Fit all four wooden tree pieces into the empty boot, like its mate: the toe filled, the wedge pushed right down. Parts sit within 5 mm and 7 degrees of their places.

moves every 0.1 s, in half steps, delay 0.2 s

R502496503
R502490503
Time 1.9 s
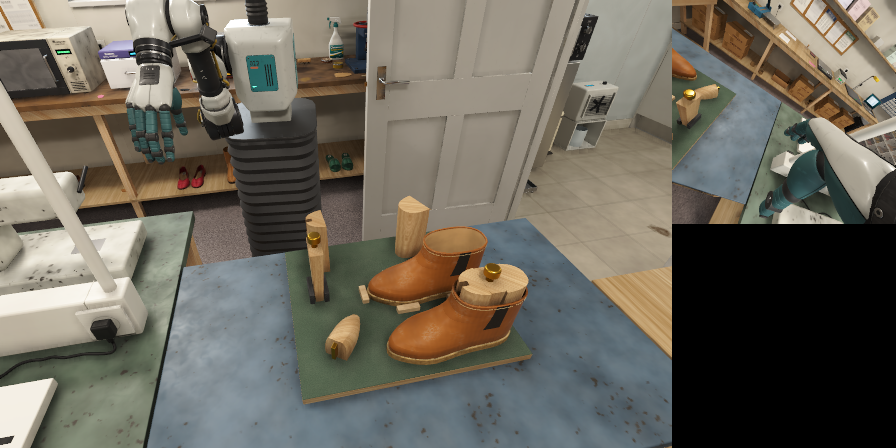C538 R421572413500600500507500400096t515488623i521606624m504606625r487607622l472604602e423587482

R502476503e498480501
R502458503e498462504
R502442503e498444504
R502440503e497442502
R502446503e497448502
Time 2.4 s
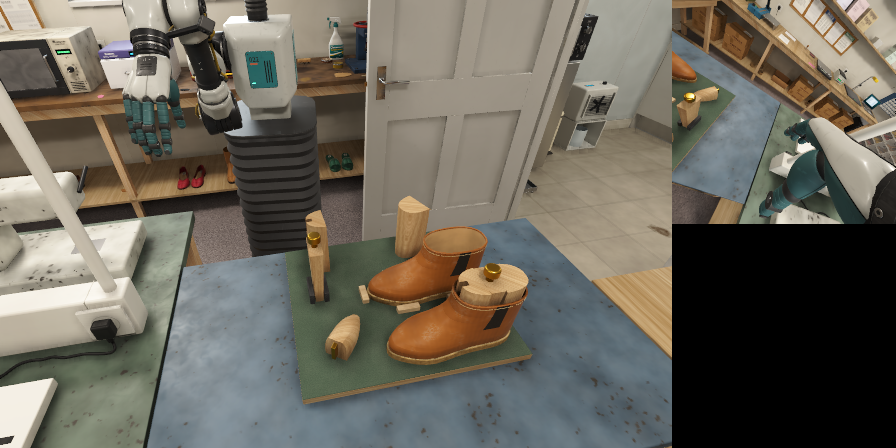C538 R421566413500600500507500400096t515488623i521606624m504606625r487607622l472604602e423583481

R501454502e498456504
R501458502e498458504
R503456500e498456504
R504462502e499460506
R502474503e499474506
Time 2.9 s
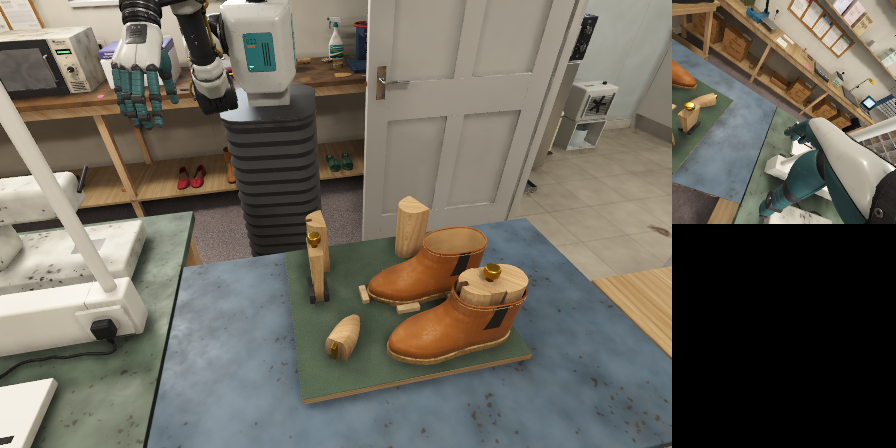C538 R421555413500600500507500400096t515488623i521606624m504606625r487607622l472604602e422570482

R502490503
hold
hold
hold
hold
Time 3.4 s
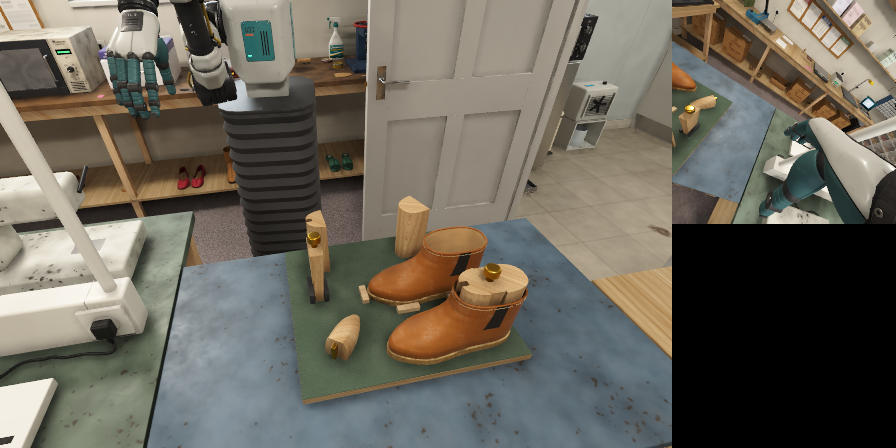C538 R421551413500600500507500400096t515488623i521606624m504606625r487607622l472604602e423565483

B500500501
B501500505
B502500514
B504500525
B506500535
B507500543
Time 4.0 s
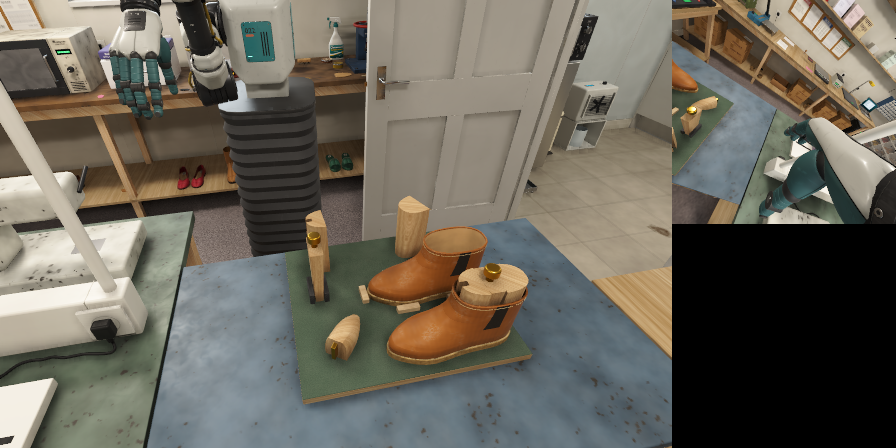C538 R423551412500600500509500400096t515488623i521606624m504606625r487607622l472604602e424565482

B508500552
B510501559
B511501566
B512501571
B512500578
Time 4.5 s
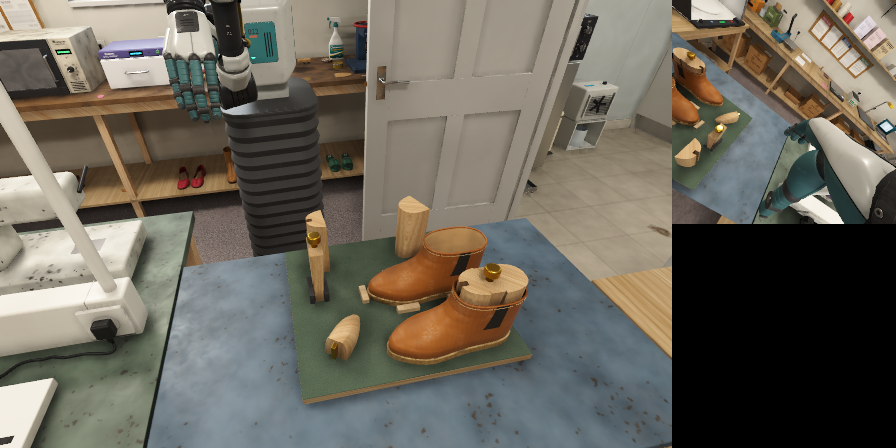C538 R449551407500600500525500403096t515488623i521606624m504606625r487607622l472604602e438565477

B513500581
B513501584
B514501585
B514501585
B514501583
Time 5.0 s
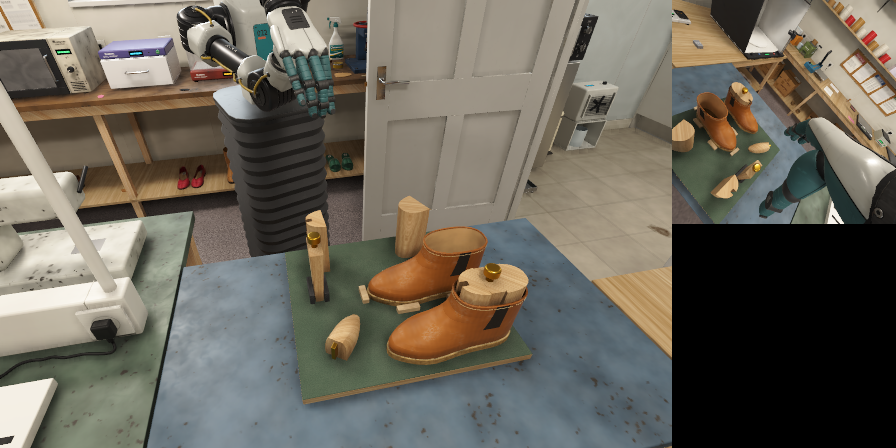C538 R493551410500600500551500414096t515488623i521606624m504606625r487607622l472604602e464565474

B513501581
B512501577
B512501574
B511500567
B510500561
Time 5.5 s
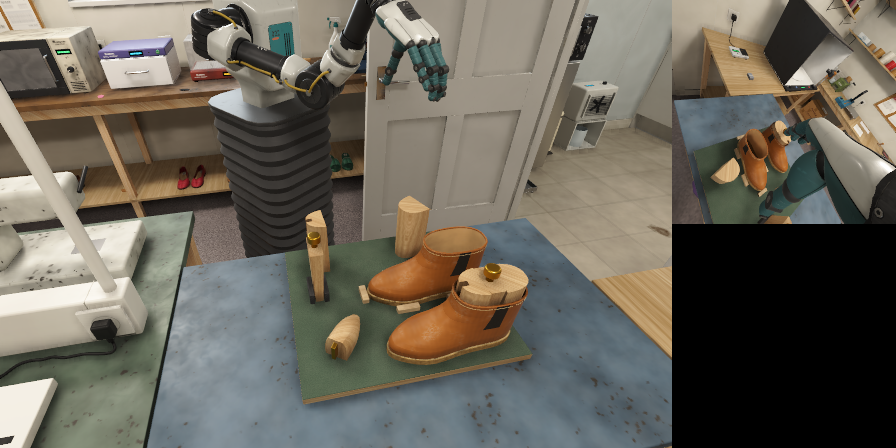C538 R538551426500600500574500433096t515488623i521606624m504606625r487607622l472604602e491565478

B508500554
B507500545
B506500536
B505500527
B503500517
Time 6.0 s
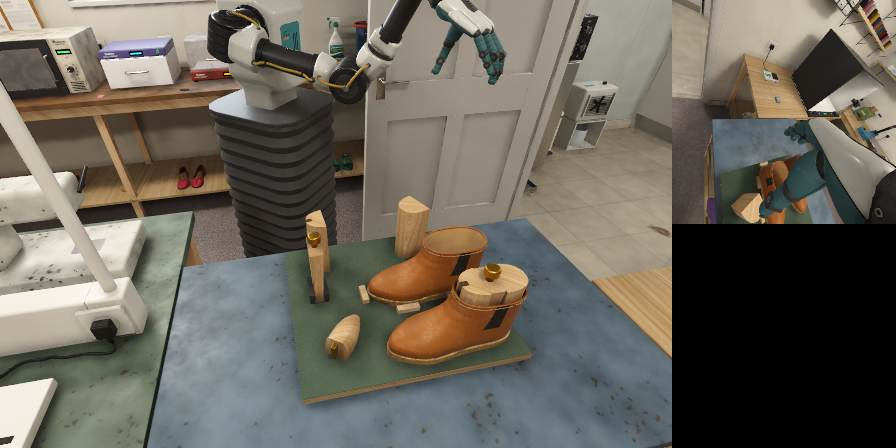C538 R566551445500600500587500450096t515488623i521606624m504606625r487607622l472604602e508565486

hold
hold
hold
hold
hold
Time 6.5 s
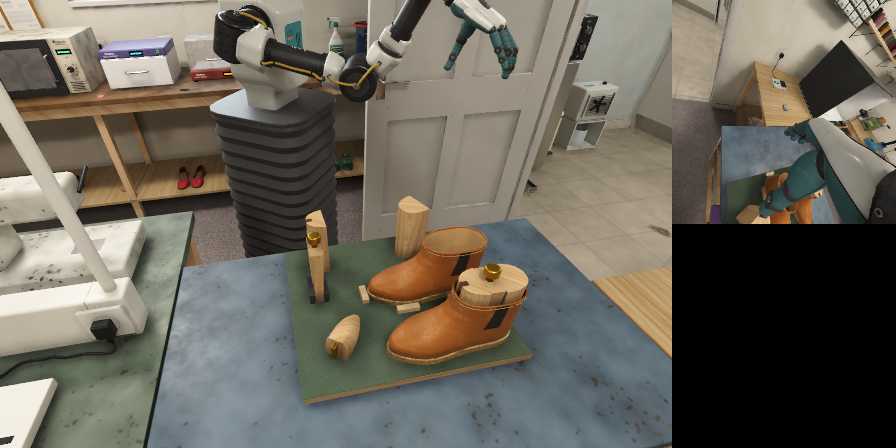C538 R572551451500600500589500455096t515488623i521606624m504606625r487607622l472604602e513565489

hold
Rm500499500
Ri498500500m500485500r500492501l500499501
Ri496500500m500453485r500462496l502480507
Ri495500500m501445465r502437471l505448498
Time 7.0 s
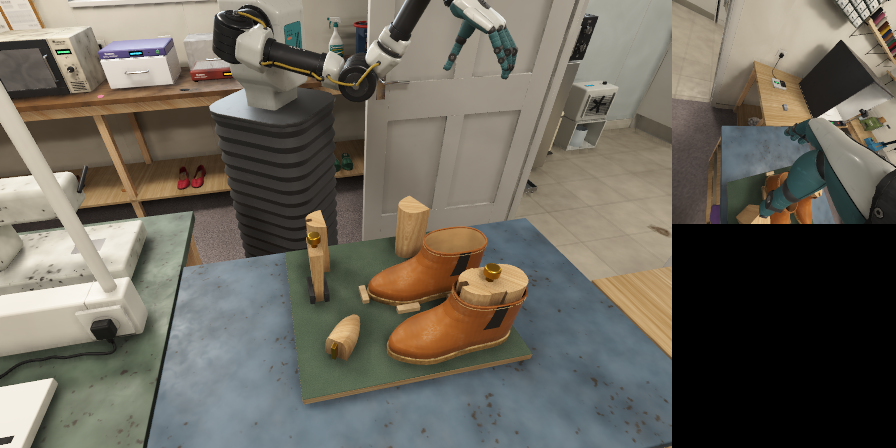C538 R572551450500600500589500455096t515488623i521606624m504606625r487607622l472604602e513565488

Rm502459453r502448450l507438471
Ri498500500m502483465r502475452l505460452
Rr501496474l502487464
Rl500500483
hold
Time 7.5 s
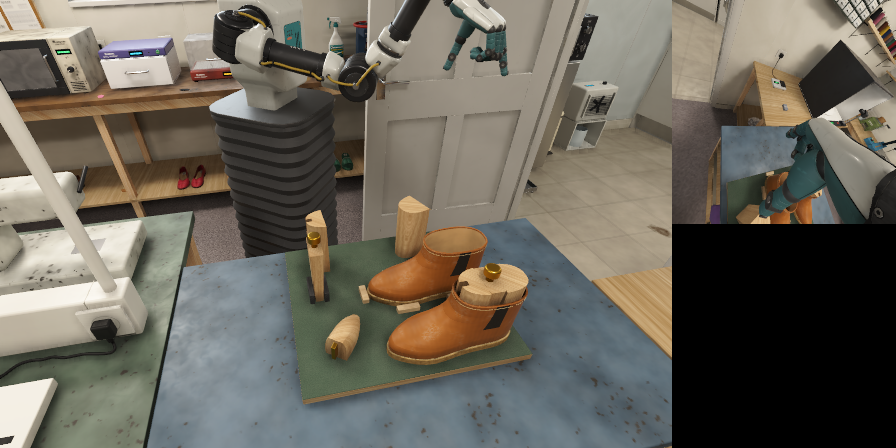C538 R572551450500600500589500455071t515488623i516604624m506544579r489540575l479538577e513565488

R496504495497500500500t500511501i500489501r500500498l500501497
R490518480492502496500
R481538457484504495500t500514501i500486501
R473554436477506492500t500511500i500494500
R462564421475506493500t500506500i500494500
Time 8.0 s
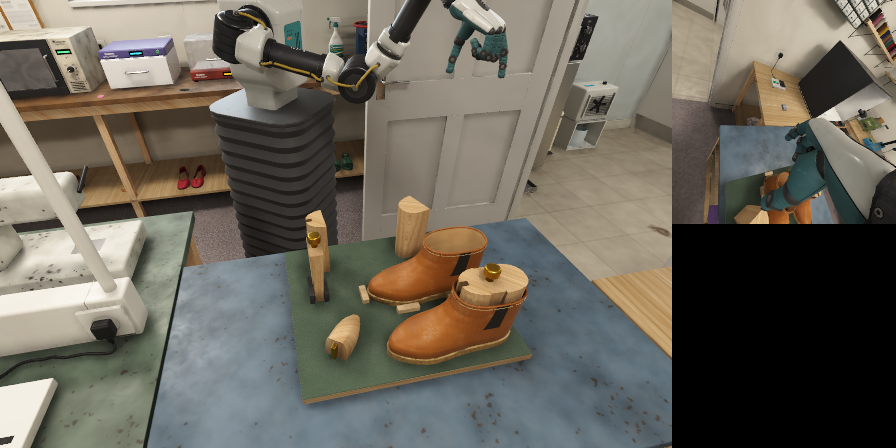C538 R572552449501600498589499455058t515497624i515596625m506543575r490540566l478539560e512566488

R452572414475506496500t500501500i500499500
R446574413477504499500t500512500i500487500m500500498r500500499l501500499
R444574412482502503500t500501500i500498500m500500499r500501500l501500500
R442572414488500507500t500514499i500486499m500500498r500500499l501500499
R439572413494498509500t500496500i500504500m500500501r500500501l500500501
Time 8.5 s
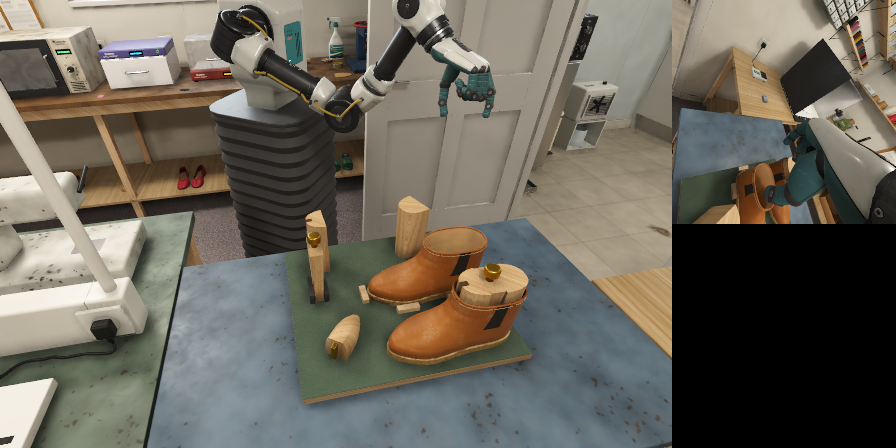C538 R563569429504598479587486452042t515507625i515586625m506543574r490540566l478539559e502585482

R436574416499496513500
R433572415505496514500
R432570416506496515500
R427568417509496516500
R427568420509496516500
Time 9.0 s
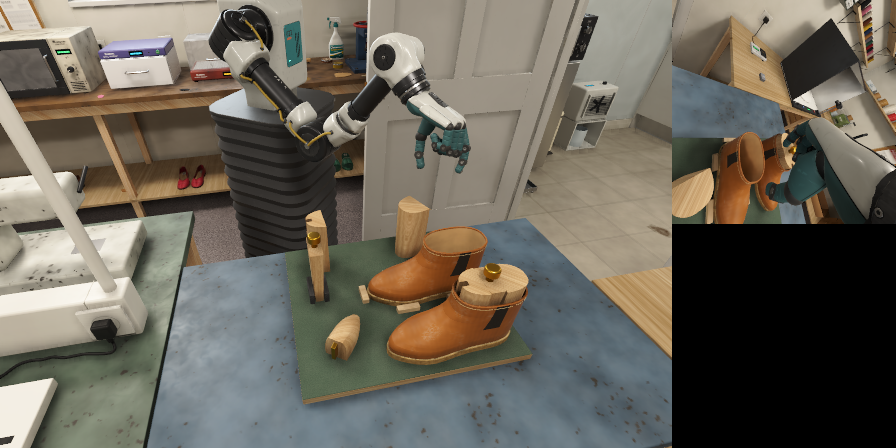C538 R548587407497597476589491455040t515509625i515585626m506543574r490540566l479539560e485596465

R424566419506498515500
R422566421506498515500
R422566421505498514500
R422568421504498512500
R422568423501498512500
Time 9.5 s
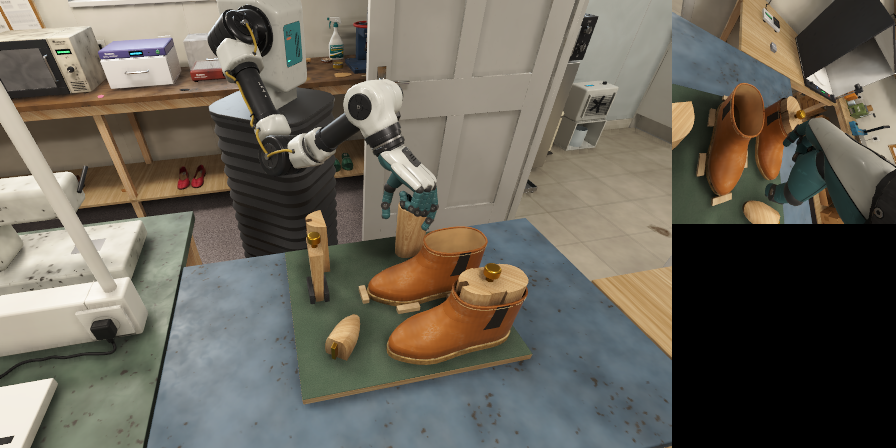C538 R529604387484597482590506457041t515508625i515585625m506543574r490540566l479539560e464598449

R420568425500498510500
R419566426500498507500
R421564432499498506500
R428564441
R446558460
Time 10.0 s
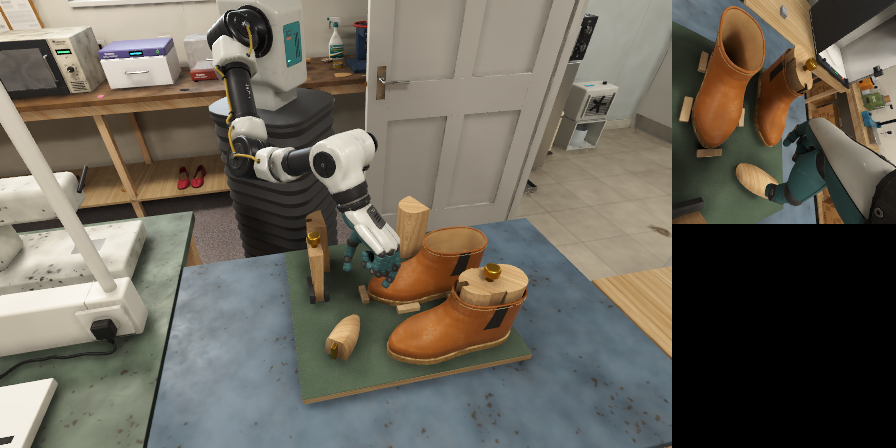C538 R510622368476596484590516459041t515508625i515585625m506543574r490540566l479539560e449595440

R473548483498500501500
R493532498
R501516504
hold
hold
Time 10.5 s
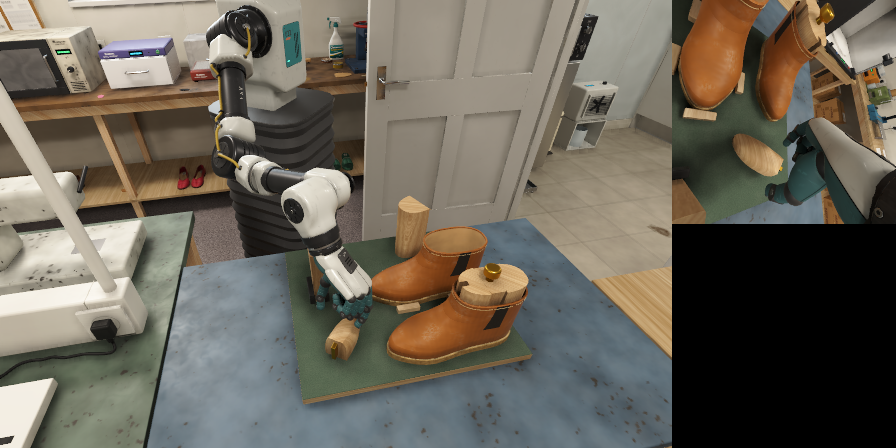C538 R499635359474595484590517459041t515508625i515585625m506543574r490540566l479539560e442594439

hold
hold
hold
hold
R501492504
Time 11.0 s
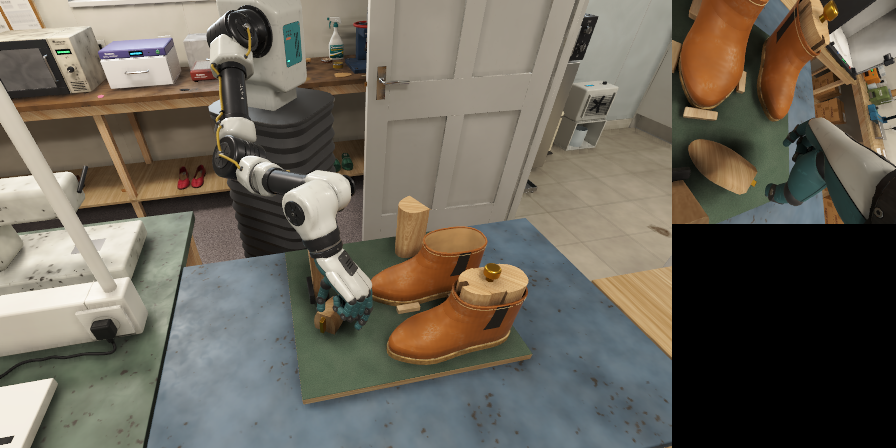C538 R499636359474595483590517459041t515508625i515585625m506543574r490540566l479539560e442595439

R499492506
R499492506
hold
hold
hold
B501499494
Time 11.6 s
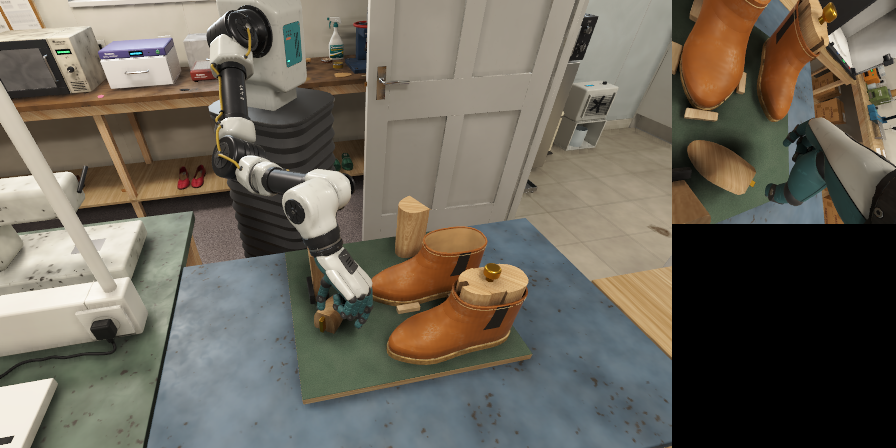C538 R499635359474595483590517459041t515508625i515585625m506543574r490540566l479539560e442595439

B504497480
B509493462
B512490447
B514489439
B514489439
B512490446
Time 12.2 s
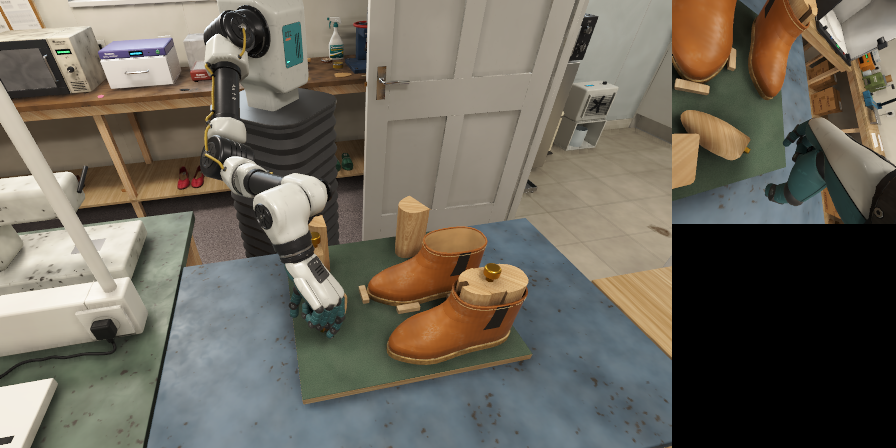C538 R482635352472595486585517451041t515508625i515585625m506543574r490540566l479539560e434595437

B508493461
B504497481
hold
hold
hold
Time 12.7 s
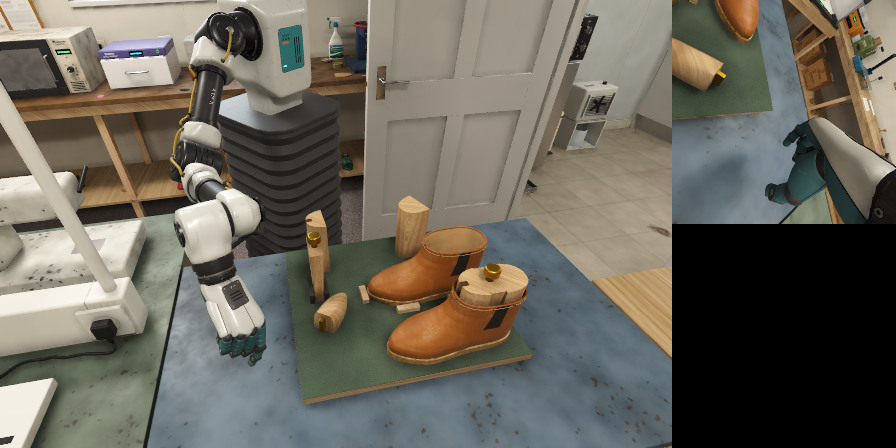C538 R453636343471595491576517438041t515508625i515585625m506543574r490540566l479539560e418595435

hold
hold
hold
hold
hold
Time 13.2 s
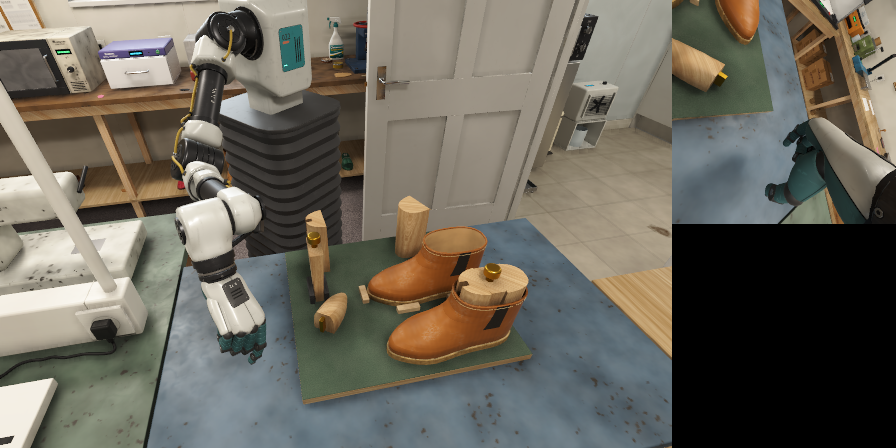C538 R454635344471595491576517438041t515508625i515585625m506543574r490540566l479539560e419595435

hold
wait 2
Rt500499500i500503500m500500502
Rt500493501i502509501m499503518
Rt500486500i506515500m498518538
Rt500483498i506515499m499551545
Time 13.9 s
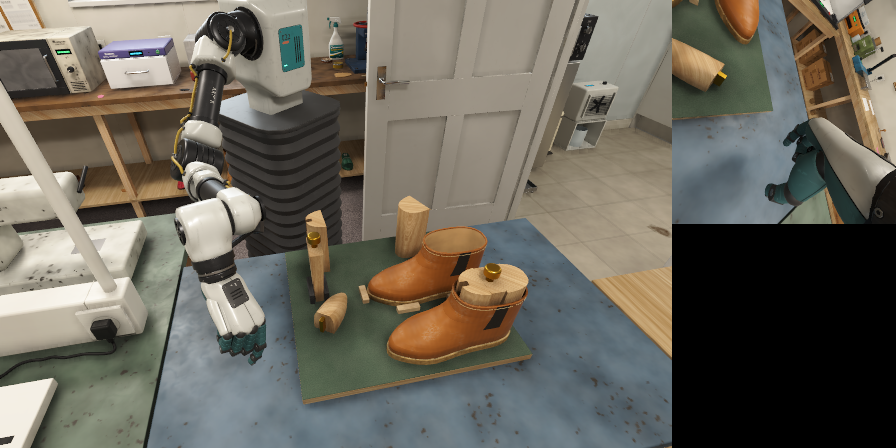C538 R454635343471595490576517438043t515507625i515587626m506543576r490540566l479539560e419595435

Rt500487498i506511498m501554531
Rm502539510
Rm501520500
hold
Rm500505500
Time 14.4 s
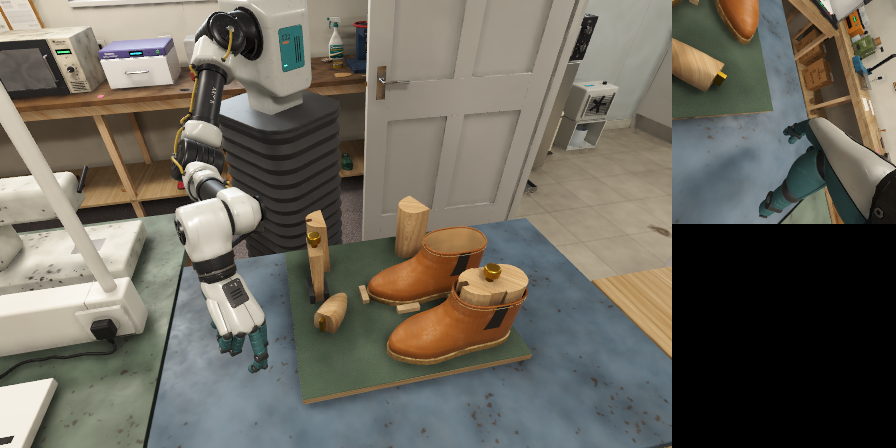C538 R454635343471595490576517438096t515488623i524606624m506600625r490540566l479539560e419595435

hold
hold
R515494514504498495500t500506501i500497501m500496500
R534492527509494489500t500517502i500488501m500488500
R558488542516490481500t500516501m500488500
R575486552522488476500t500513500i500489500m500488500
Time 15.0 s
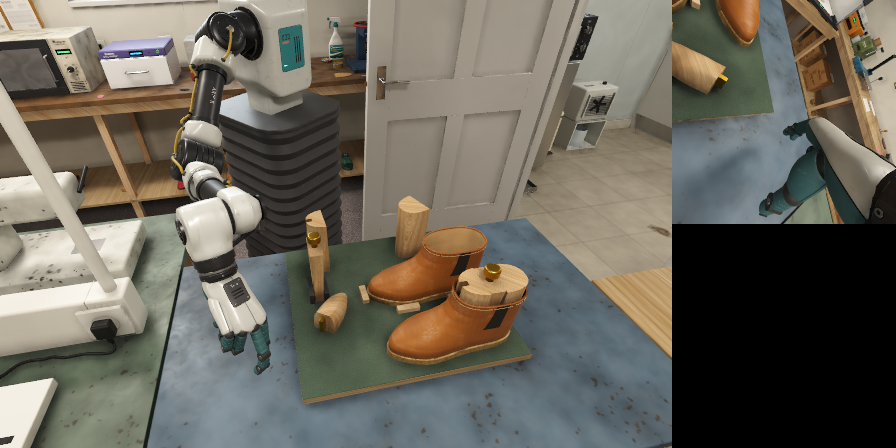C538 R456635345473596492577517439096t515491624i524604625m506604625r490540566l479539560e419595435

R588482560526486471500t500504500i500491500m500490500
R593484563528484470500t500503500i500496500m500495500
R594484568528482467500i500496500m500496500
R594486568528482467500t500507500i500501500m500499500r500500499l500500499
R581494560523486471500t500501500i500498500m500498500r500500499
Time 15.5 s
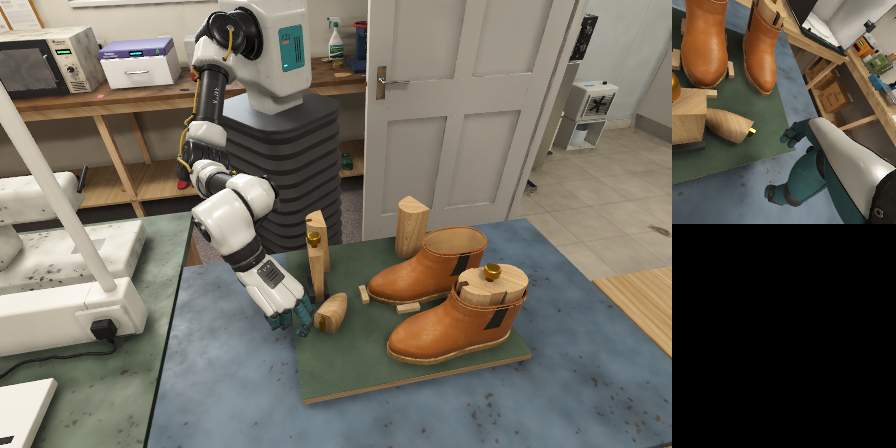C538 R476633358493599508586510451066t515507624i524588626m506588625r490540566l479539560e422595435

R561508547518490477500r500500499
R534522527511494487500r500500501
R515528514r500500501
R502518503
hold
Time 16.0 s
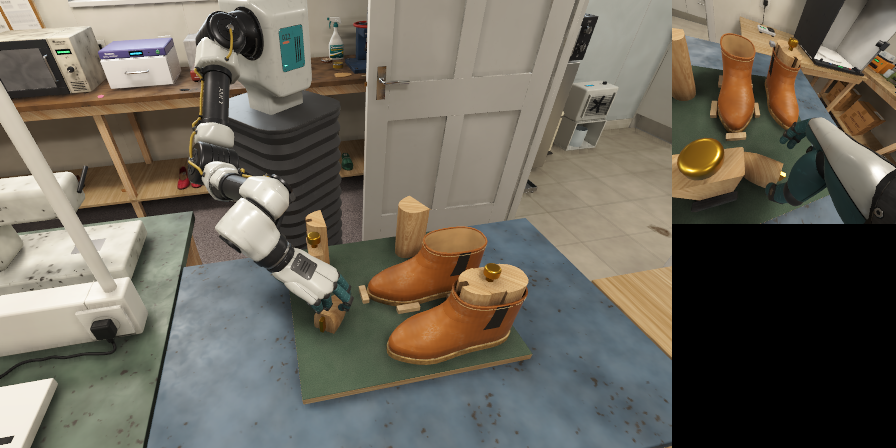C538 R492635369510597524592500460062t515509624i524586626m506586625r490540566l478539559e427597436

hold
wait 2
R498520504500502500500
R498542504
R499560506
R498558504
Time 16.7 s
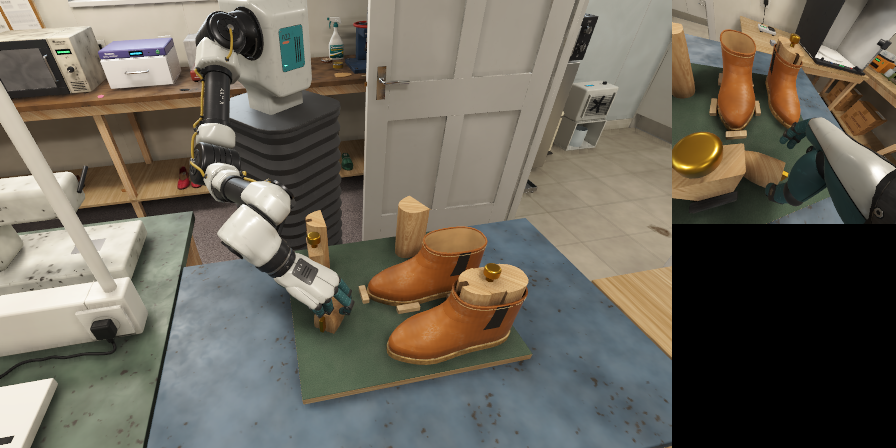C538 R492638369510597524591500460062t515508624i524586626m506586625r490540566l478539559e428597437

R498550504
R500536503
R501518504
hold
hold
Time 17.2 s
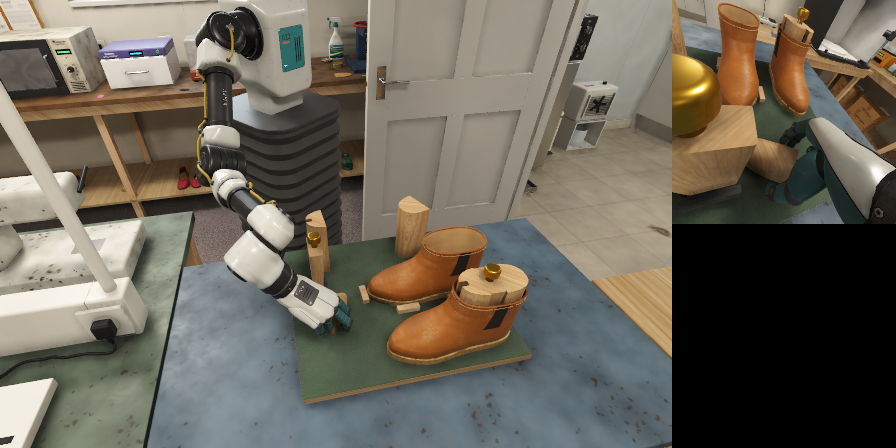C538 R491651369511596524591500459062t515508624i524586626m506586625r490540566l478539559e431599438

hold
hold
Rt500505500i500496500m500495500
hold
Ri500496500m500495500
Rt500504500i500495500m500495500
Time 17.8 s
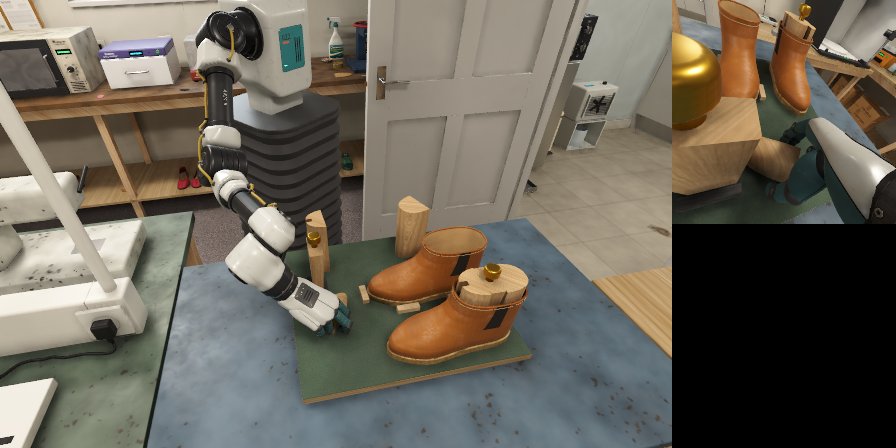C538 R491652369511597524591500459058t515511624i524584626m506583625r490540566l478539559e431599439

Rt500504500i500495500m500495500
Ri500495500m500495500
Rt499504500i500495500m500495500
Rt499499500i500499500m500495500
Rt500505499i500498499m500499499r500500499
Rt501511499i500496499m500497499r500500497l501501498
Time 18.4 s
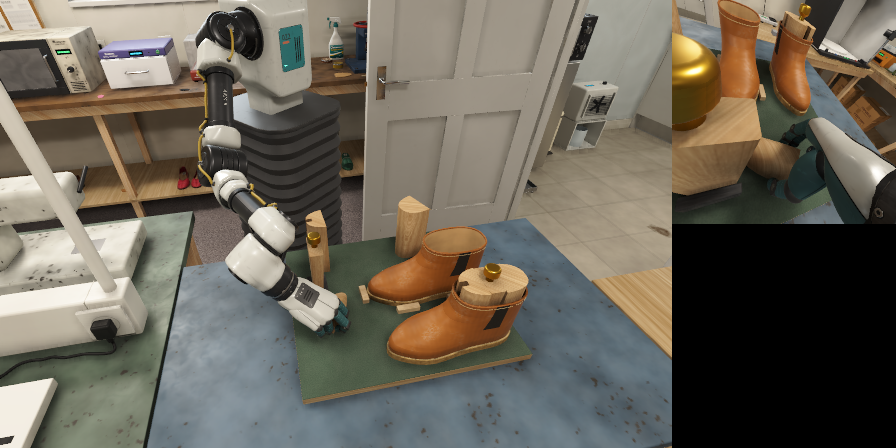C538 R491652369511597524591500459045t515515625i524577626m506575626r490540566l478539559e431599439

Rt501516498i499493499m500495498
Rr500500497l501501497
Rt501515498i499491499m500492498r500500497
Rr500500497l500500498
Rr500500497l500500498
hold
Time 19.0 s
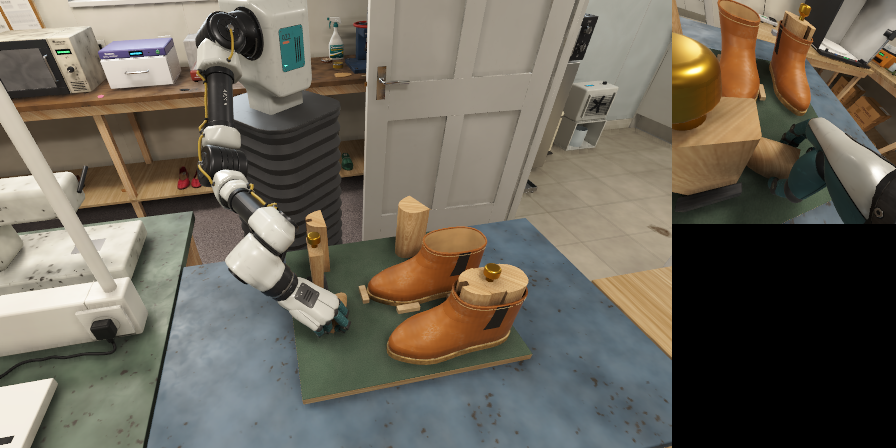C538 R491652369511597524591500459043t515517624i523576625m506575625r490540562l479540556e431599439

Rr500501497l500501498
R500492503
R500474503
R500454503r500501498l500501498
R500438503498504501500
R498436501500510500500
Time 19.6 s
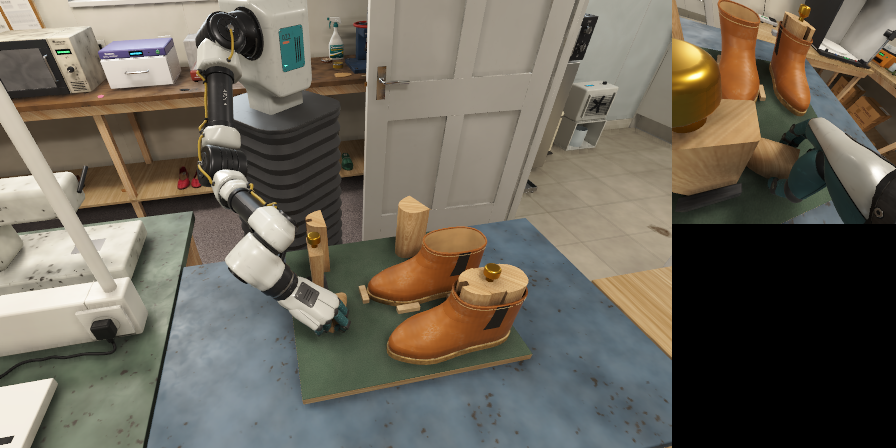C538 R491651369510597524591500459043t515517625i523576625m506575625r490541558l478541553e431599439

R498452497500528500500r499501499
R496472488500548500500
R498490487500562500500
R499494486500564500500
R501496487500564500500
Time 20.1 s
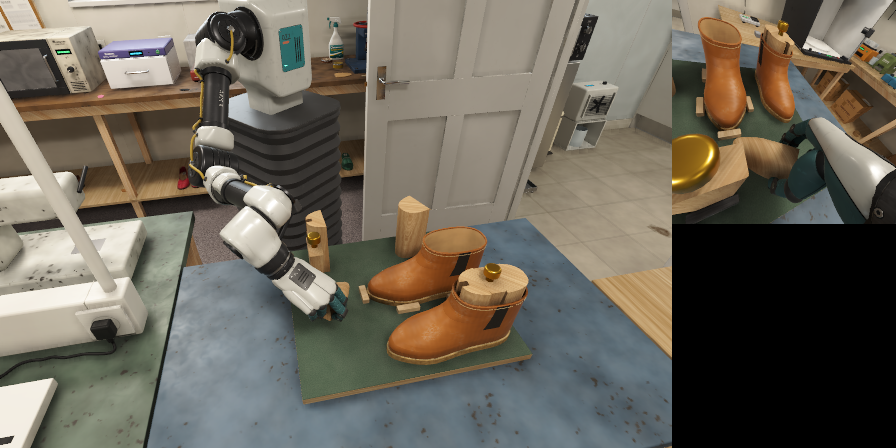C538 R491640368514597522583501444043t515517625i523576625m506575625r490542556l478542551e425601440

R502494486499566498500
R505496489499566498500
R506496491500566500500
R506496491500564500500
R509496491500566500500
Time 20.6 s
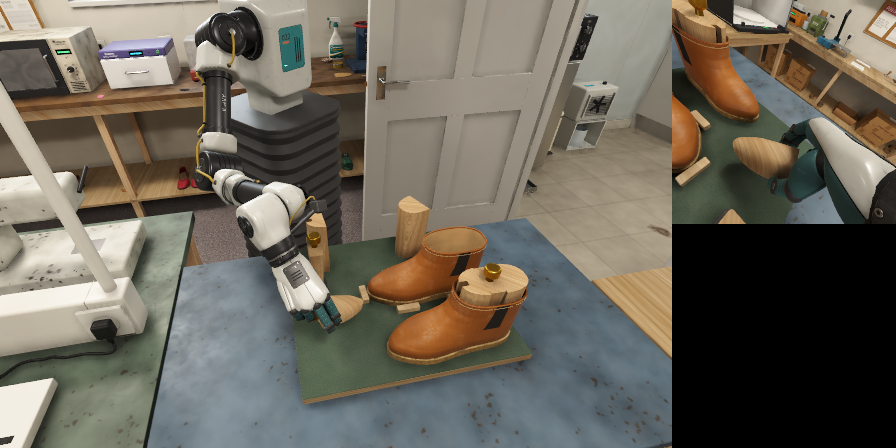C538 R491640363524597511542500409043t515517625i523576625m506575625r490542556l478542551e426607447

R510496490500566500500
R513496491500566500500
R515496489498566501500
R517496490498566501500
R520496490500566500500
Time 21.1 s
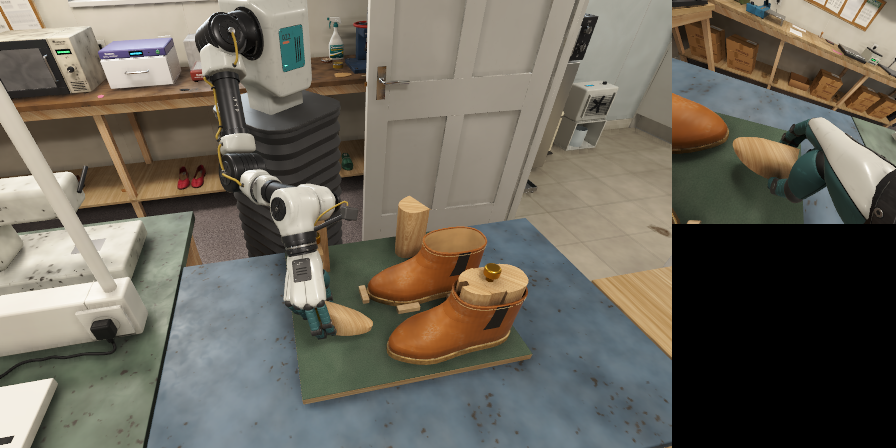C538 R494640360526596498489500401043t515517625i523576625m506575625r490542556l478542551e440610452

R519496489500564500500
R521502487500564500500
R521510487498560501500
R515532494500542500500
R506552498500522500500
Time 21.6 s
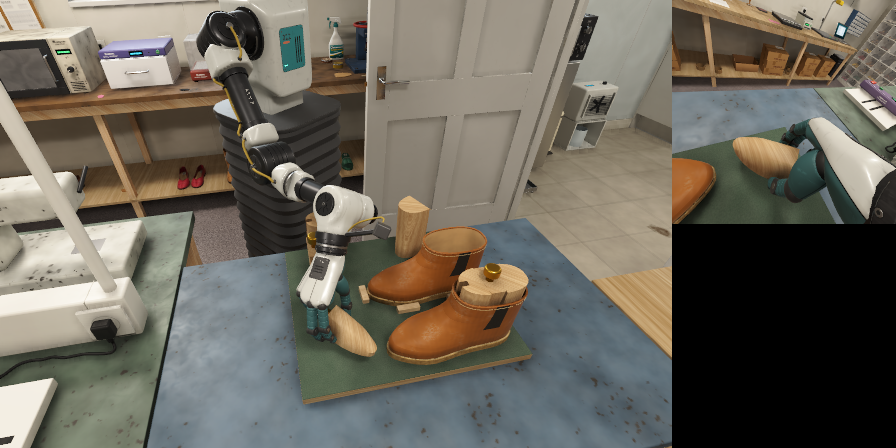C538 R498640356521596484439500420043t515517625i523576625m506575625r490542556l478542551e459603451

R500556503
R498542504
R500518503
hold
hold
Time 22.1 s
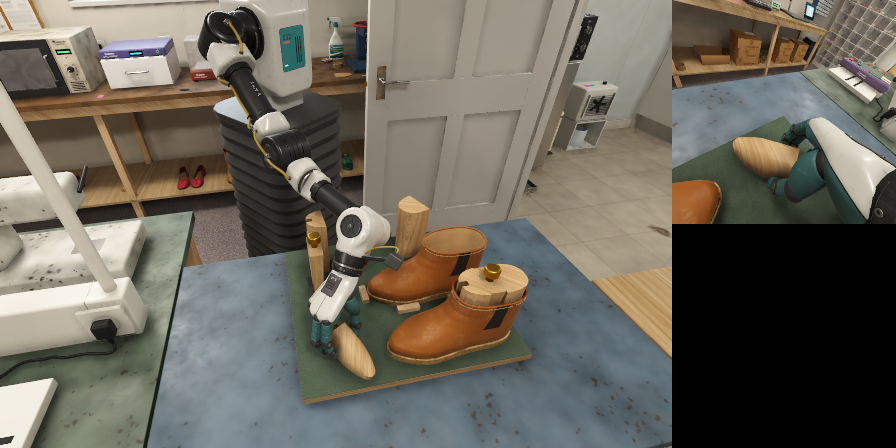C538 R500651354517597481425500434043t515517625i523576625m506575625r490542556l478542551e467595449

hold
Rt501508499i500496500m500497500
Rt500499500i500499500m500499500
R498496504t500498500i500502500m500502500
Rt500496500i500504500m500504500
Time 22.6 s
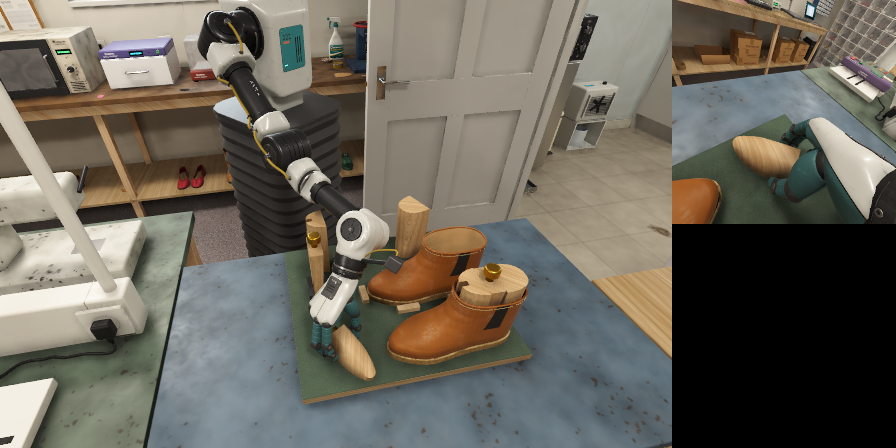C538 R500652354517597481425500434044t515517625i524576626m506575625r490542556l478542551e468595449

Rt500491500i500510500m500511500r500499502l500499501
Rt500492500i500508500m500509500r501497503l501498505
Rt500496500r500499506l500499503
Rr500499504l501498503
R500488503r500500503l501498503
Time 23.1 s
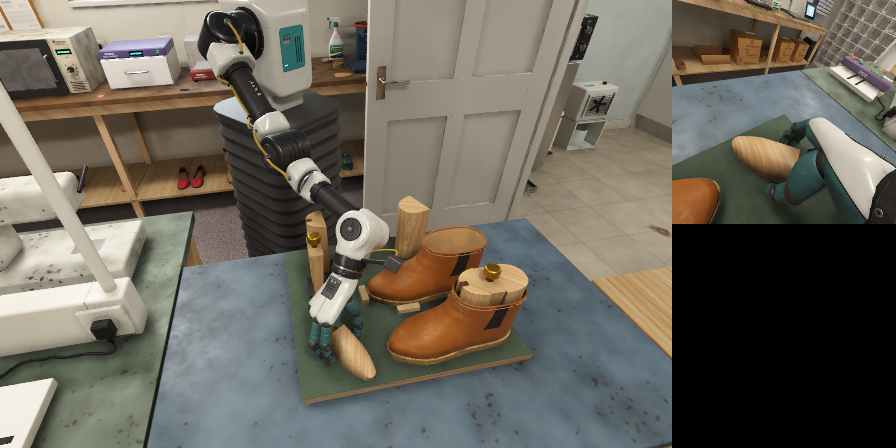C538 R500652355517597481425500434063t515507625i524585626m506585625r490540559l478540554e467595449

R500474503r500500502
R500460503r500500502l500500502
R500450503r500500502l500500502
R500450503r500500502
R500458503r500500502
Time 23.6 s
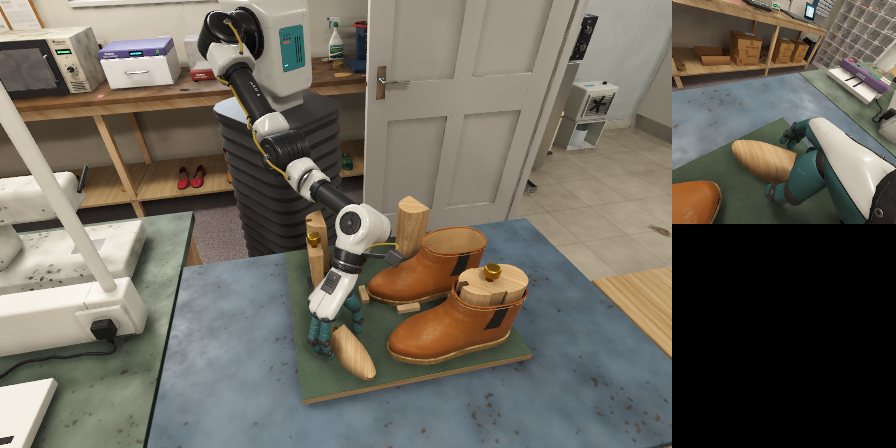C538 R500648355517597481425500434063t515508625i524586626m506586625r490540564l479539558e467596449

R500472503l500501501
hold
hold
hold
R500478503
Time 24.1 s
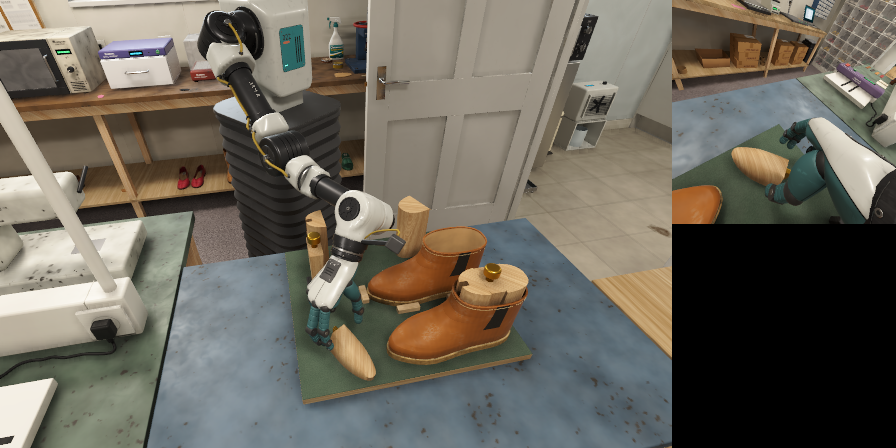C538 R500641354517597481425500434063t515508625i524586626m506586625r490540566l478539560e466596449

R500458503
R500434503
R501422504
R501416504
R500422503
R500440503
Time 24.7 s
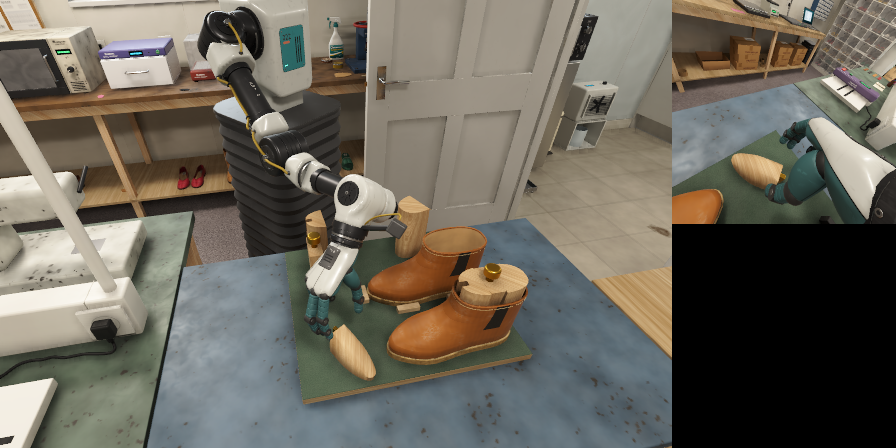C538 R500631354518597481425500434063t515508625i524586626m506586625r490540566l478539560e467596448

R500458503
R501478504
hold
R500494503
hold
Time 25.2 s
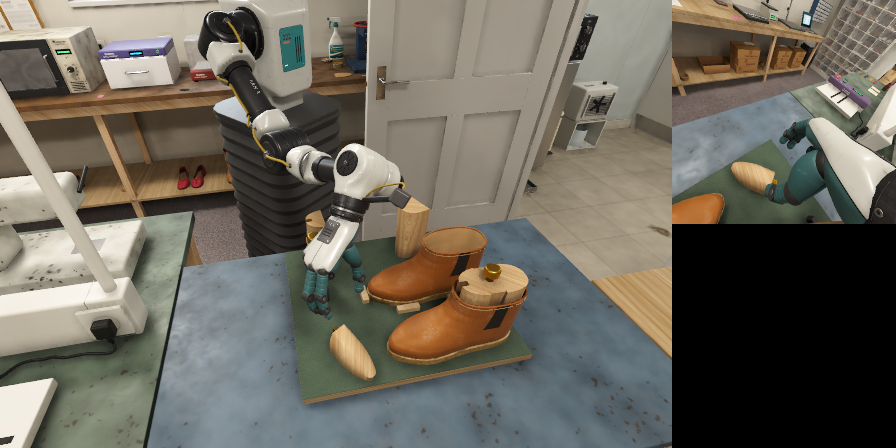C538 R500619355518597481425500434063t515508625i524586626m506586625r490540566l478539560e468593447

hold
B500500505
B501500518
B501500536
B502500552
B502500561
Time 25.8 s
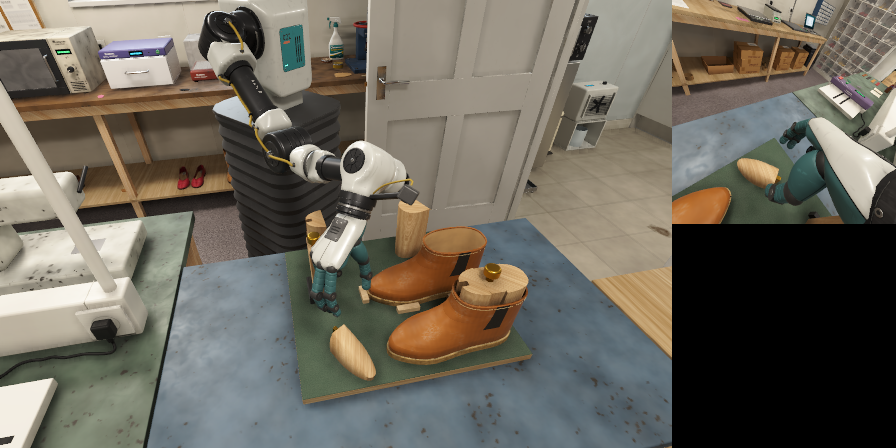C538 R505618356518597481427500431063t515508625i524586626m506586625r490540566l478539560e470593447

R501496504 B503499563
B502499556
B502500543
B501500524
hold
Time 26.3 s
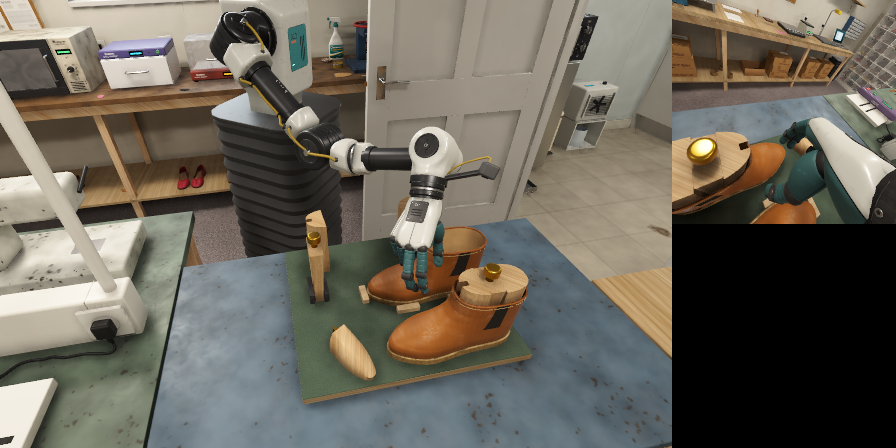C538 R543619369521597485443500418063t515508625i524586626m506586625r490540566l478539560e488593451

hold
hold
hold
hold
hold
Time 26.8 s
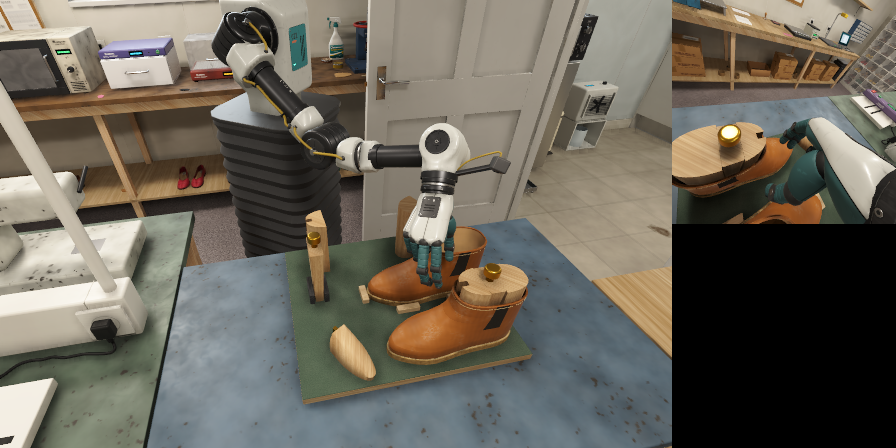C538 R546618371522597486445500417063t515508625i524586626m506586625r490540566l478539560e492593452

Ri500501500m500499500
Rt500495500i498506500m499488496
R497496502t500488500i495513500m499467479
Rt500483499i494516499m500462461
Rt500486498i494513498m501474460
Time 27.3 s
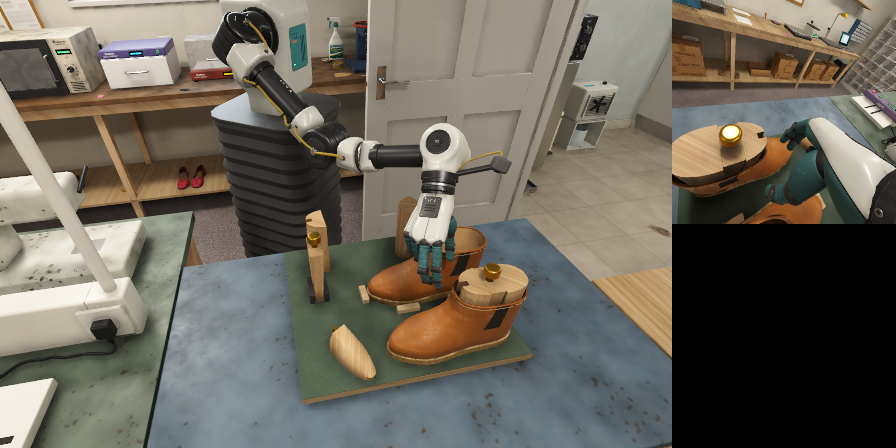C538 R547619371522597486445500417064t515505625i522590626m505577623r490540566l478539560e492593452

Rt500492498m501490475
hold
Rm500499494
Rm500500495
hold
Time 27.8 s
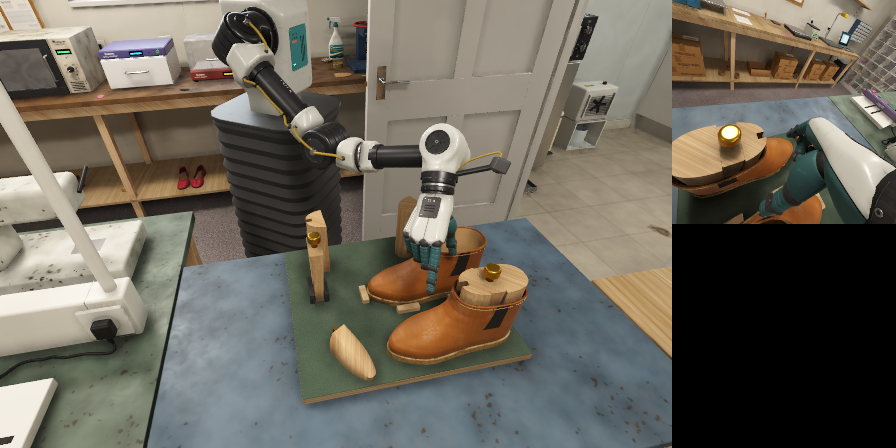C538 R546619371522597486445500417071t515488623i516605624m506543579r490540566l478539560e492593452

hold
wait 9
R490498497502484503500t500504501i500498501
R480502493506468505500t500517501i500488501
R471504487508452507500t500517501
R467504485506444508500t500513500i500487500
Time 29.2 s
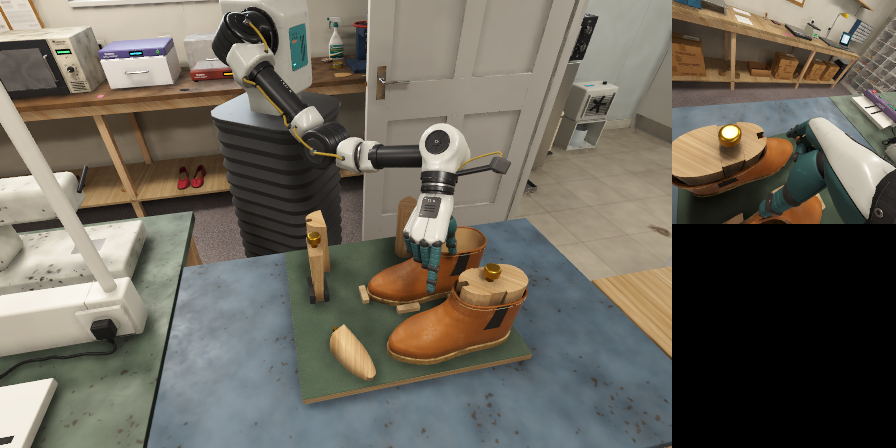C538 R546619371522597487447500415070t515489623i516605624m506543574r490540566l478539560e491593451

R465502486501440509500t500514500i500488500
R466502488499438508500t500515500i500487500
R469502488496438508500t500515500i500488500
R472502488496438508500t500511500i499488500
R470502490493438508500t500508500i499488500
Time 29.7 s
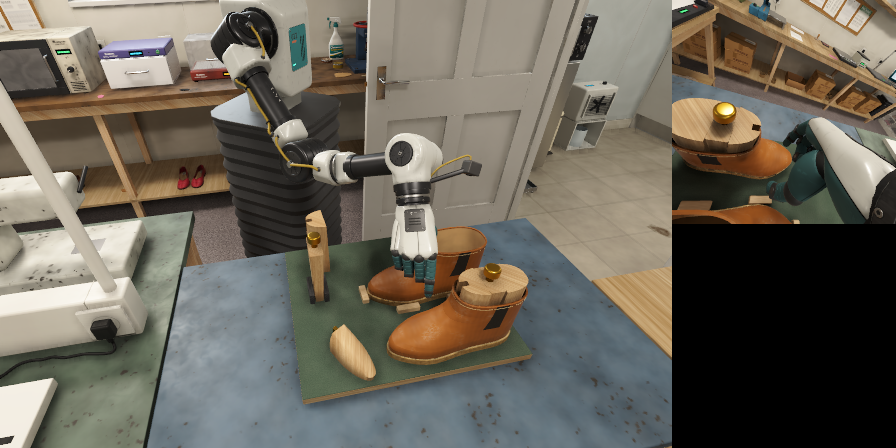C538 R538621368518598499489501401034t515514624i516583625m506543574r490540566l478539560e477600446

R470504490492440506500t500504500
R469506491489440505500t501510497i502488497m500500499r500501499l501500499
R471504491489440505500t500502500i500496500m500501500r500501500l501500500
R471504494486440505500t500504499i500494499
R471504494486440505500t502520493i503479492m500500498r500500498l500500498
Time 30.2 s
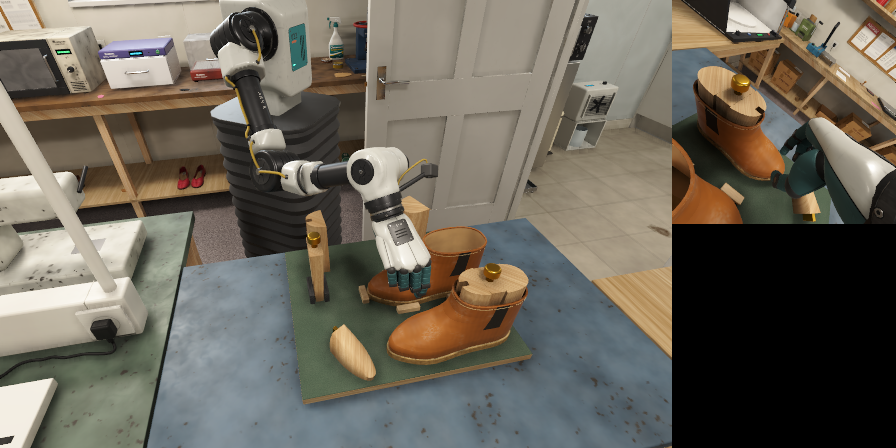C538 R531622365511599501539497408012t515528624i515566625m506543574r490540566l479539559e461603438

R469506495485440503500t500504499i500495499m500500501r500499500l500499500
R468504496486440501500t501515495i502486495m500500498r500500498l500500498
R467506499484442499500t499489504i498513504m500500502r500500502l500500501
R466504498483442500500
R464506499480442500500
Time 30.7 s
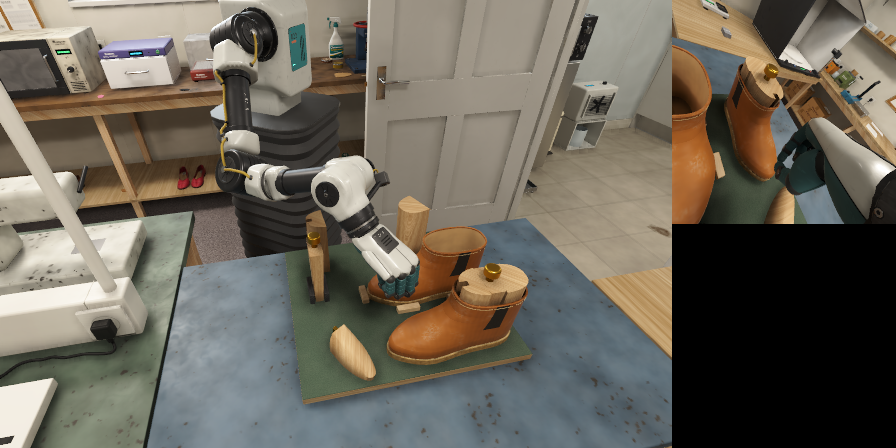C538 R524625362508599494579490440000t516539621i517553622m506544573r490540565l479539559e443599431

R463504497479442498500
R461506501476442498500
R460504499475444496500
R458506501472444496500
R456508500469446495500
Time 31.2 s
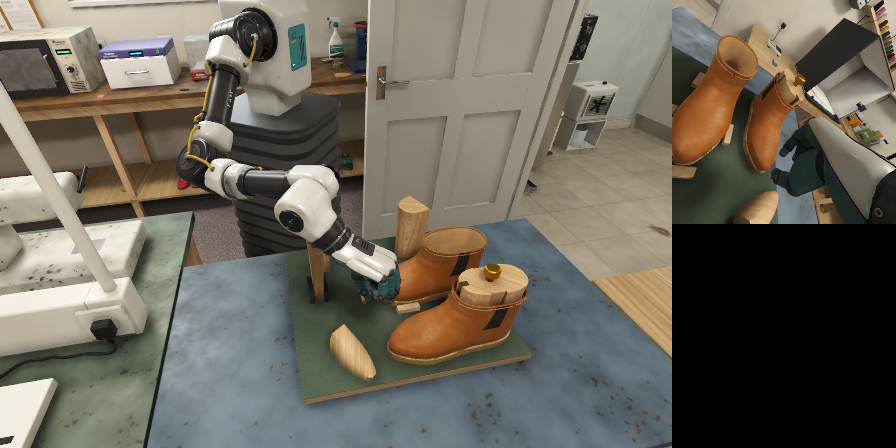C538 R516627361514597482597483485010t515529624i515564625m506544575r490540566l479539559e426590425

R455510503465448493500
R454510504462450493500
R454510504460454492500
R452510505458456493500
R453512507455460496500
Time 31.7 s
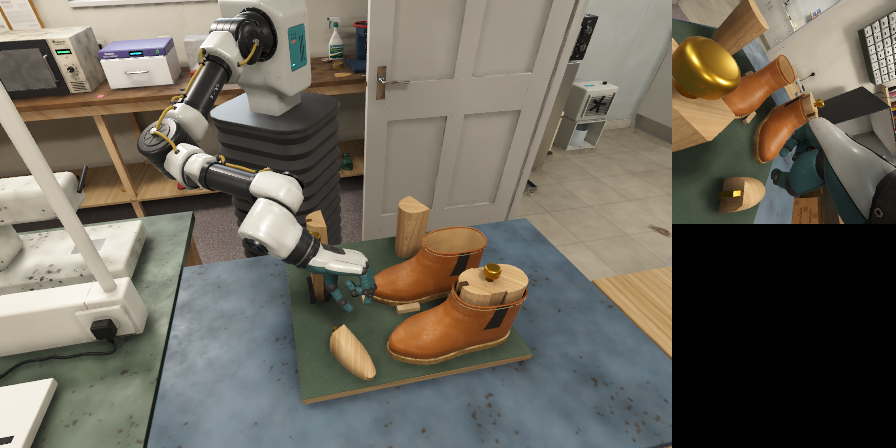C538 R506629360529589466593482533010t515529624i515564625m506544575r490540566l479539559e413577421

R456512505453464497500
R468520506464472499500
R481524504477482499500
R492518506490492500500
hold
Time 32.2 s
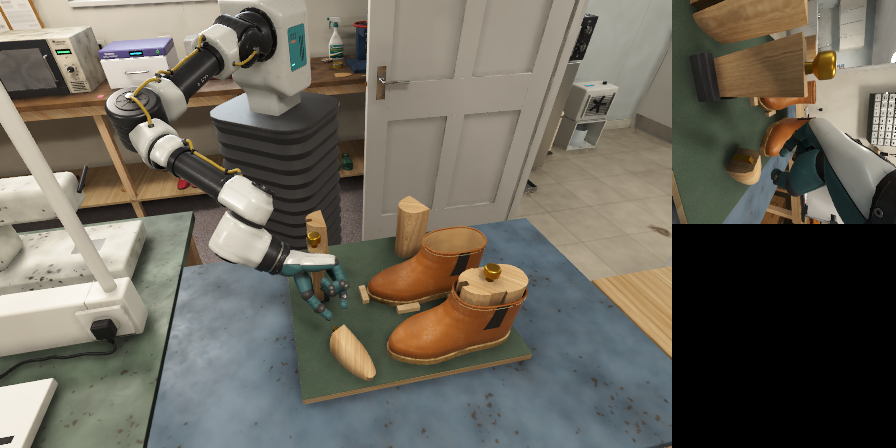C538 R496632360545573449577497564010t515529624i515564625m506544575r490540566l479539559e406561418

R500498503
hold
hold
hold
R502512503
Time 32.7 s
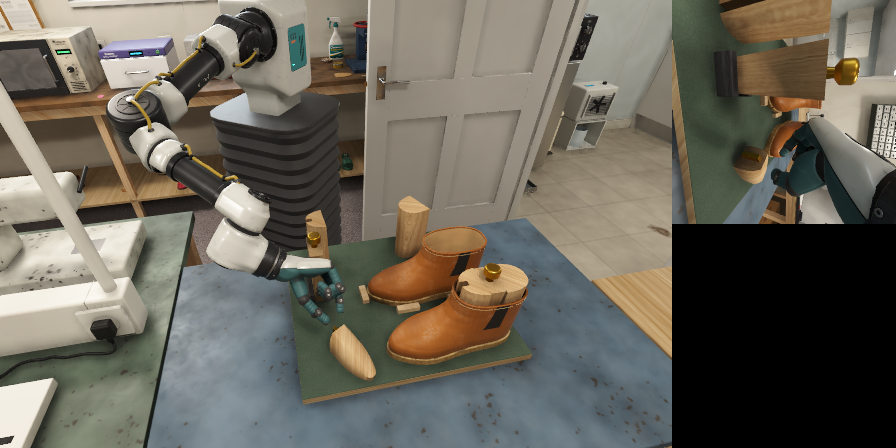C538 R495635360547571447575500566010t515529624i515564625m506544575r490540566l479539559e405563419

R504530502498502501500
R505542504
R504542502
R502534503
R500526503
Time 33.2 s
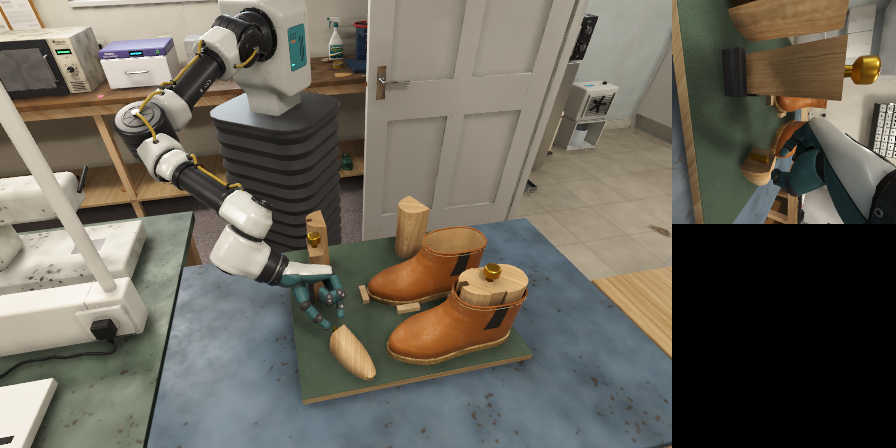C538 R495640360546571446575500566010t515529624i515564625m506544575r490540566l479539559e406571421

R500512503
hold
hold
hold
R502496503t500506500i500497501
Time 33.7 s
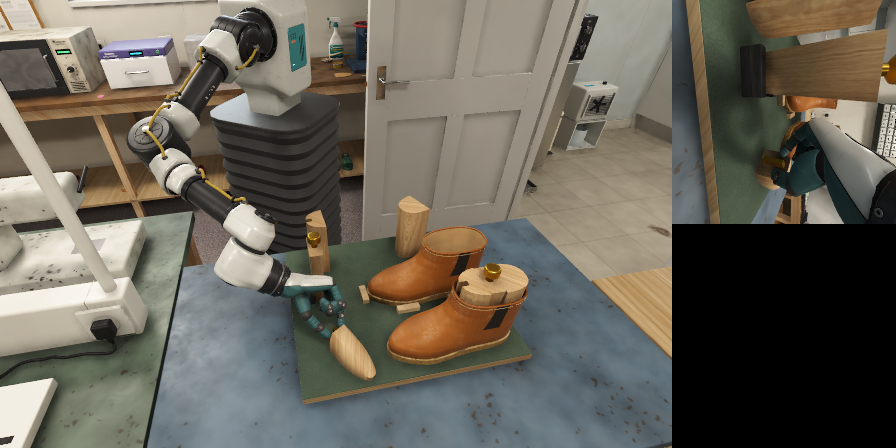C538 R495646360546571446575501566010t515529624i515564625m506544575r490540566l479539559e408578423

R503496500
Ri500495500
R503496500t500505500i501493500
R503496500t500505500i501493500
R503496500i501494500
R503498500t499501499i500496499
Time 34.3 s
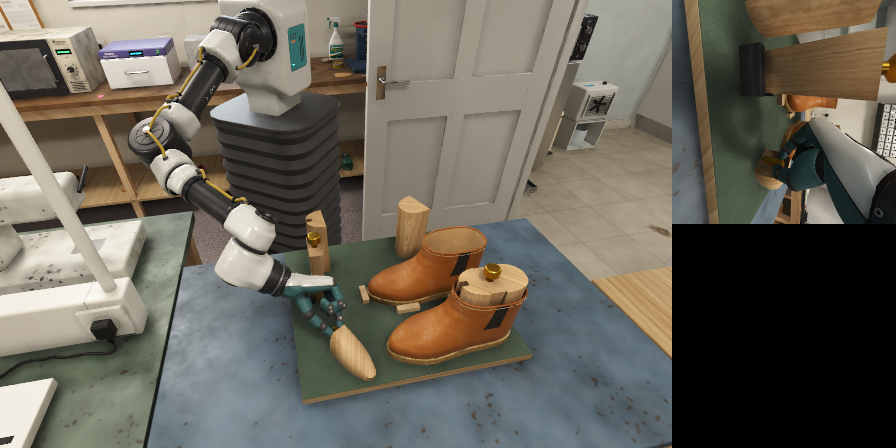C538 R496646360546571446575501566000t516536625i516558626m506544575r490540566l479539559e408578423

R503498500t500511496i502488495m500500498r500500498l500500499
R503498500t502521491i504479490m500500497r500500497l500500497
R503496500t503528488i505474487m500500497l501500497
Ri505475488m500500497r500500497
Rm500500497r500500497l501501498
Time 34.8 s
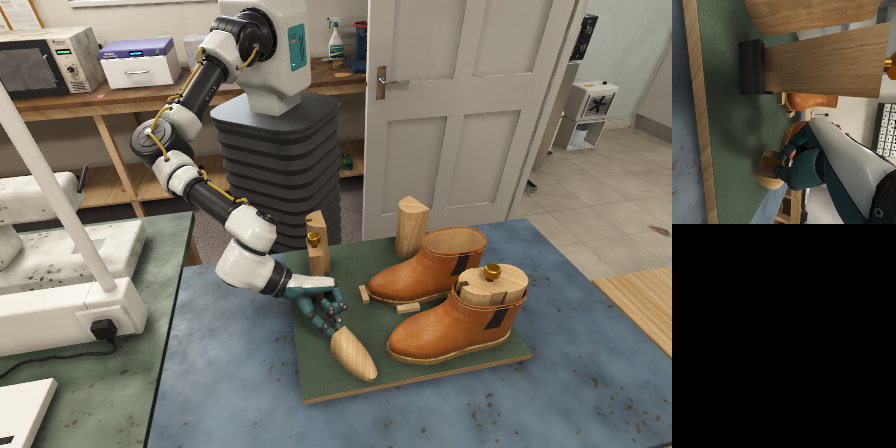C538 R496646359546571446575501566000t515537624i516554625m506544572r490540564l479539557e409579424

Rm500500497r500500497l500500498
Rt503526488m500500497r500500497l500500498
Rm500500497r500500497l500500498
hold
Rm500500497r500501498l500501498
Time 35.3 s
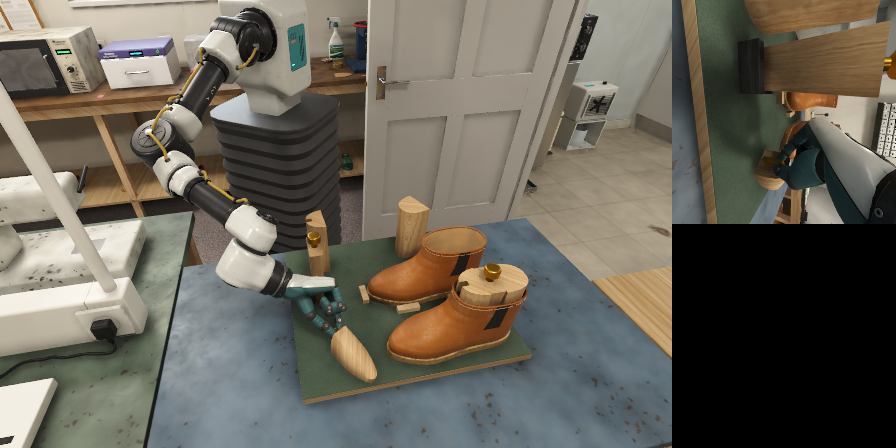C538 R496646359546571446575500566000t515538624i516555625m506544568r491540560l479540554e409580424

R501498502
hold
Rm500501498r499501499l500501499
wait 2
R504472502t503525489r500501499
R510446503504502502500
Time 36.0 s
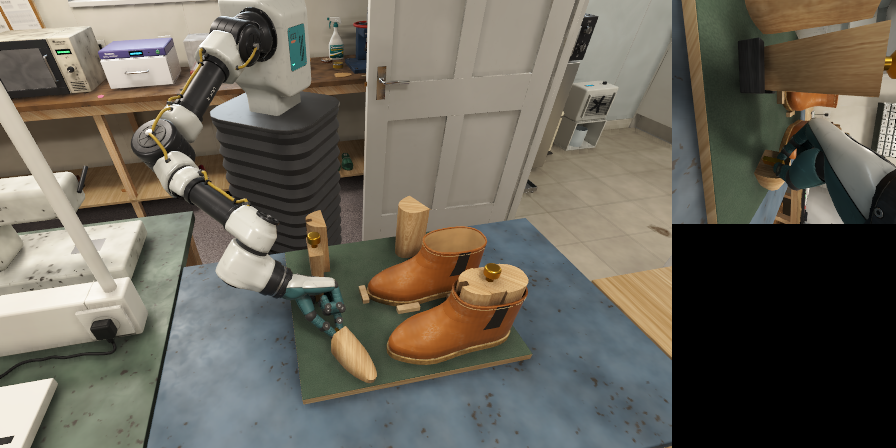C538 R496646359546571446575500566000t516538624i516555626m506545563r490541557l478541551e409580424

R527422503513510508500
R545416507522520514500
R558414508525528517500
R563418511522536516500
R562422514521542515500
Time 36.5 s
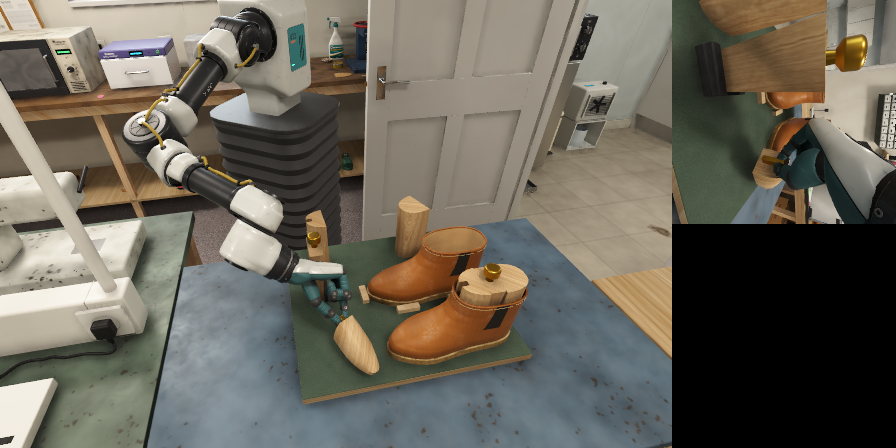C538 R500635359540577450579499561000t515538624i516555626m506545563r490542556l478541551e409574421

R567424521519550513500
R572424527518556511500
R575430532513562508500
R576434533511566505500
R572442534511566502500
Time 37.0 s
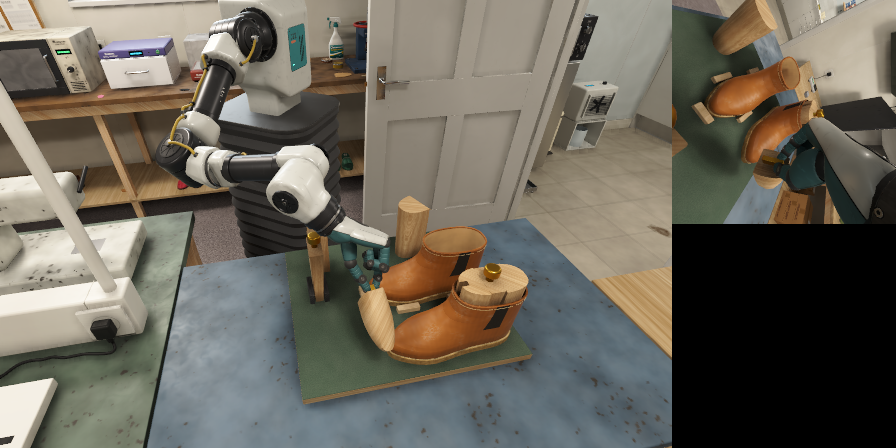C538 R515617363513589456595501530000t515538624i516555626m506545563r490542556l478541551e424586423

R568448535512566499500
R564452537512566499500
R564456540510564500500
R565458544510564500500
R564462547509564499500
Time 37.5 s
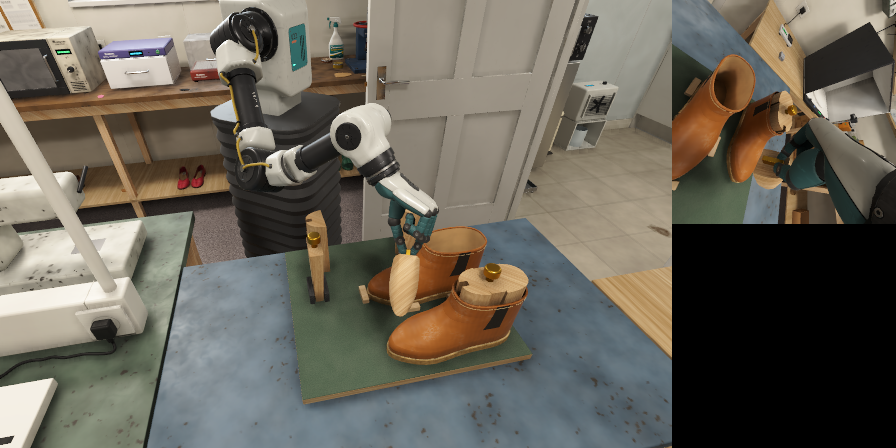C538 R531604371490593465597502476000t515538624i516555626m506545563r490542556l478541551e459599434

R564466550508566497500
R563470553506564495500
R563476553506564491500
R563480556505564486500
R559486554504562482500
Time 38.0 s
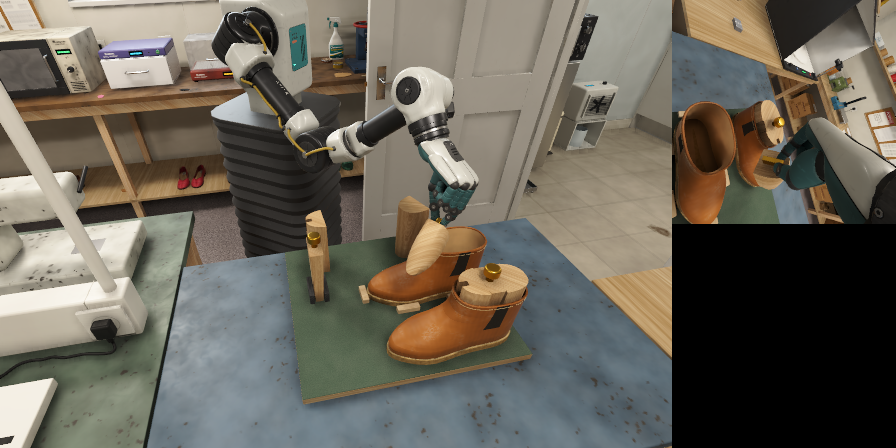C538 R546596382478596483571504430000t515538624i516555626m506545563r490542556l478541551e490593450

R559490554505560479500
R549492546503550480500
R537494537503538483500
R518496521500522490500
R507496510
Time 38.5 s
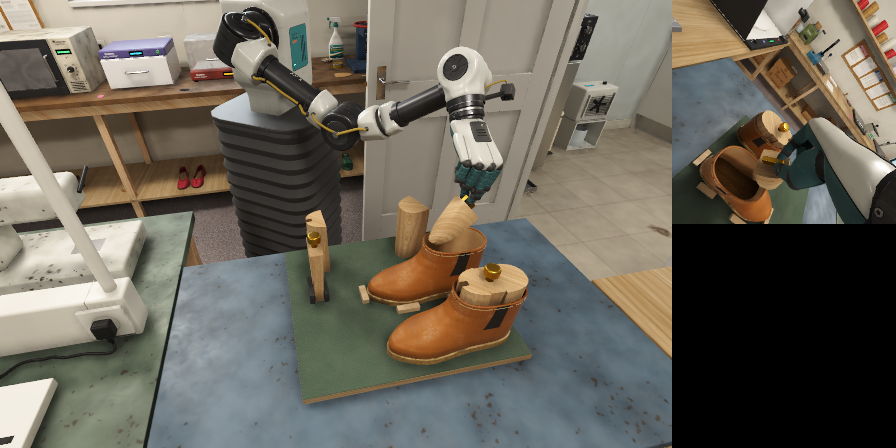C538 R562594395487599496529500404000t515538624i516555626m506545563r490542556l478541551e504584461

R500496503500502500500
hold
hold
hold
hold
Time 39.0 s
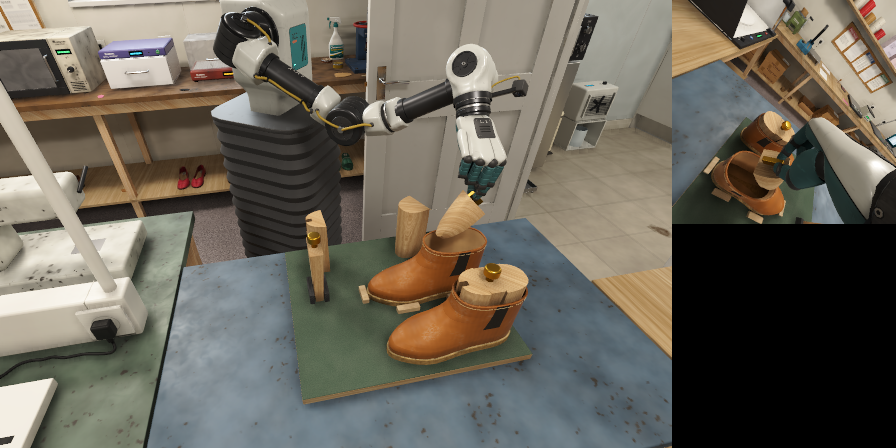C538 R564593397491600498519500402000t515538624i516555626m506545563r490542556l478541551e506582463

R498496504
R496496505
hold
R498496504
hold
Rt504525488r500501499
R500504503
R497526502500498500500
R495550504500496500500
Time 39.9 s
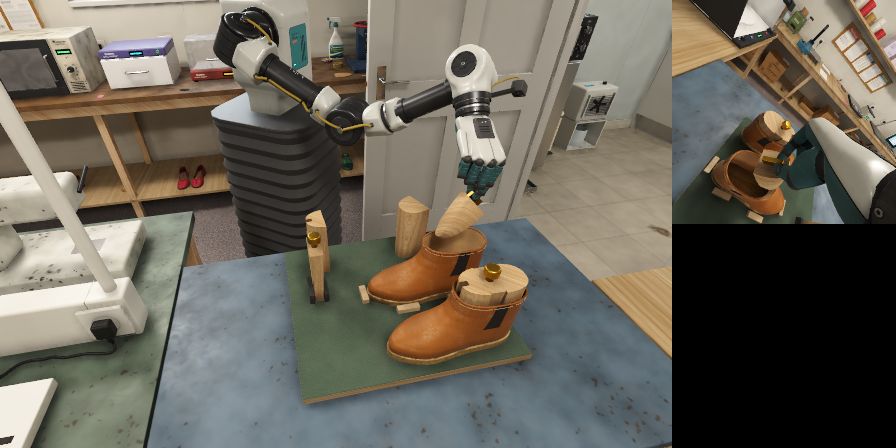C538 R564594397491600498519500402000t515538624i516555626m506545563r490542556l478541551e506583463

R495566504500494500500
R495574504500494500500
R495576504498494501500
R492574503500494503500
R488566504499496506500
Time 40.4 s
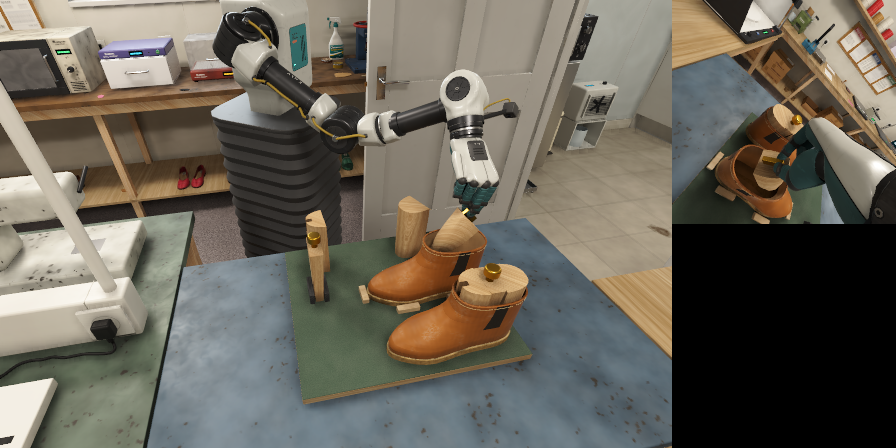C538 R563606397491600498523500403000t516538624i516555626m506545563r490543556l478541551e502589465

R483554500499498508500
R480544500497498512500
R478532496493500515500
R476528498494500519500
R479524498494500519500
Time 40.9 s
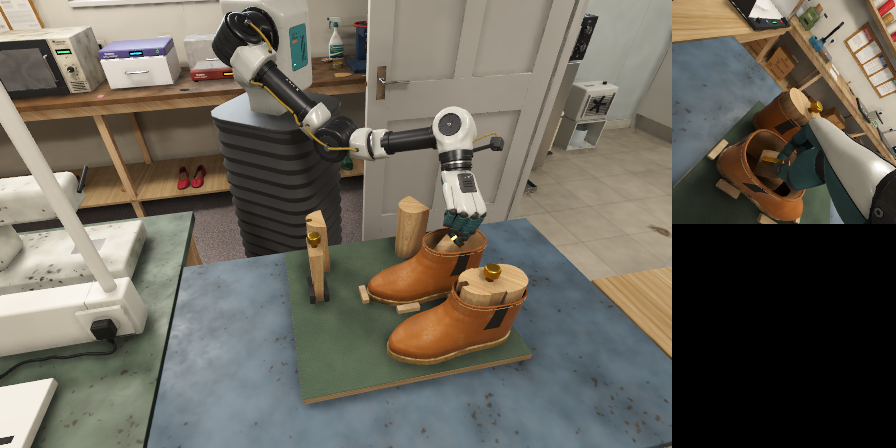C538 R560622397486599497526500403000t516538624i516555626m506545563r490543556l478541551e497596466

R479518498496500518500
R480514500495500516500
R480512500497500512500
R480512500497500510500
R482512499
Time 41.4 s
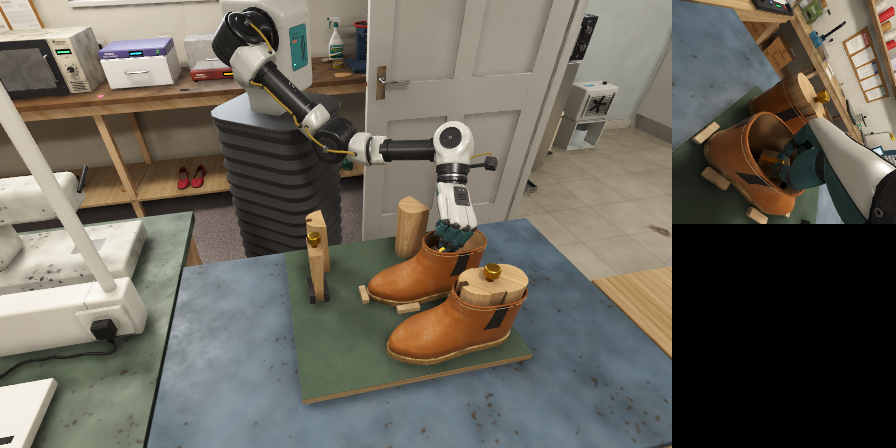C538 R555628396471595493525500403000t516538624i516555626m506545563r490543556l478541551e497597467

R484508499
hold
R494498502
hold
hold
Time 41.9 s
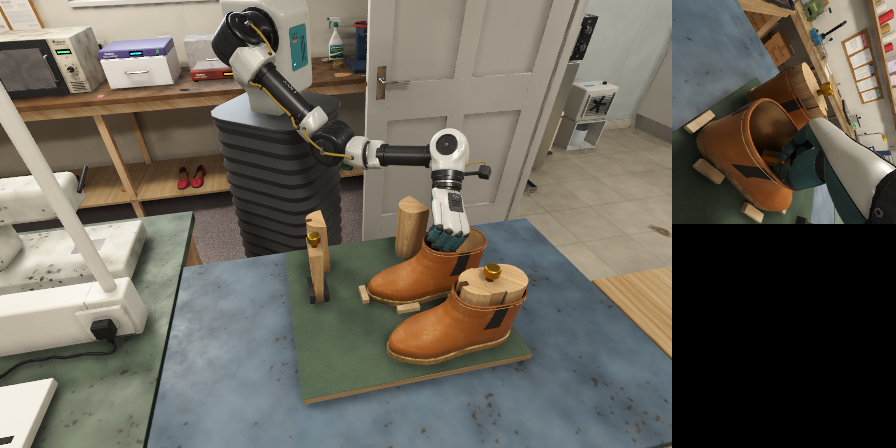C538 R551631395467594491526500403000t516538624i516555626m506545563r490543556l478541551e495599467

Rt503521491i504478489
Rt502509497i502490496
Rt500499500i500501500
R498498501t500497500i499503500
Rt500495500i499504500
hold
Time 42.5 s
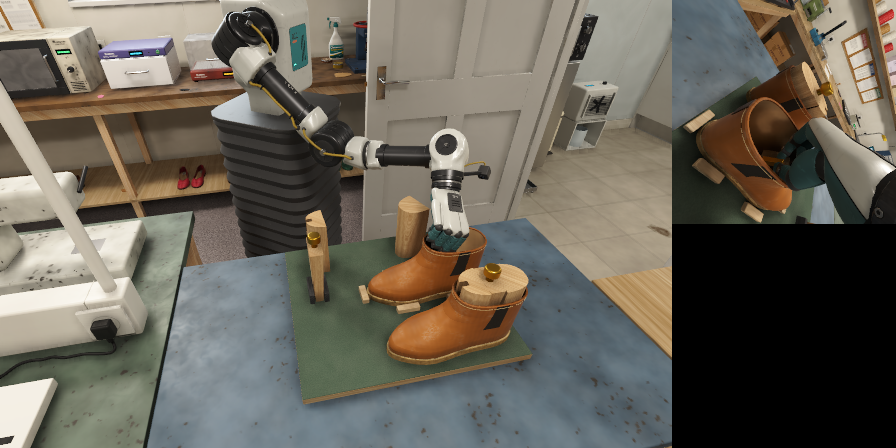C538 R551631395467594491526500403000t516538624i517556626m506545563r490543556l478541551e495599467

hold
Rt499494501i499502500
Rt499493501
R505488506t499492501
R516474508t499491501i499503500m500501501
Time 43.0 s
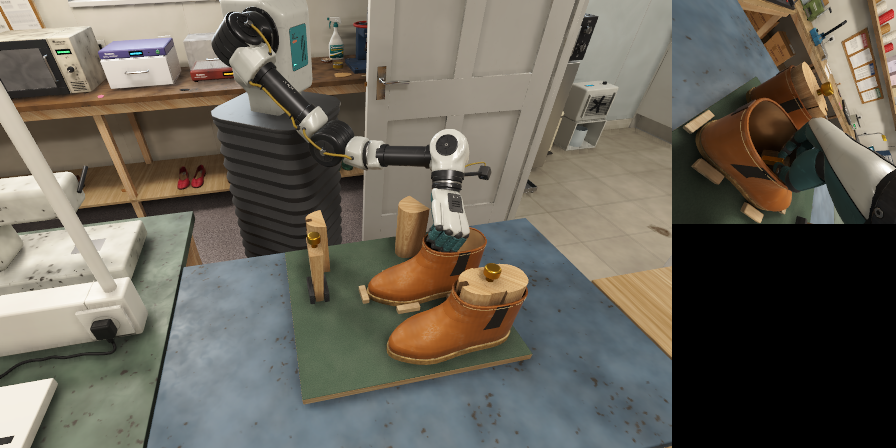C538 R551631395467594491526500403000t516538623i516558626m506544562r490543556l478541551e495599467

R525450511t499490501
R528428512t499491501i499504500m500501502
R521422512t500500501m500500502r500499502l500499502
R515420507t500504500i500499500m500498506r500498506l500498505
R510428503t500504500i500499500m500499504r500499505l500499504
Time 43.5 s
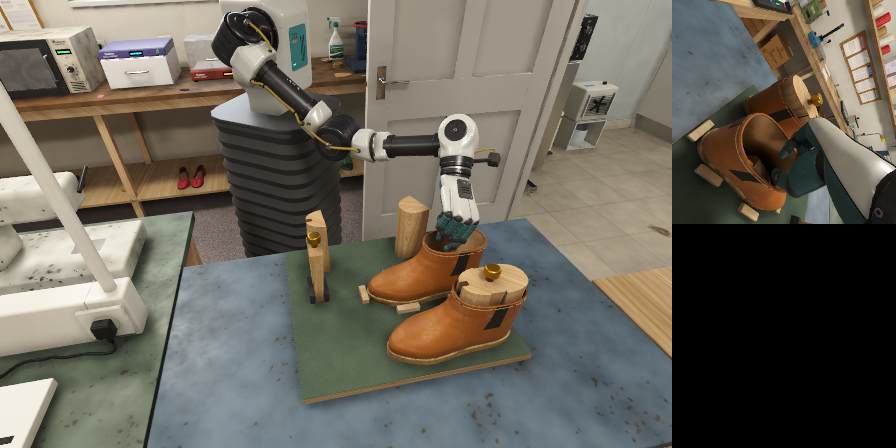C538 R555622396467594491525500403010t515529624i515561625m507545564r490543556l478541551e499595467

R504446502m500497505r500499503
R501468504m500498504r500500502l500500502
Rm500499504r500500502
R500494503r500500502
Rr500500502l501500502
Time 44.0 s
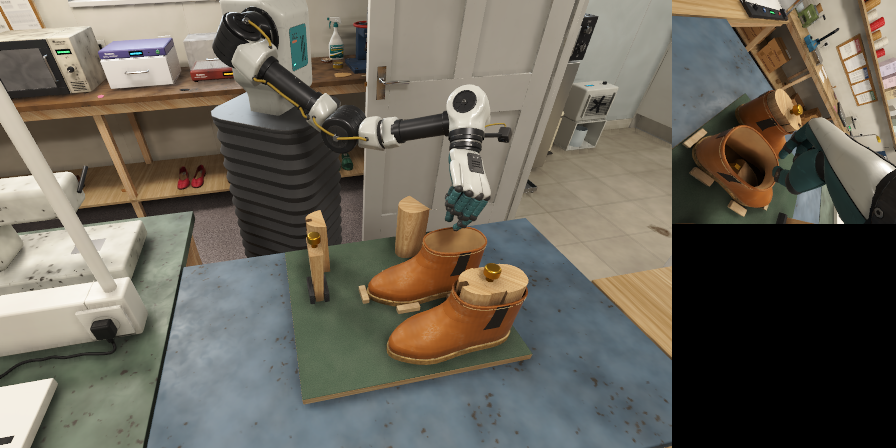C538 R557610396467594492525500403004t515532624i515561625m507542571r490541562l478540556e503589466

Rm500501501r500500502
Rm500501501r500500502
Rm500501501l500500501
Rm499501501r500499501 B500501499
Rl500499501 B502504497
B504510492
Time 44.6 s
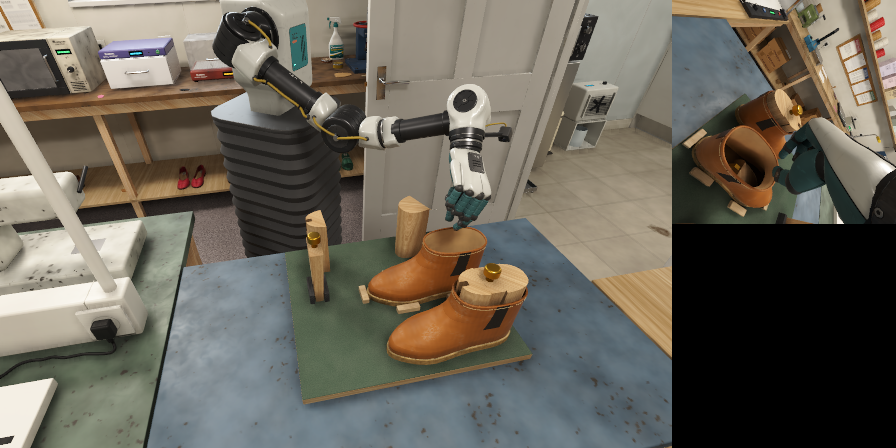C538 R557610396467594491525500403004t515532624i515561625m507543573r490541565l479540559e503588466

R502496506 B507517487
B510523482
B513529477
B515534472
B517540468
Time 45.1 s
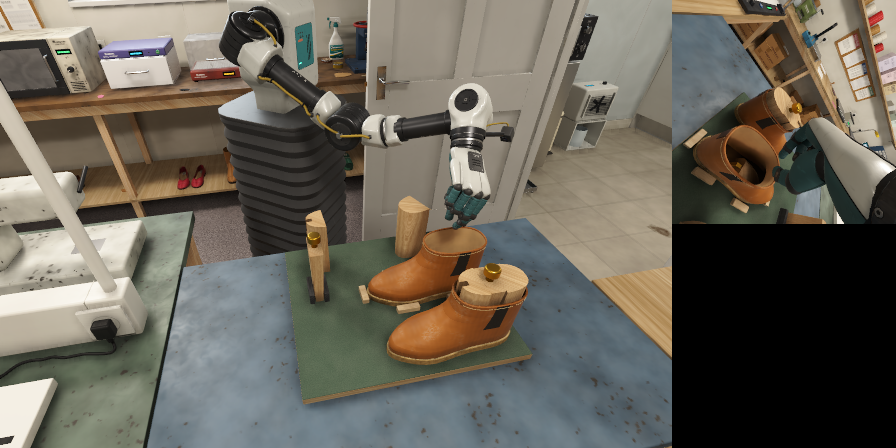C538 R558610398467594493521500402005t515532624i515561625m506544574r490540566l478539560e506588469

B519545464
B521549461
B524553457
B526557454
B528560450
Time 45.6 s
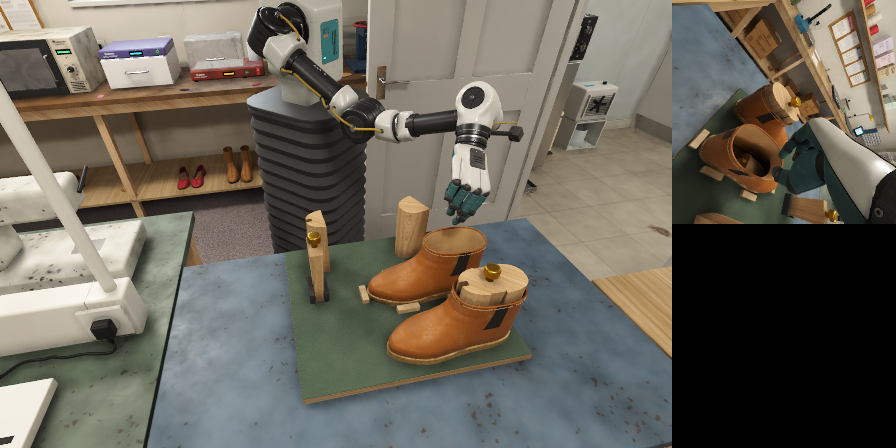C538 R559610401466594497509500400005t515532624i515561625m506544574r490540566l478539560e516588478

B529563448
B531566446
B531567446
B532568445
B532568444
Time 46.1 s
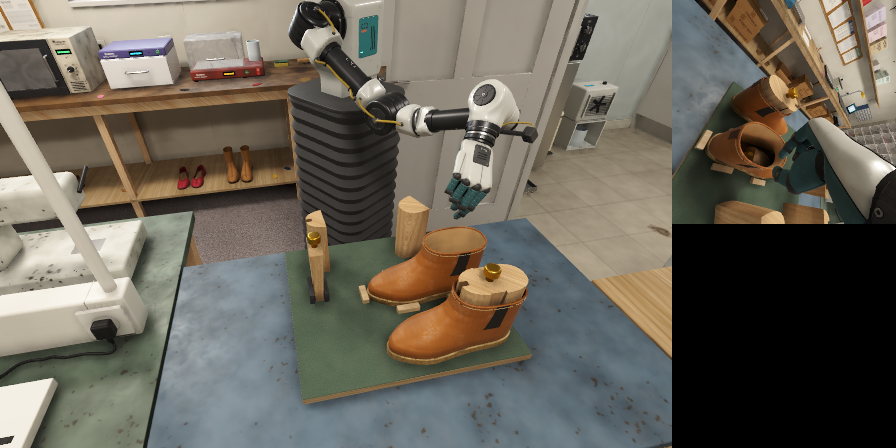C538 R561610406466594503490500400005t515532624i515561625m506544574r490540566l478539560e533588489

B532569443
B532570443
B531569444
B531567446
B530564447
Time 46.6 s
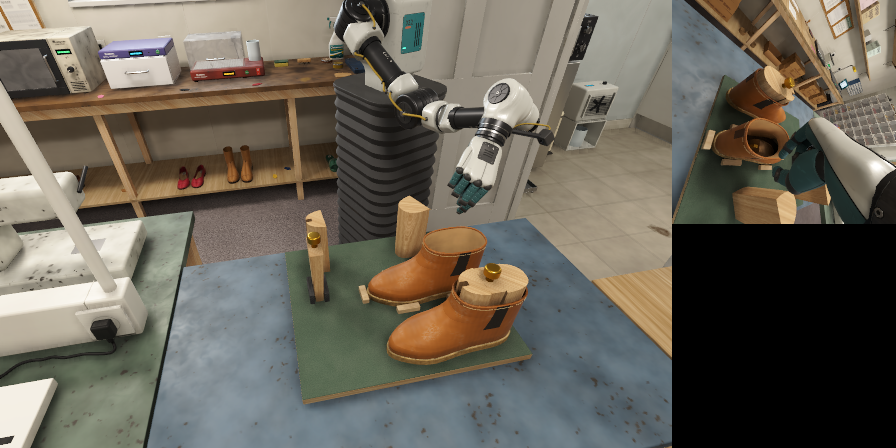C538 R565610411468594510470500405005t515532624i515561625m506544574r490540566l478539560e554588497

B529562449
B527559452
B526557454
B523551458
B521548461
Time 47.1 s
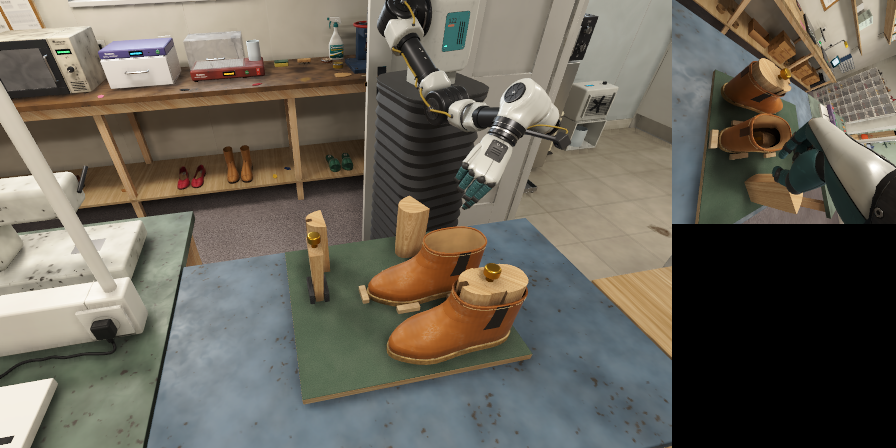C538 R570610414470594516453500412005t515532624i515561625m506544574r490540566l478539560e575588501

B519543465
B516538470
B514533473
B511527478
B509521483
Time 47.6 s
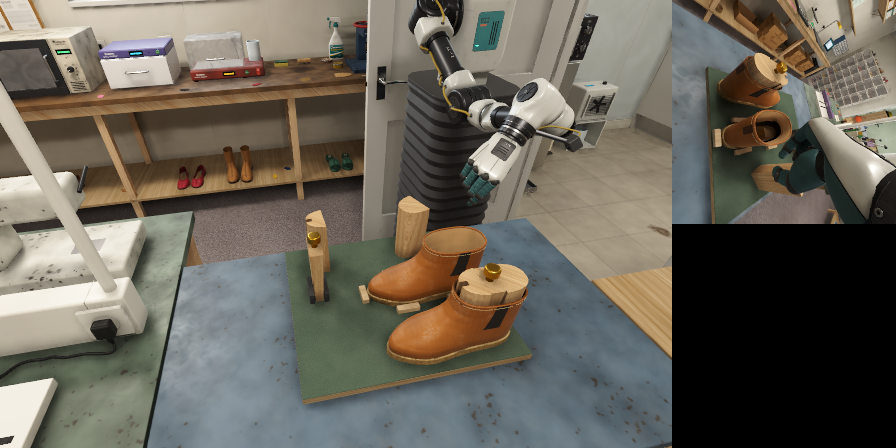C538 R573610416472594520442500418005t515532624i515561625m506544574r490540566l478539560e590589502

B506515488
B504508493
hold
hold
hold
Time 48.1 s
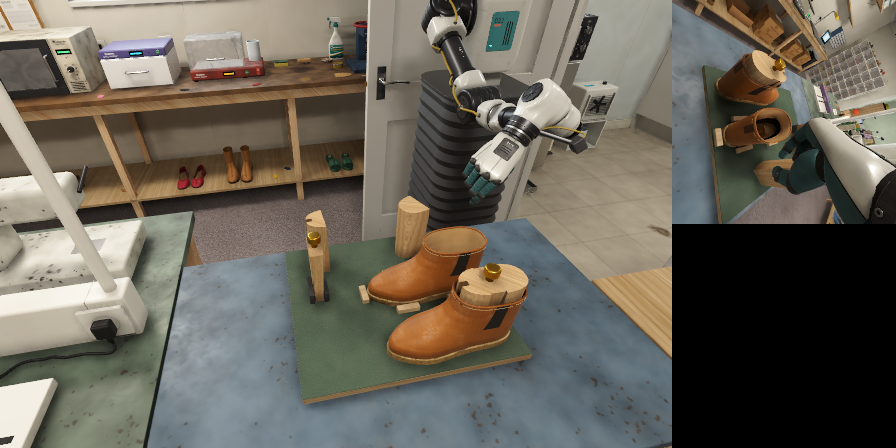C538 R574610416473594521438500421005t515532624i515561625m506544574r490540566l478539560e596589501

hold
hold
hold
hold
hold
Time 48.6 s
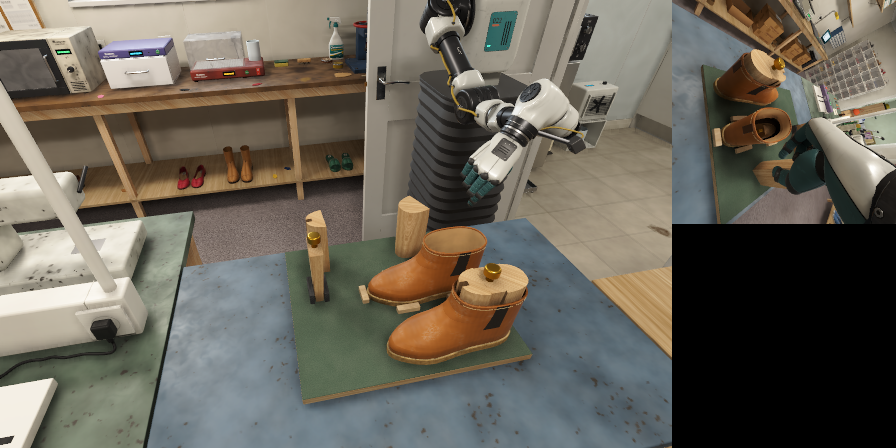C538 R574610416473594521438500421005t515532624i515561625m506544574r490540566l478539560e596588501

hold
Ri500501500
R502496503t500492502i500510502m500500508
Rt500477503i500525503m499510531
Rt500464500i503535500m498538547
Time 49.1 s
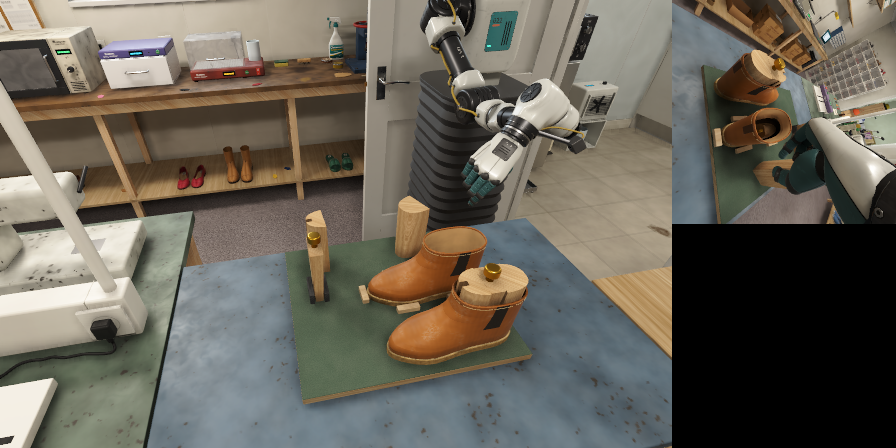C538 R574610416473594521438500421005t515532624i516562626m506544574r490540566l478539560e596588501

Rt500465497i506531497m498559539
Rt500477496i506520496m501545520
Ri505510497m502527502
Rm502511499
hold
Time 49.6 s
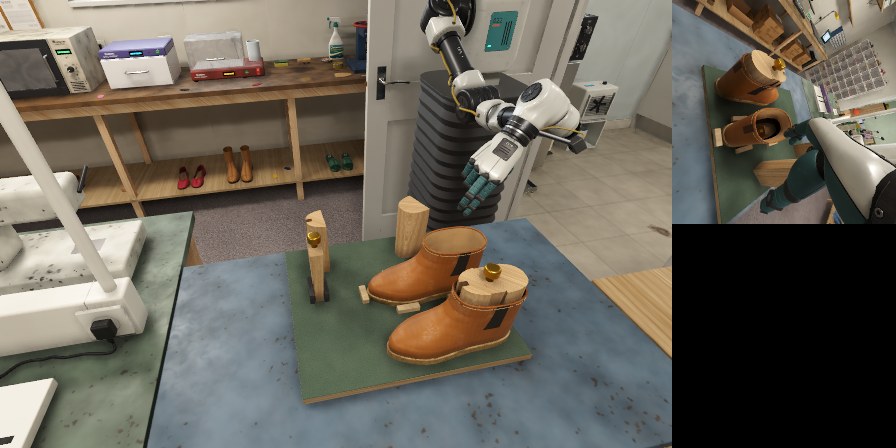C538 R574610416473594521438500421096t515490624i521604625m505598626r490540566l478539560e596588501

Ri501503499
hold
hold
hold
hold
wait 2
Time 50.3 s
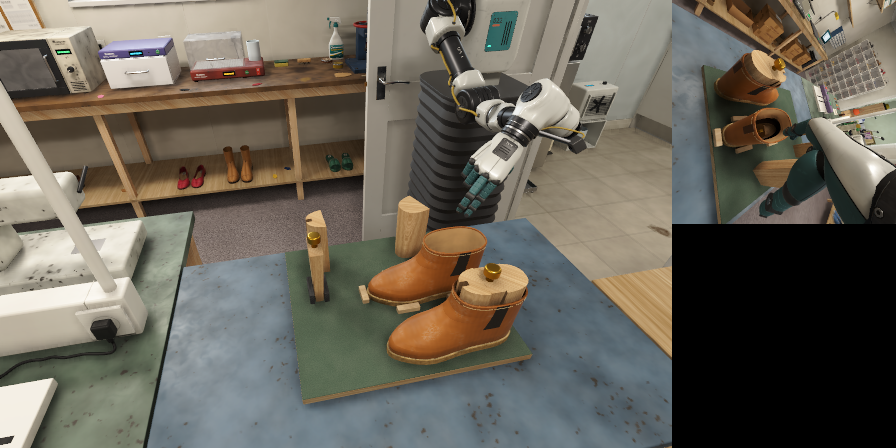C538 R574610416473594521438500421096t515488623i524604625m506606625r490540566l478539560e596588501

hold
R478496501497506500500t500517501i500488500m500488500
R454494499495512496500
R419492497491520494500t500514501i500489500m500488500
R399490497489524491500i500490500m500488500
R377490498485528489500t500506500i500494500m500489500
R372490497482528489500i500496500m500495500
R368490499480528490500t500500499
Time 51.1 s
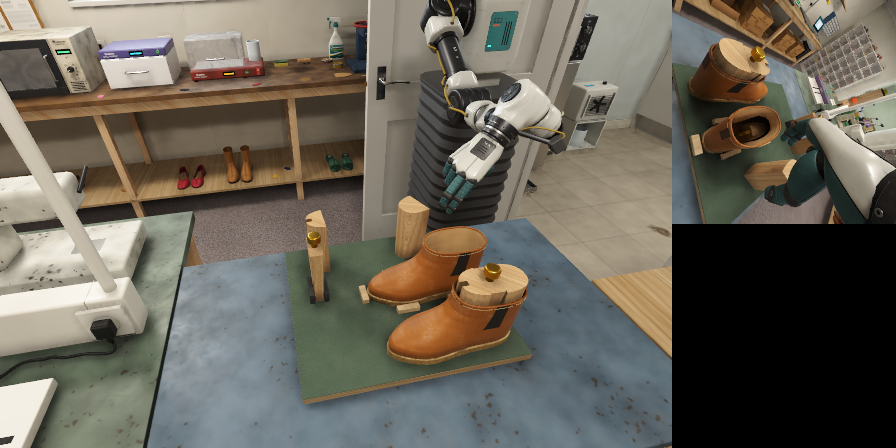C538 R561609415479596519430499429069t515505625i523589625m506591625r490540566l478539560e588589500

R368488499480528490500t501510500i500494500m500495500r500500499l501500499
R368488502479528488500t500501500i500499500m500499500r500500501l501500500
R368488502478528486500t500512499i500494500m500494499r500500499l500501499
R368488505477526485500t500496500i500501500m500501500r500500501l500500501
R369488507475526486500t500496500
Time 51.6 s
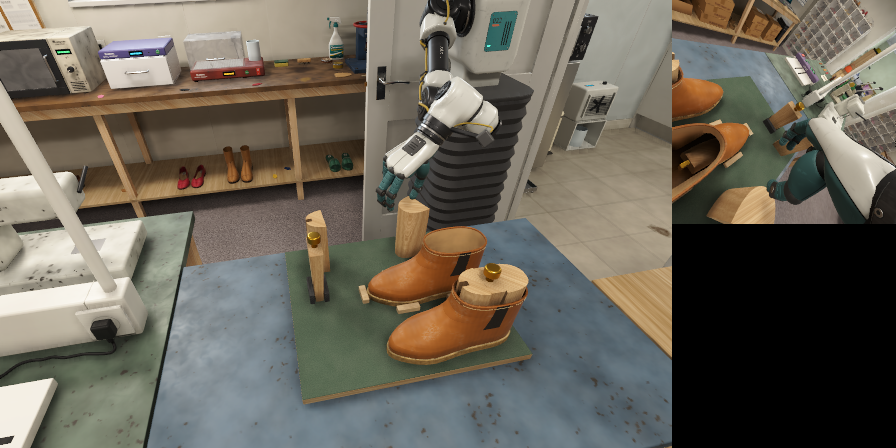C538 R530608414492599507415497447053t515514624i523582625m506582625r490540566l479539559e567587499

R370486508473526487500
R373490509473526487500
R384496508475522489500
R407506508477518492500
R446520507485512496500
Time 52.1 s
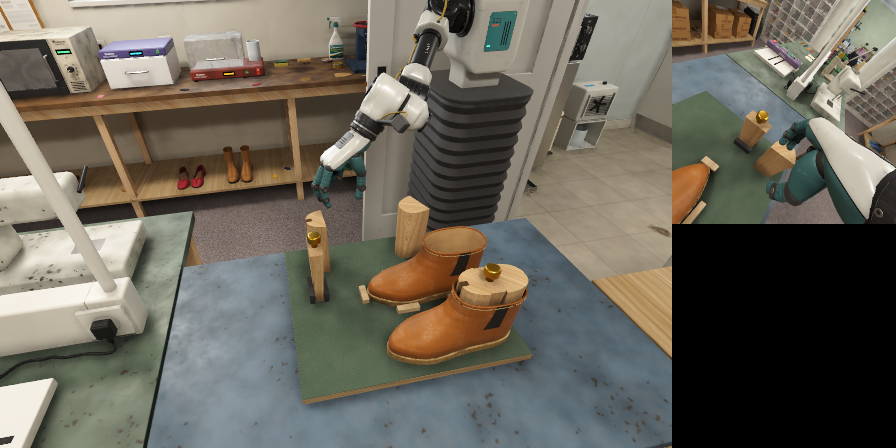C538 R498606414503599487405499468057t515511624i523583625m506583625r490540566l479539560e547581502

R478528506
R501522504
hold
hold
R502496503
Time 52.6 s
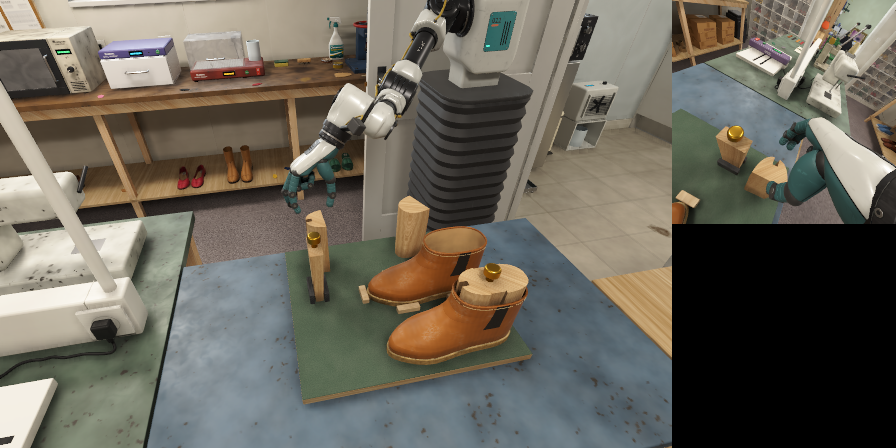C538 R485611415506597476403500477057t515511624i523583625m506583625r490540566l479539560e541580505

hold
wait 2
R502512503
R502528503
R504542505
R502540503
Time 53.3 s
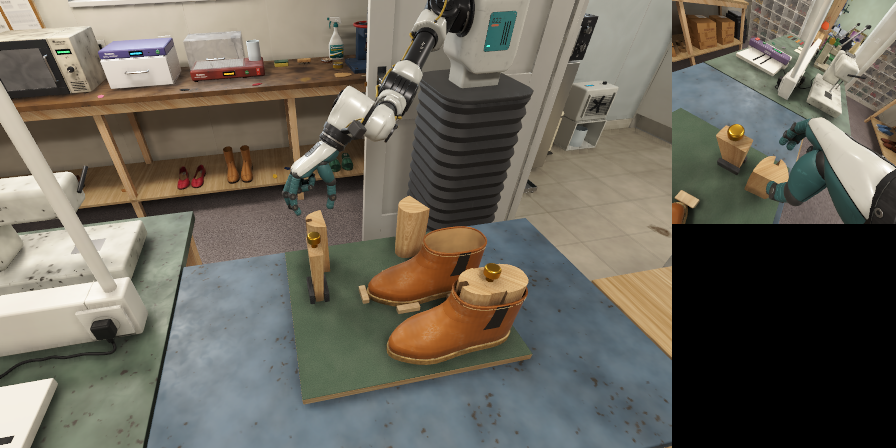C538 R485613414506597476403500476057t515511624i523583625m506583625r490540566l479539560e541581505

R504534505
R502522503
R501510504
R501502504500502500500
hold
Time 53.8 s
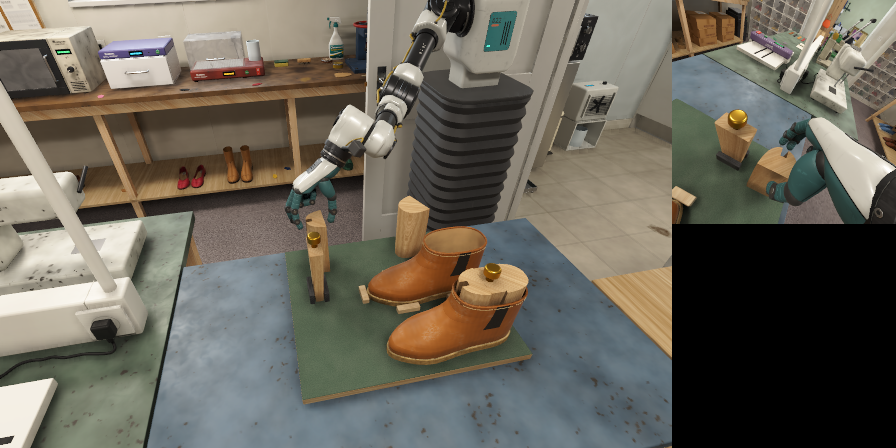C538 R485622414506597477403500476057t515511624i523583625m506583625r490540566l479539560e542583505

hold
R502494503
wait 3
Rt500506500i500495500m500495500
hold
Ri500495500m500495500
Rt500504500i500495500m500495500
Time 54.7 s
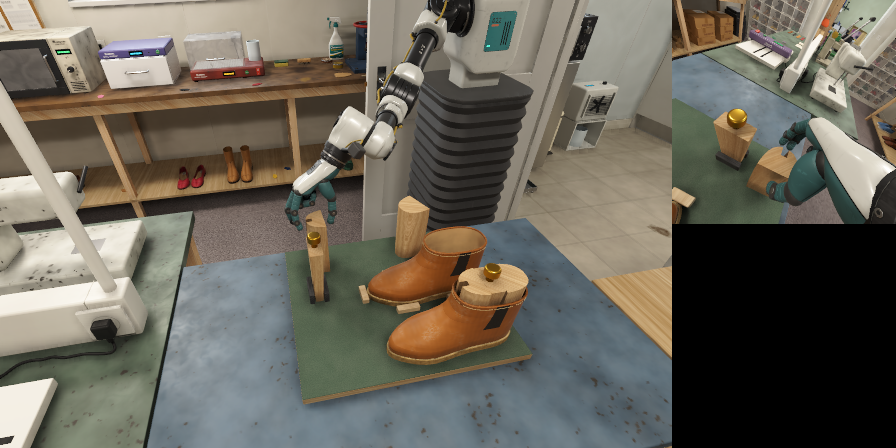C538 R485623415506597477403500477055t515512624i523582625m506582625r490540566l479539560e542582505

Rt500504500i500495500m500495500
Ri500495500m500495500
Rt500504500i500495500m500495500
Rt500504500i500495500m500495500
Ri500498499m500498499l500500499
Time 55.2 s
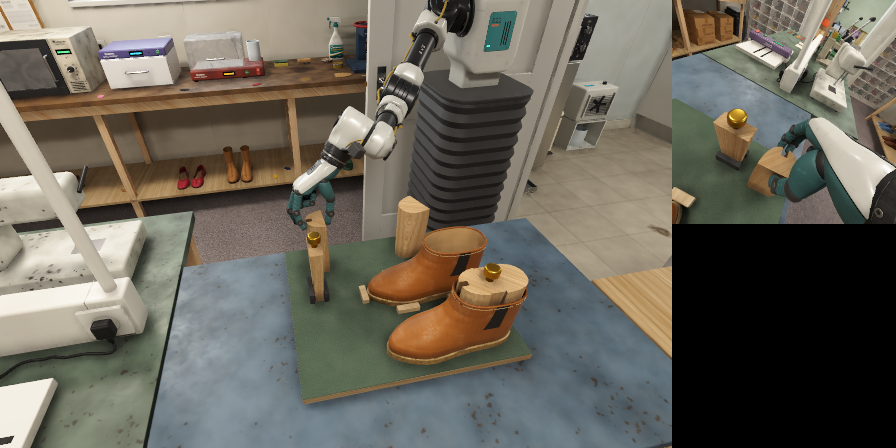C538 R485623415506597477403500477039t515519624i523574625m506574625r490540566l479539560e543582505

Rt501516496i499493498m500493497r500500497l500500498
Rt502528492i499488496m500488495l501500497
Rt502531490i499485496m500486495r500500497
Ri498484496m500485495r500500497l501501497
Rr500500497
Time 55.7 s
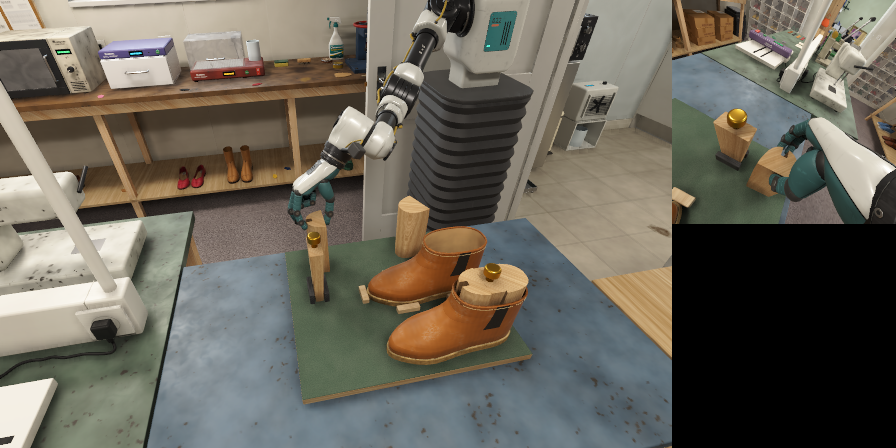C538 R485623414506597477403500477035t516522624i524571625m506571625r490540564l479539558e542582505

Rr500500497l500500498
Ri498484496r500500497l500500498
hold
Rr500501497l500501498
R504482505
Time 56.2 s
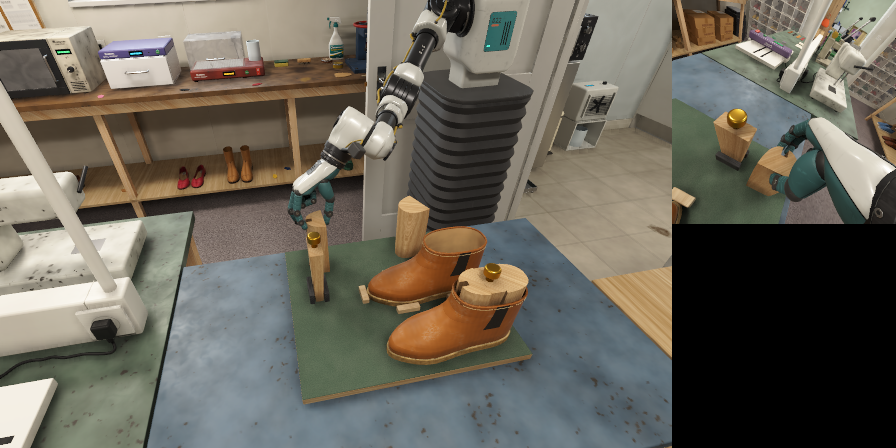C538 R485623414505597477403500477034t515522624i524571625m506571625r491540560l479540554e542583505

R508458504
R526432501504502499500r499501499l500501499
R555414497510504500500
R585408490512506499500
R599408487510506500500t503530491r500501499l500501499
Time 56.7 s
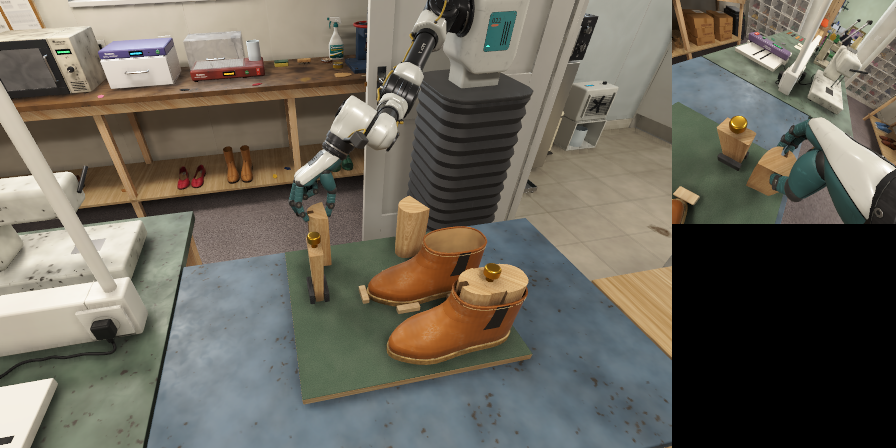C538 R487615414506597478402501478034t515522624i524571625m506571625r490541557l479541552e542582505

R603410485504508502500
R601414483497510502500
R603418479492512503500
R605422478492512503500
R613430475494510505500
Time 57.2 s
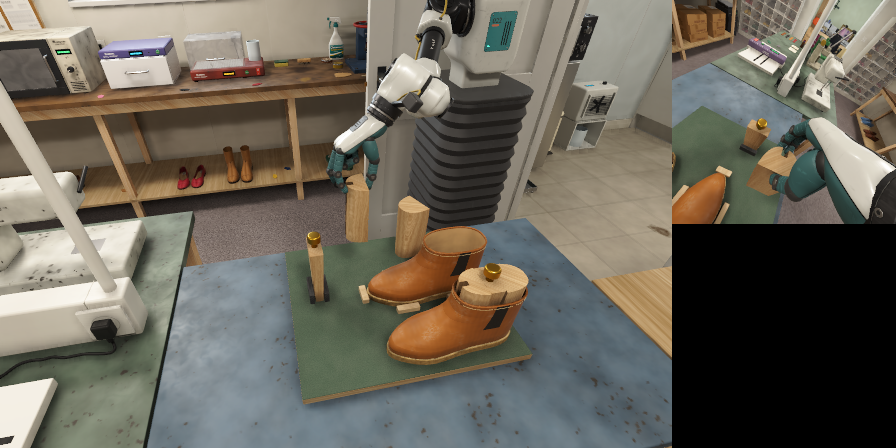C538 R510595410503598481401500485034t515522624i524571625m506571625r490542556l478542551e555577496

R617440474495508504500
R617460474497506502500
R613480475498502497500
R595498480
R569506487498498494500
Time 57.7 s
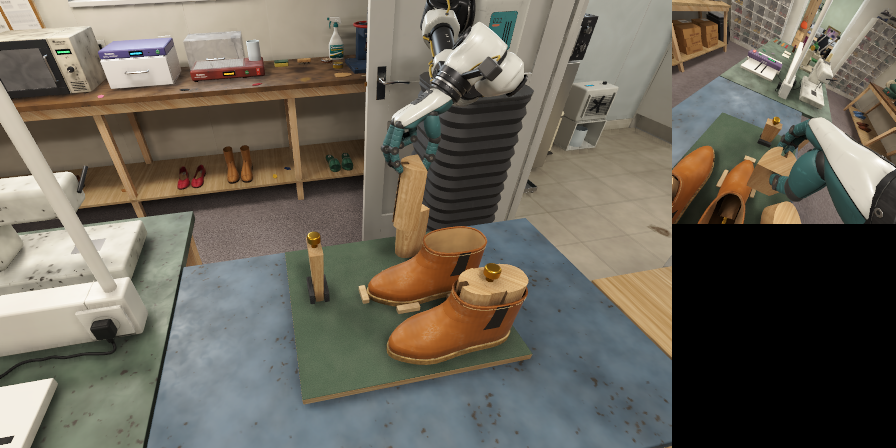C538 R537582403499597477400497492034t515522624i524571625m506571625r490542556l478542551e573569490

R542504494
Rt504530490r500501500
hold
hold
hold
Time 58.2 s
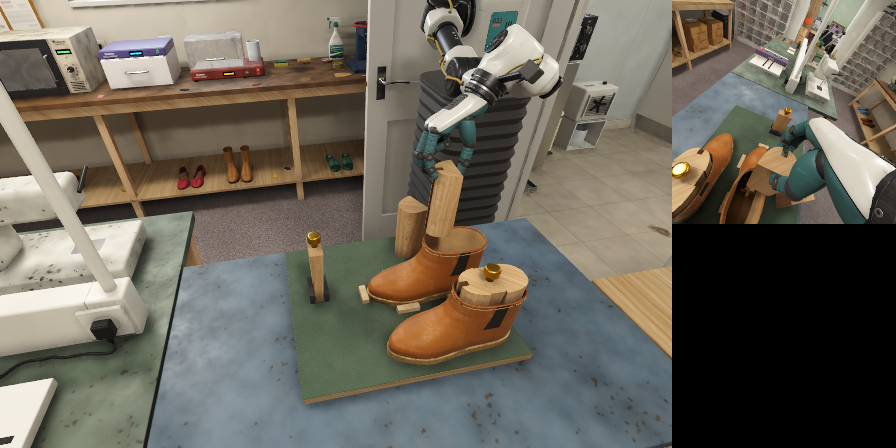C538 R549583400502597476400500492034t515522624i524571625m506571625r490543556l478542551e582566489

hold
R520500500500494500500
R539506496502486499500
R555516494502482499500
R552526494502482499500
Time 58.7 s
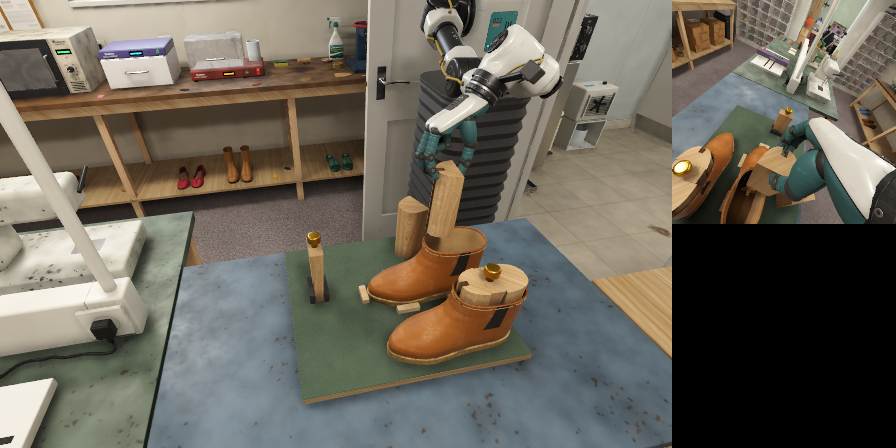C538 R551584399503597476401500489034t516522624i524571625m506571625r490543556l478542551e582566489

R536544498500488500500
R516560501
R502568503
R500566503
R501554504
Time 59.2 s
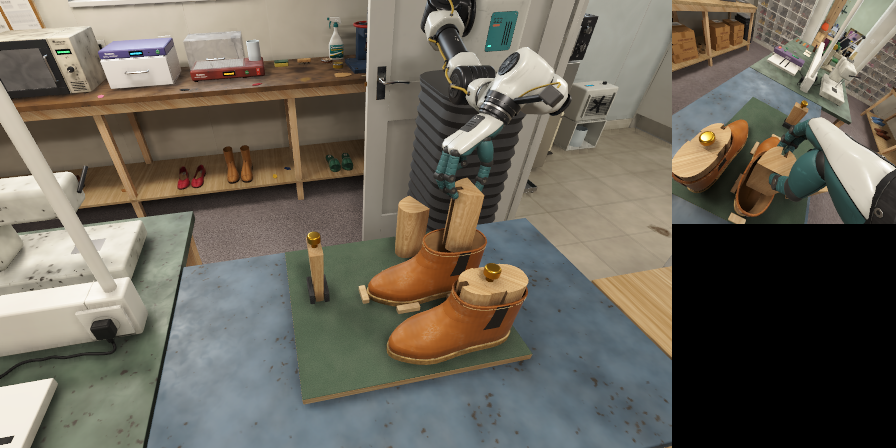C538 R559595398506597478402501479034t516522624i524571625m506571625r490543556l478542551e586572491

R501538504
R502516503
R502502503
hold
hold
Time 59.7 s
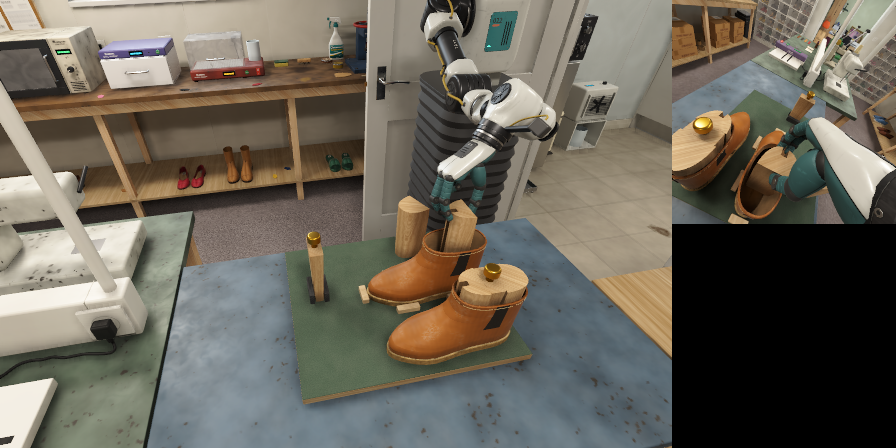C538 R559606398506597477402501479034t516522624i524571625m506571625r490543556l478542551e586577493

hold
R501500504
R501506504
R501512504500502500500
R501514504
R502508503
hold
R502494503
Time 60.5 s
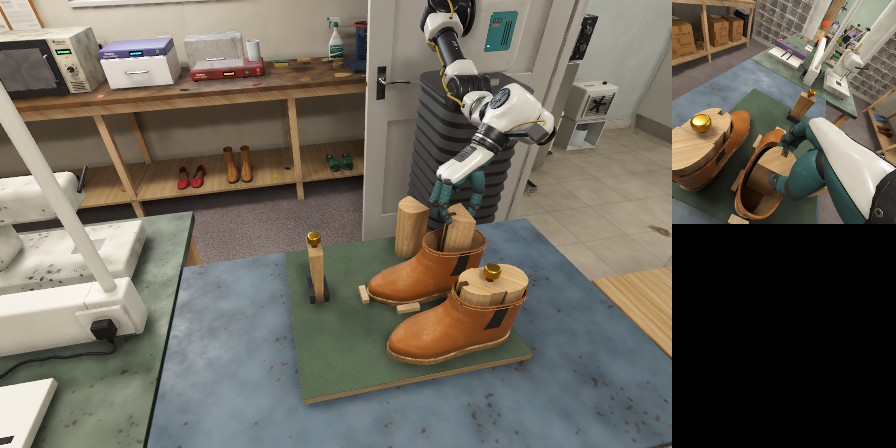C538 R559608398505597477402501480034t516522624i524571625m506571625r490543556l478542551e586578493

hold
hold
R500512503
R498526501500498500500
R497536500500492500500t502530490
R496528498498488501500
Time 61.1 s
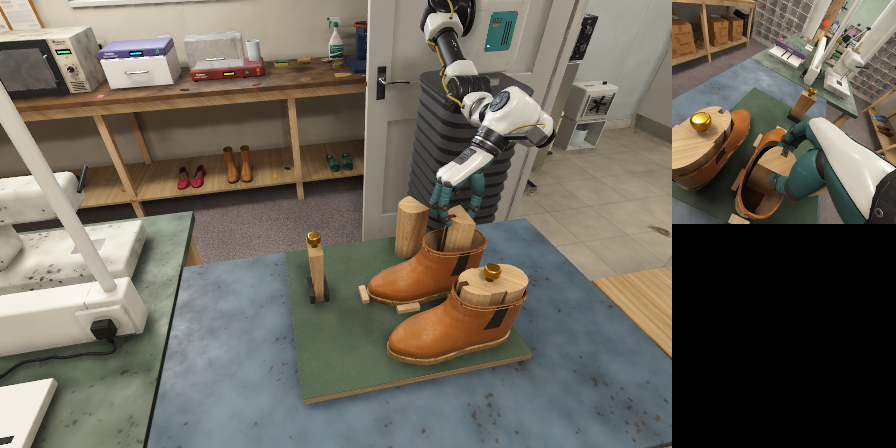C538 R559610398505597477402501480034t516522624i524571625m506571625r490543556l478542551e586578494

R496518498498480501500
R495508496500476500500
R494502495500474500500
R492502496500480500500
R490500500498494501500
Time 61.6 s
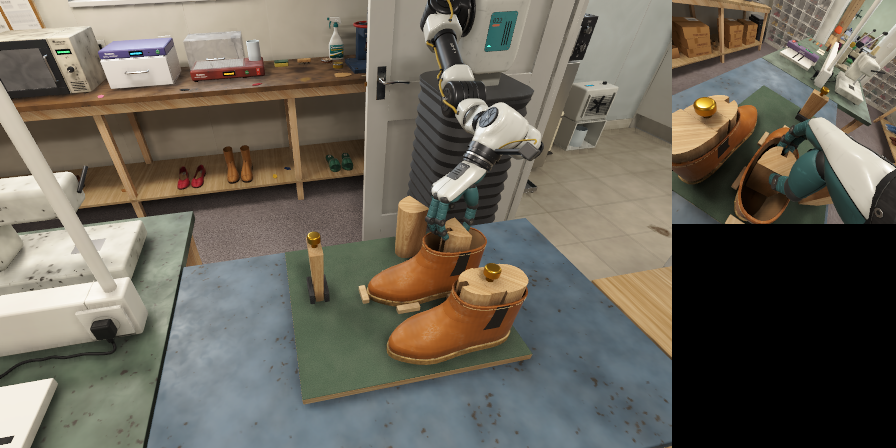C538 R558617397508597478405501469034t516522624i524571625m506571625r490543556l478542551e583582496

R488496501498508501500
R484494502498520501500
R484492502498524501500
R482496503500524503500
R484496502500518503500
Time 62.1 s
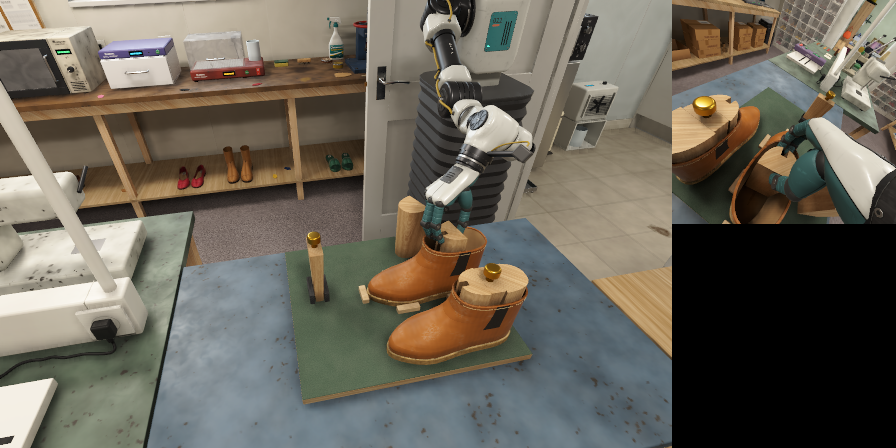C538 R555618396508597478406500466034t516522624i524571625m506571625r490543556l478542551e582582495

R484498502
R487500502500504500500
R492500503
hold
hold
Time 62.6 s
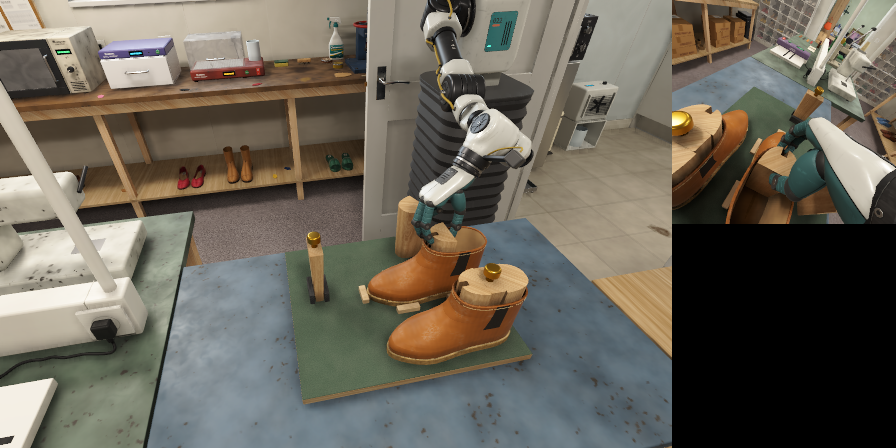C538 R551619395505597477402500478034t516522624i524571625m506571625r490543556l478542551e581577493

Rt501523494i499488498m499489497
Rt500508498i500496499m500496499
Rt500499500i500501500m500501500
Rt500497500i500503500m500503500
Rt500496500i500505500m500505500
R502496503t500491500i500509500m500509500r500499502l501498502
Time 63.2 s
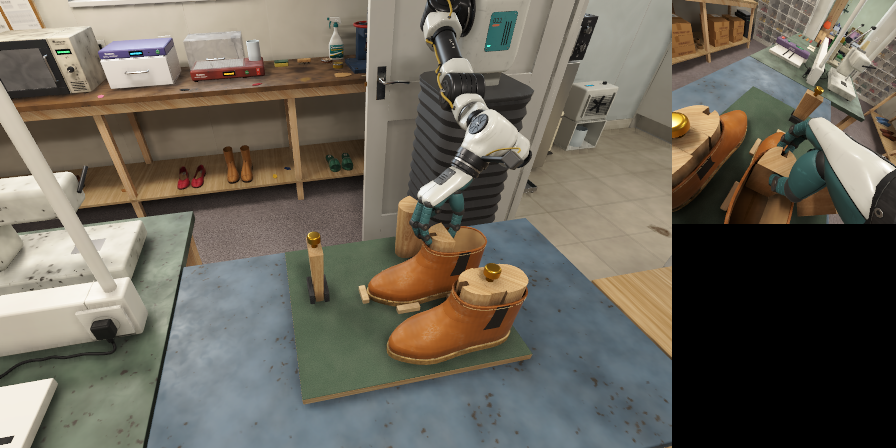C538 R550619395505597477402500479037t516520624i524572625m506572625r490543556l478542551e581576492

Rt500493500i500506500m500506500r500498506l500499503
R502492503t500497500r500499504l501498506
R501478504r500499503l500499503
R501460504r500500502l501498503
R501442504t499501500l500499503
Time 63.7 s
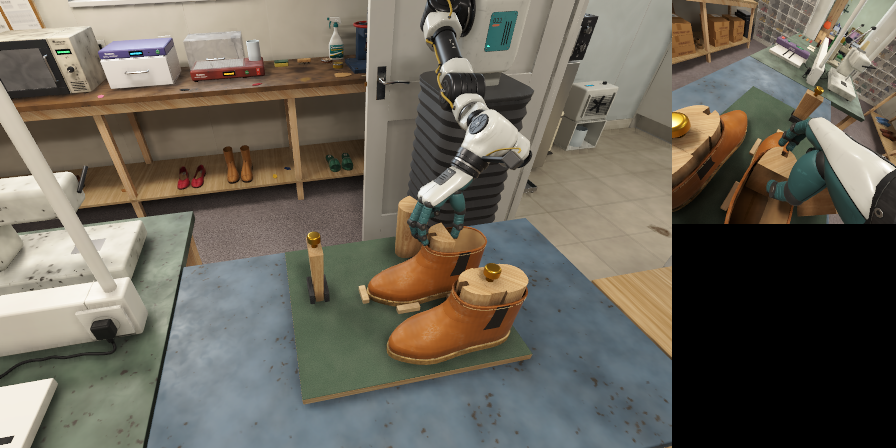C538 R550618395505597477402500479053t516512624i524580625m506580625r490541561l479540556e581576492

R502436503r500500502
R502444503r500500502
R501460504r500500502l500500501
R500476503r500500502
hold
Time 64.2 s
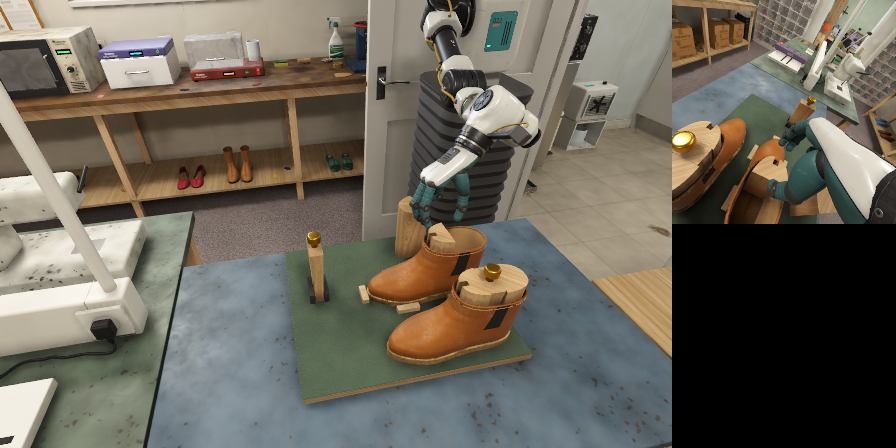C538 R550607395505597477402500479052t515514624i524580625m506580625r490541564l478539559e581574491

R502494503r500499501
hold
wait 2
R497496520508494504500t500494500i500506500m500506500
R491498539518488507500t500490500i500510500m500510500
R483498565528480512500
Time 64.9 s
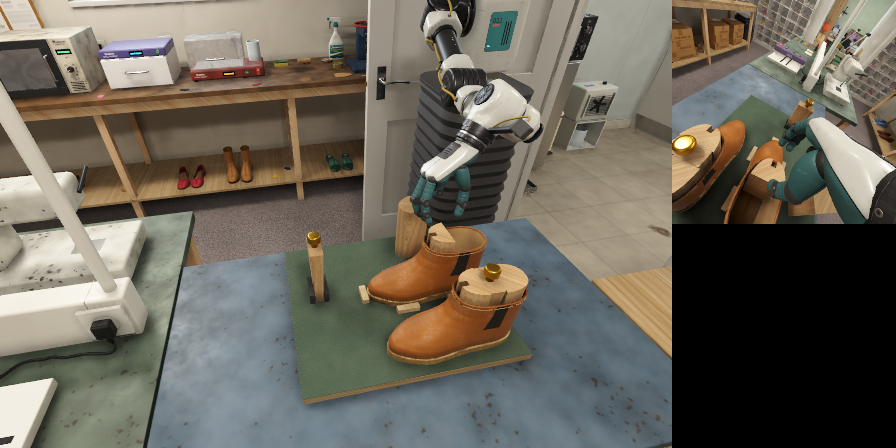C538 R550605395505597477402500479052t515514624i524580625m506580625r490540566l478539559e581573491

R478498583536474516500
R477498594540468518500
R476498596542466517500
R479506590538470515500
R483516575531474512500
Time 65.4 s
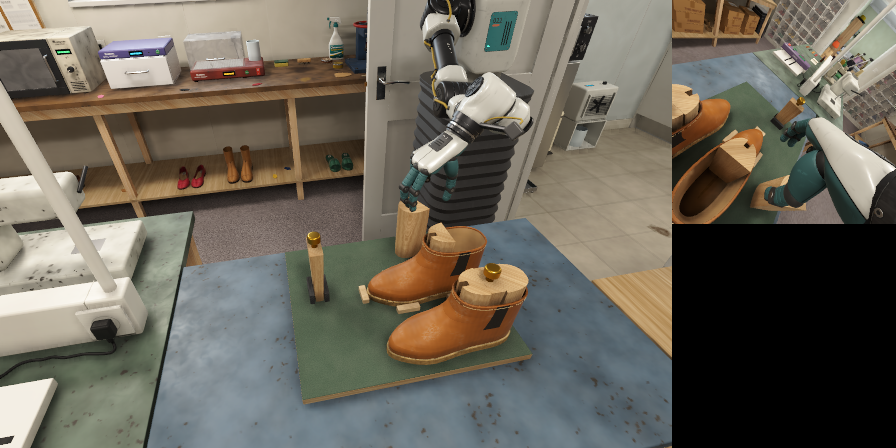C538 R546605411496600501408497462071t515504624i524590625m506590625r490540566l478539559e578584496

R491528546519484506500
R497530520
R501522504
hold
hold
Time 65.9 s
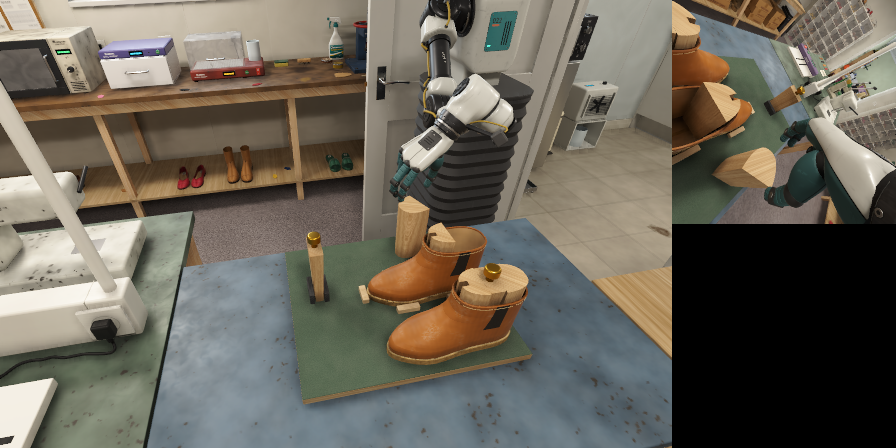C538 R542610426487597520416500445071t515504624i524590625m506590625r490540566l478539559e574594503

hold
hold
R502512503500498503500
R500530503
R501544504
R501540502500500500500
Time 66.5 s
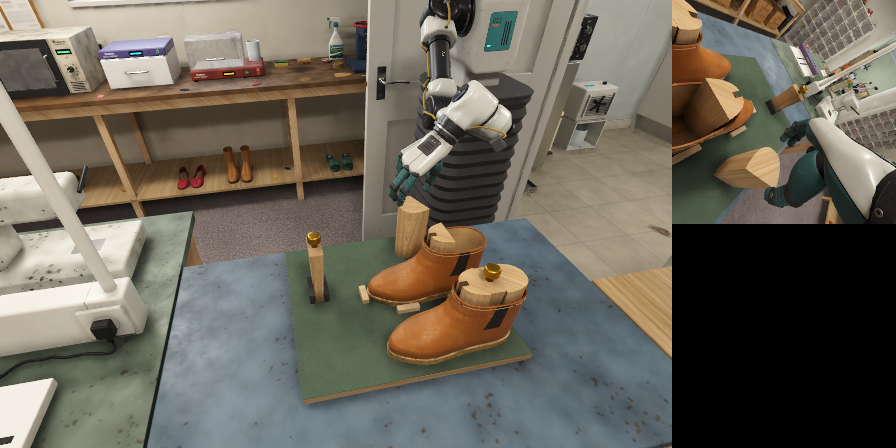C538 R542613426486597520417500445071t515504624i524590625m506590625r490540566l478539559e574595504

R502534503
R501524502
hold
R502502503
hold
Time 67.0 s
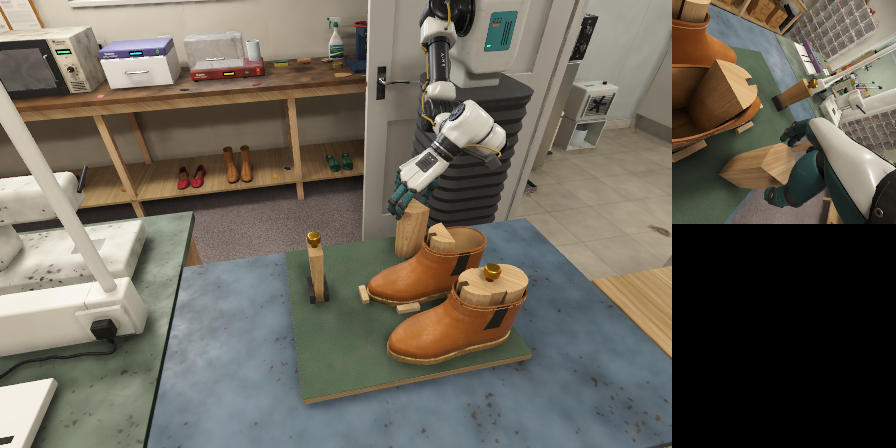C538 R541622426486597520417500445071t515504624i524590625m506590625r490540566l478539559e574598507

hold
R501496502t500506500i500495500m500495500
hold
Rt500506500i500495500m500495500
Rt500505500i500495500m500495500
Rt500505500i500495500m500495500
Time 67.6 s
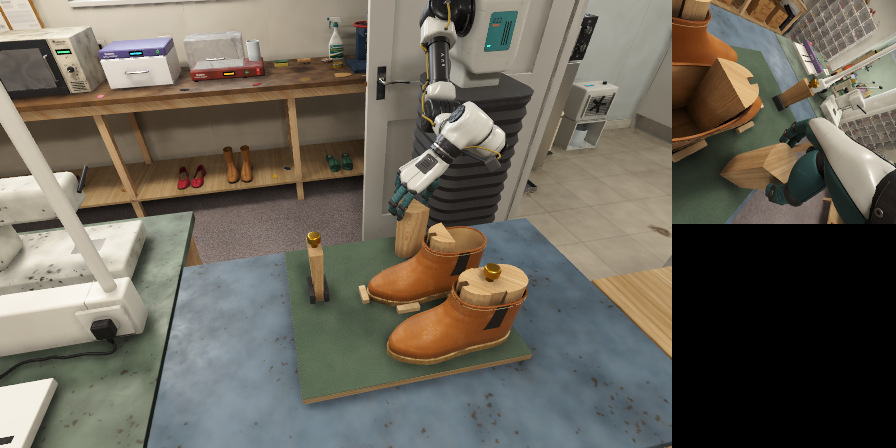C538 R541623426486597520417500445062t515509624i524586625m506586625r490540566l478539559e574598507

Rt500504500i500495500m500495500
Rt500504500i500495500m500495500
Rt500499500i500495500m500495500
Rt500505500i499497500m500498500
Rt501518498i499493499m500493498r500501498l501501498
Rt502530494i499488498m500488497r500500497
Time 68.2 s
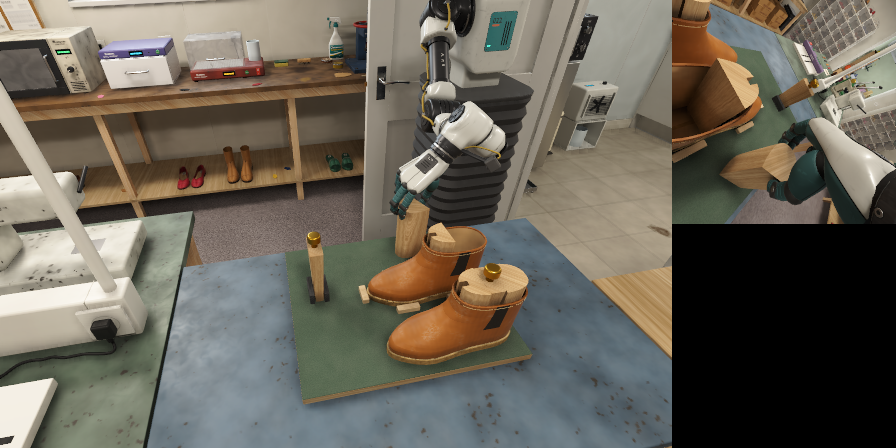C538 R541623426486597520417500445051t515512624i524579626m506579626r490540566l478539559e574598507

Rt502532492i499485497m500486495l501501497
Rt502532492i498482497m500483495r500500497
Rr500500497l500500498
Rt503532492r500500497l500500498
Rr500500497l500500498
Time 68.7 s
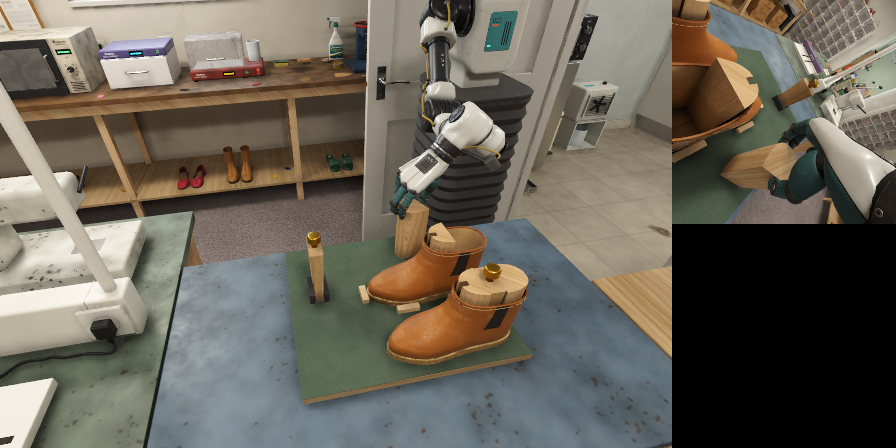C538 R541623426486597520417500445048t515515624i524579625m506578625r490540562l479540556e574598507

hold
R502494503r500501497l500501498
R502482503
R502468503
R501460502r499501499l500501498
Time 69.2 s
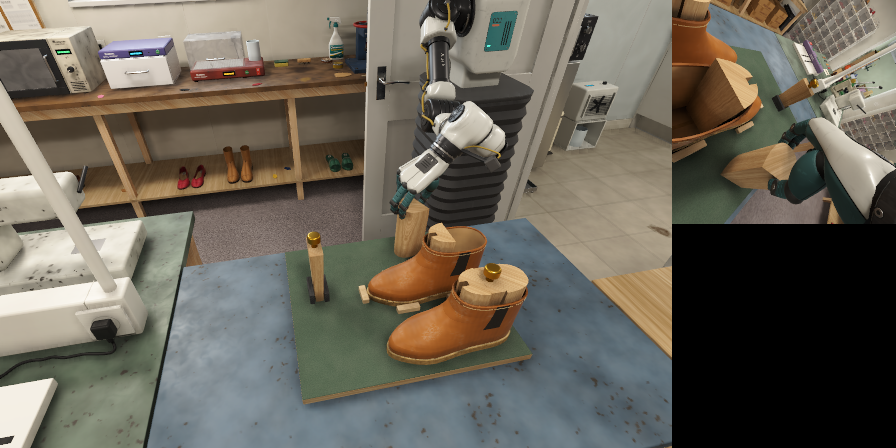C538 R541622426486597520417500445048t515515624i524578625m506578625r491541558l479540553e574598507

R501464502
R502474503
Rr500502499
hold
R501494502
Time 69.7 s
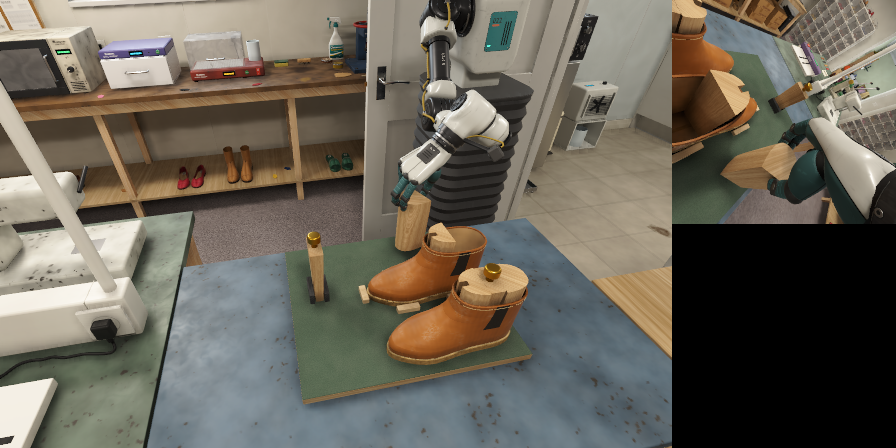C538 R541616426486597520417500445048t515515625i524578625m506578625r490542556l478542551e574597505

hold
R501484502
R502468503
R502456503
R502456503
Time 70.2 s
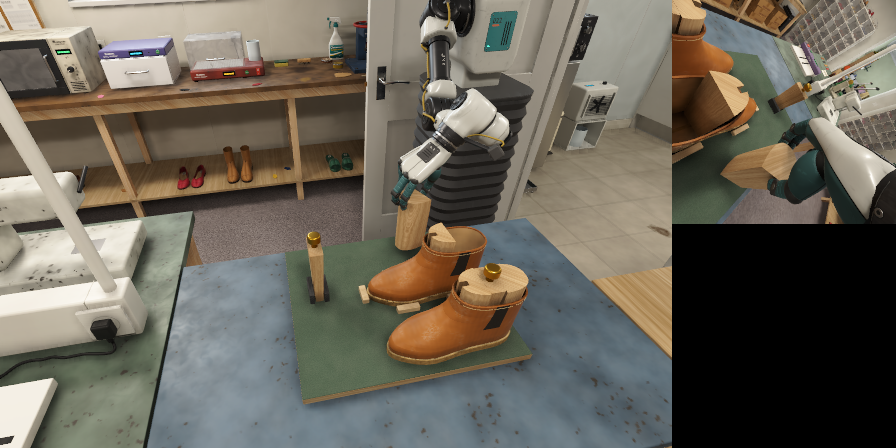C538 R541615426486597520417500445048t515515625i524578625m506578625r490543556l478542551e574596505

R501466502
hold
hold
R502494503
hold
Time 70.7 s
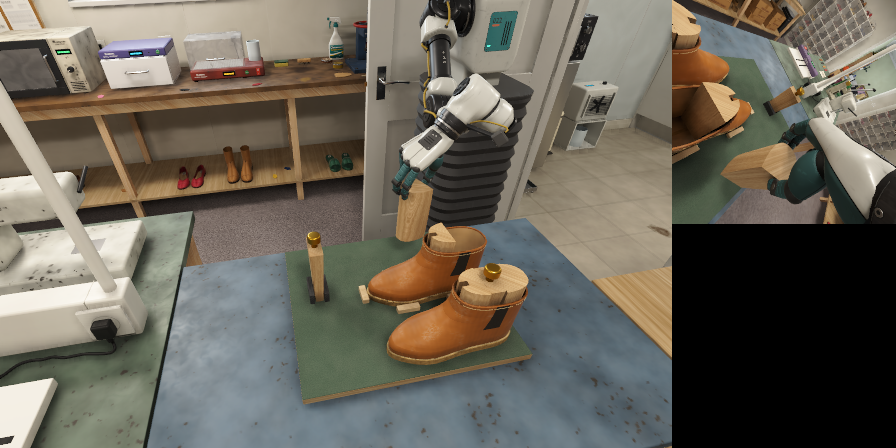C538 R541609426486597520417500445048t515515625i524578625m506578625r490543556l478542551e574594503

hold
B499498501
B498493504
B496488507
B495483510
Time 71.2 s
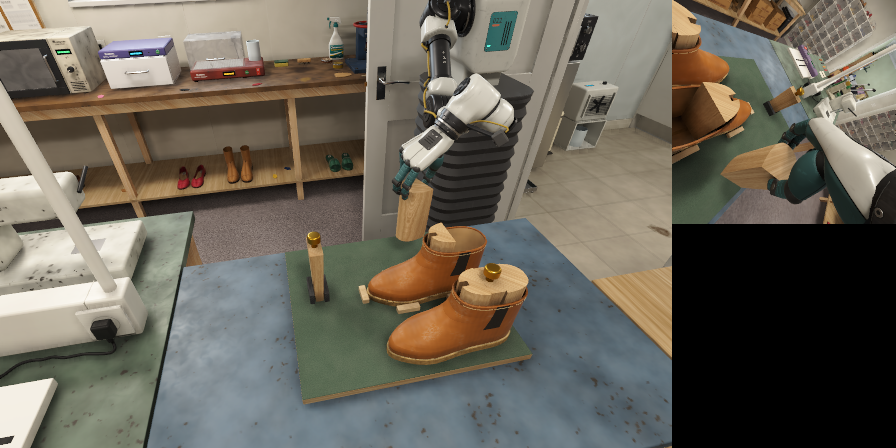C538 R542609426486597520417500445048t515515625i524578625m506578625r490543556l478542551e574594503

B493479512
B492474515
B491470517
B490466520
B489462522
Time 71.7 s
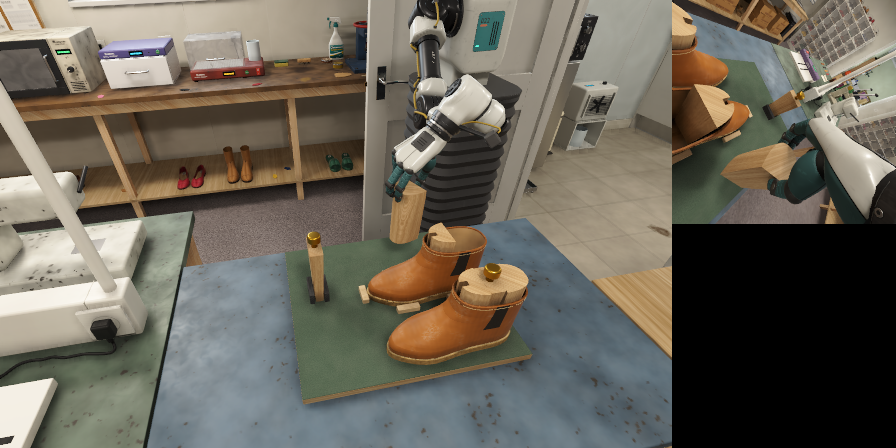C538 R537609424485597520419500441048t515515625i524578625m506578625r490543556l478542551e567594502

B488459523
B487457525
B486455526
B486454527
B486452527
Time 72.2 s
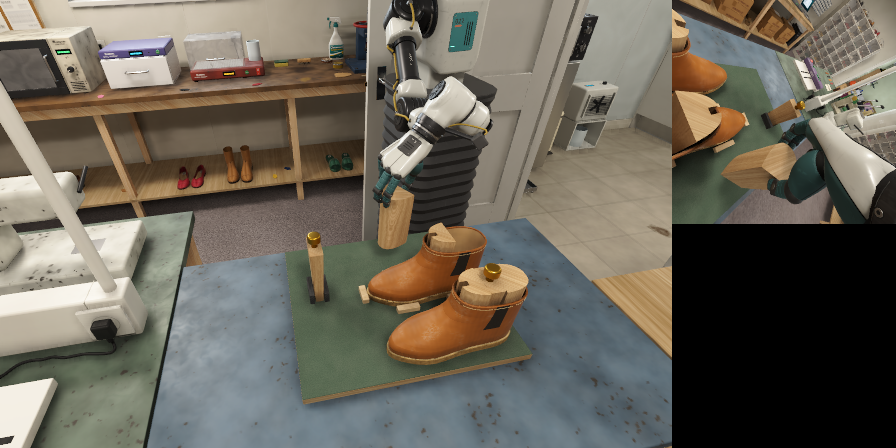C538 R529609419484597518424500435048t515515625i524578625m506578625r490543556l478542551e553594500

B486451528
B486452528
B485452528
B486452527
B486454526
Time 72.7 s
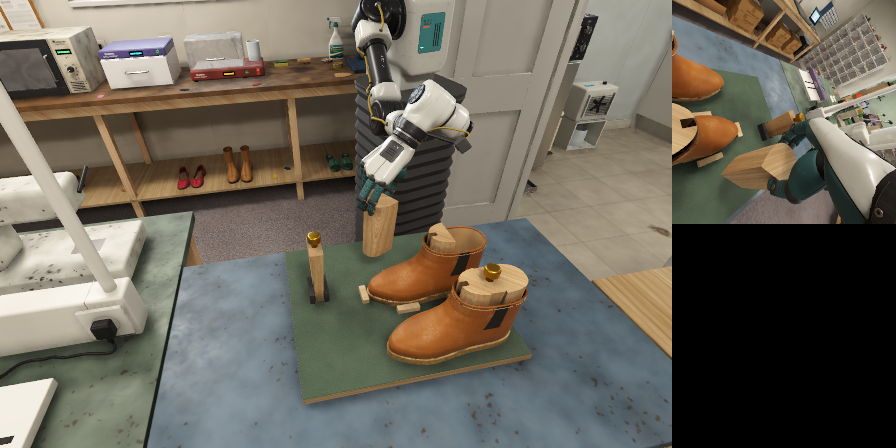C538 R519609412482597517431500427048t515515625i524578625m506578625r490543556l478542551e536594495

B487457525
B488460523
B489462522
B490465520
B491470518
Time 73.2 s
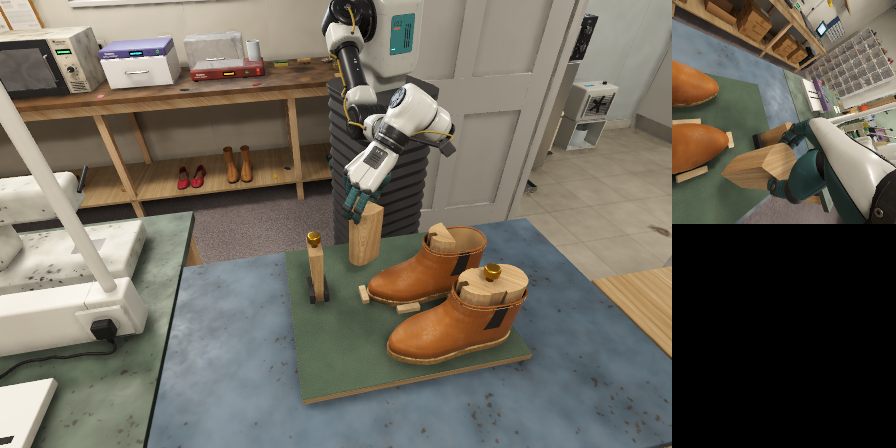C538 R511609405481597515438500421048t515515625i524578625m506578625r490543556l478542551e520594489

B492474515
B493478512
B494483510
B496488507
B498493504
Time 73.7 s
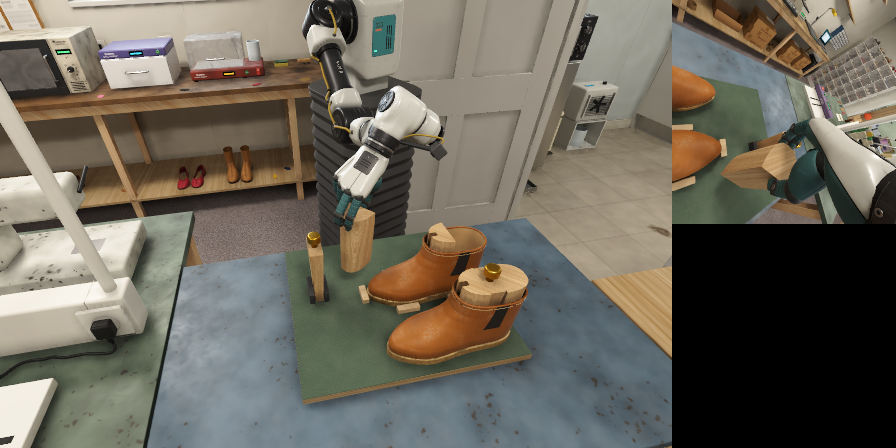C538 R506609400480597514443500418048t515515625i524578625m506578625r490543556l478542551e510594485

hold
hold
hold
hold
Rt501533491m500484496
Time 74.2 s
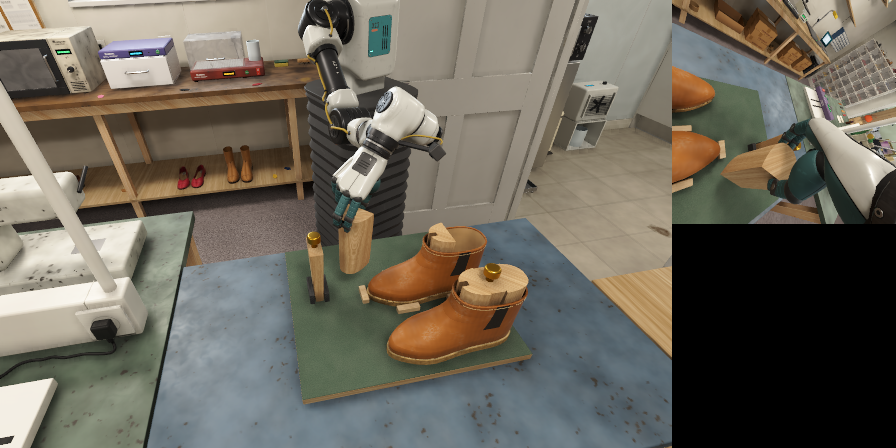C538 R506609400480597514444500417048t515515625i524578625m506578625r490543556l478542551e507594483

hold
hold
hold
hold
R514480505507484500500
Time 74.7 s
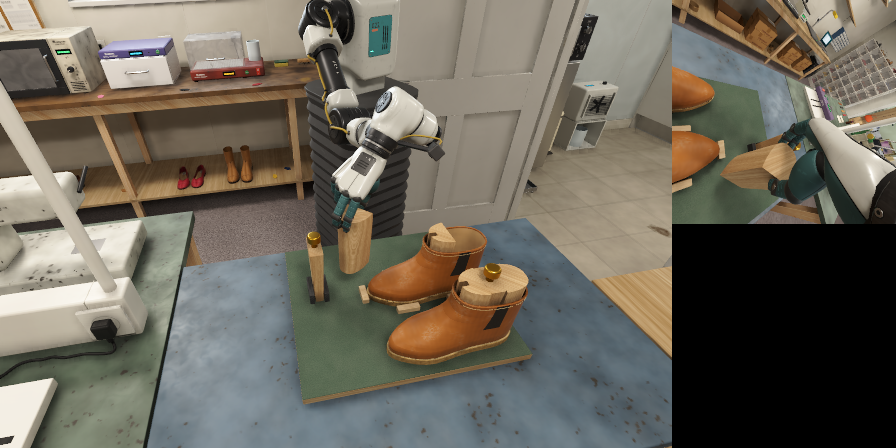C538 R506609399480597514444500417048t514515624i524578625m506578625r490543556l478542551e507594483

R526466506514468499500
R541450505520452500500
R549444506523444501500
R555438507523438501500
R556436509522438499500t503532492
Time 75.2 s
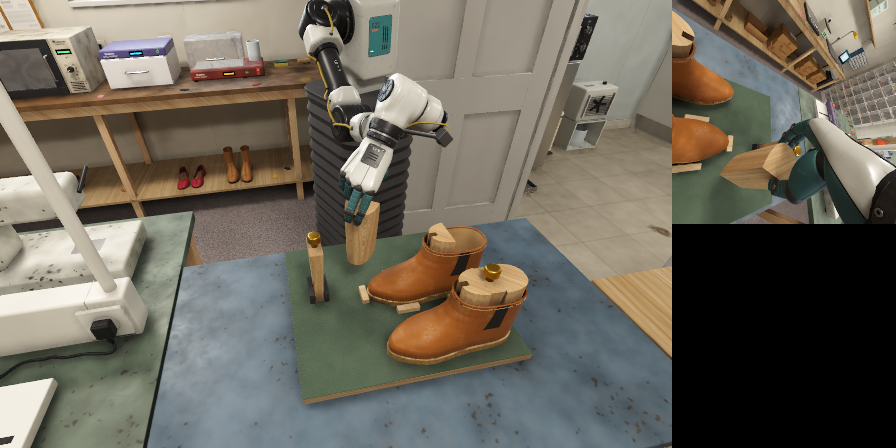C538 R511603400476595518463508407048t514516624i524578625m506579626r490543556l478542551e509591482

R558434508518438497500
R562432507517436493500
R566434506515436489500
R568436505512438486500
R570442504510438483500
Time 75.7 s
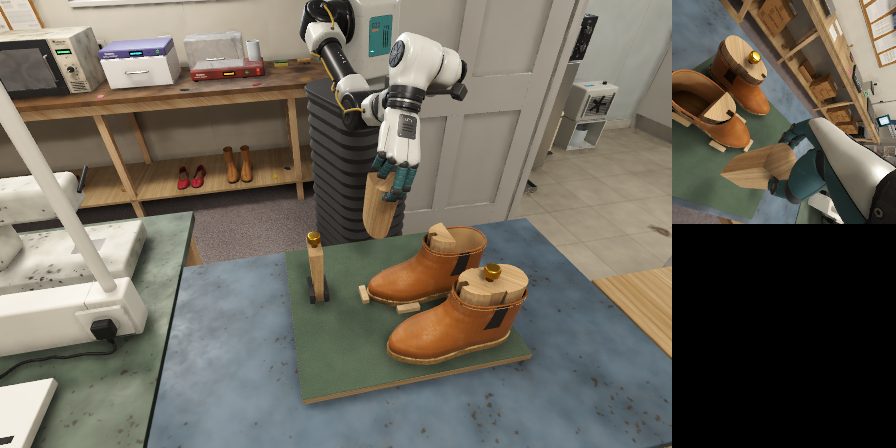C538 R524589401468593519515524404048t515515624i524578625m506578626r490543556l478542551e516582478

R568448505509438479500
R565456504506438478500
R560462504504440478500
R557466503498438477500
R554472506495440476500
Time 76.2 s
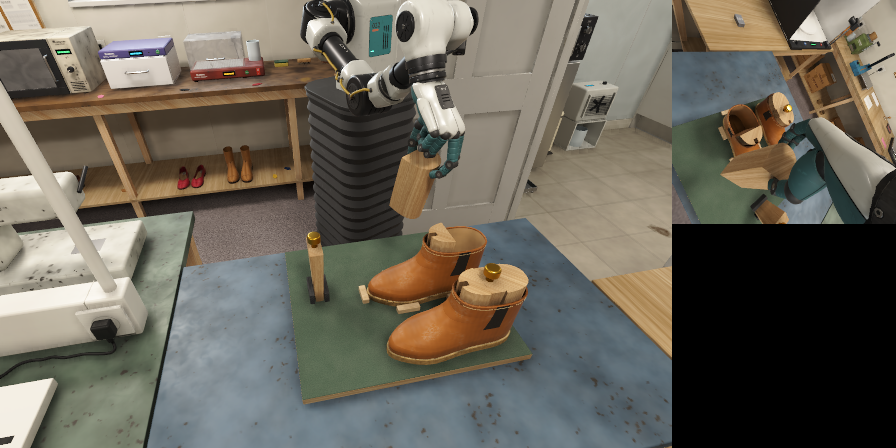C538 R541577401475596510564524427048t515515624i524578626m506578625r490543556l478542551e519570474

R551478505492440479500
R551484505490440480500
R550492503487440482500
R550500503484438485500
R548512502482440489500
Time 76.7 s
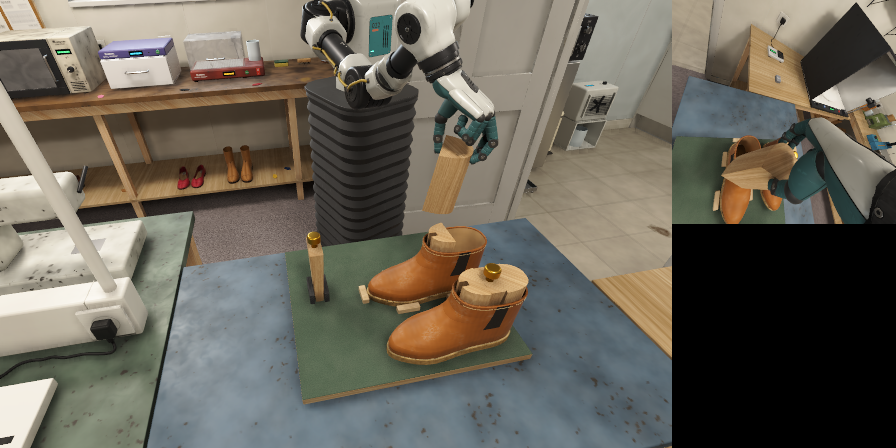C538 R554573400490599496594508468048t515515624i524578626m506578625r490543556l478542551e518565472

R550522501479442491500
R543530501479450495500
R533526501483462497500t504532492m499484496
R520514503490478500500
hold
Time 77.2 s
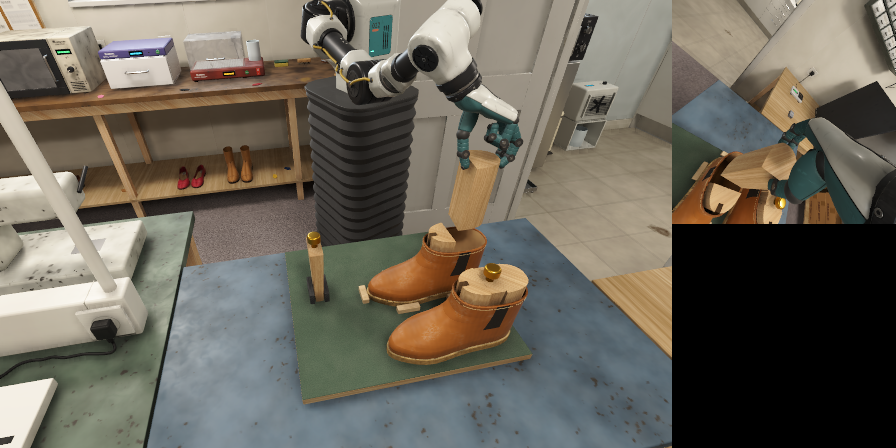C538 R566579399504598479599499514048t515515624i524578626m506578626r490543556l478542551e519562472

hold
hold
Rt501533491
hold
hold
R498516504498498501500
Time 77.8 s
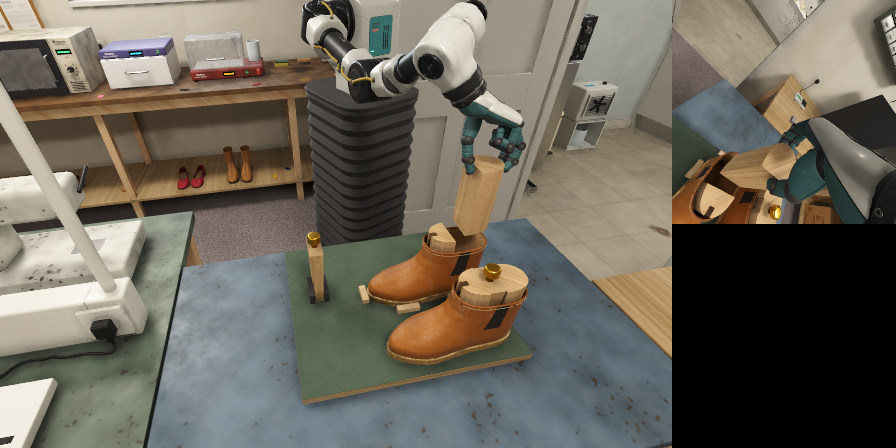C538 R568580398505597476598499520048t516515625i524578625m505578626r490543556l478542551e520562472

R496538505498496501500
R496564505500496503500
R498572504501496502500
R502582503
R504584505
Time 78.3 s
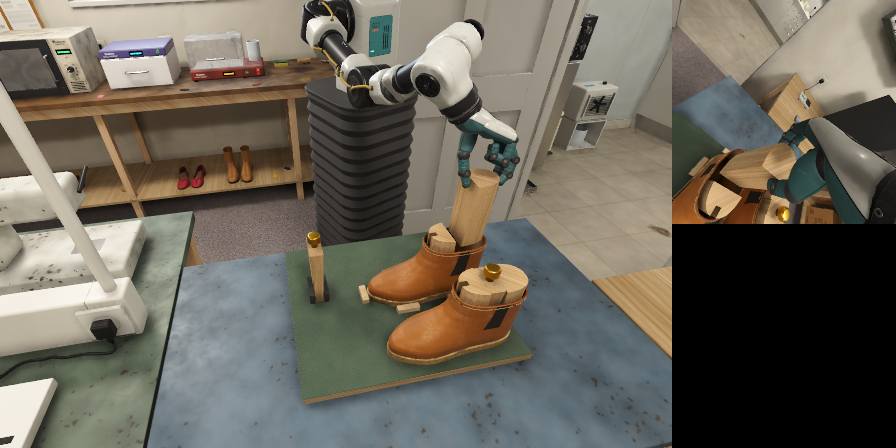C538 R567589398505597476598501522048t516515625i524578625m505578626r490543556l478542551e519565473

R505584506
R505578506t500532491
R504568505
R501556504
R501540504
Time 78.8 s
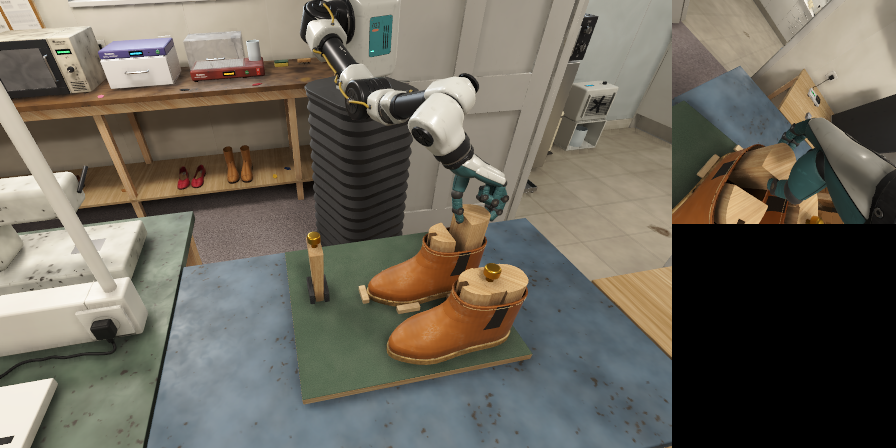C538 R568610399505597477597501523048t515515624i524578626m505578626r490543556l478542551e518573475

R501526504
R501510504
hold
R499498506498500501500
hold
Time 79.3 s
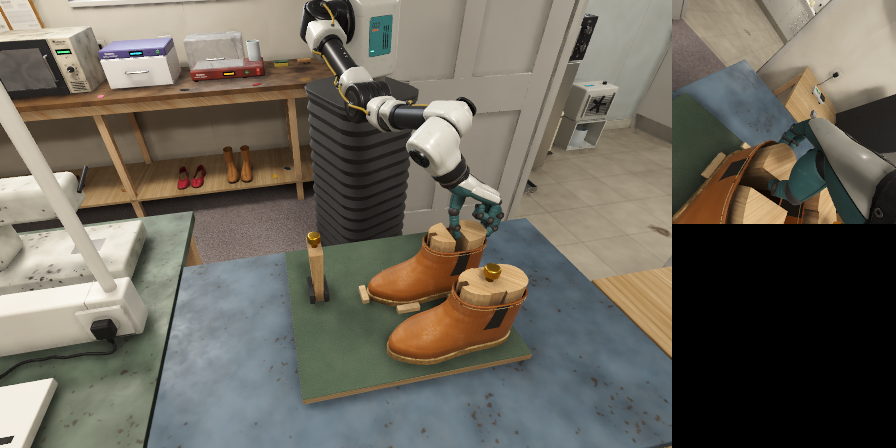C538 R568619398505597477597501523048t514515624i524578626m505578626r490543556l478542551e518576476

hold
hold
Rt501517497i499492499m500492498
R501496502t501500500i500501500m500499500
R502496503t500498500i500502500m500502500
Rt500497500i500504500m500504500
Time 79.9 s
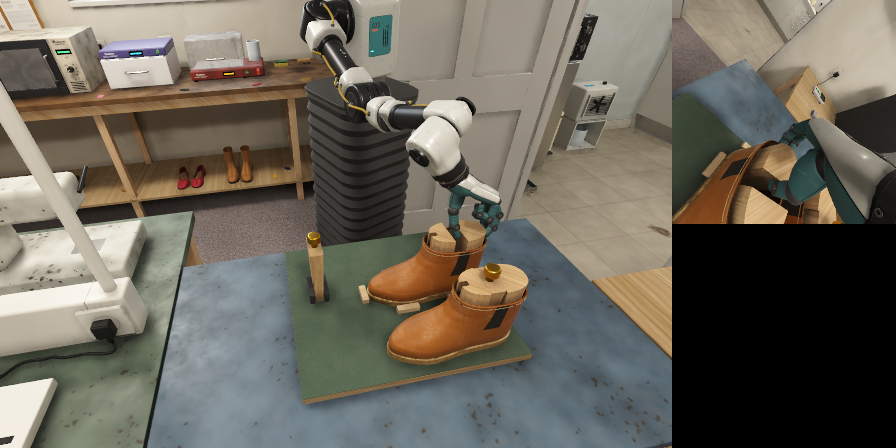C538 R568619399505597476597501523048t513515624i524578626m505578626r490543556l478542551e518576476

R504496505t500497500i500505500m500505500
R504496505i500502500m500502500
hold
R501494504
R501480504
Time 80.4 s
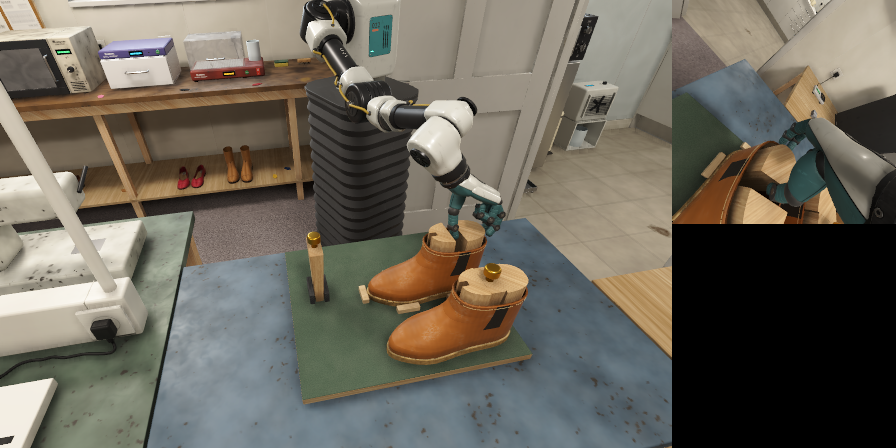C538 R568619399504597476597501523059t514509624i524583626m505583626r490543556l478542551e518576476

R501462504
R501442504t500501499
R501436504
R500442503r500498502l500499502
R500458503t500501501r500499504l500499503
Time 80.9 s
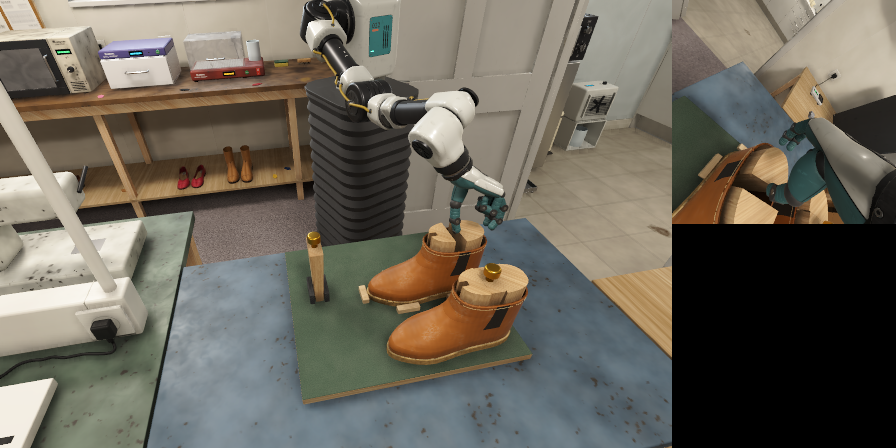C538 R569613399505597476597501523058t514509624i524583626m505582626r490543556l478542551e519575476

R498476504t501501501m501500500r500498507l501498506
Rt501502501i500499500l500500504
Rr500500503l500500502
Rr500500502l500500502
Rr500500502
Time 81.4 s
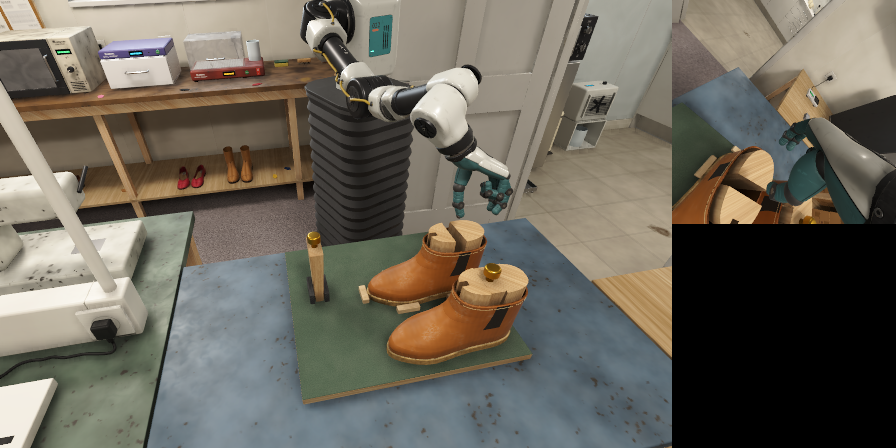C538 R568605399504597476597501523057t515511624i524582626m506582626r490541562l478540556e519572475

Rr500499503
Rl500500501
R501496504503508500500t500488500i500512500m500512500l500500501
R501494502506522501500t500486500i500515500m500514500
R500494500508540504500
R500492500510552503500l501499501
R500492500511558502500
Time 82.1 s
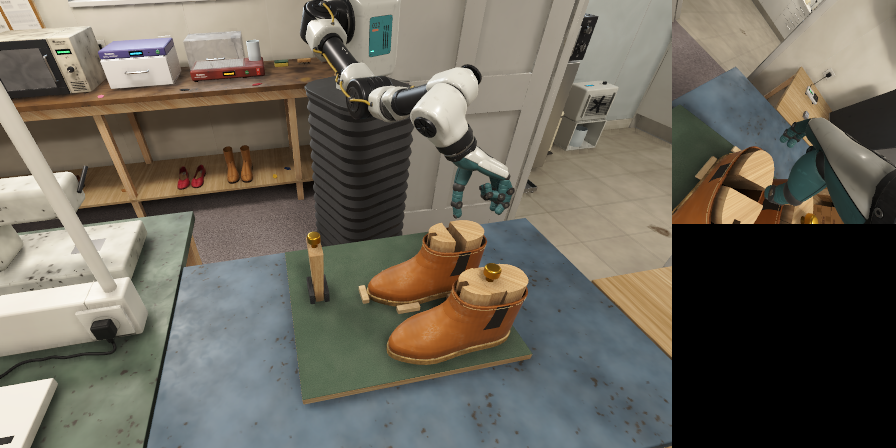C538 R568605399503597478599501517074t515502625i524592626m506592626r490540566l478540559e519573475

R499490498510560500500
R496490498510560500500
R497490500507560500500
R496492501506562498500
R496492501505562496500
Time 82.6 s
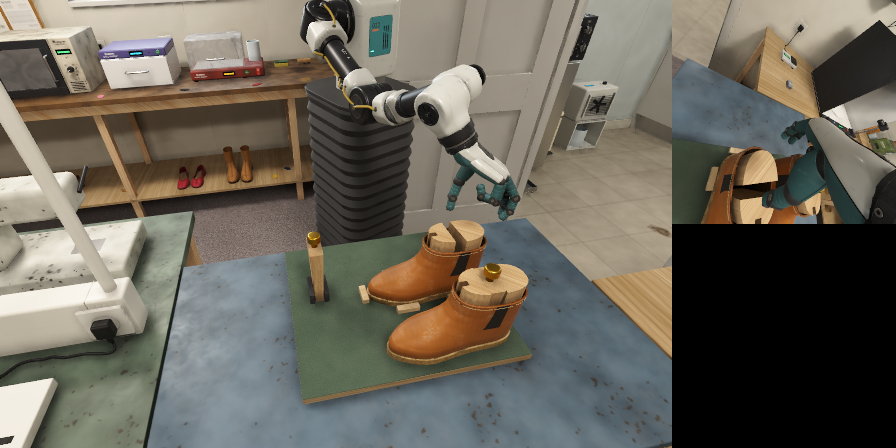C538 R567603398493599488596503471084t515497625i524597626m506596626r490540566l479539560e521578479

R494492502505560494500
R496490501505560494500
R494490502504560492500
R495492504504562492500
R492498503501560492500
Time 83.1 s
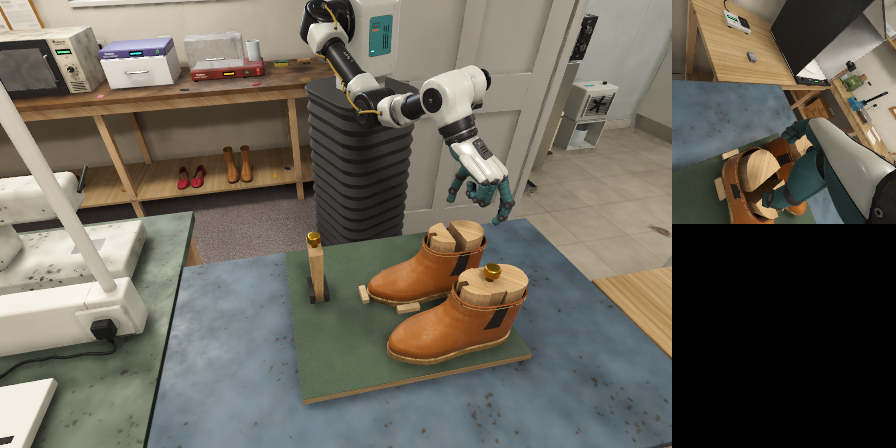C538 R566602397493600496570502429084t515497625i524597626m506596626r490540566l479539560e524583483

R495502504500558493500
R495516504500544493500
R498528504499524496500
R498530504
R500516503
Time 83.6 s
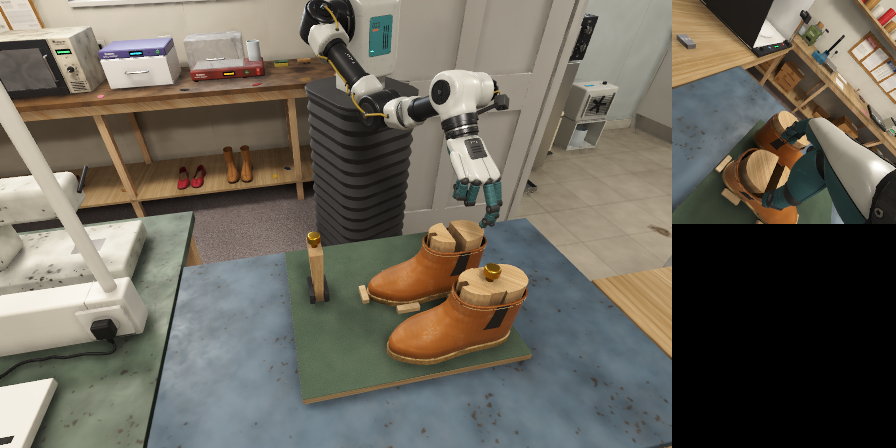C538 R565603398500600500530500404084t515497625i524597626m506596626r490540566l479539560e528586488

hold
hold
hold
hold
R500512503
R500530503
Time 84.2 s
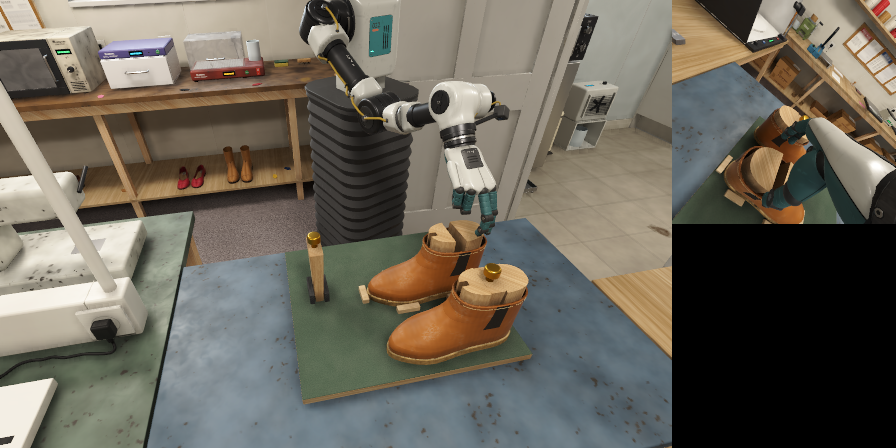C538 R565607398500600500526500404084t515497625i524597626m506596626r490540566l479539560e527588489

R498544504501498502500
R500542503
R500534503
R501524504
R501510504
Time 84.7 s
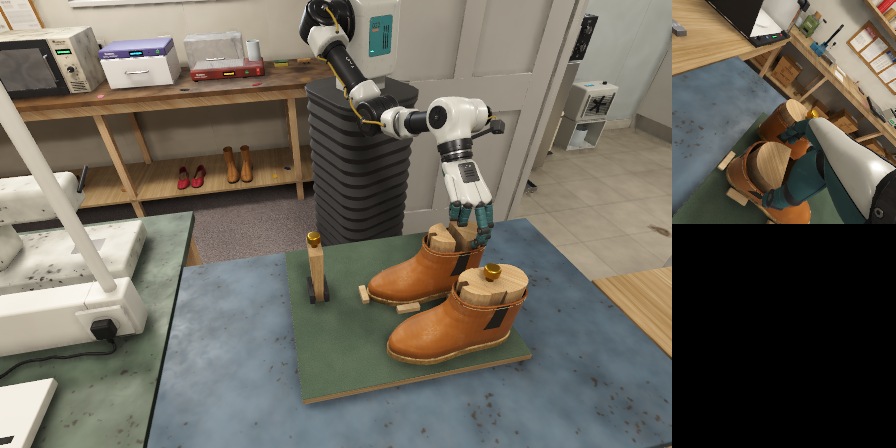C538 R564616398500600500527500404084t515497625i524597626m506596626r490540566l479539560e526590490

hold
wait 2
Rt500504500i500496500m500496500
hold
Rt500504500i500496500m500496500
Rt500504500i500496500m500496500
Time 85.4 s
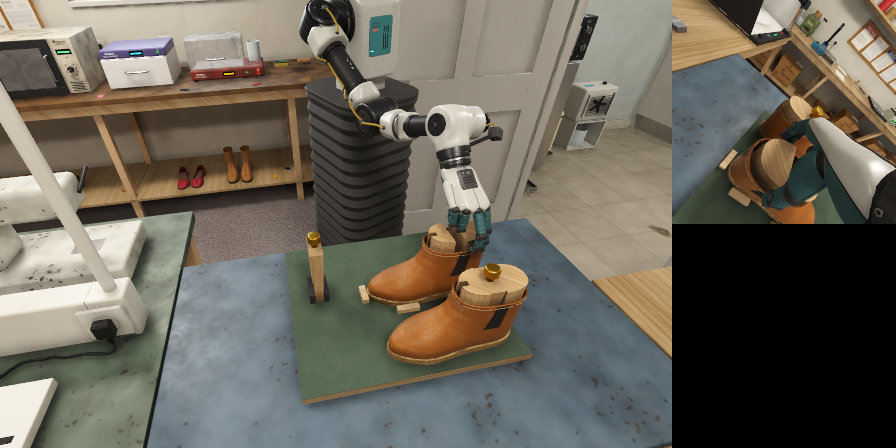C538 R564618398500600500527500404082t515498625i524596626m506595626r490540566l479539560e526591491

Rt500504500i500496500m500496500
Rt500504500i500496500m500495500
Rt500504500i500496500m500495500
Rt500504500i500496500m500495500
Rt500504500i500496500m500500499
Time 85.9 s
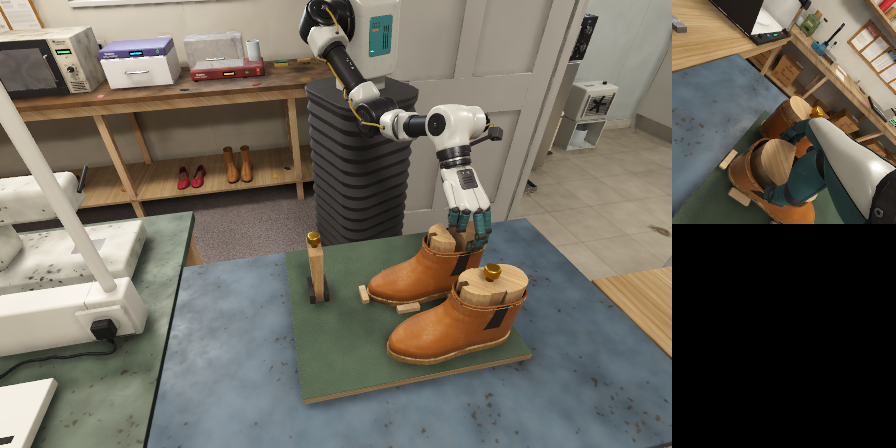C538 R564618398500600500527500404068t515505625i524589626m506589626r490540566l479539560e526591491

Rt500499500i500496500
Ri500495500
Rt500506500i500498500m500496500
Rt501520498i499493499m500491499r500500497l500500498
Rt502532495i499488499m500486498
Rt502532494i499485498m500484497r500500497l501500497
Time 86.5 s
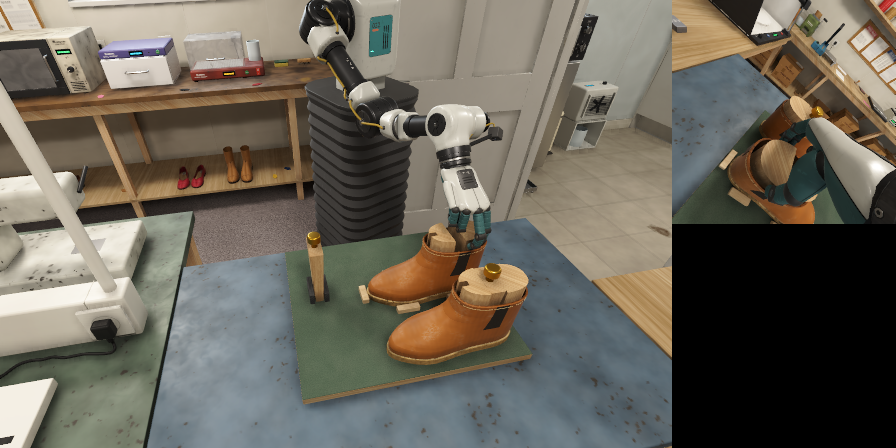C538 R564618398500600500527500404062t515507625i524584626m506586625r490540566l479539560e526591491

R501496502t502533494i499482498m500482497r500500497
Rr500500497l501501497
Rr500500497
Rr500500497l500500498
R501496504500502500500i498484498m499483497r500500497l500500498
R504492505500506500500
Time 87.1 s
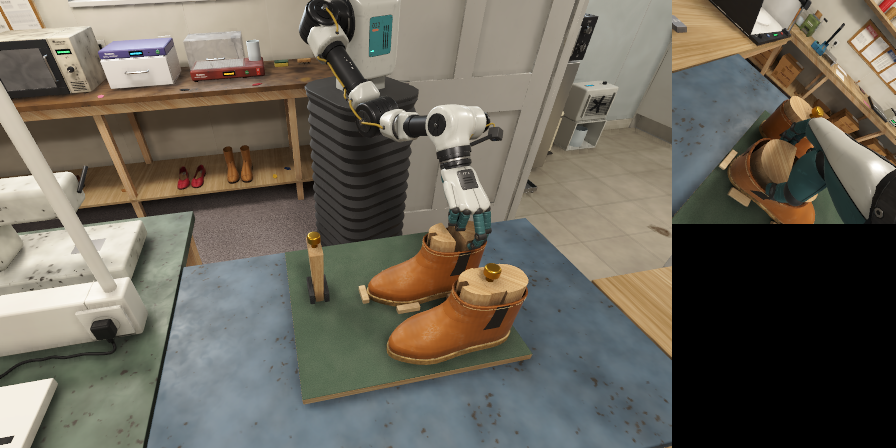C538 R564618398500600500527500404059t515509625i524582625m507585625r490540561l479540555e526591491

R509490506500510500500
R509492506498510501500r499501498l500501499
R506498505
R504500505
Rr500502499l500501499
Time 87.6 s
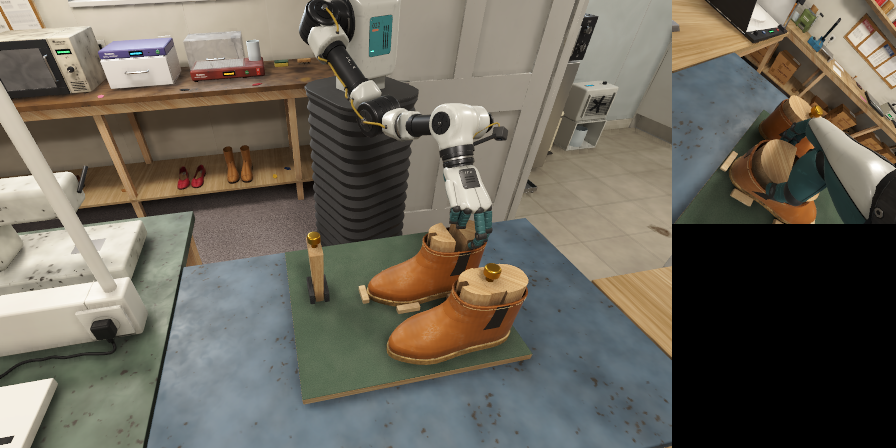C538 R566618398499600500522501403059t515509625i524583625m506585625r490540558l479540552e527591491

hold
hold
hold
hold
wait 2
Rt501517499i499492500m500491499
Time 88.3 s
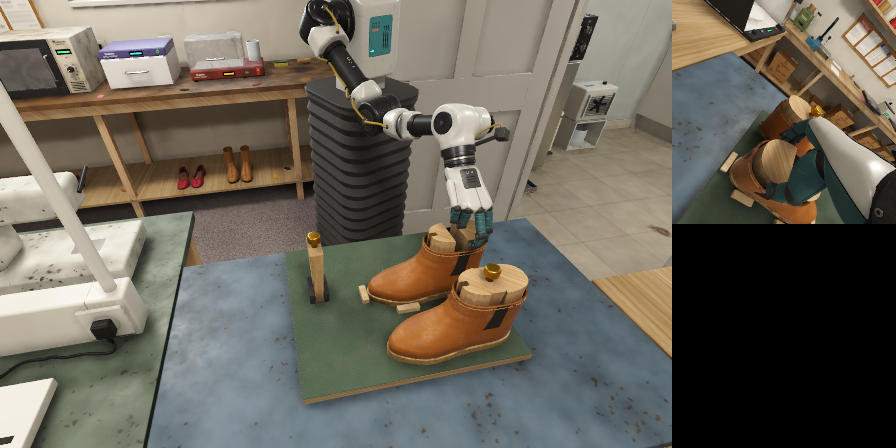C538 R566618398499600500521500402060t515509625i523583625m506586625r490542556l478542551e528591492

Rt499500500i500499500m500499500
Rt500498500i500502500m500502500
Rt500496500i500504500m500504500
Rt501490500i500510500m500510500r500499502l500499501
Rt501492500i500509500m500509500r500497503l500499504
Rt500496500i500505500m500503500r500499506l500499503
R500492503r500499504l501499505
R500478503t500501500r500500503l500500503
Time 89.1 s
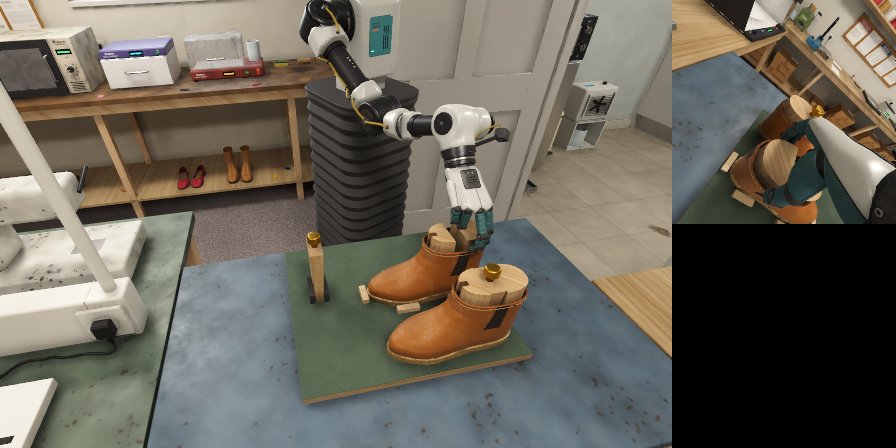C538 R566619398499600500521500402079t515500625i524592626m506595625r490541558l478541553e528591492

R501460502m500499500r500500502l500500503
R501442502r500500502l500500502
R502436503r500500502
R501444504r500500502
R501458504r500500502
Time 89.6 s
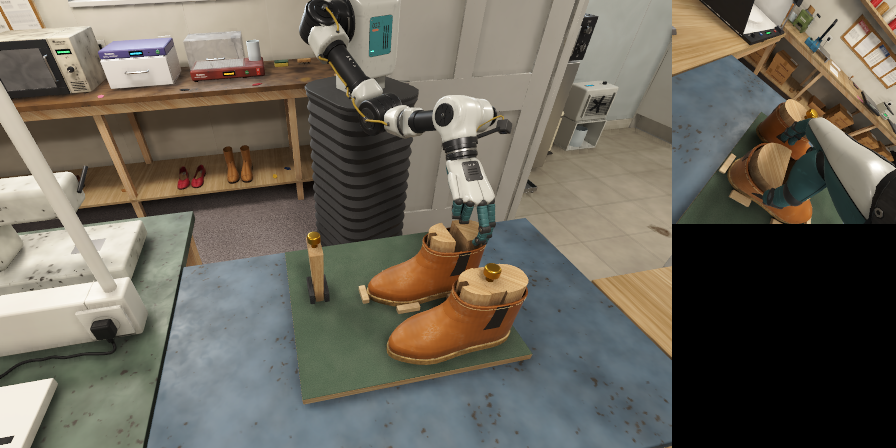C538 R566613398499600500521500402078t515500625i524593626m506594625r490540563l478540558e528589491

R501478504l501499501
hold
hold
R500496503
hold
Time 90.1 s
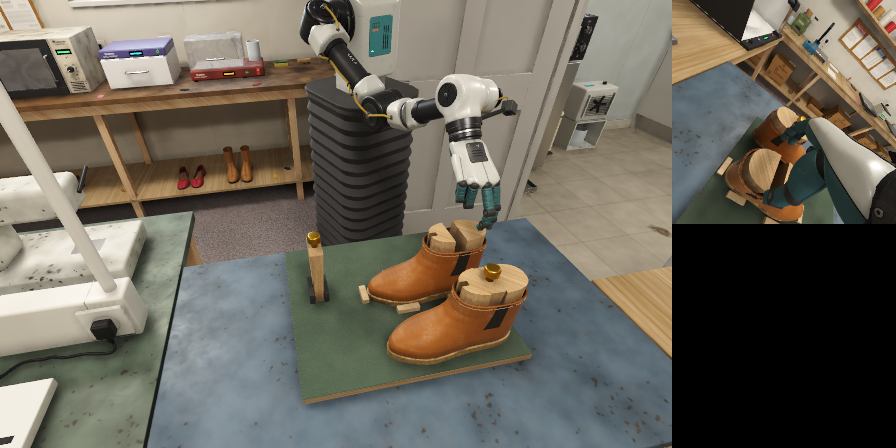C538 R566605398499600500521500402078t515500625i524593626m506594625r490540566l479539559e530586489

hold
hold
hold
R500496503
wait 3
R477494499502504499500t500510500i500489500m500488500
R450490497502506499500
R414488491503508498500t500510500i500490500m500488500
R391488490503508498500t500509500m500495500
R373486489502510496500t500502500i500495500m500495500
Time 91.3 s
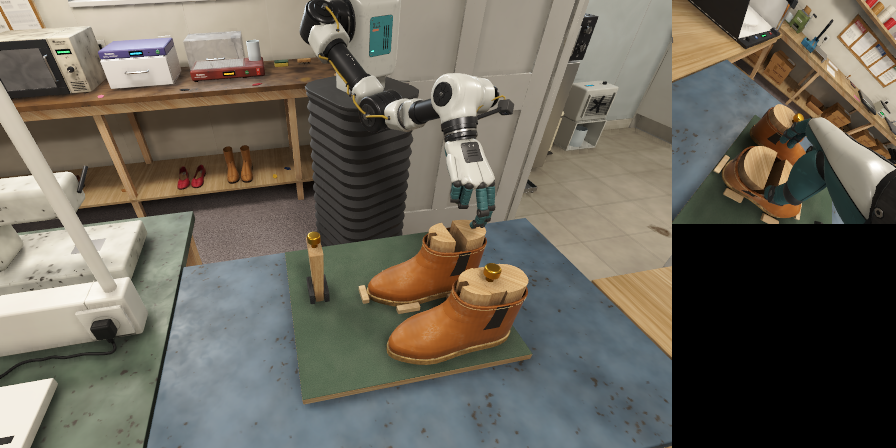C538 R562604398500600501519501402062t515507625i523585626m506585625r490540566l479539560e527587488

R367486491500510497500t500502500m500497500
R365484492499510498500t500499500i500499500m500499500
R367484491499510498500t500511499i500495499m500495499r500500499l500500499
R365482492499508498500t500503500i500499500m501500500r500501500l500501500
R364482493500508500500t500510498i500495499m500496499r500500499l500500499
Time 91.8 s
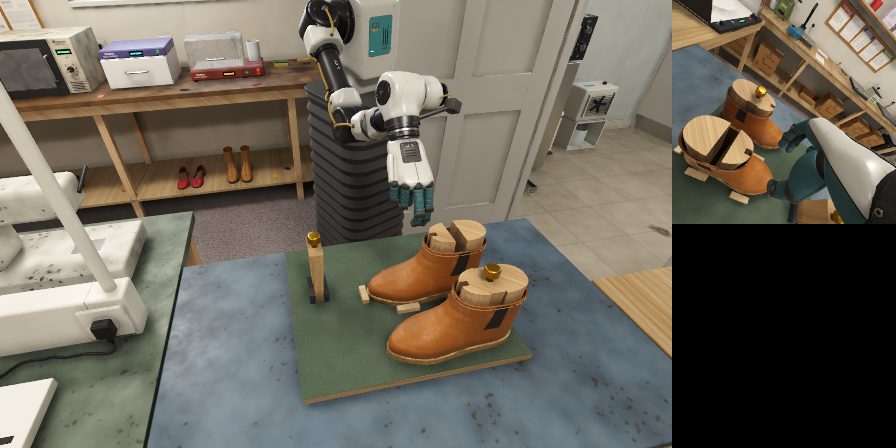C538 R533602395502600502512501401049t515513625i523578626m506577625r490540566l479539560e507594483

R365482495500510503500t500497500i500502500m500502500r500500501l500500501
R368484495498510504500
R380490496498510504500
R400500499500508503500
R438516500
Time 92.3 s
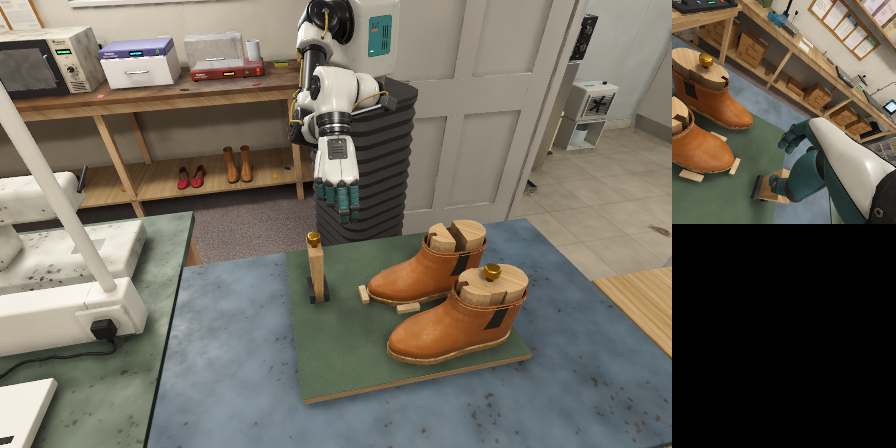C538 R500599392502600501504500400043t515518624i523576625m506576625r490540566l479539560e477594481

R474528502500502503500
R498524501
hold
R502498503500500500500
hold
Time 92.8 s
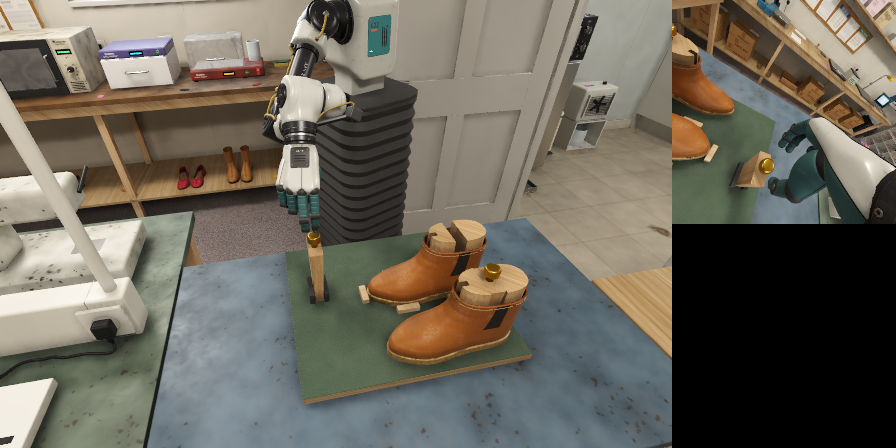C538 R486603392500600500501500400046t515516624i523577625m506577625r490540566l479539560e464593483

hold
hold
hold
hold
hold
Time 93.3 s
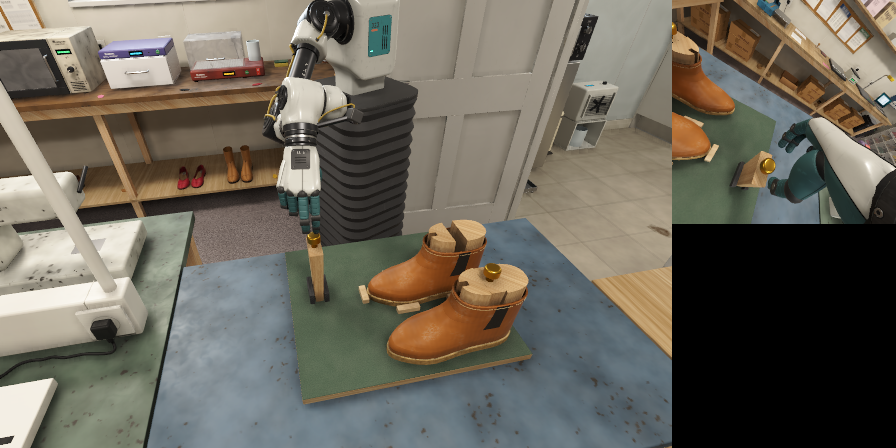C538 R486603392500600500501500400046t515516624i523577625m506577625r490540566l479539560e463593483

hold
R501512502
R502530499
R503544500
R501544502
R501536502
R500524503498500501500
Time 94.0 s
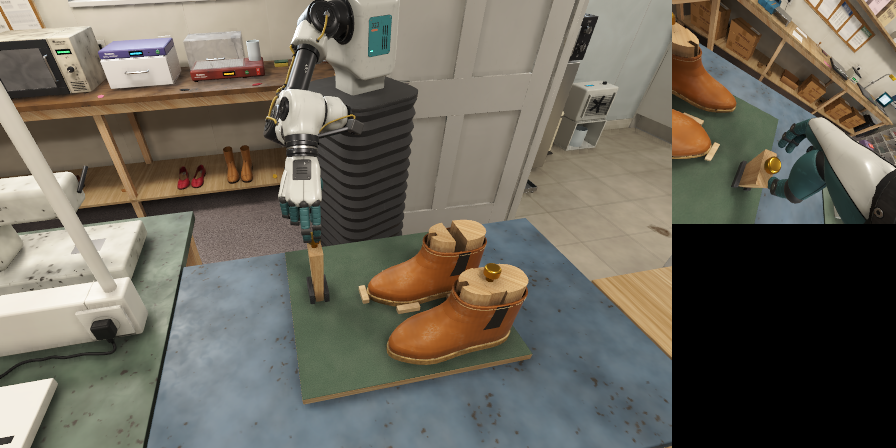C538 R486610391500600501501501400046t515516624i523577625m506577625r490540566l479539560e464595485

R501512504
R501502504
hold
hold
hold
Rt500506500i500496500m500496500
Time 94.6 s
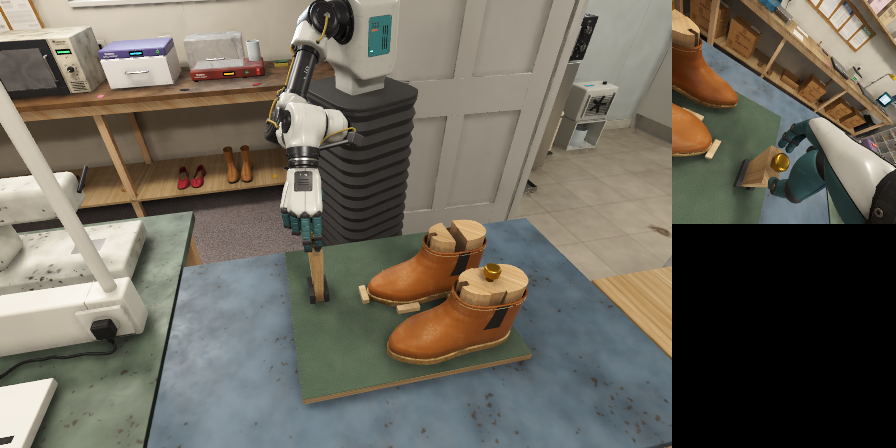C538 R486615391500600500501500400046t515516624i523577625m506577625r490540566l479539560e464597487

hold
Ri500496500m500496500
Rt500504500i500496500m500496500
Rt500504500i500496500m500496500
Rt500504500i500496500m500496500
Rt500504500i500496500m500496500
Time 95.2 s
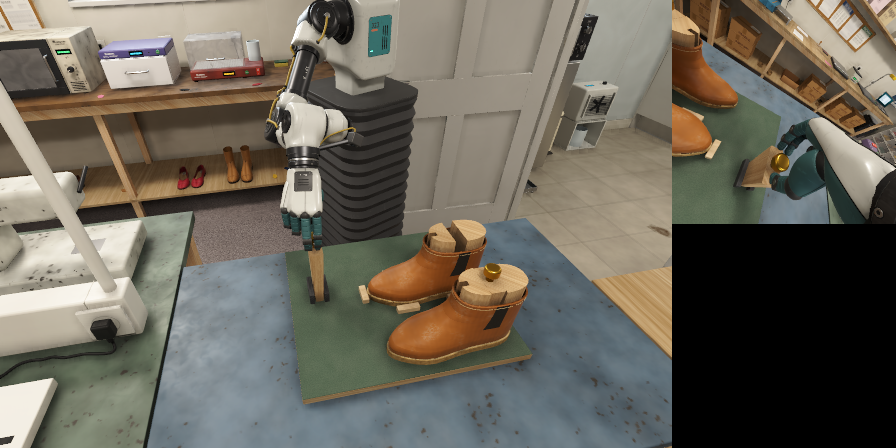C538 R486615391500600500501500400033t515523624i523572625m506571625r490540566l479539560e464597487

Rt500504500i500496500m500496500
Rt500505500i500496500m500496500
Rt499500500i500496500m500496500
Ri500496500m500501500
Rt500507498i500498499m500498499r500500499
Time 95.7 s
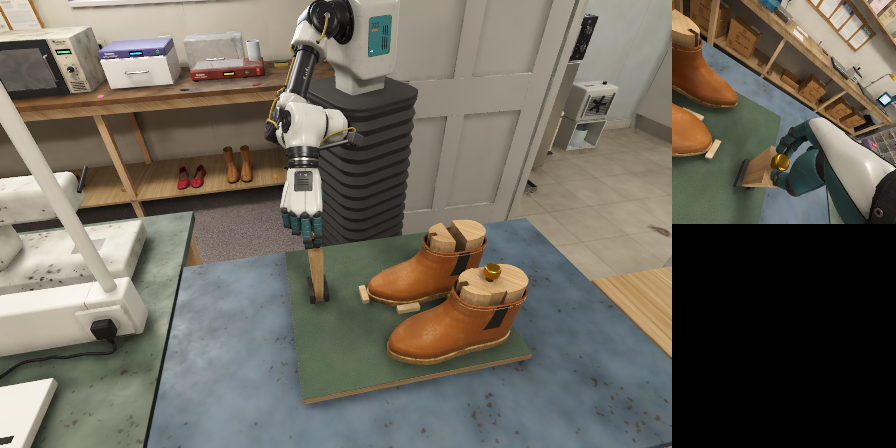C538 R486615391500600500501500400023t515528625i524566625m506566625r490540566l479539560e464597487

Rt502520494i499494498m500493497r500500497l500500498
Rt503525492i499491497m499490496l501500497
Rr500500497
Ri498490497m500490496r500500497l501501497
R501496502r500500497
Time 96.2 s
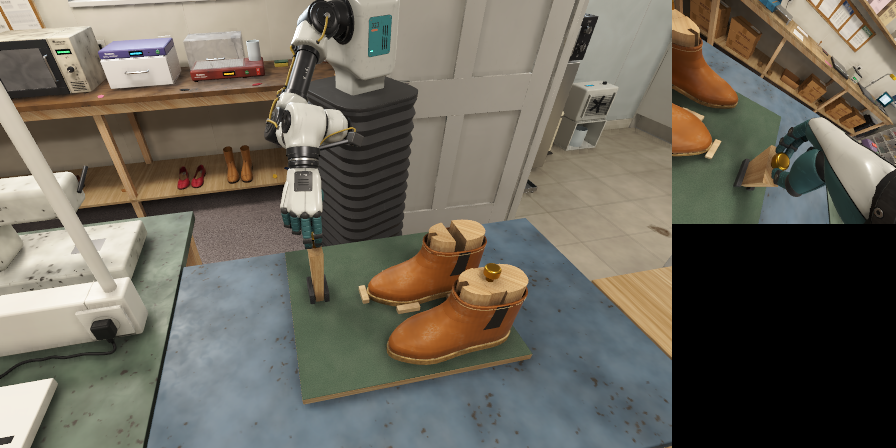C538 R486615391500600500501500400019t515530624i524564625m506565625r490540564l479539558e464597487

Rr500500497l500500498
Rr500500497l500500498
hold
R501484502t502524492i498488497m499489496r500501497l500501498
R501460502t503524491i498488496l500501498
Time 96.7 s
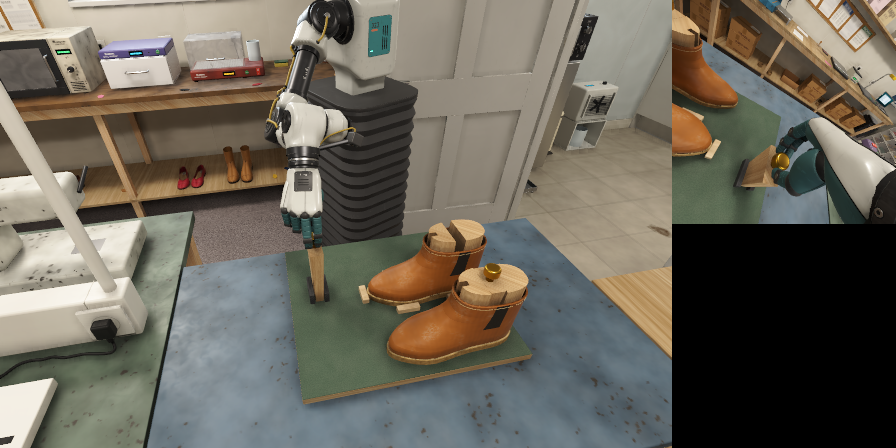C538 R486615391500600500501500400019t515530624i523565625m506564625r490540559l479540554e464597487

R510432503t503526490i498487495m499488495
R527406503497498500500t503528489i498485495m500486494r499501499l500501499
R552392507496498501500t503529488i498485495l500501499
R577392508496498501500r499501499
R596410509497498502500r500502499
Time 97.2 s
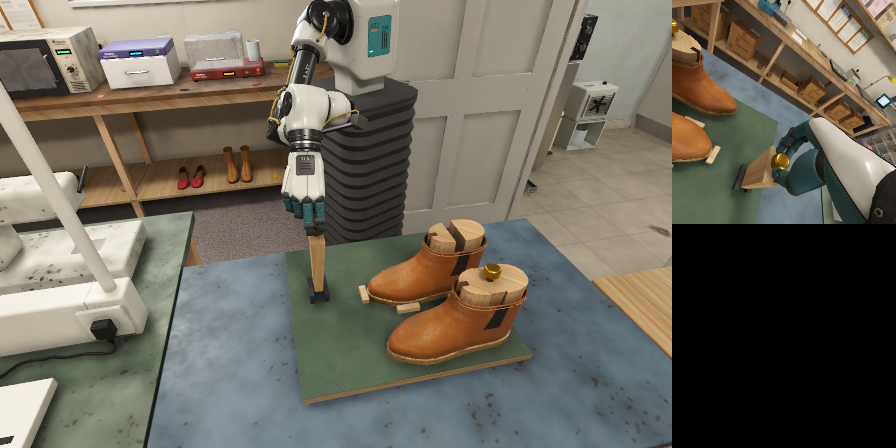C538 R489603391500600499501499400019t515531624i524565625m506564625r490541557l478541552e466594484

R604418506
R606420507498500504500
R606418509498500504500
R610422512499498508500
R614428514498498511500
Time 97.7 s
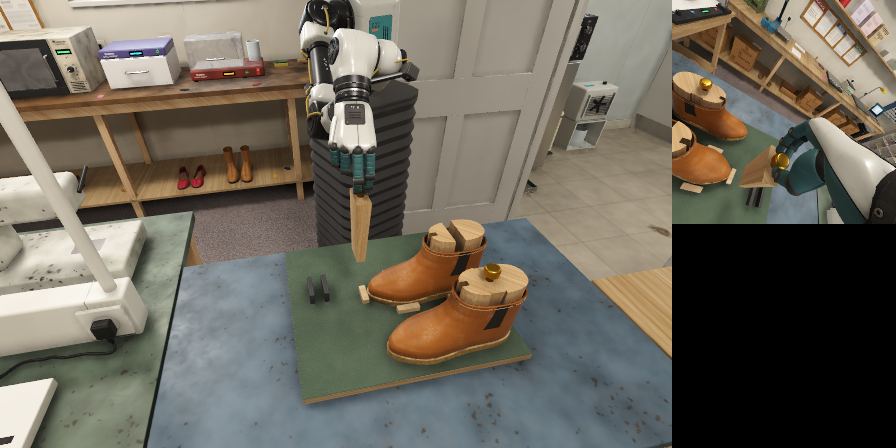C538 R512582392498600497502497400018t516531624i524565625m506564625r490543556l478542551e493588476

R621440516499498513500
R626454517499498508500
R625474518501498502500
R615496515503500490500
R594508513505500486500
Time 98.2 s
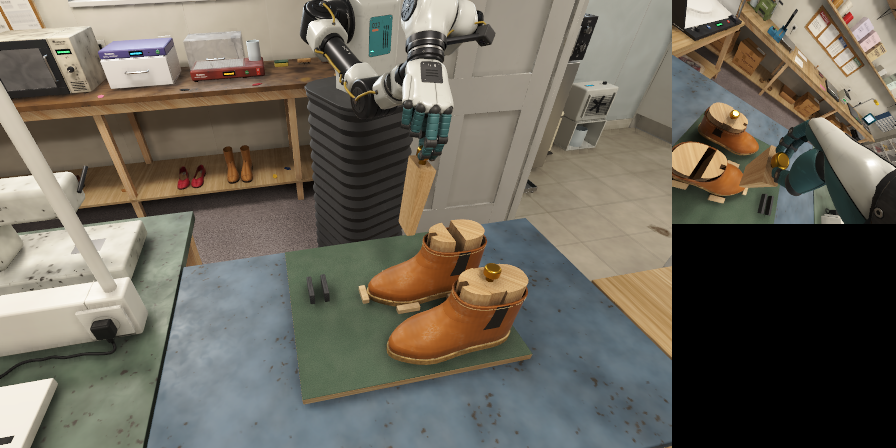C538 R540568394490599496504497400018t516531624i524565625m506564625r490543556l478542551e522573477

R569512509505502486500
R541508509503502490500
hold
hold
R500494503
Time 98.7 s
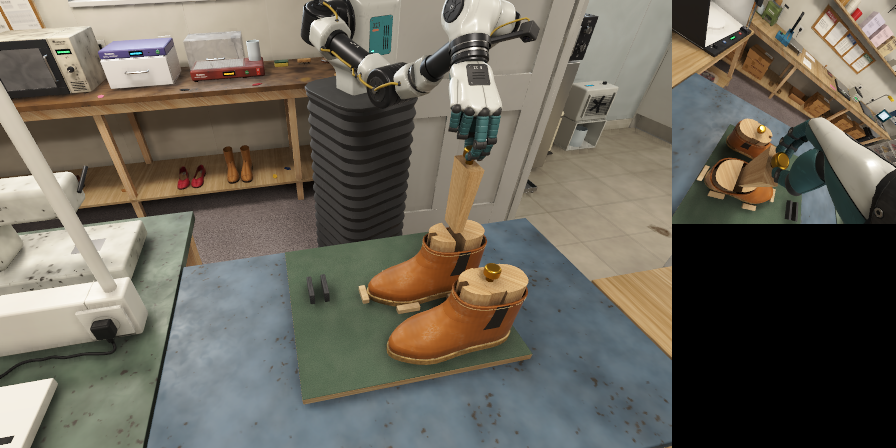C538 R559571396499600500503500400018t516531624i524565625m506564625r490543556l478542551e532567481

hold
hold
hold
R499508508498498497500
R497518512495496496500
R495526511t503528489i498484495
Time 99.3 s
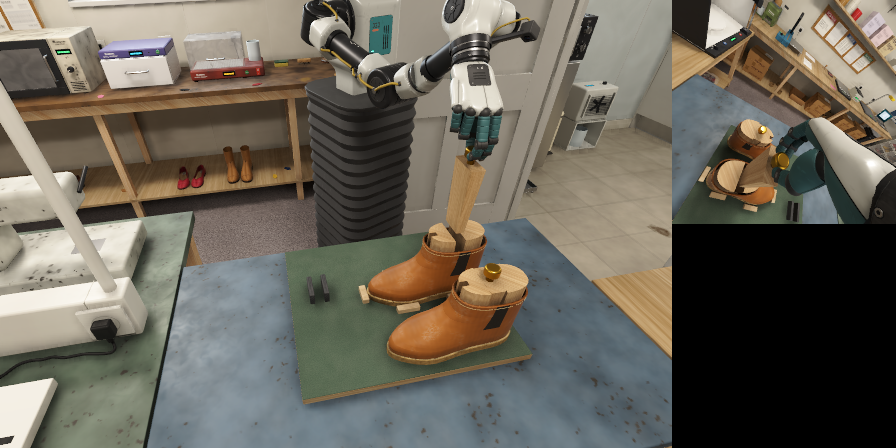C538 R559571396499600500503500400018t516531624i524565625m506564625r490543556l478542551e533568481

R498520507
hold
R501502504
hold
hold
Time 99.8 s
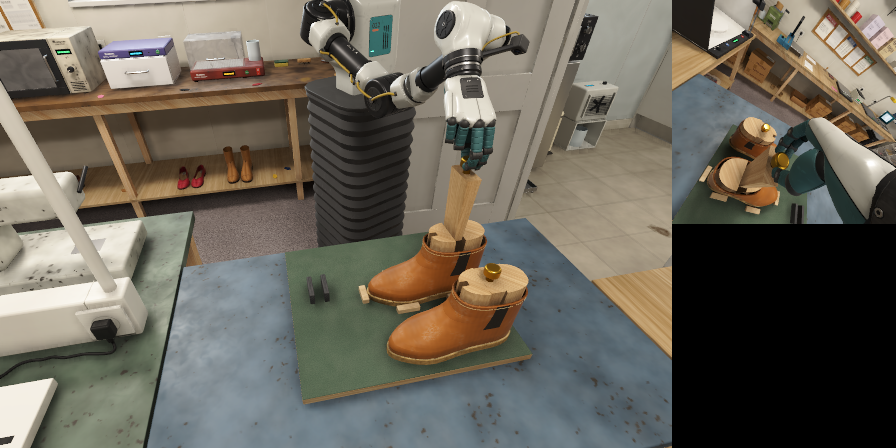C538 R558576397501600498504498400018t516531624i525564625m506564625r490543556l478542551e531574483

R501514504
R501532504
R501546504
R501554504
R501564502
R503566500
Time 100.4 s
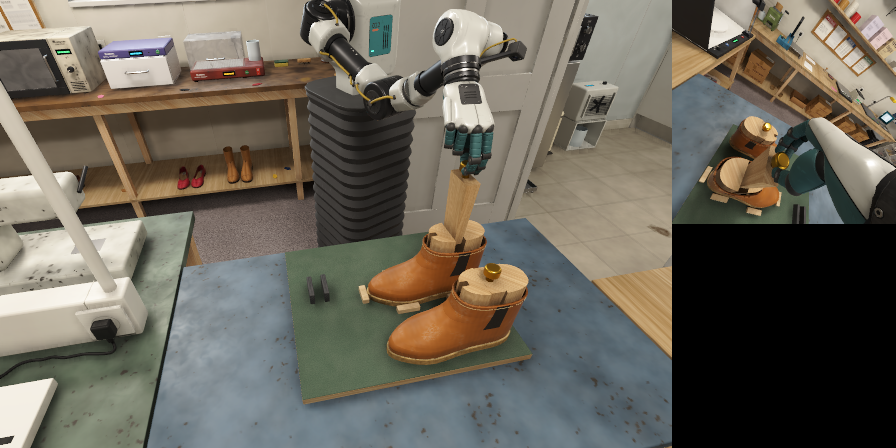C538 R558579398501600497504497400018t516531624i525564625m506564625r490543556l478542551e531577484

R501566502
R502566503503502500500
R501564504
R501562504
R501554504
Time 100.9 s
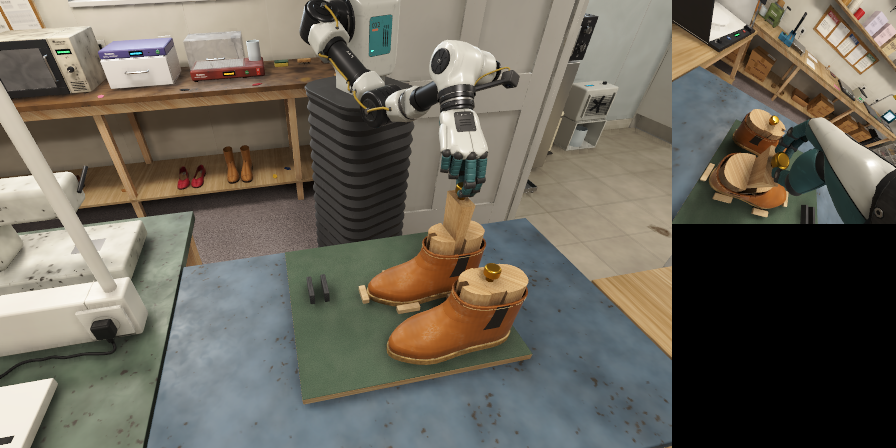C538 R558591397501600497504497400018t516531624i525564625m506564625r490543556l478542551e529583487

R502550506
R502546506
R502546506
R502546506
R502546506
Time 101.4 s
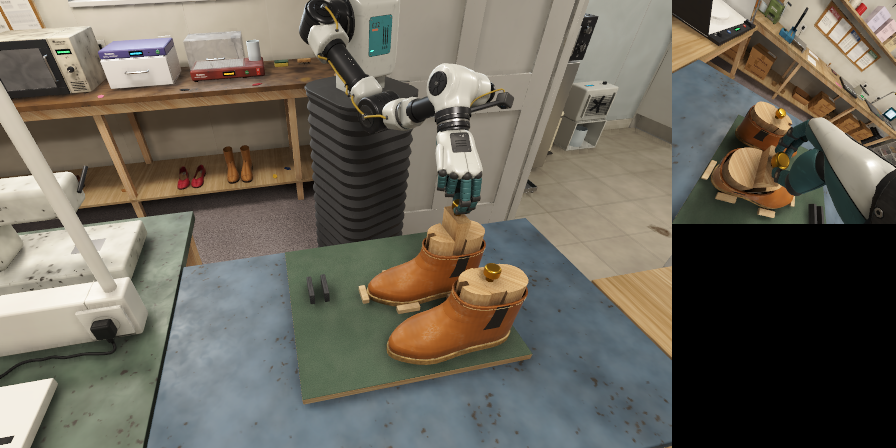C538 R558601397502600497503497400018t515531624i525564625m506564625r490543556l478542551e527588489

R502546506t503527489i496484494m500486493
R504548505
R504546505
R503544508
R503534508
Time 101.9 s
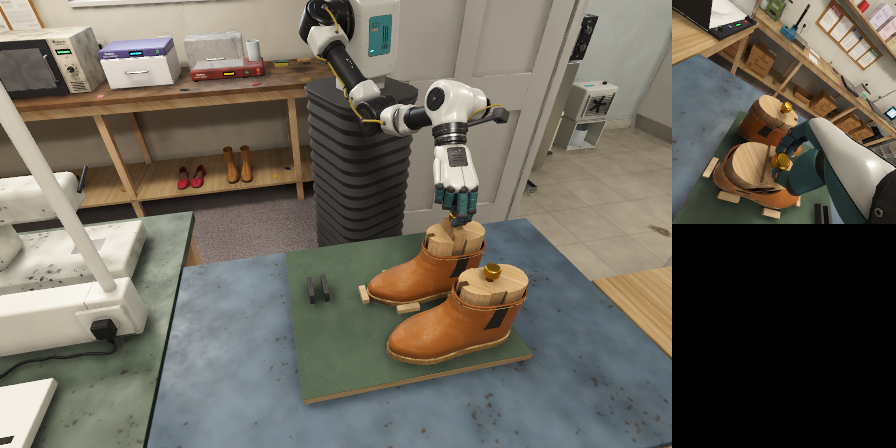C538 R558608397502600497503497400018t515531624i524564625m507564624r490543556l478542551e526591491

hold
hold
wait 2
R504520505t502515496i499492498m500493498
R504516505t500499500i500499500m500499500
R505512506t500498500i500502500m500502500
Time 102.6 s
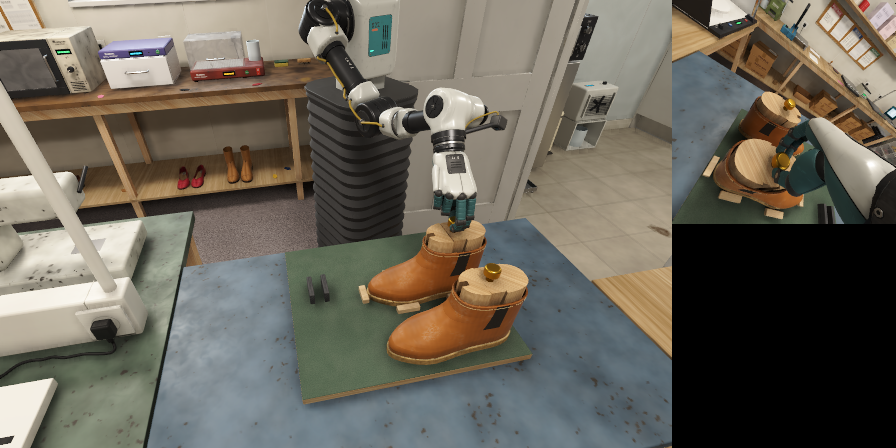C538 R558611397502600496503496400019t515531624i523564625m507564624r490543556l478542551e526592491

R505506506t500496500i500504500m500504500
R502494506t500491500i500510500m500509500r500499502l500499501
R499488506i500508500m500511500r500497503l500500503
R498488504t500494500m500506501r500499505l500499503
R500490503m500500501r500499504l501498506
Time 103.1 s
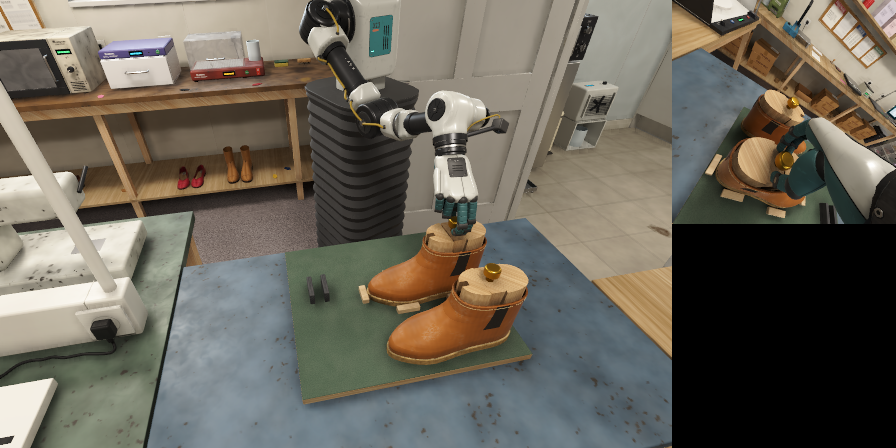C538 R559612398501600498504498400034t515523624i524572625m507572624r490542557l478541552e526592492

R501476502
R500458503r500500502l500500503
R500434503r500500502l500500502
R500418503r500500502
R501412504r500500502
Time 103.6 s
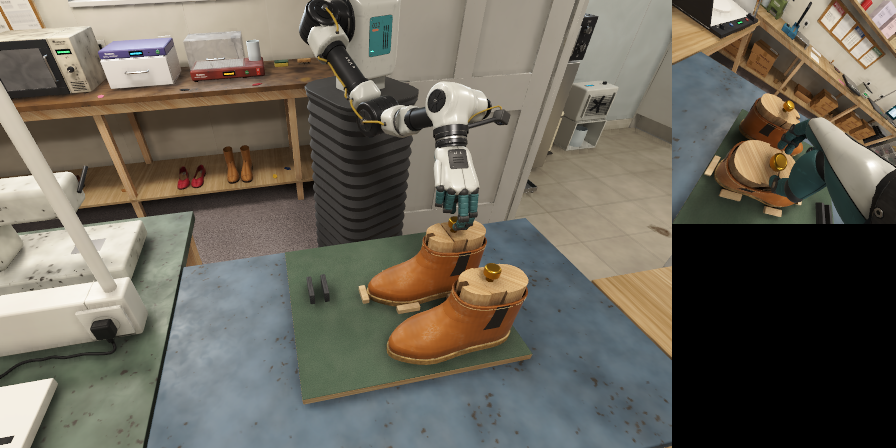C538 R558607398501600498503498400040t515519624i524574625m507574625r490541562l478540558e527591491

R501418504r500500502
R501436504r500500502
R501454502
R501474502
R500488503
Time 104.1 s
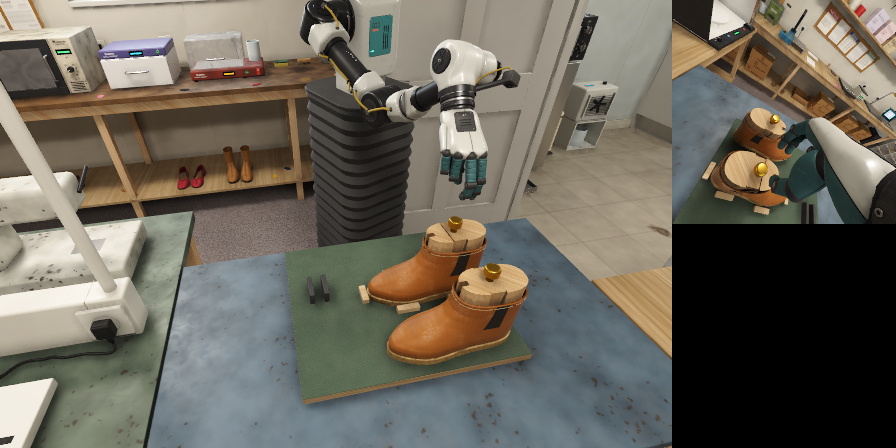C538 R558590398501600498504498400040t515519624i524574625m507574625r490541565l478539559e529583487

hold
hold
hold
hold
hold
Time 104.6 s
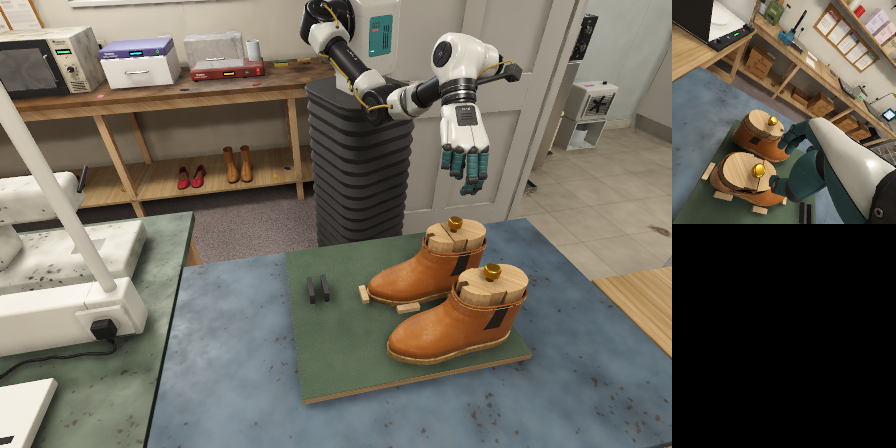C538 R558588398501600498503498400040t515519624i524574625m507574625r490541566l478539559e530581486

hold
hold
hold
hold
hold
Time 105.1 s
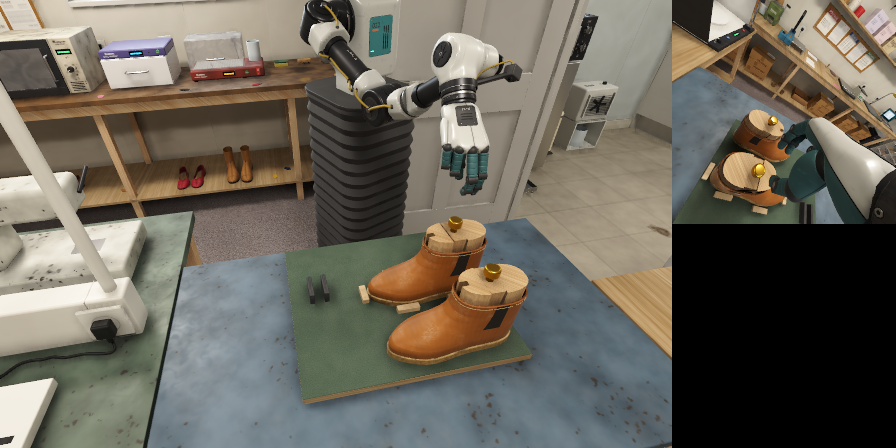C538 R558588398501600498503498400040t515519624i524574625m507574625r490541566l478539559e530581486

done
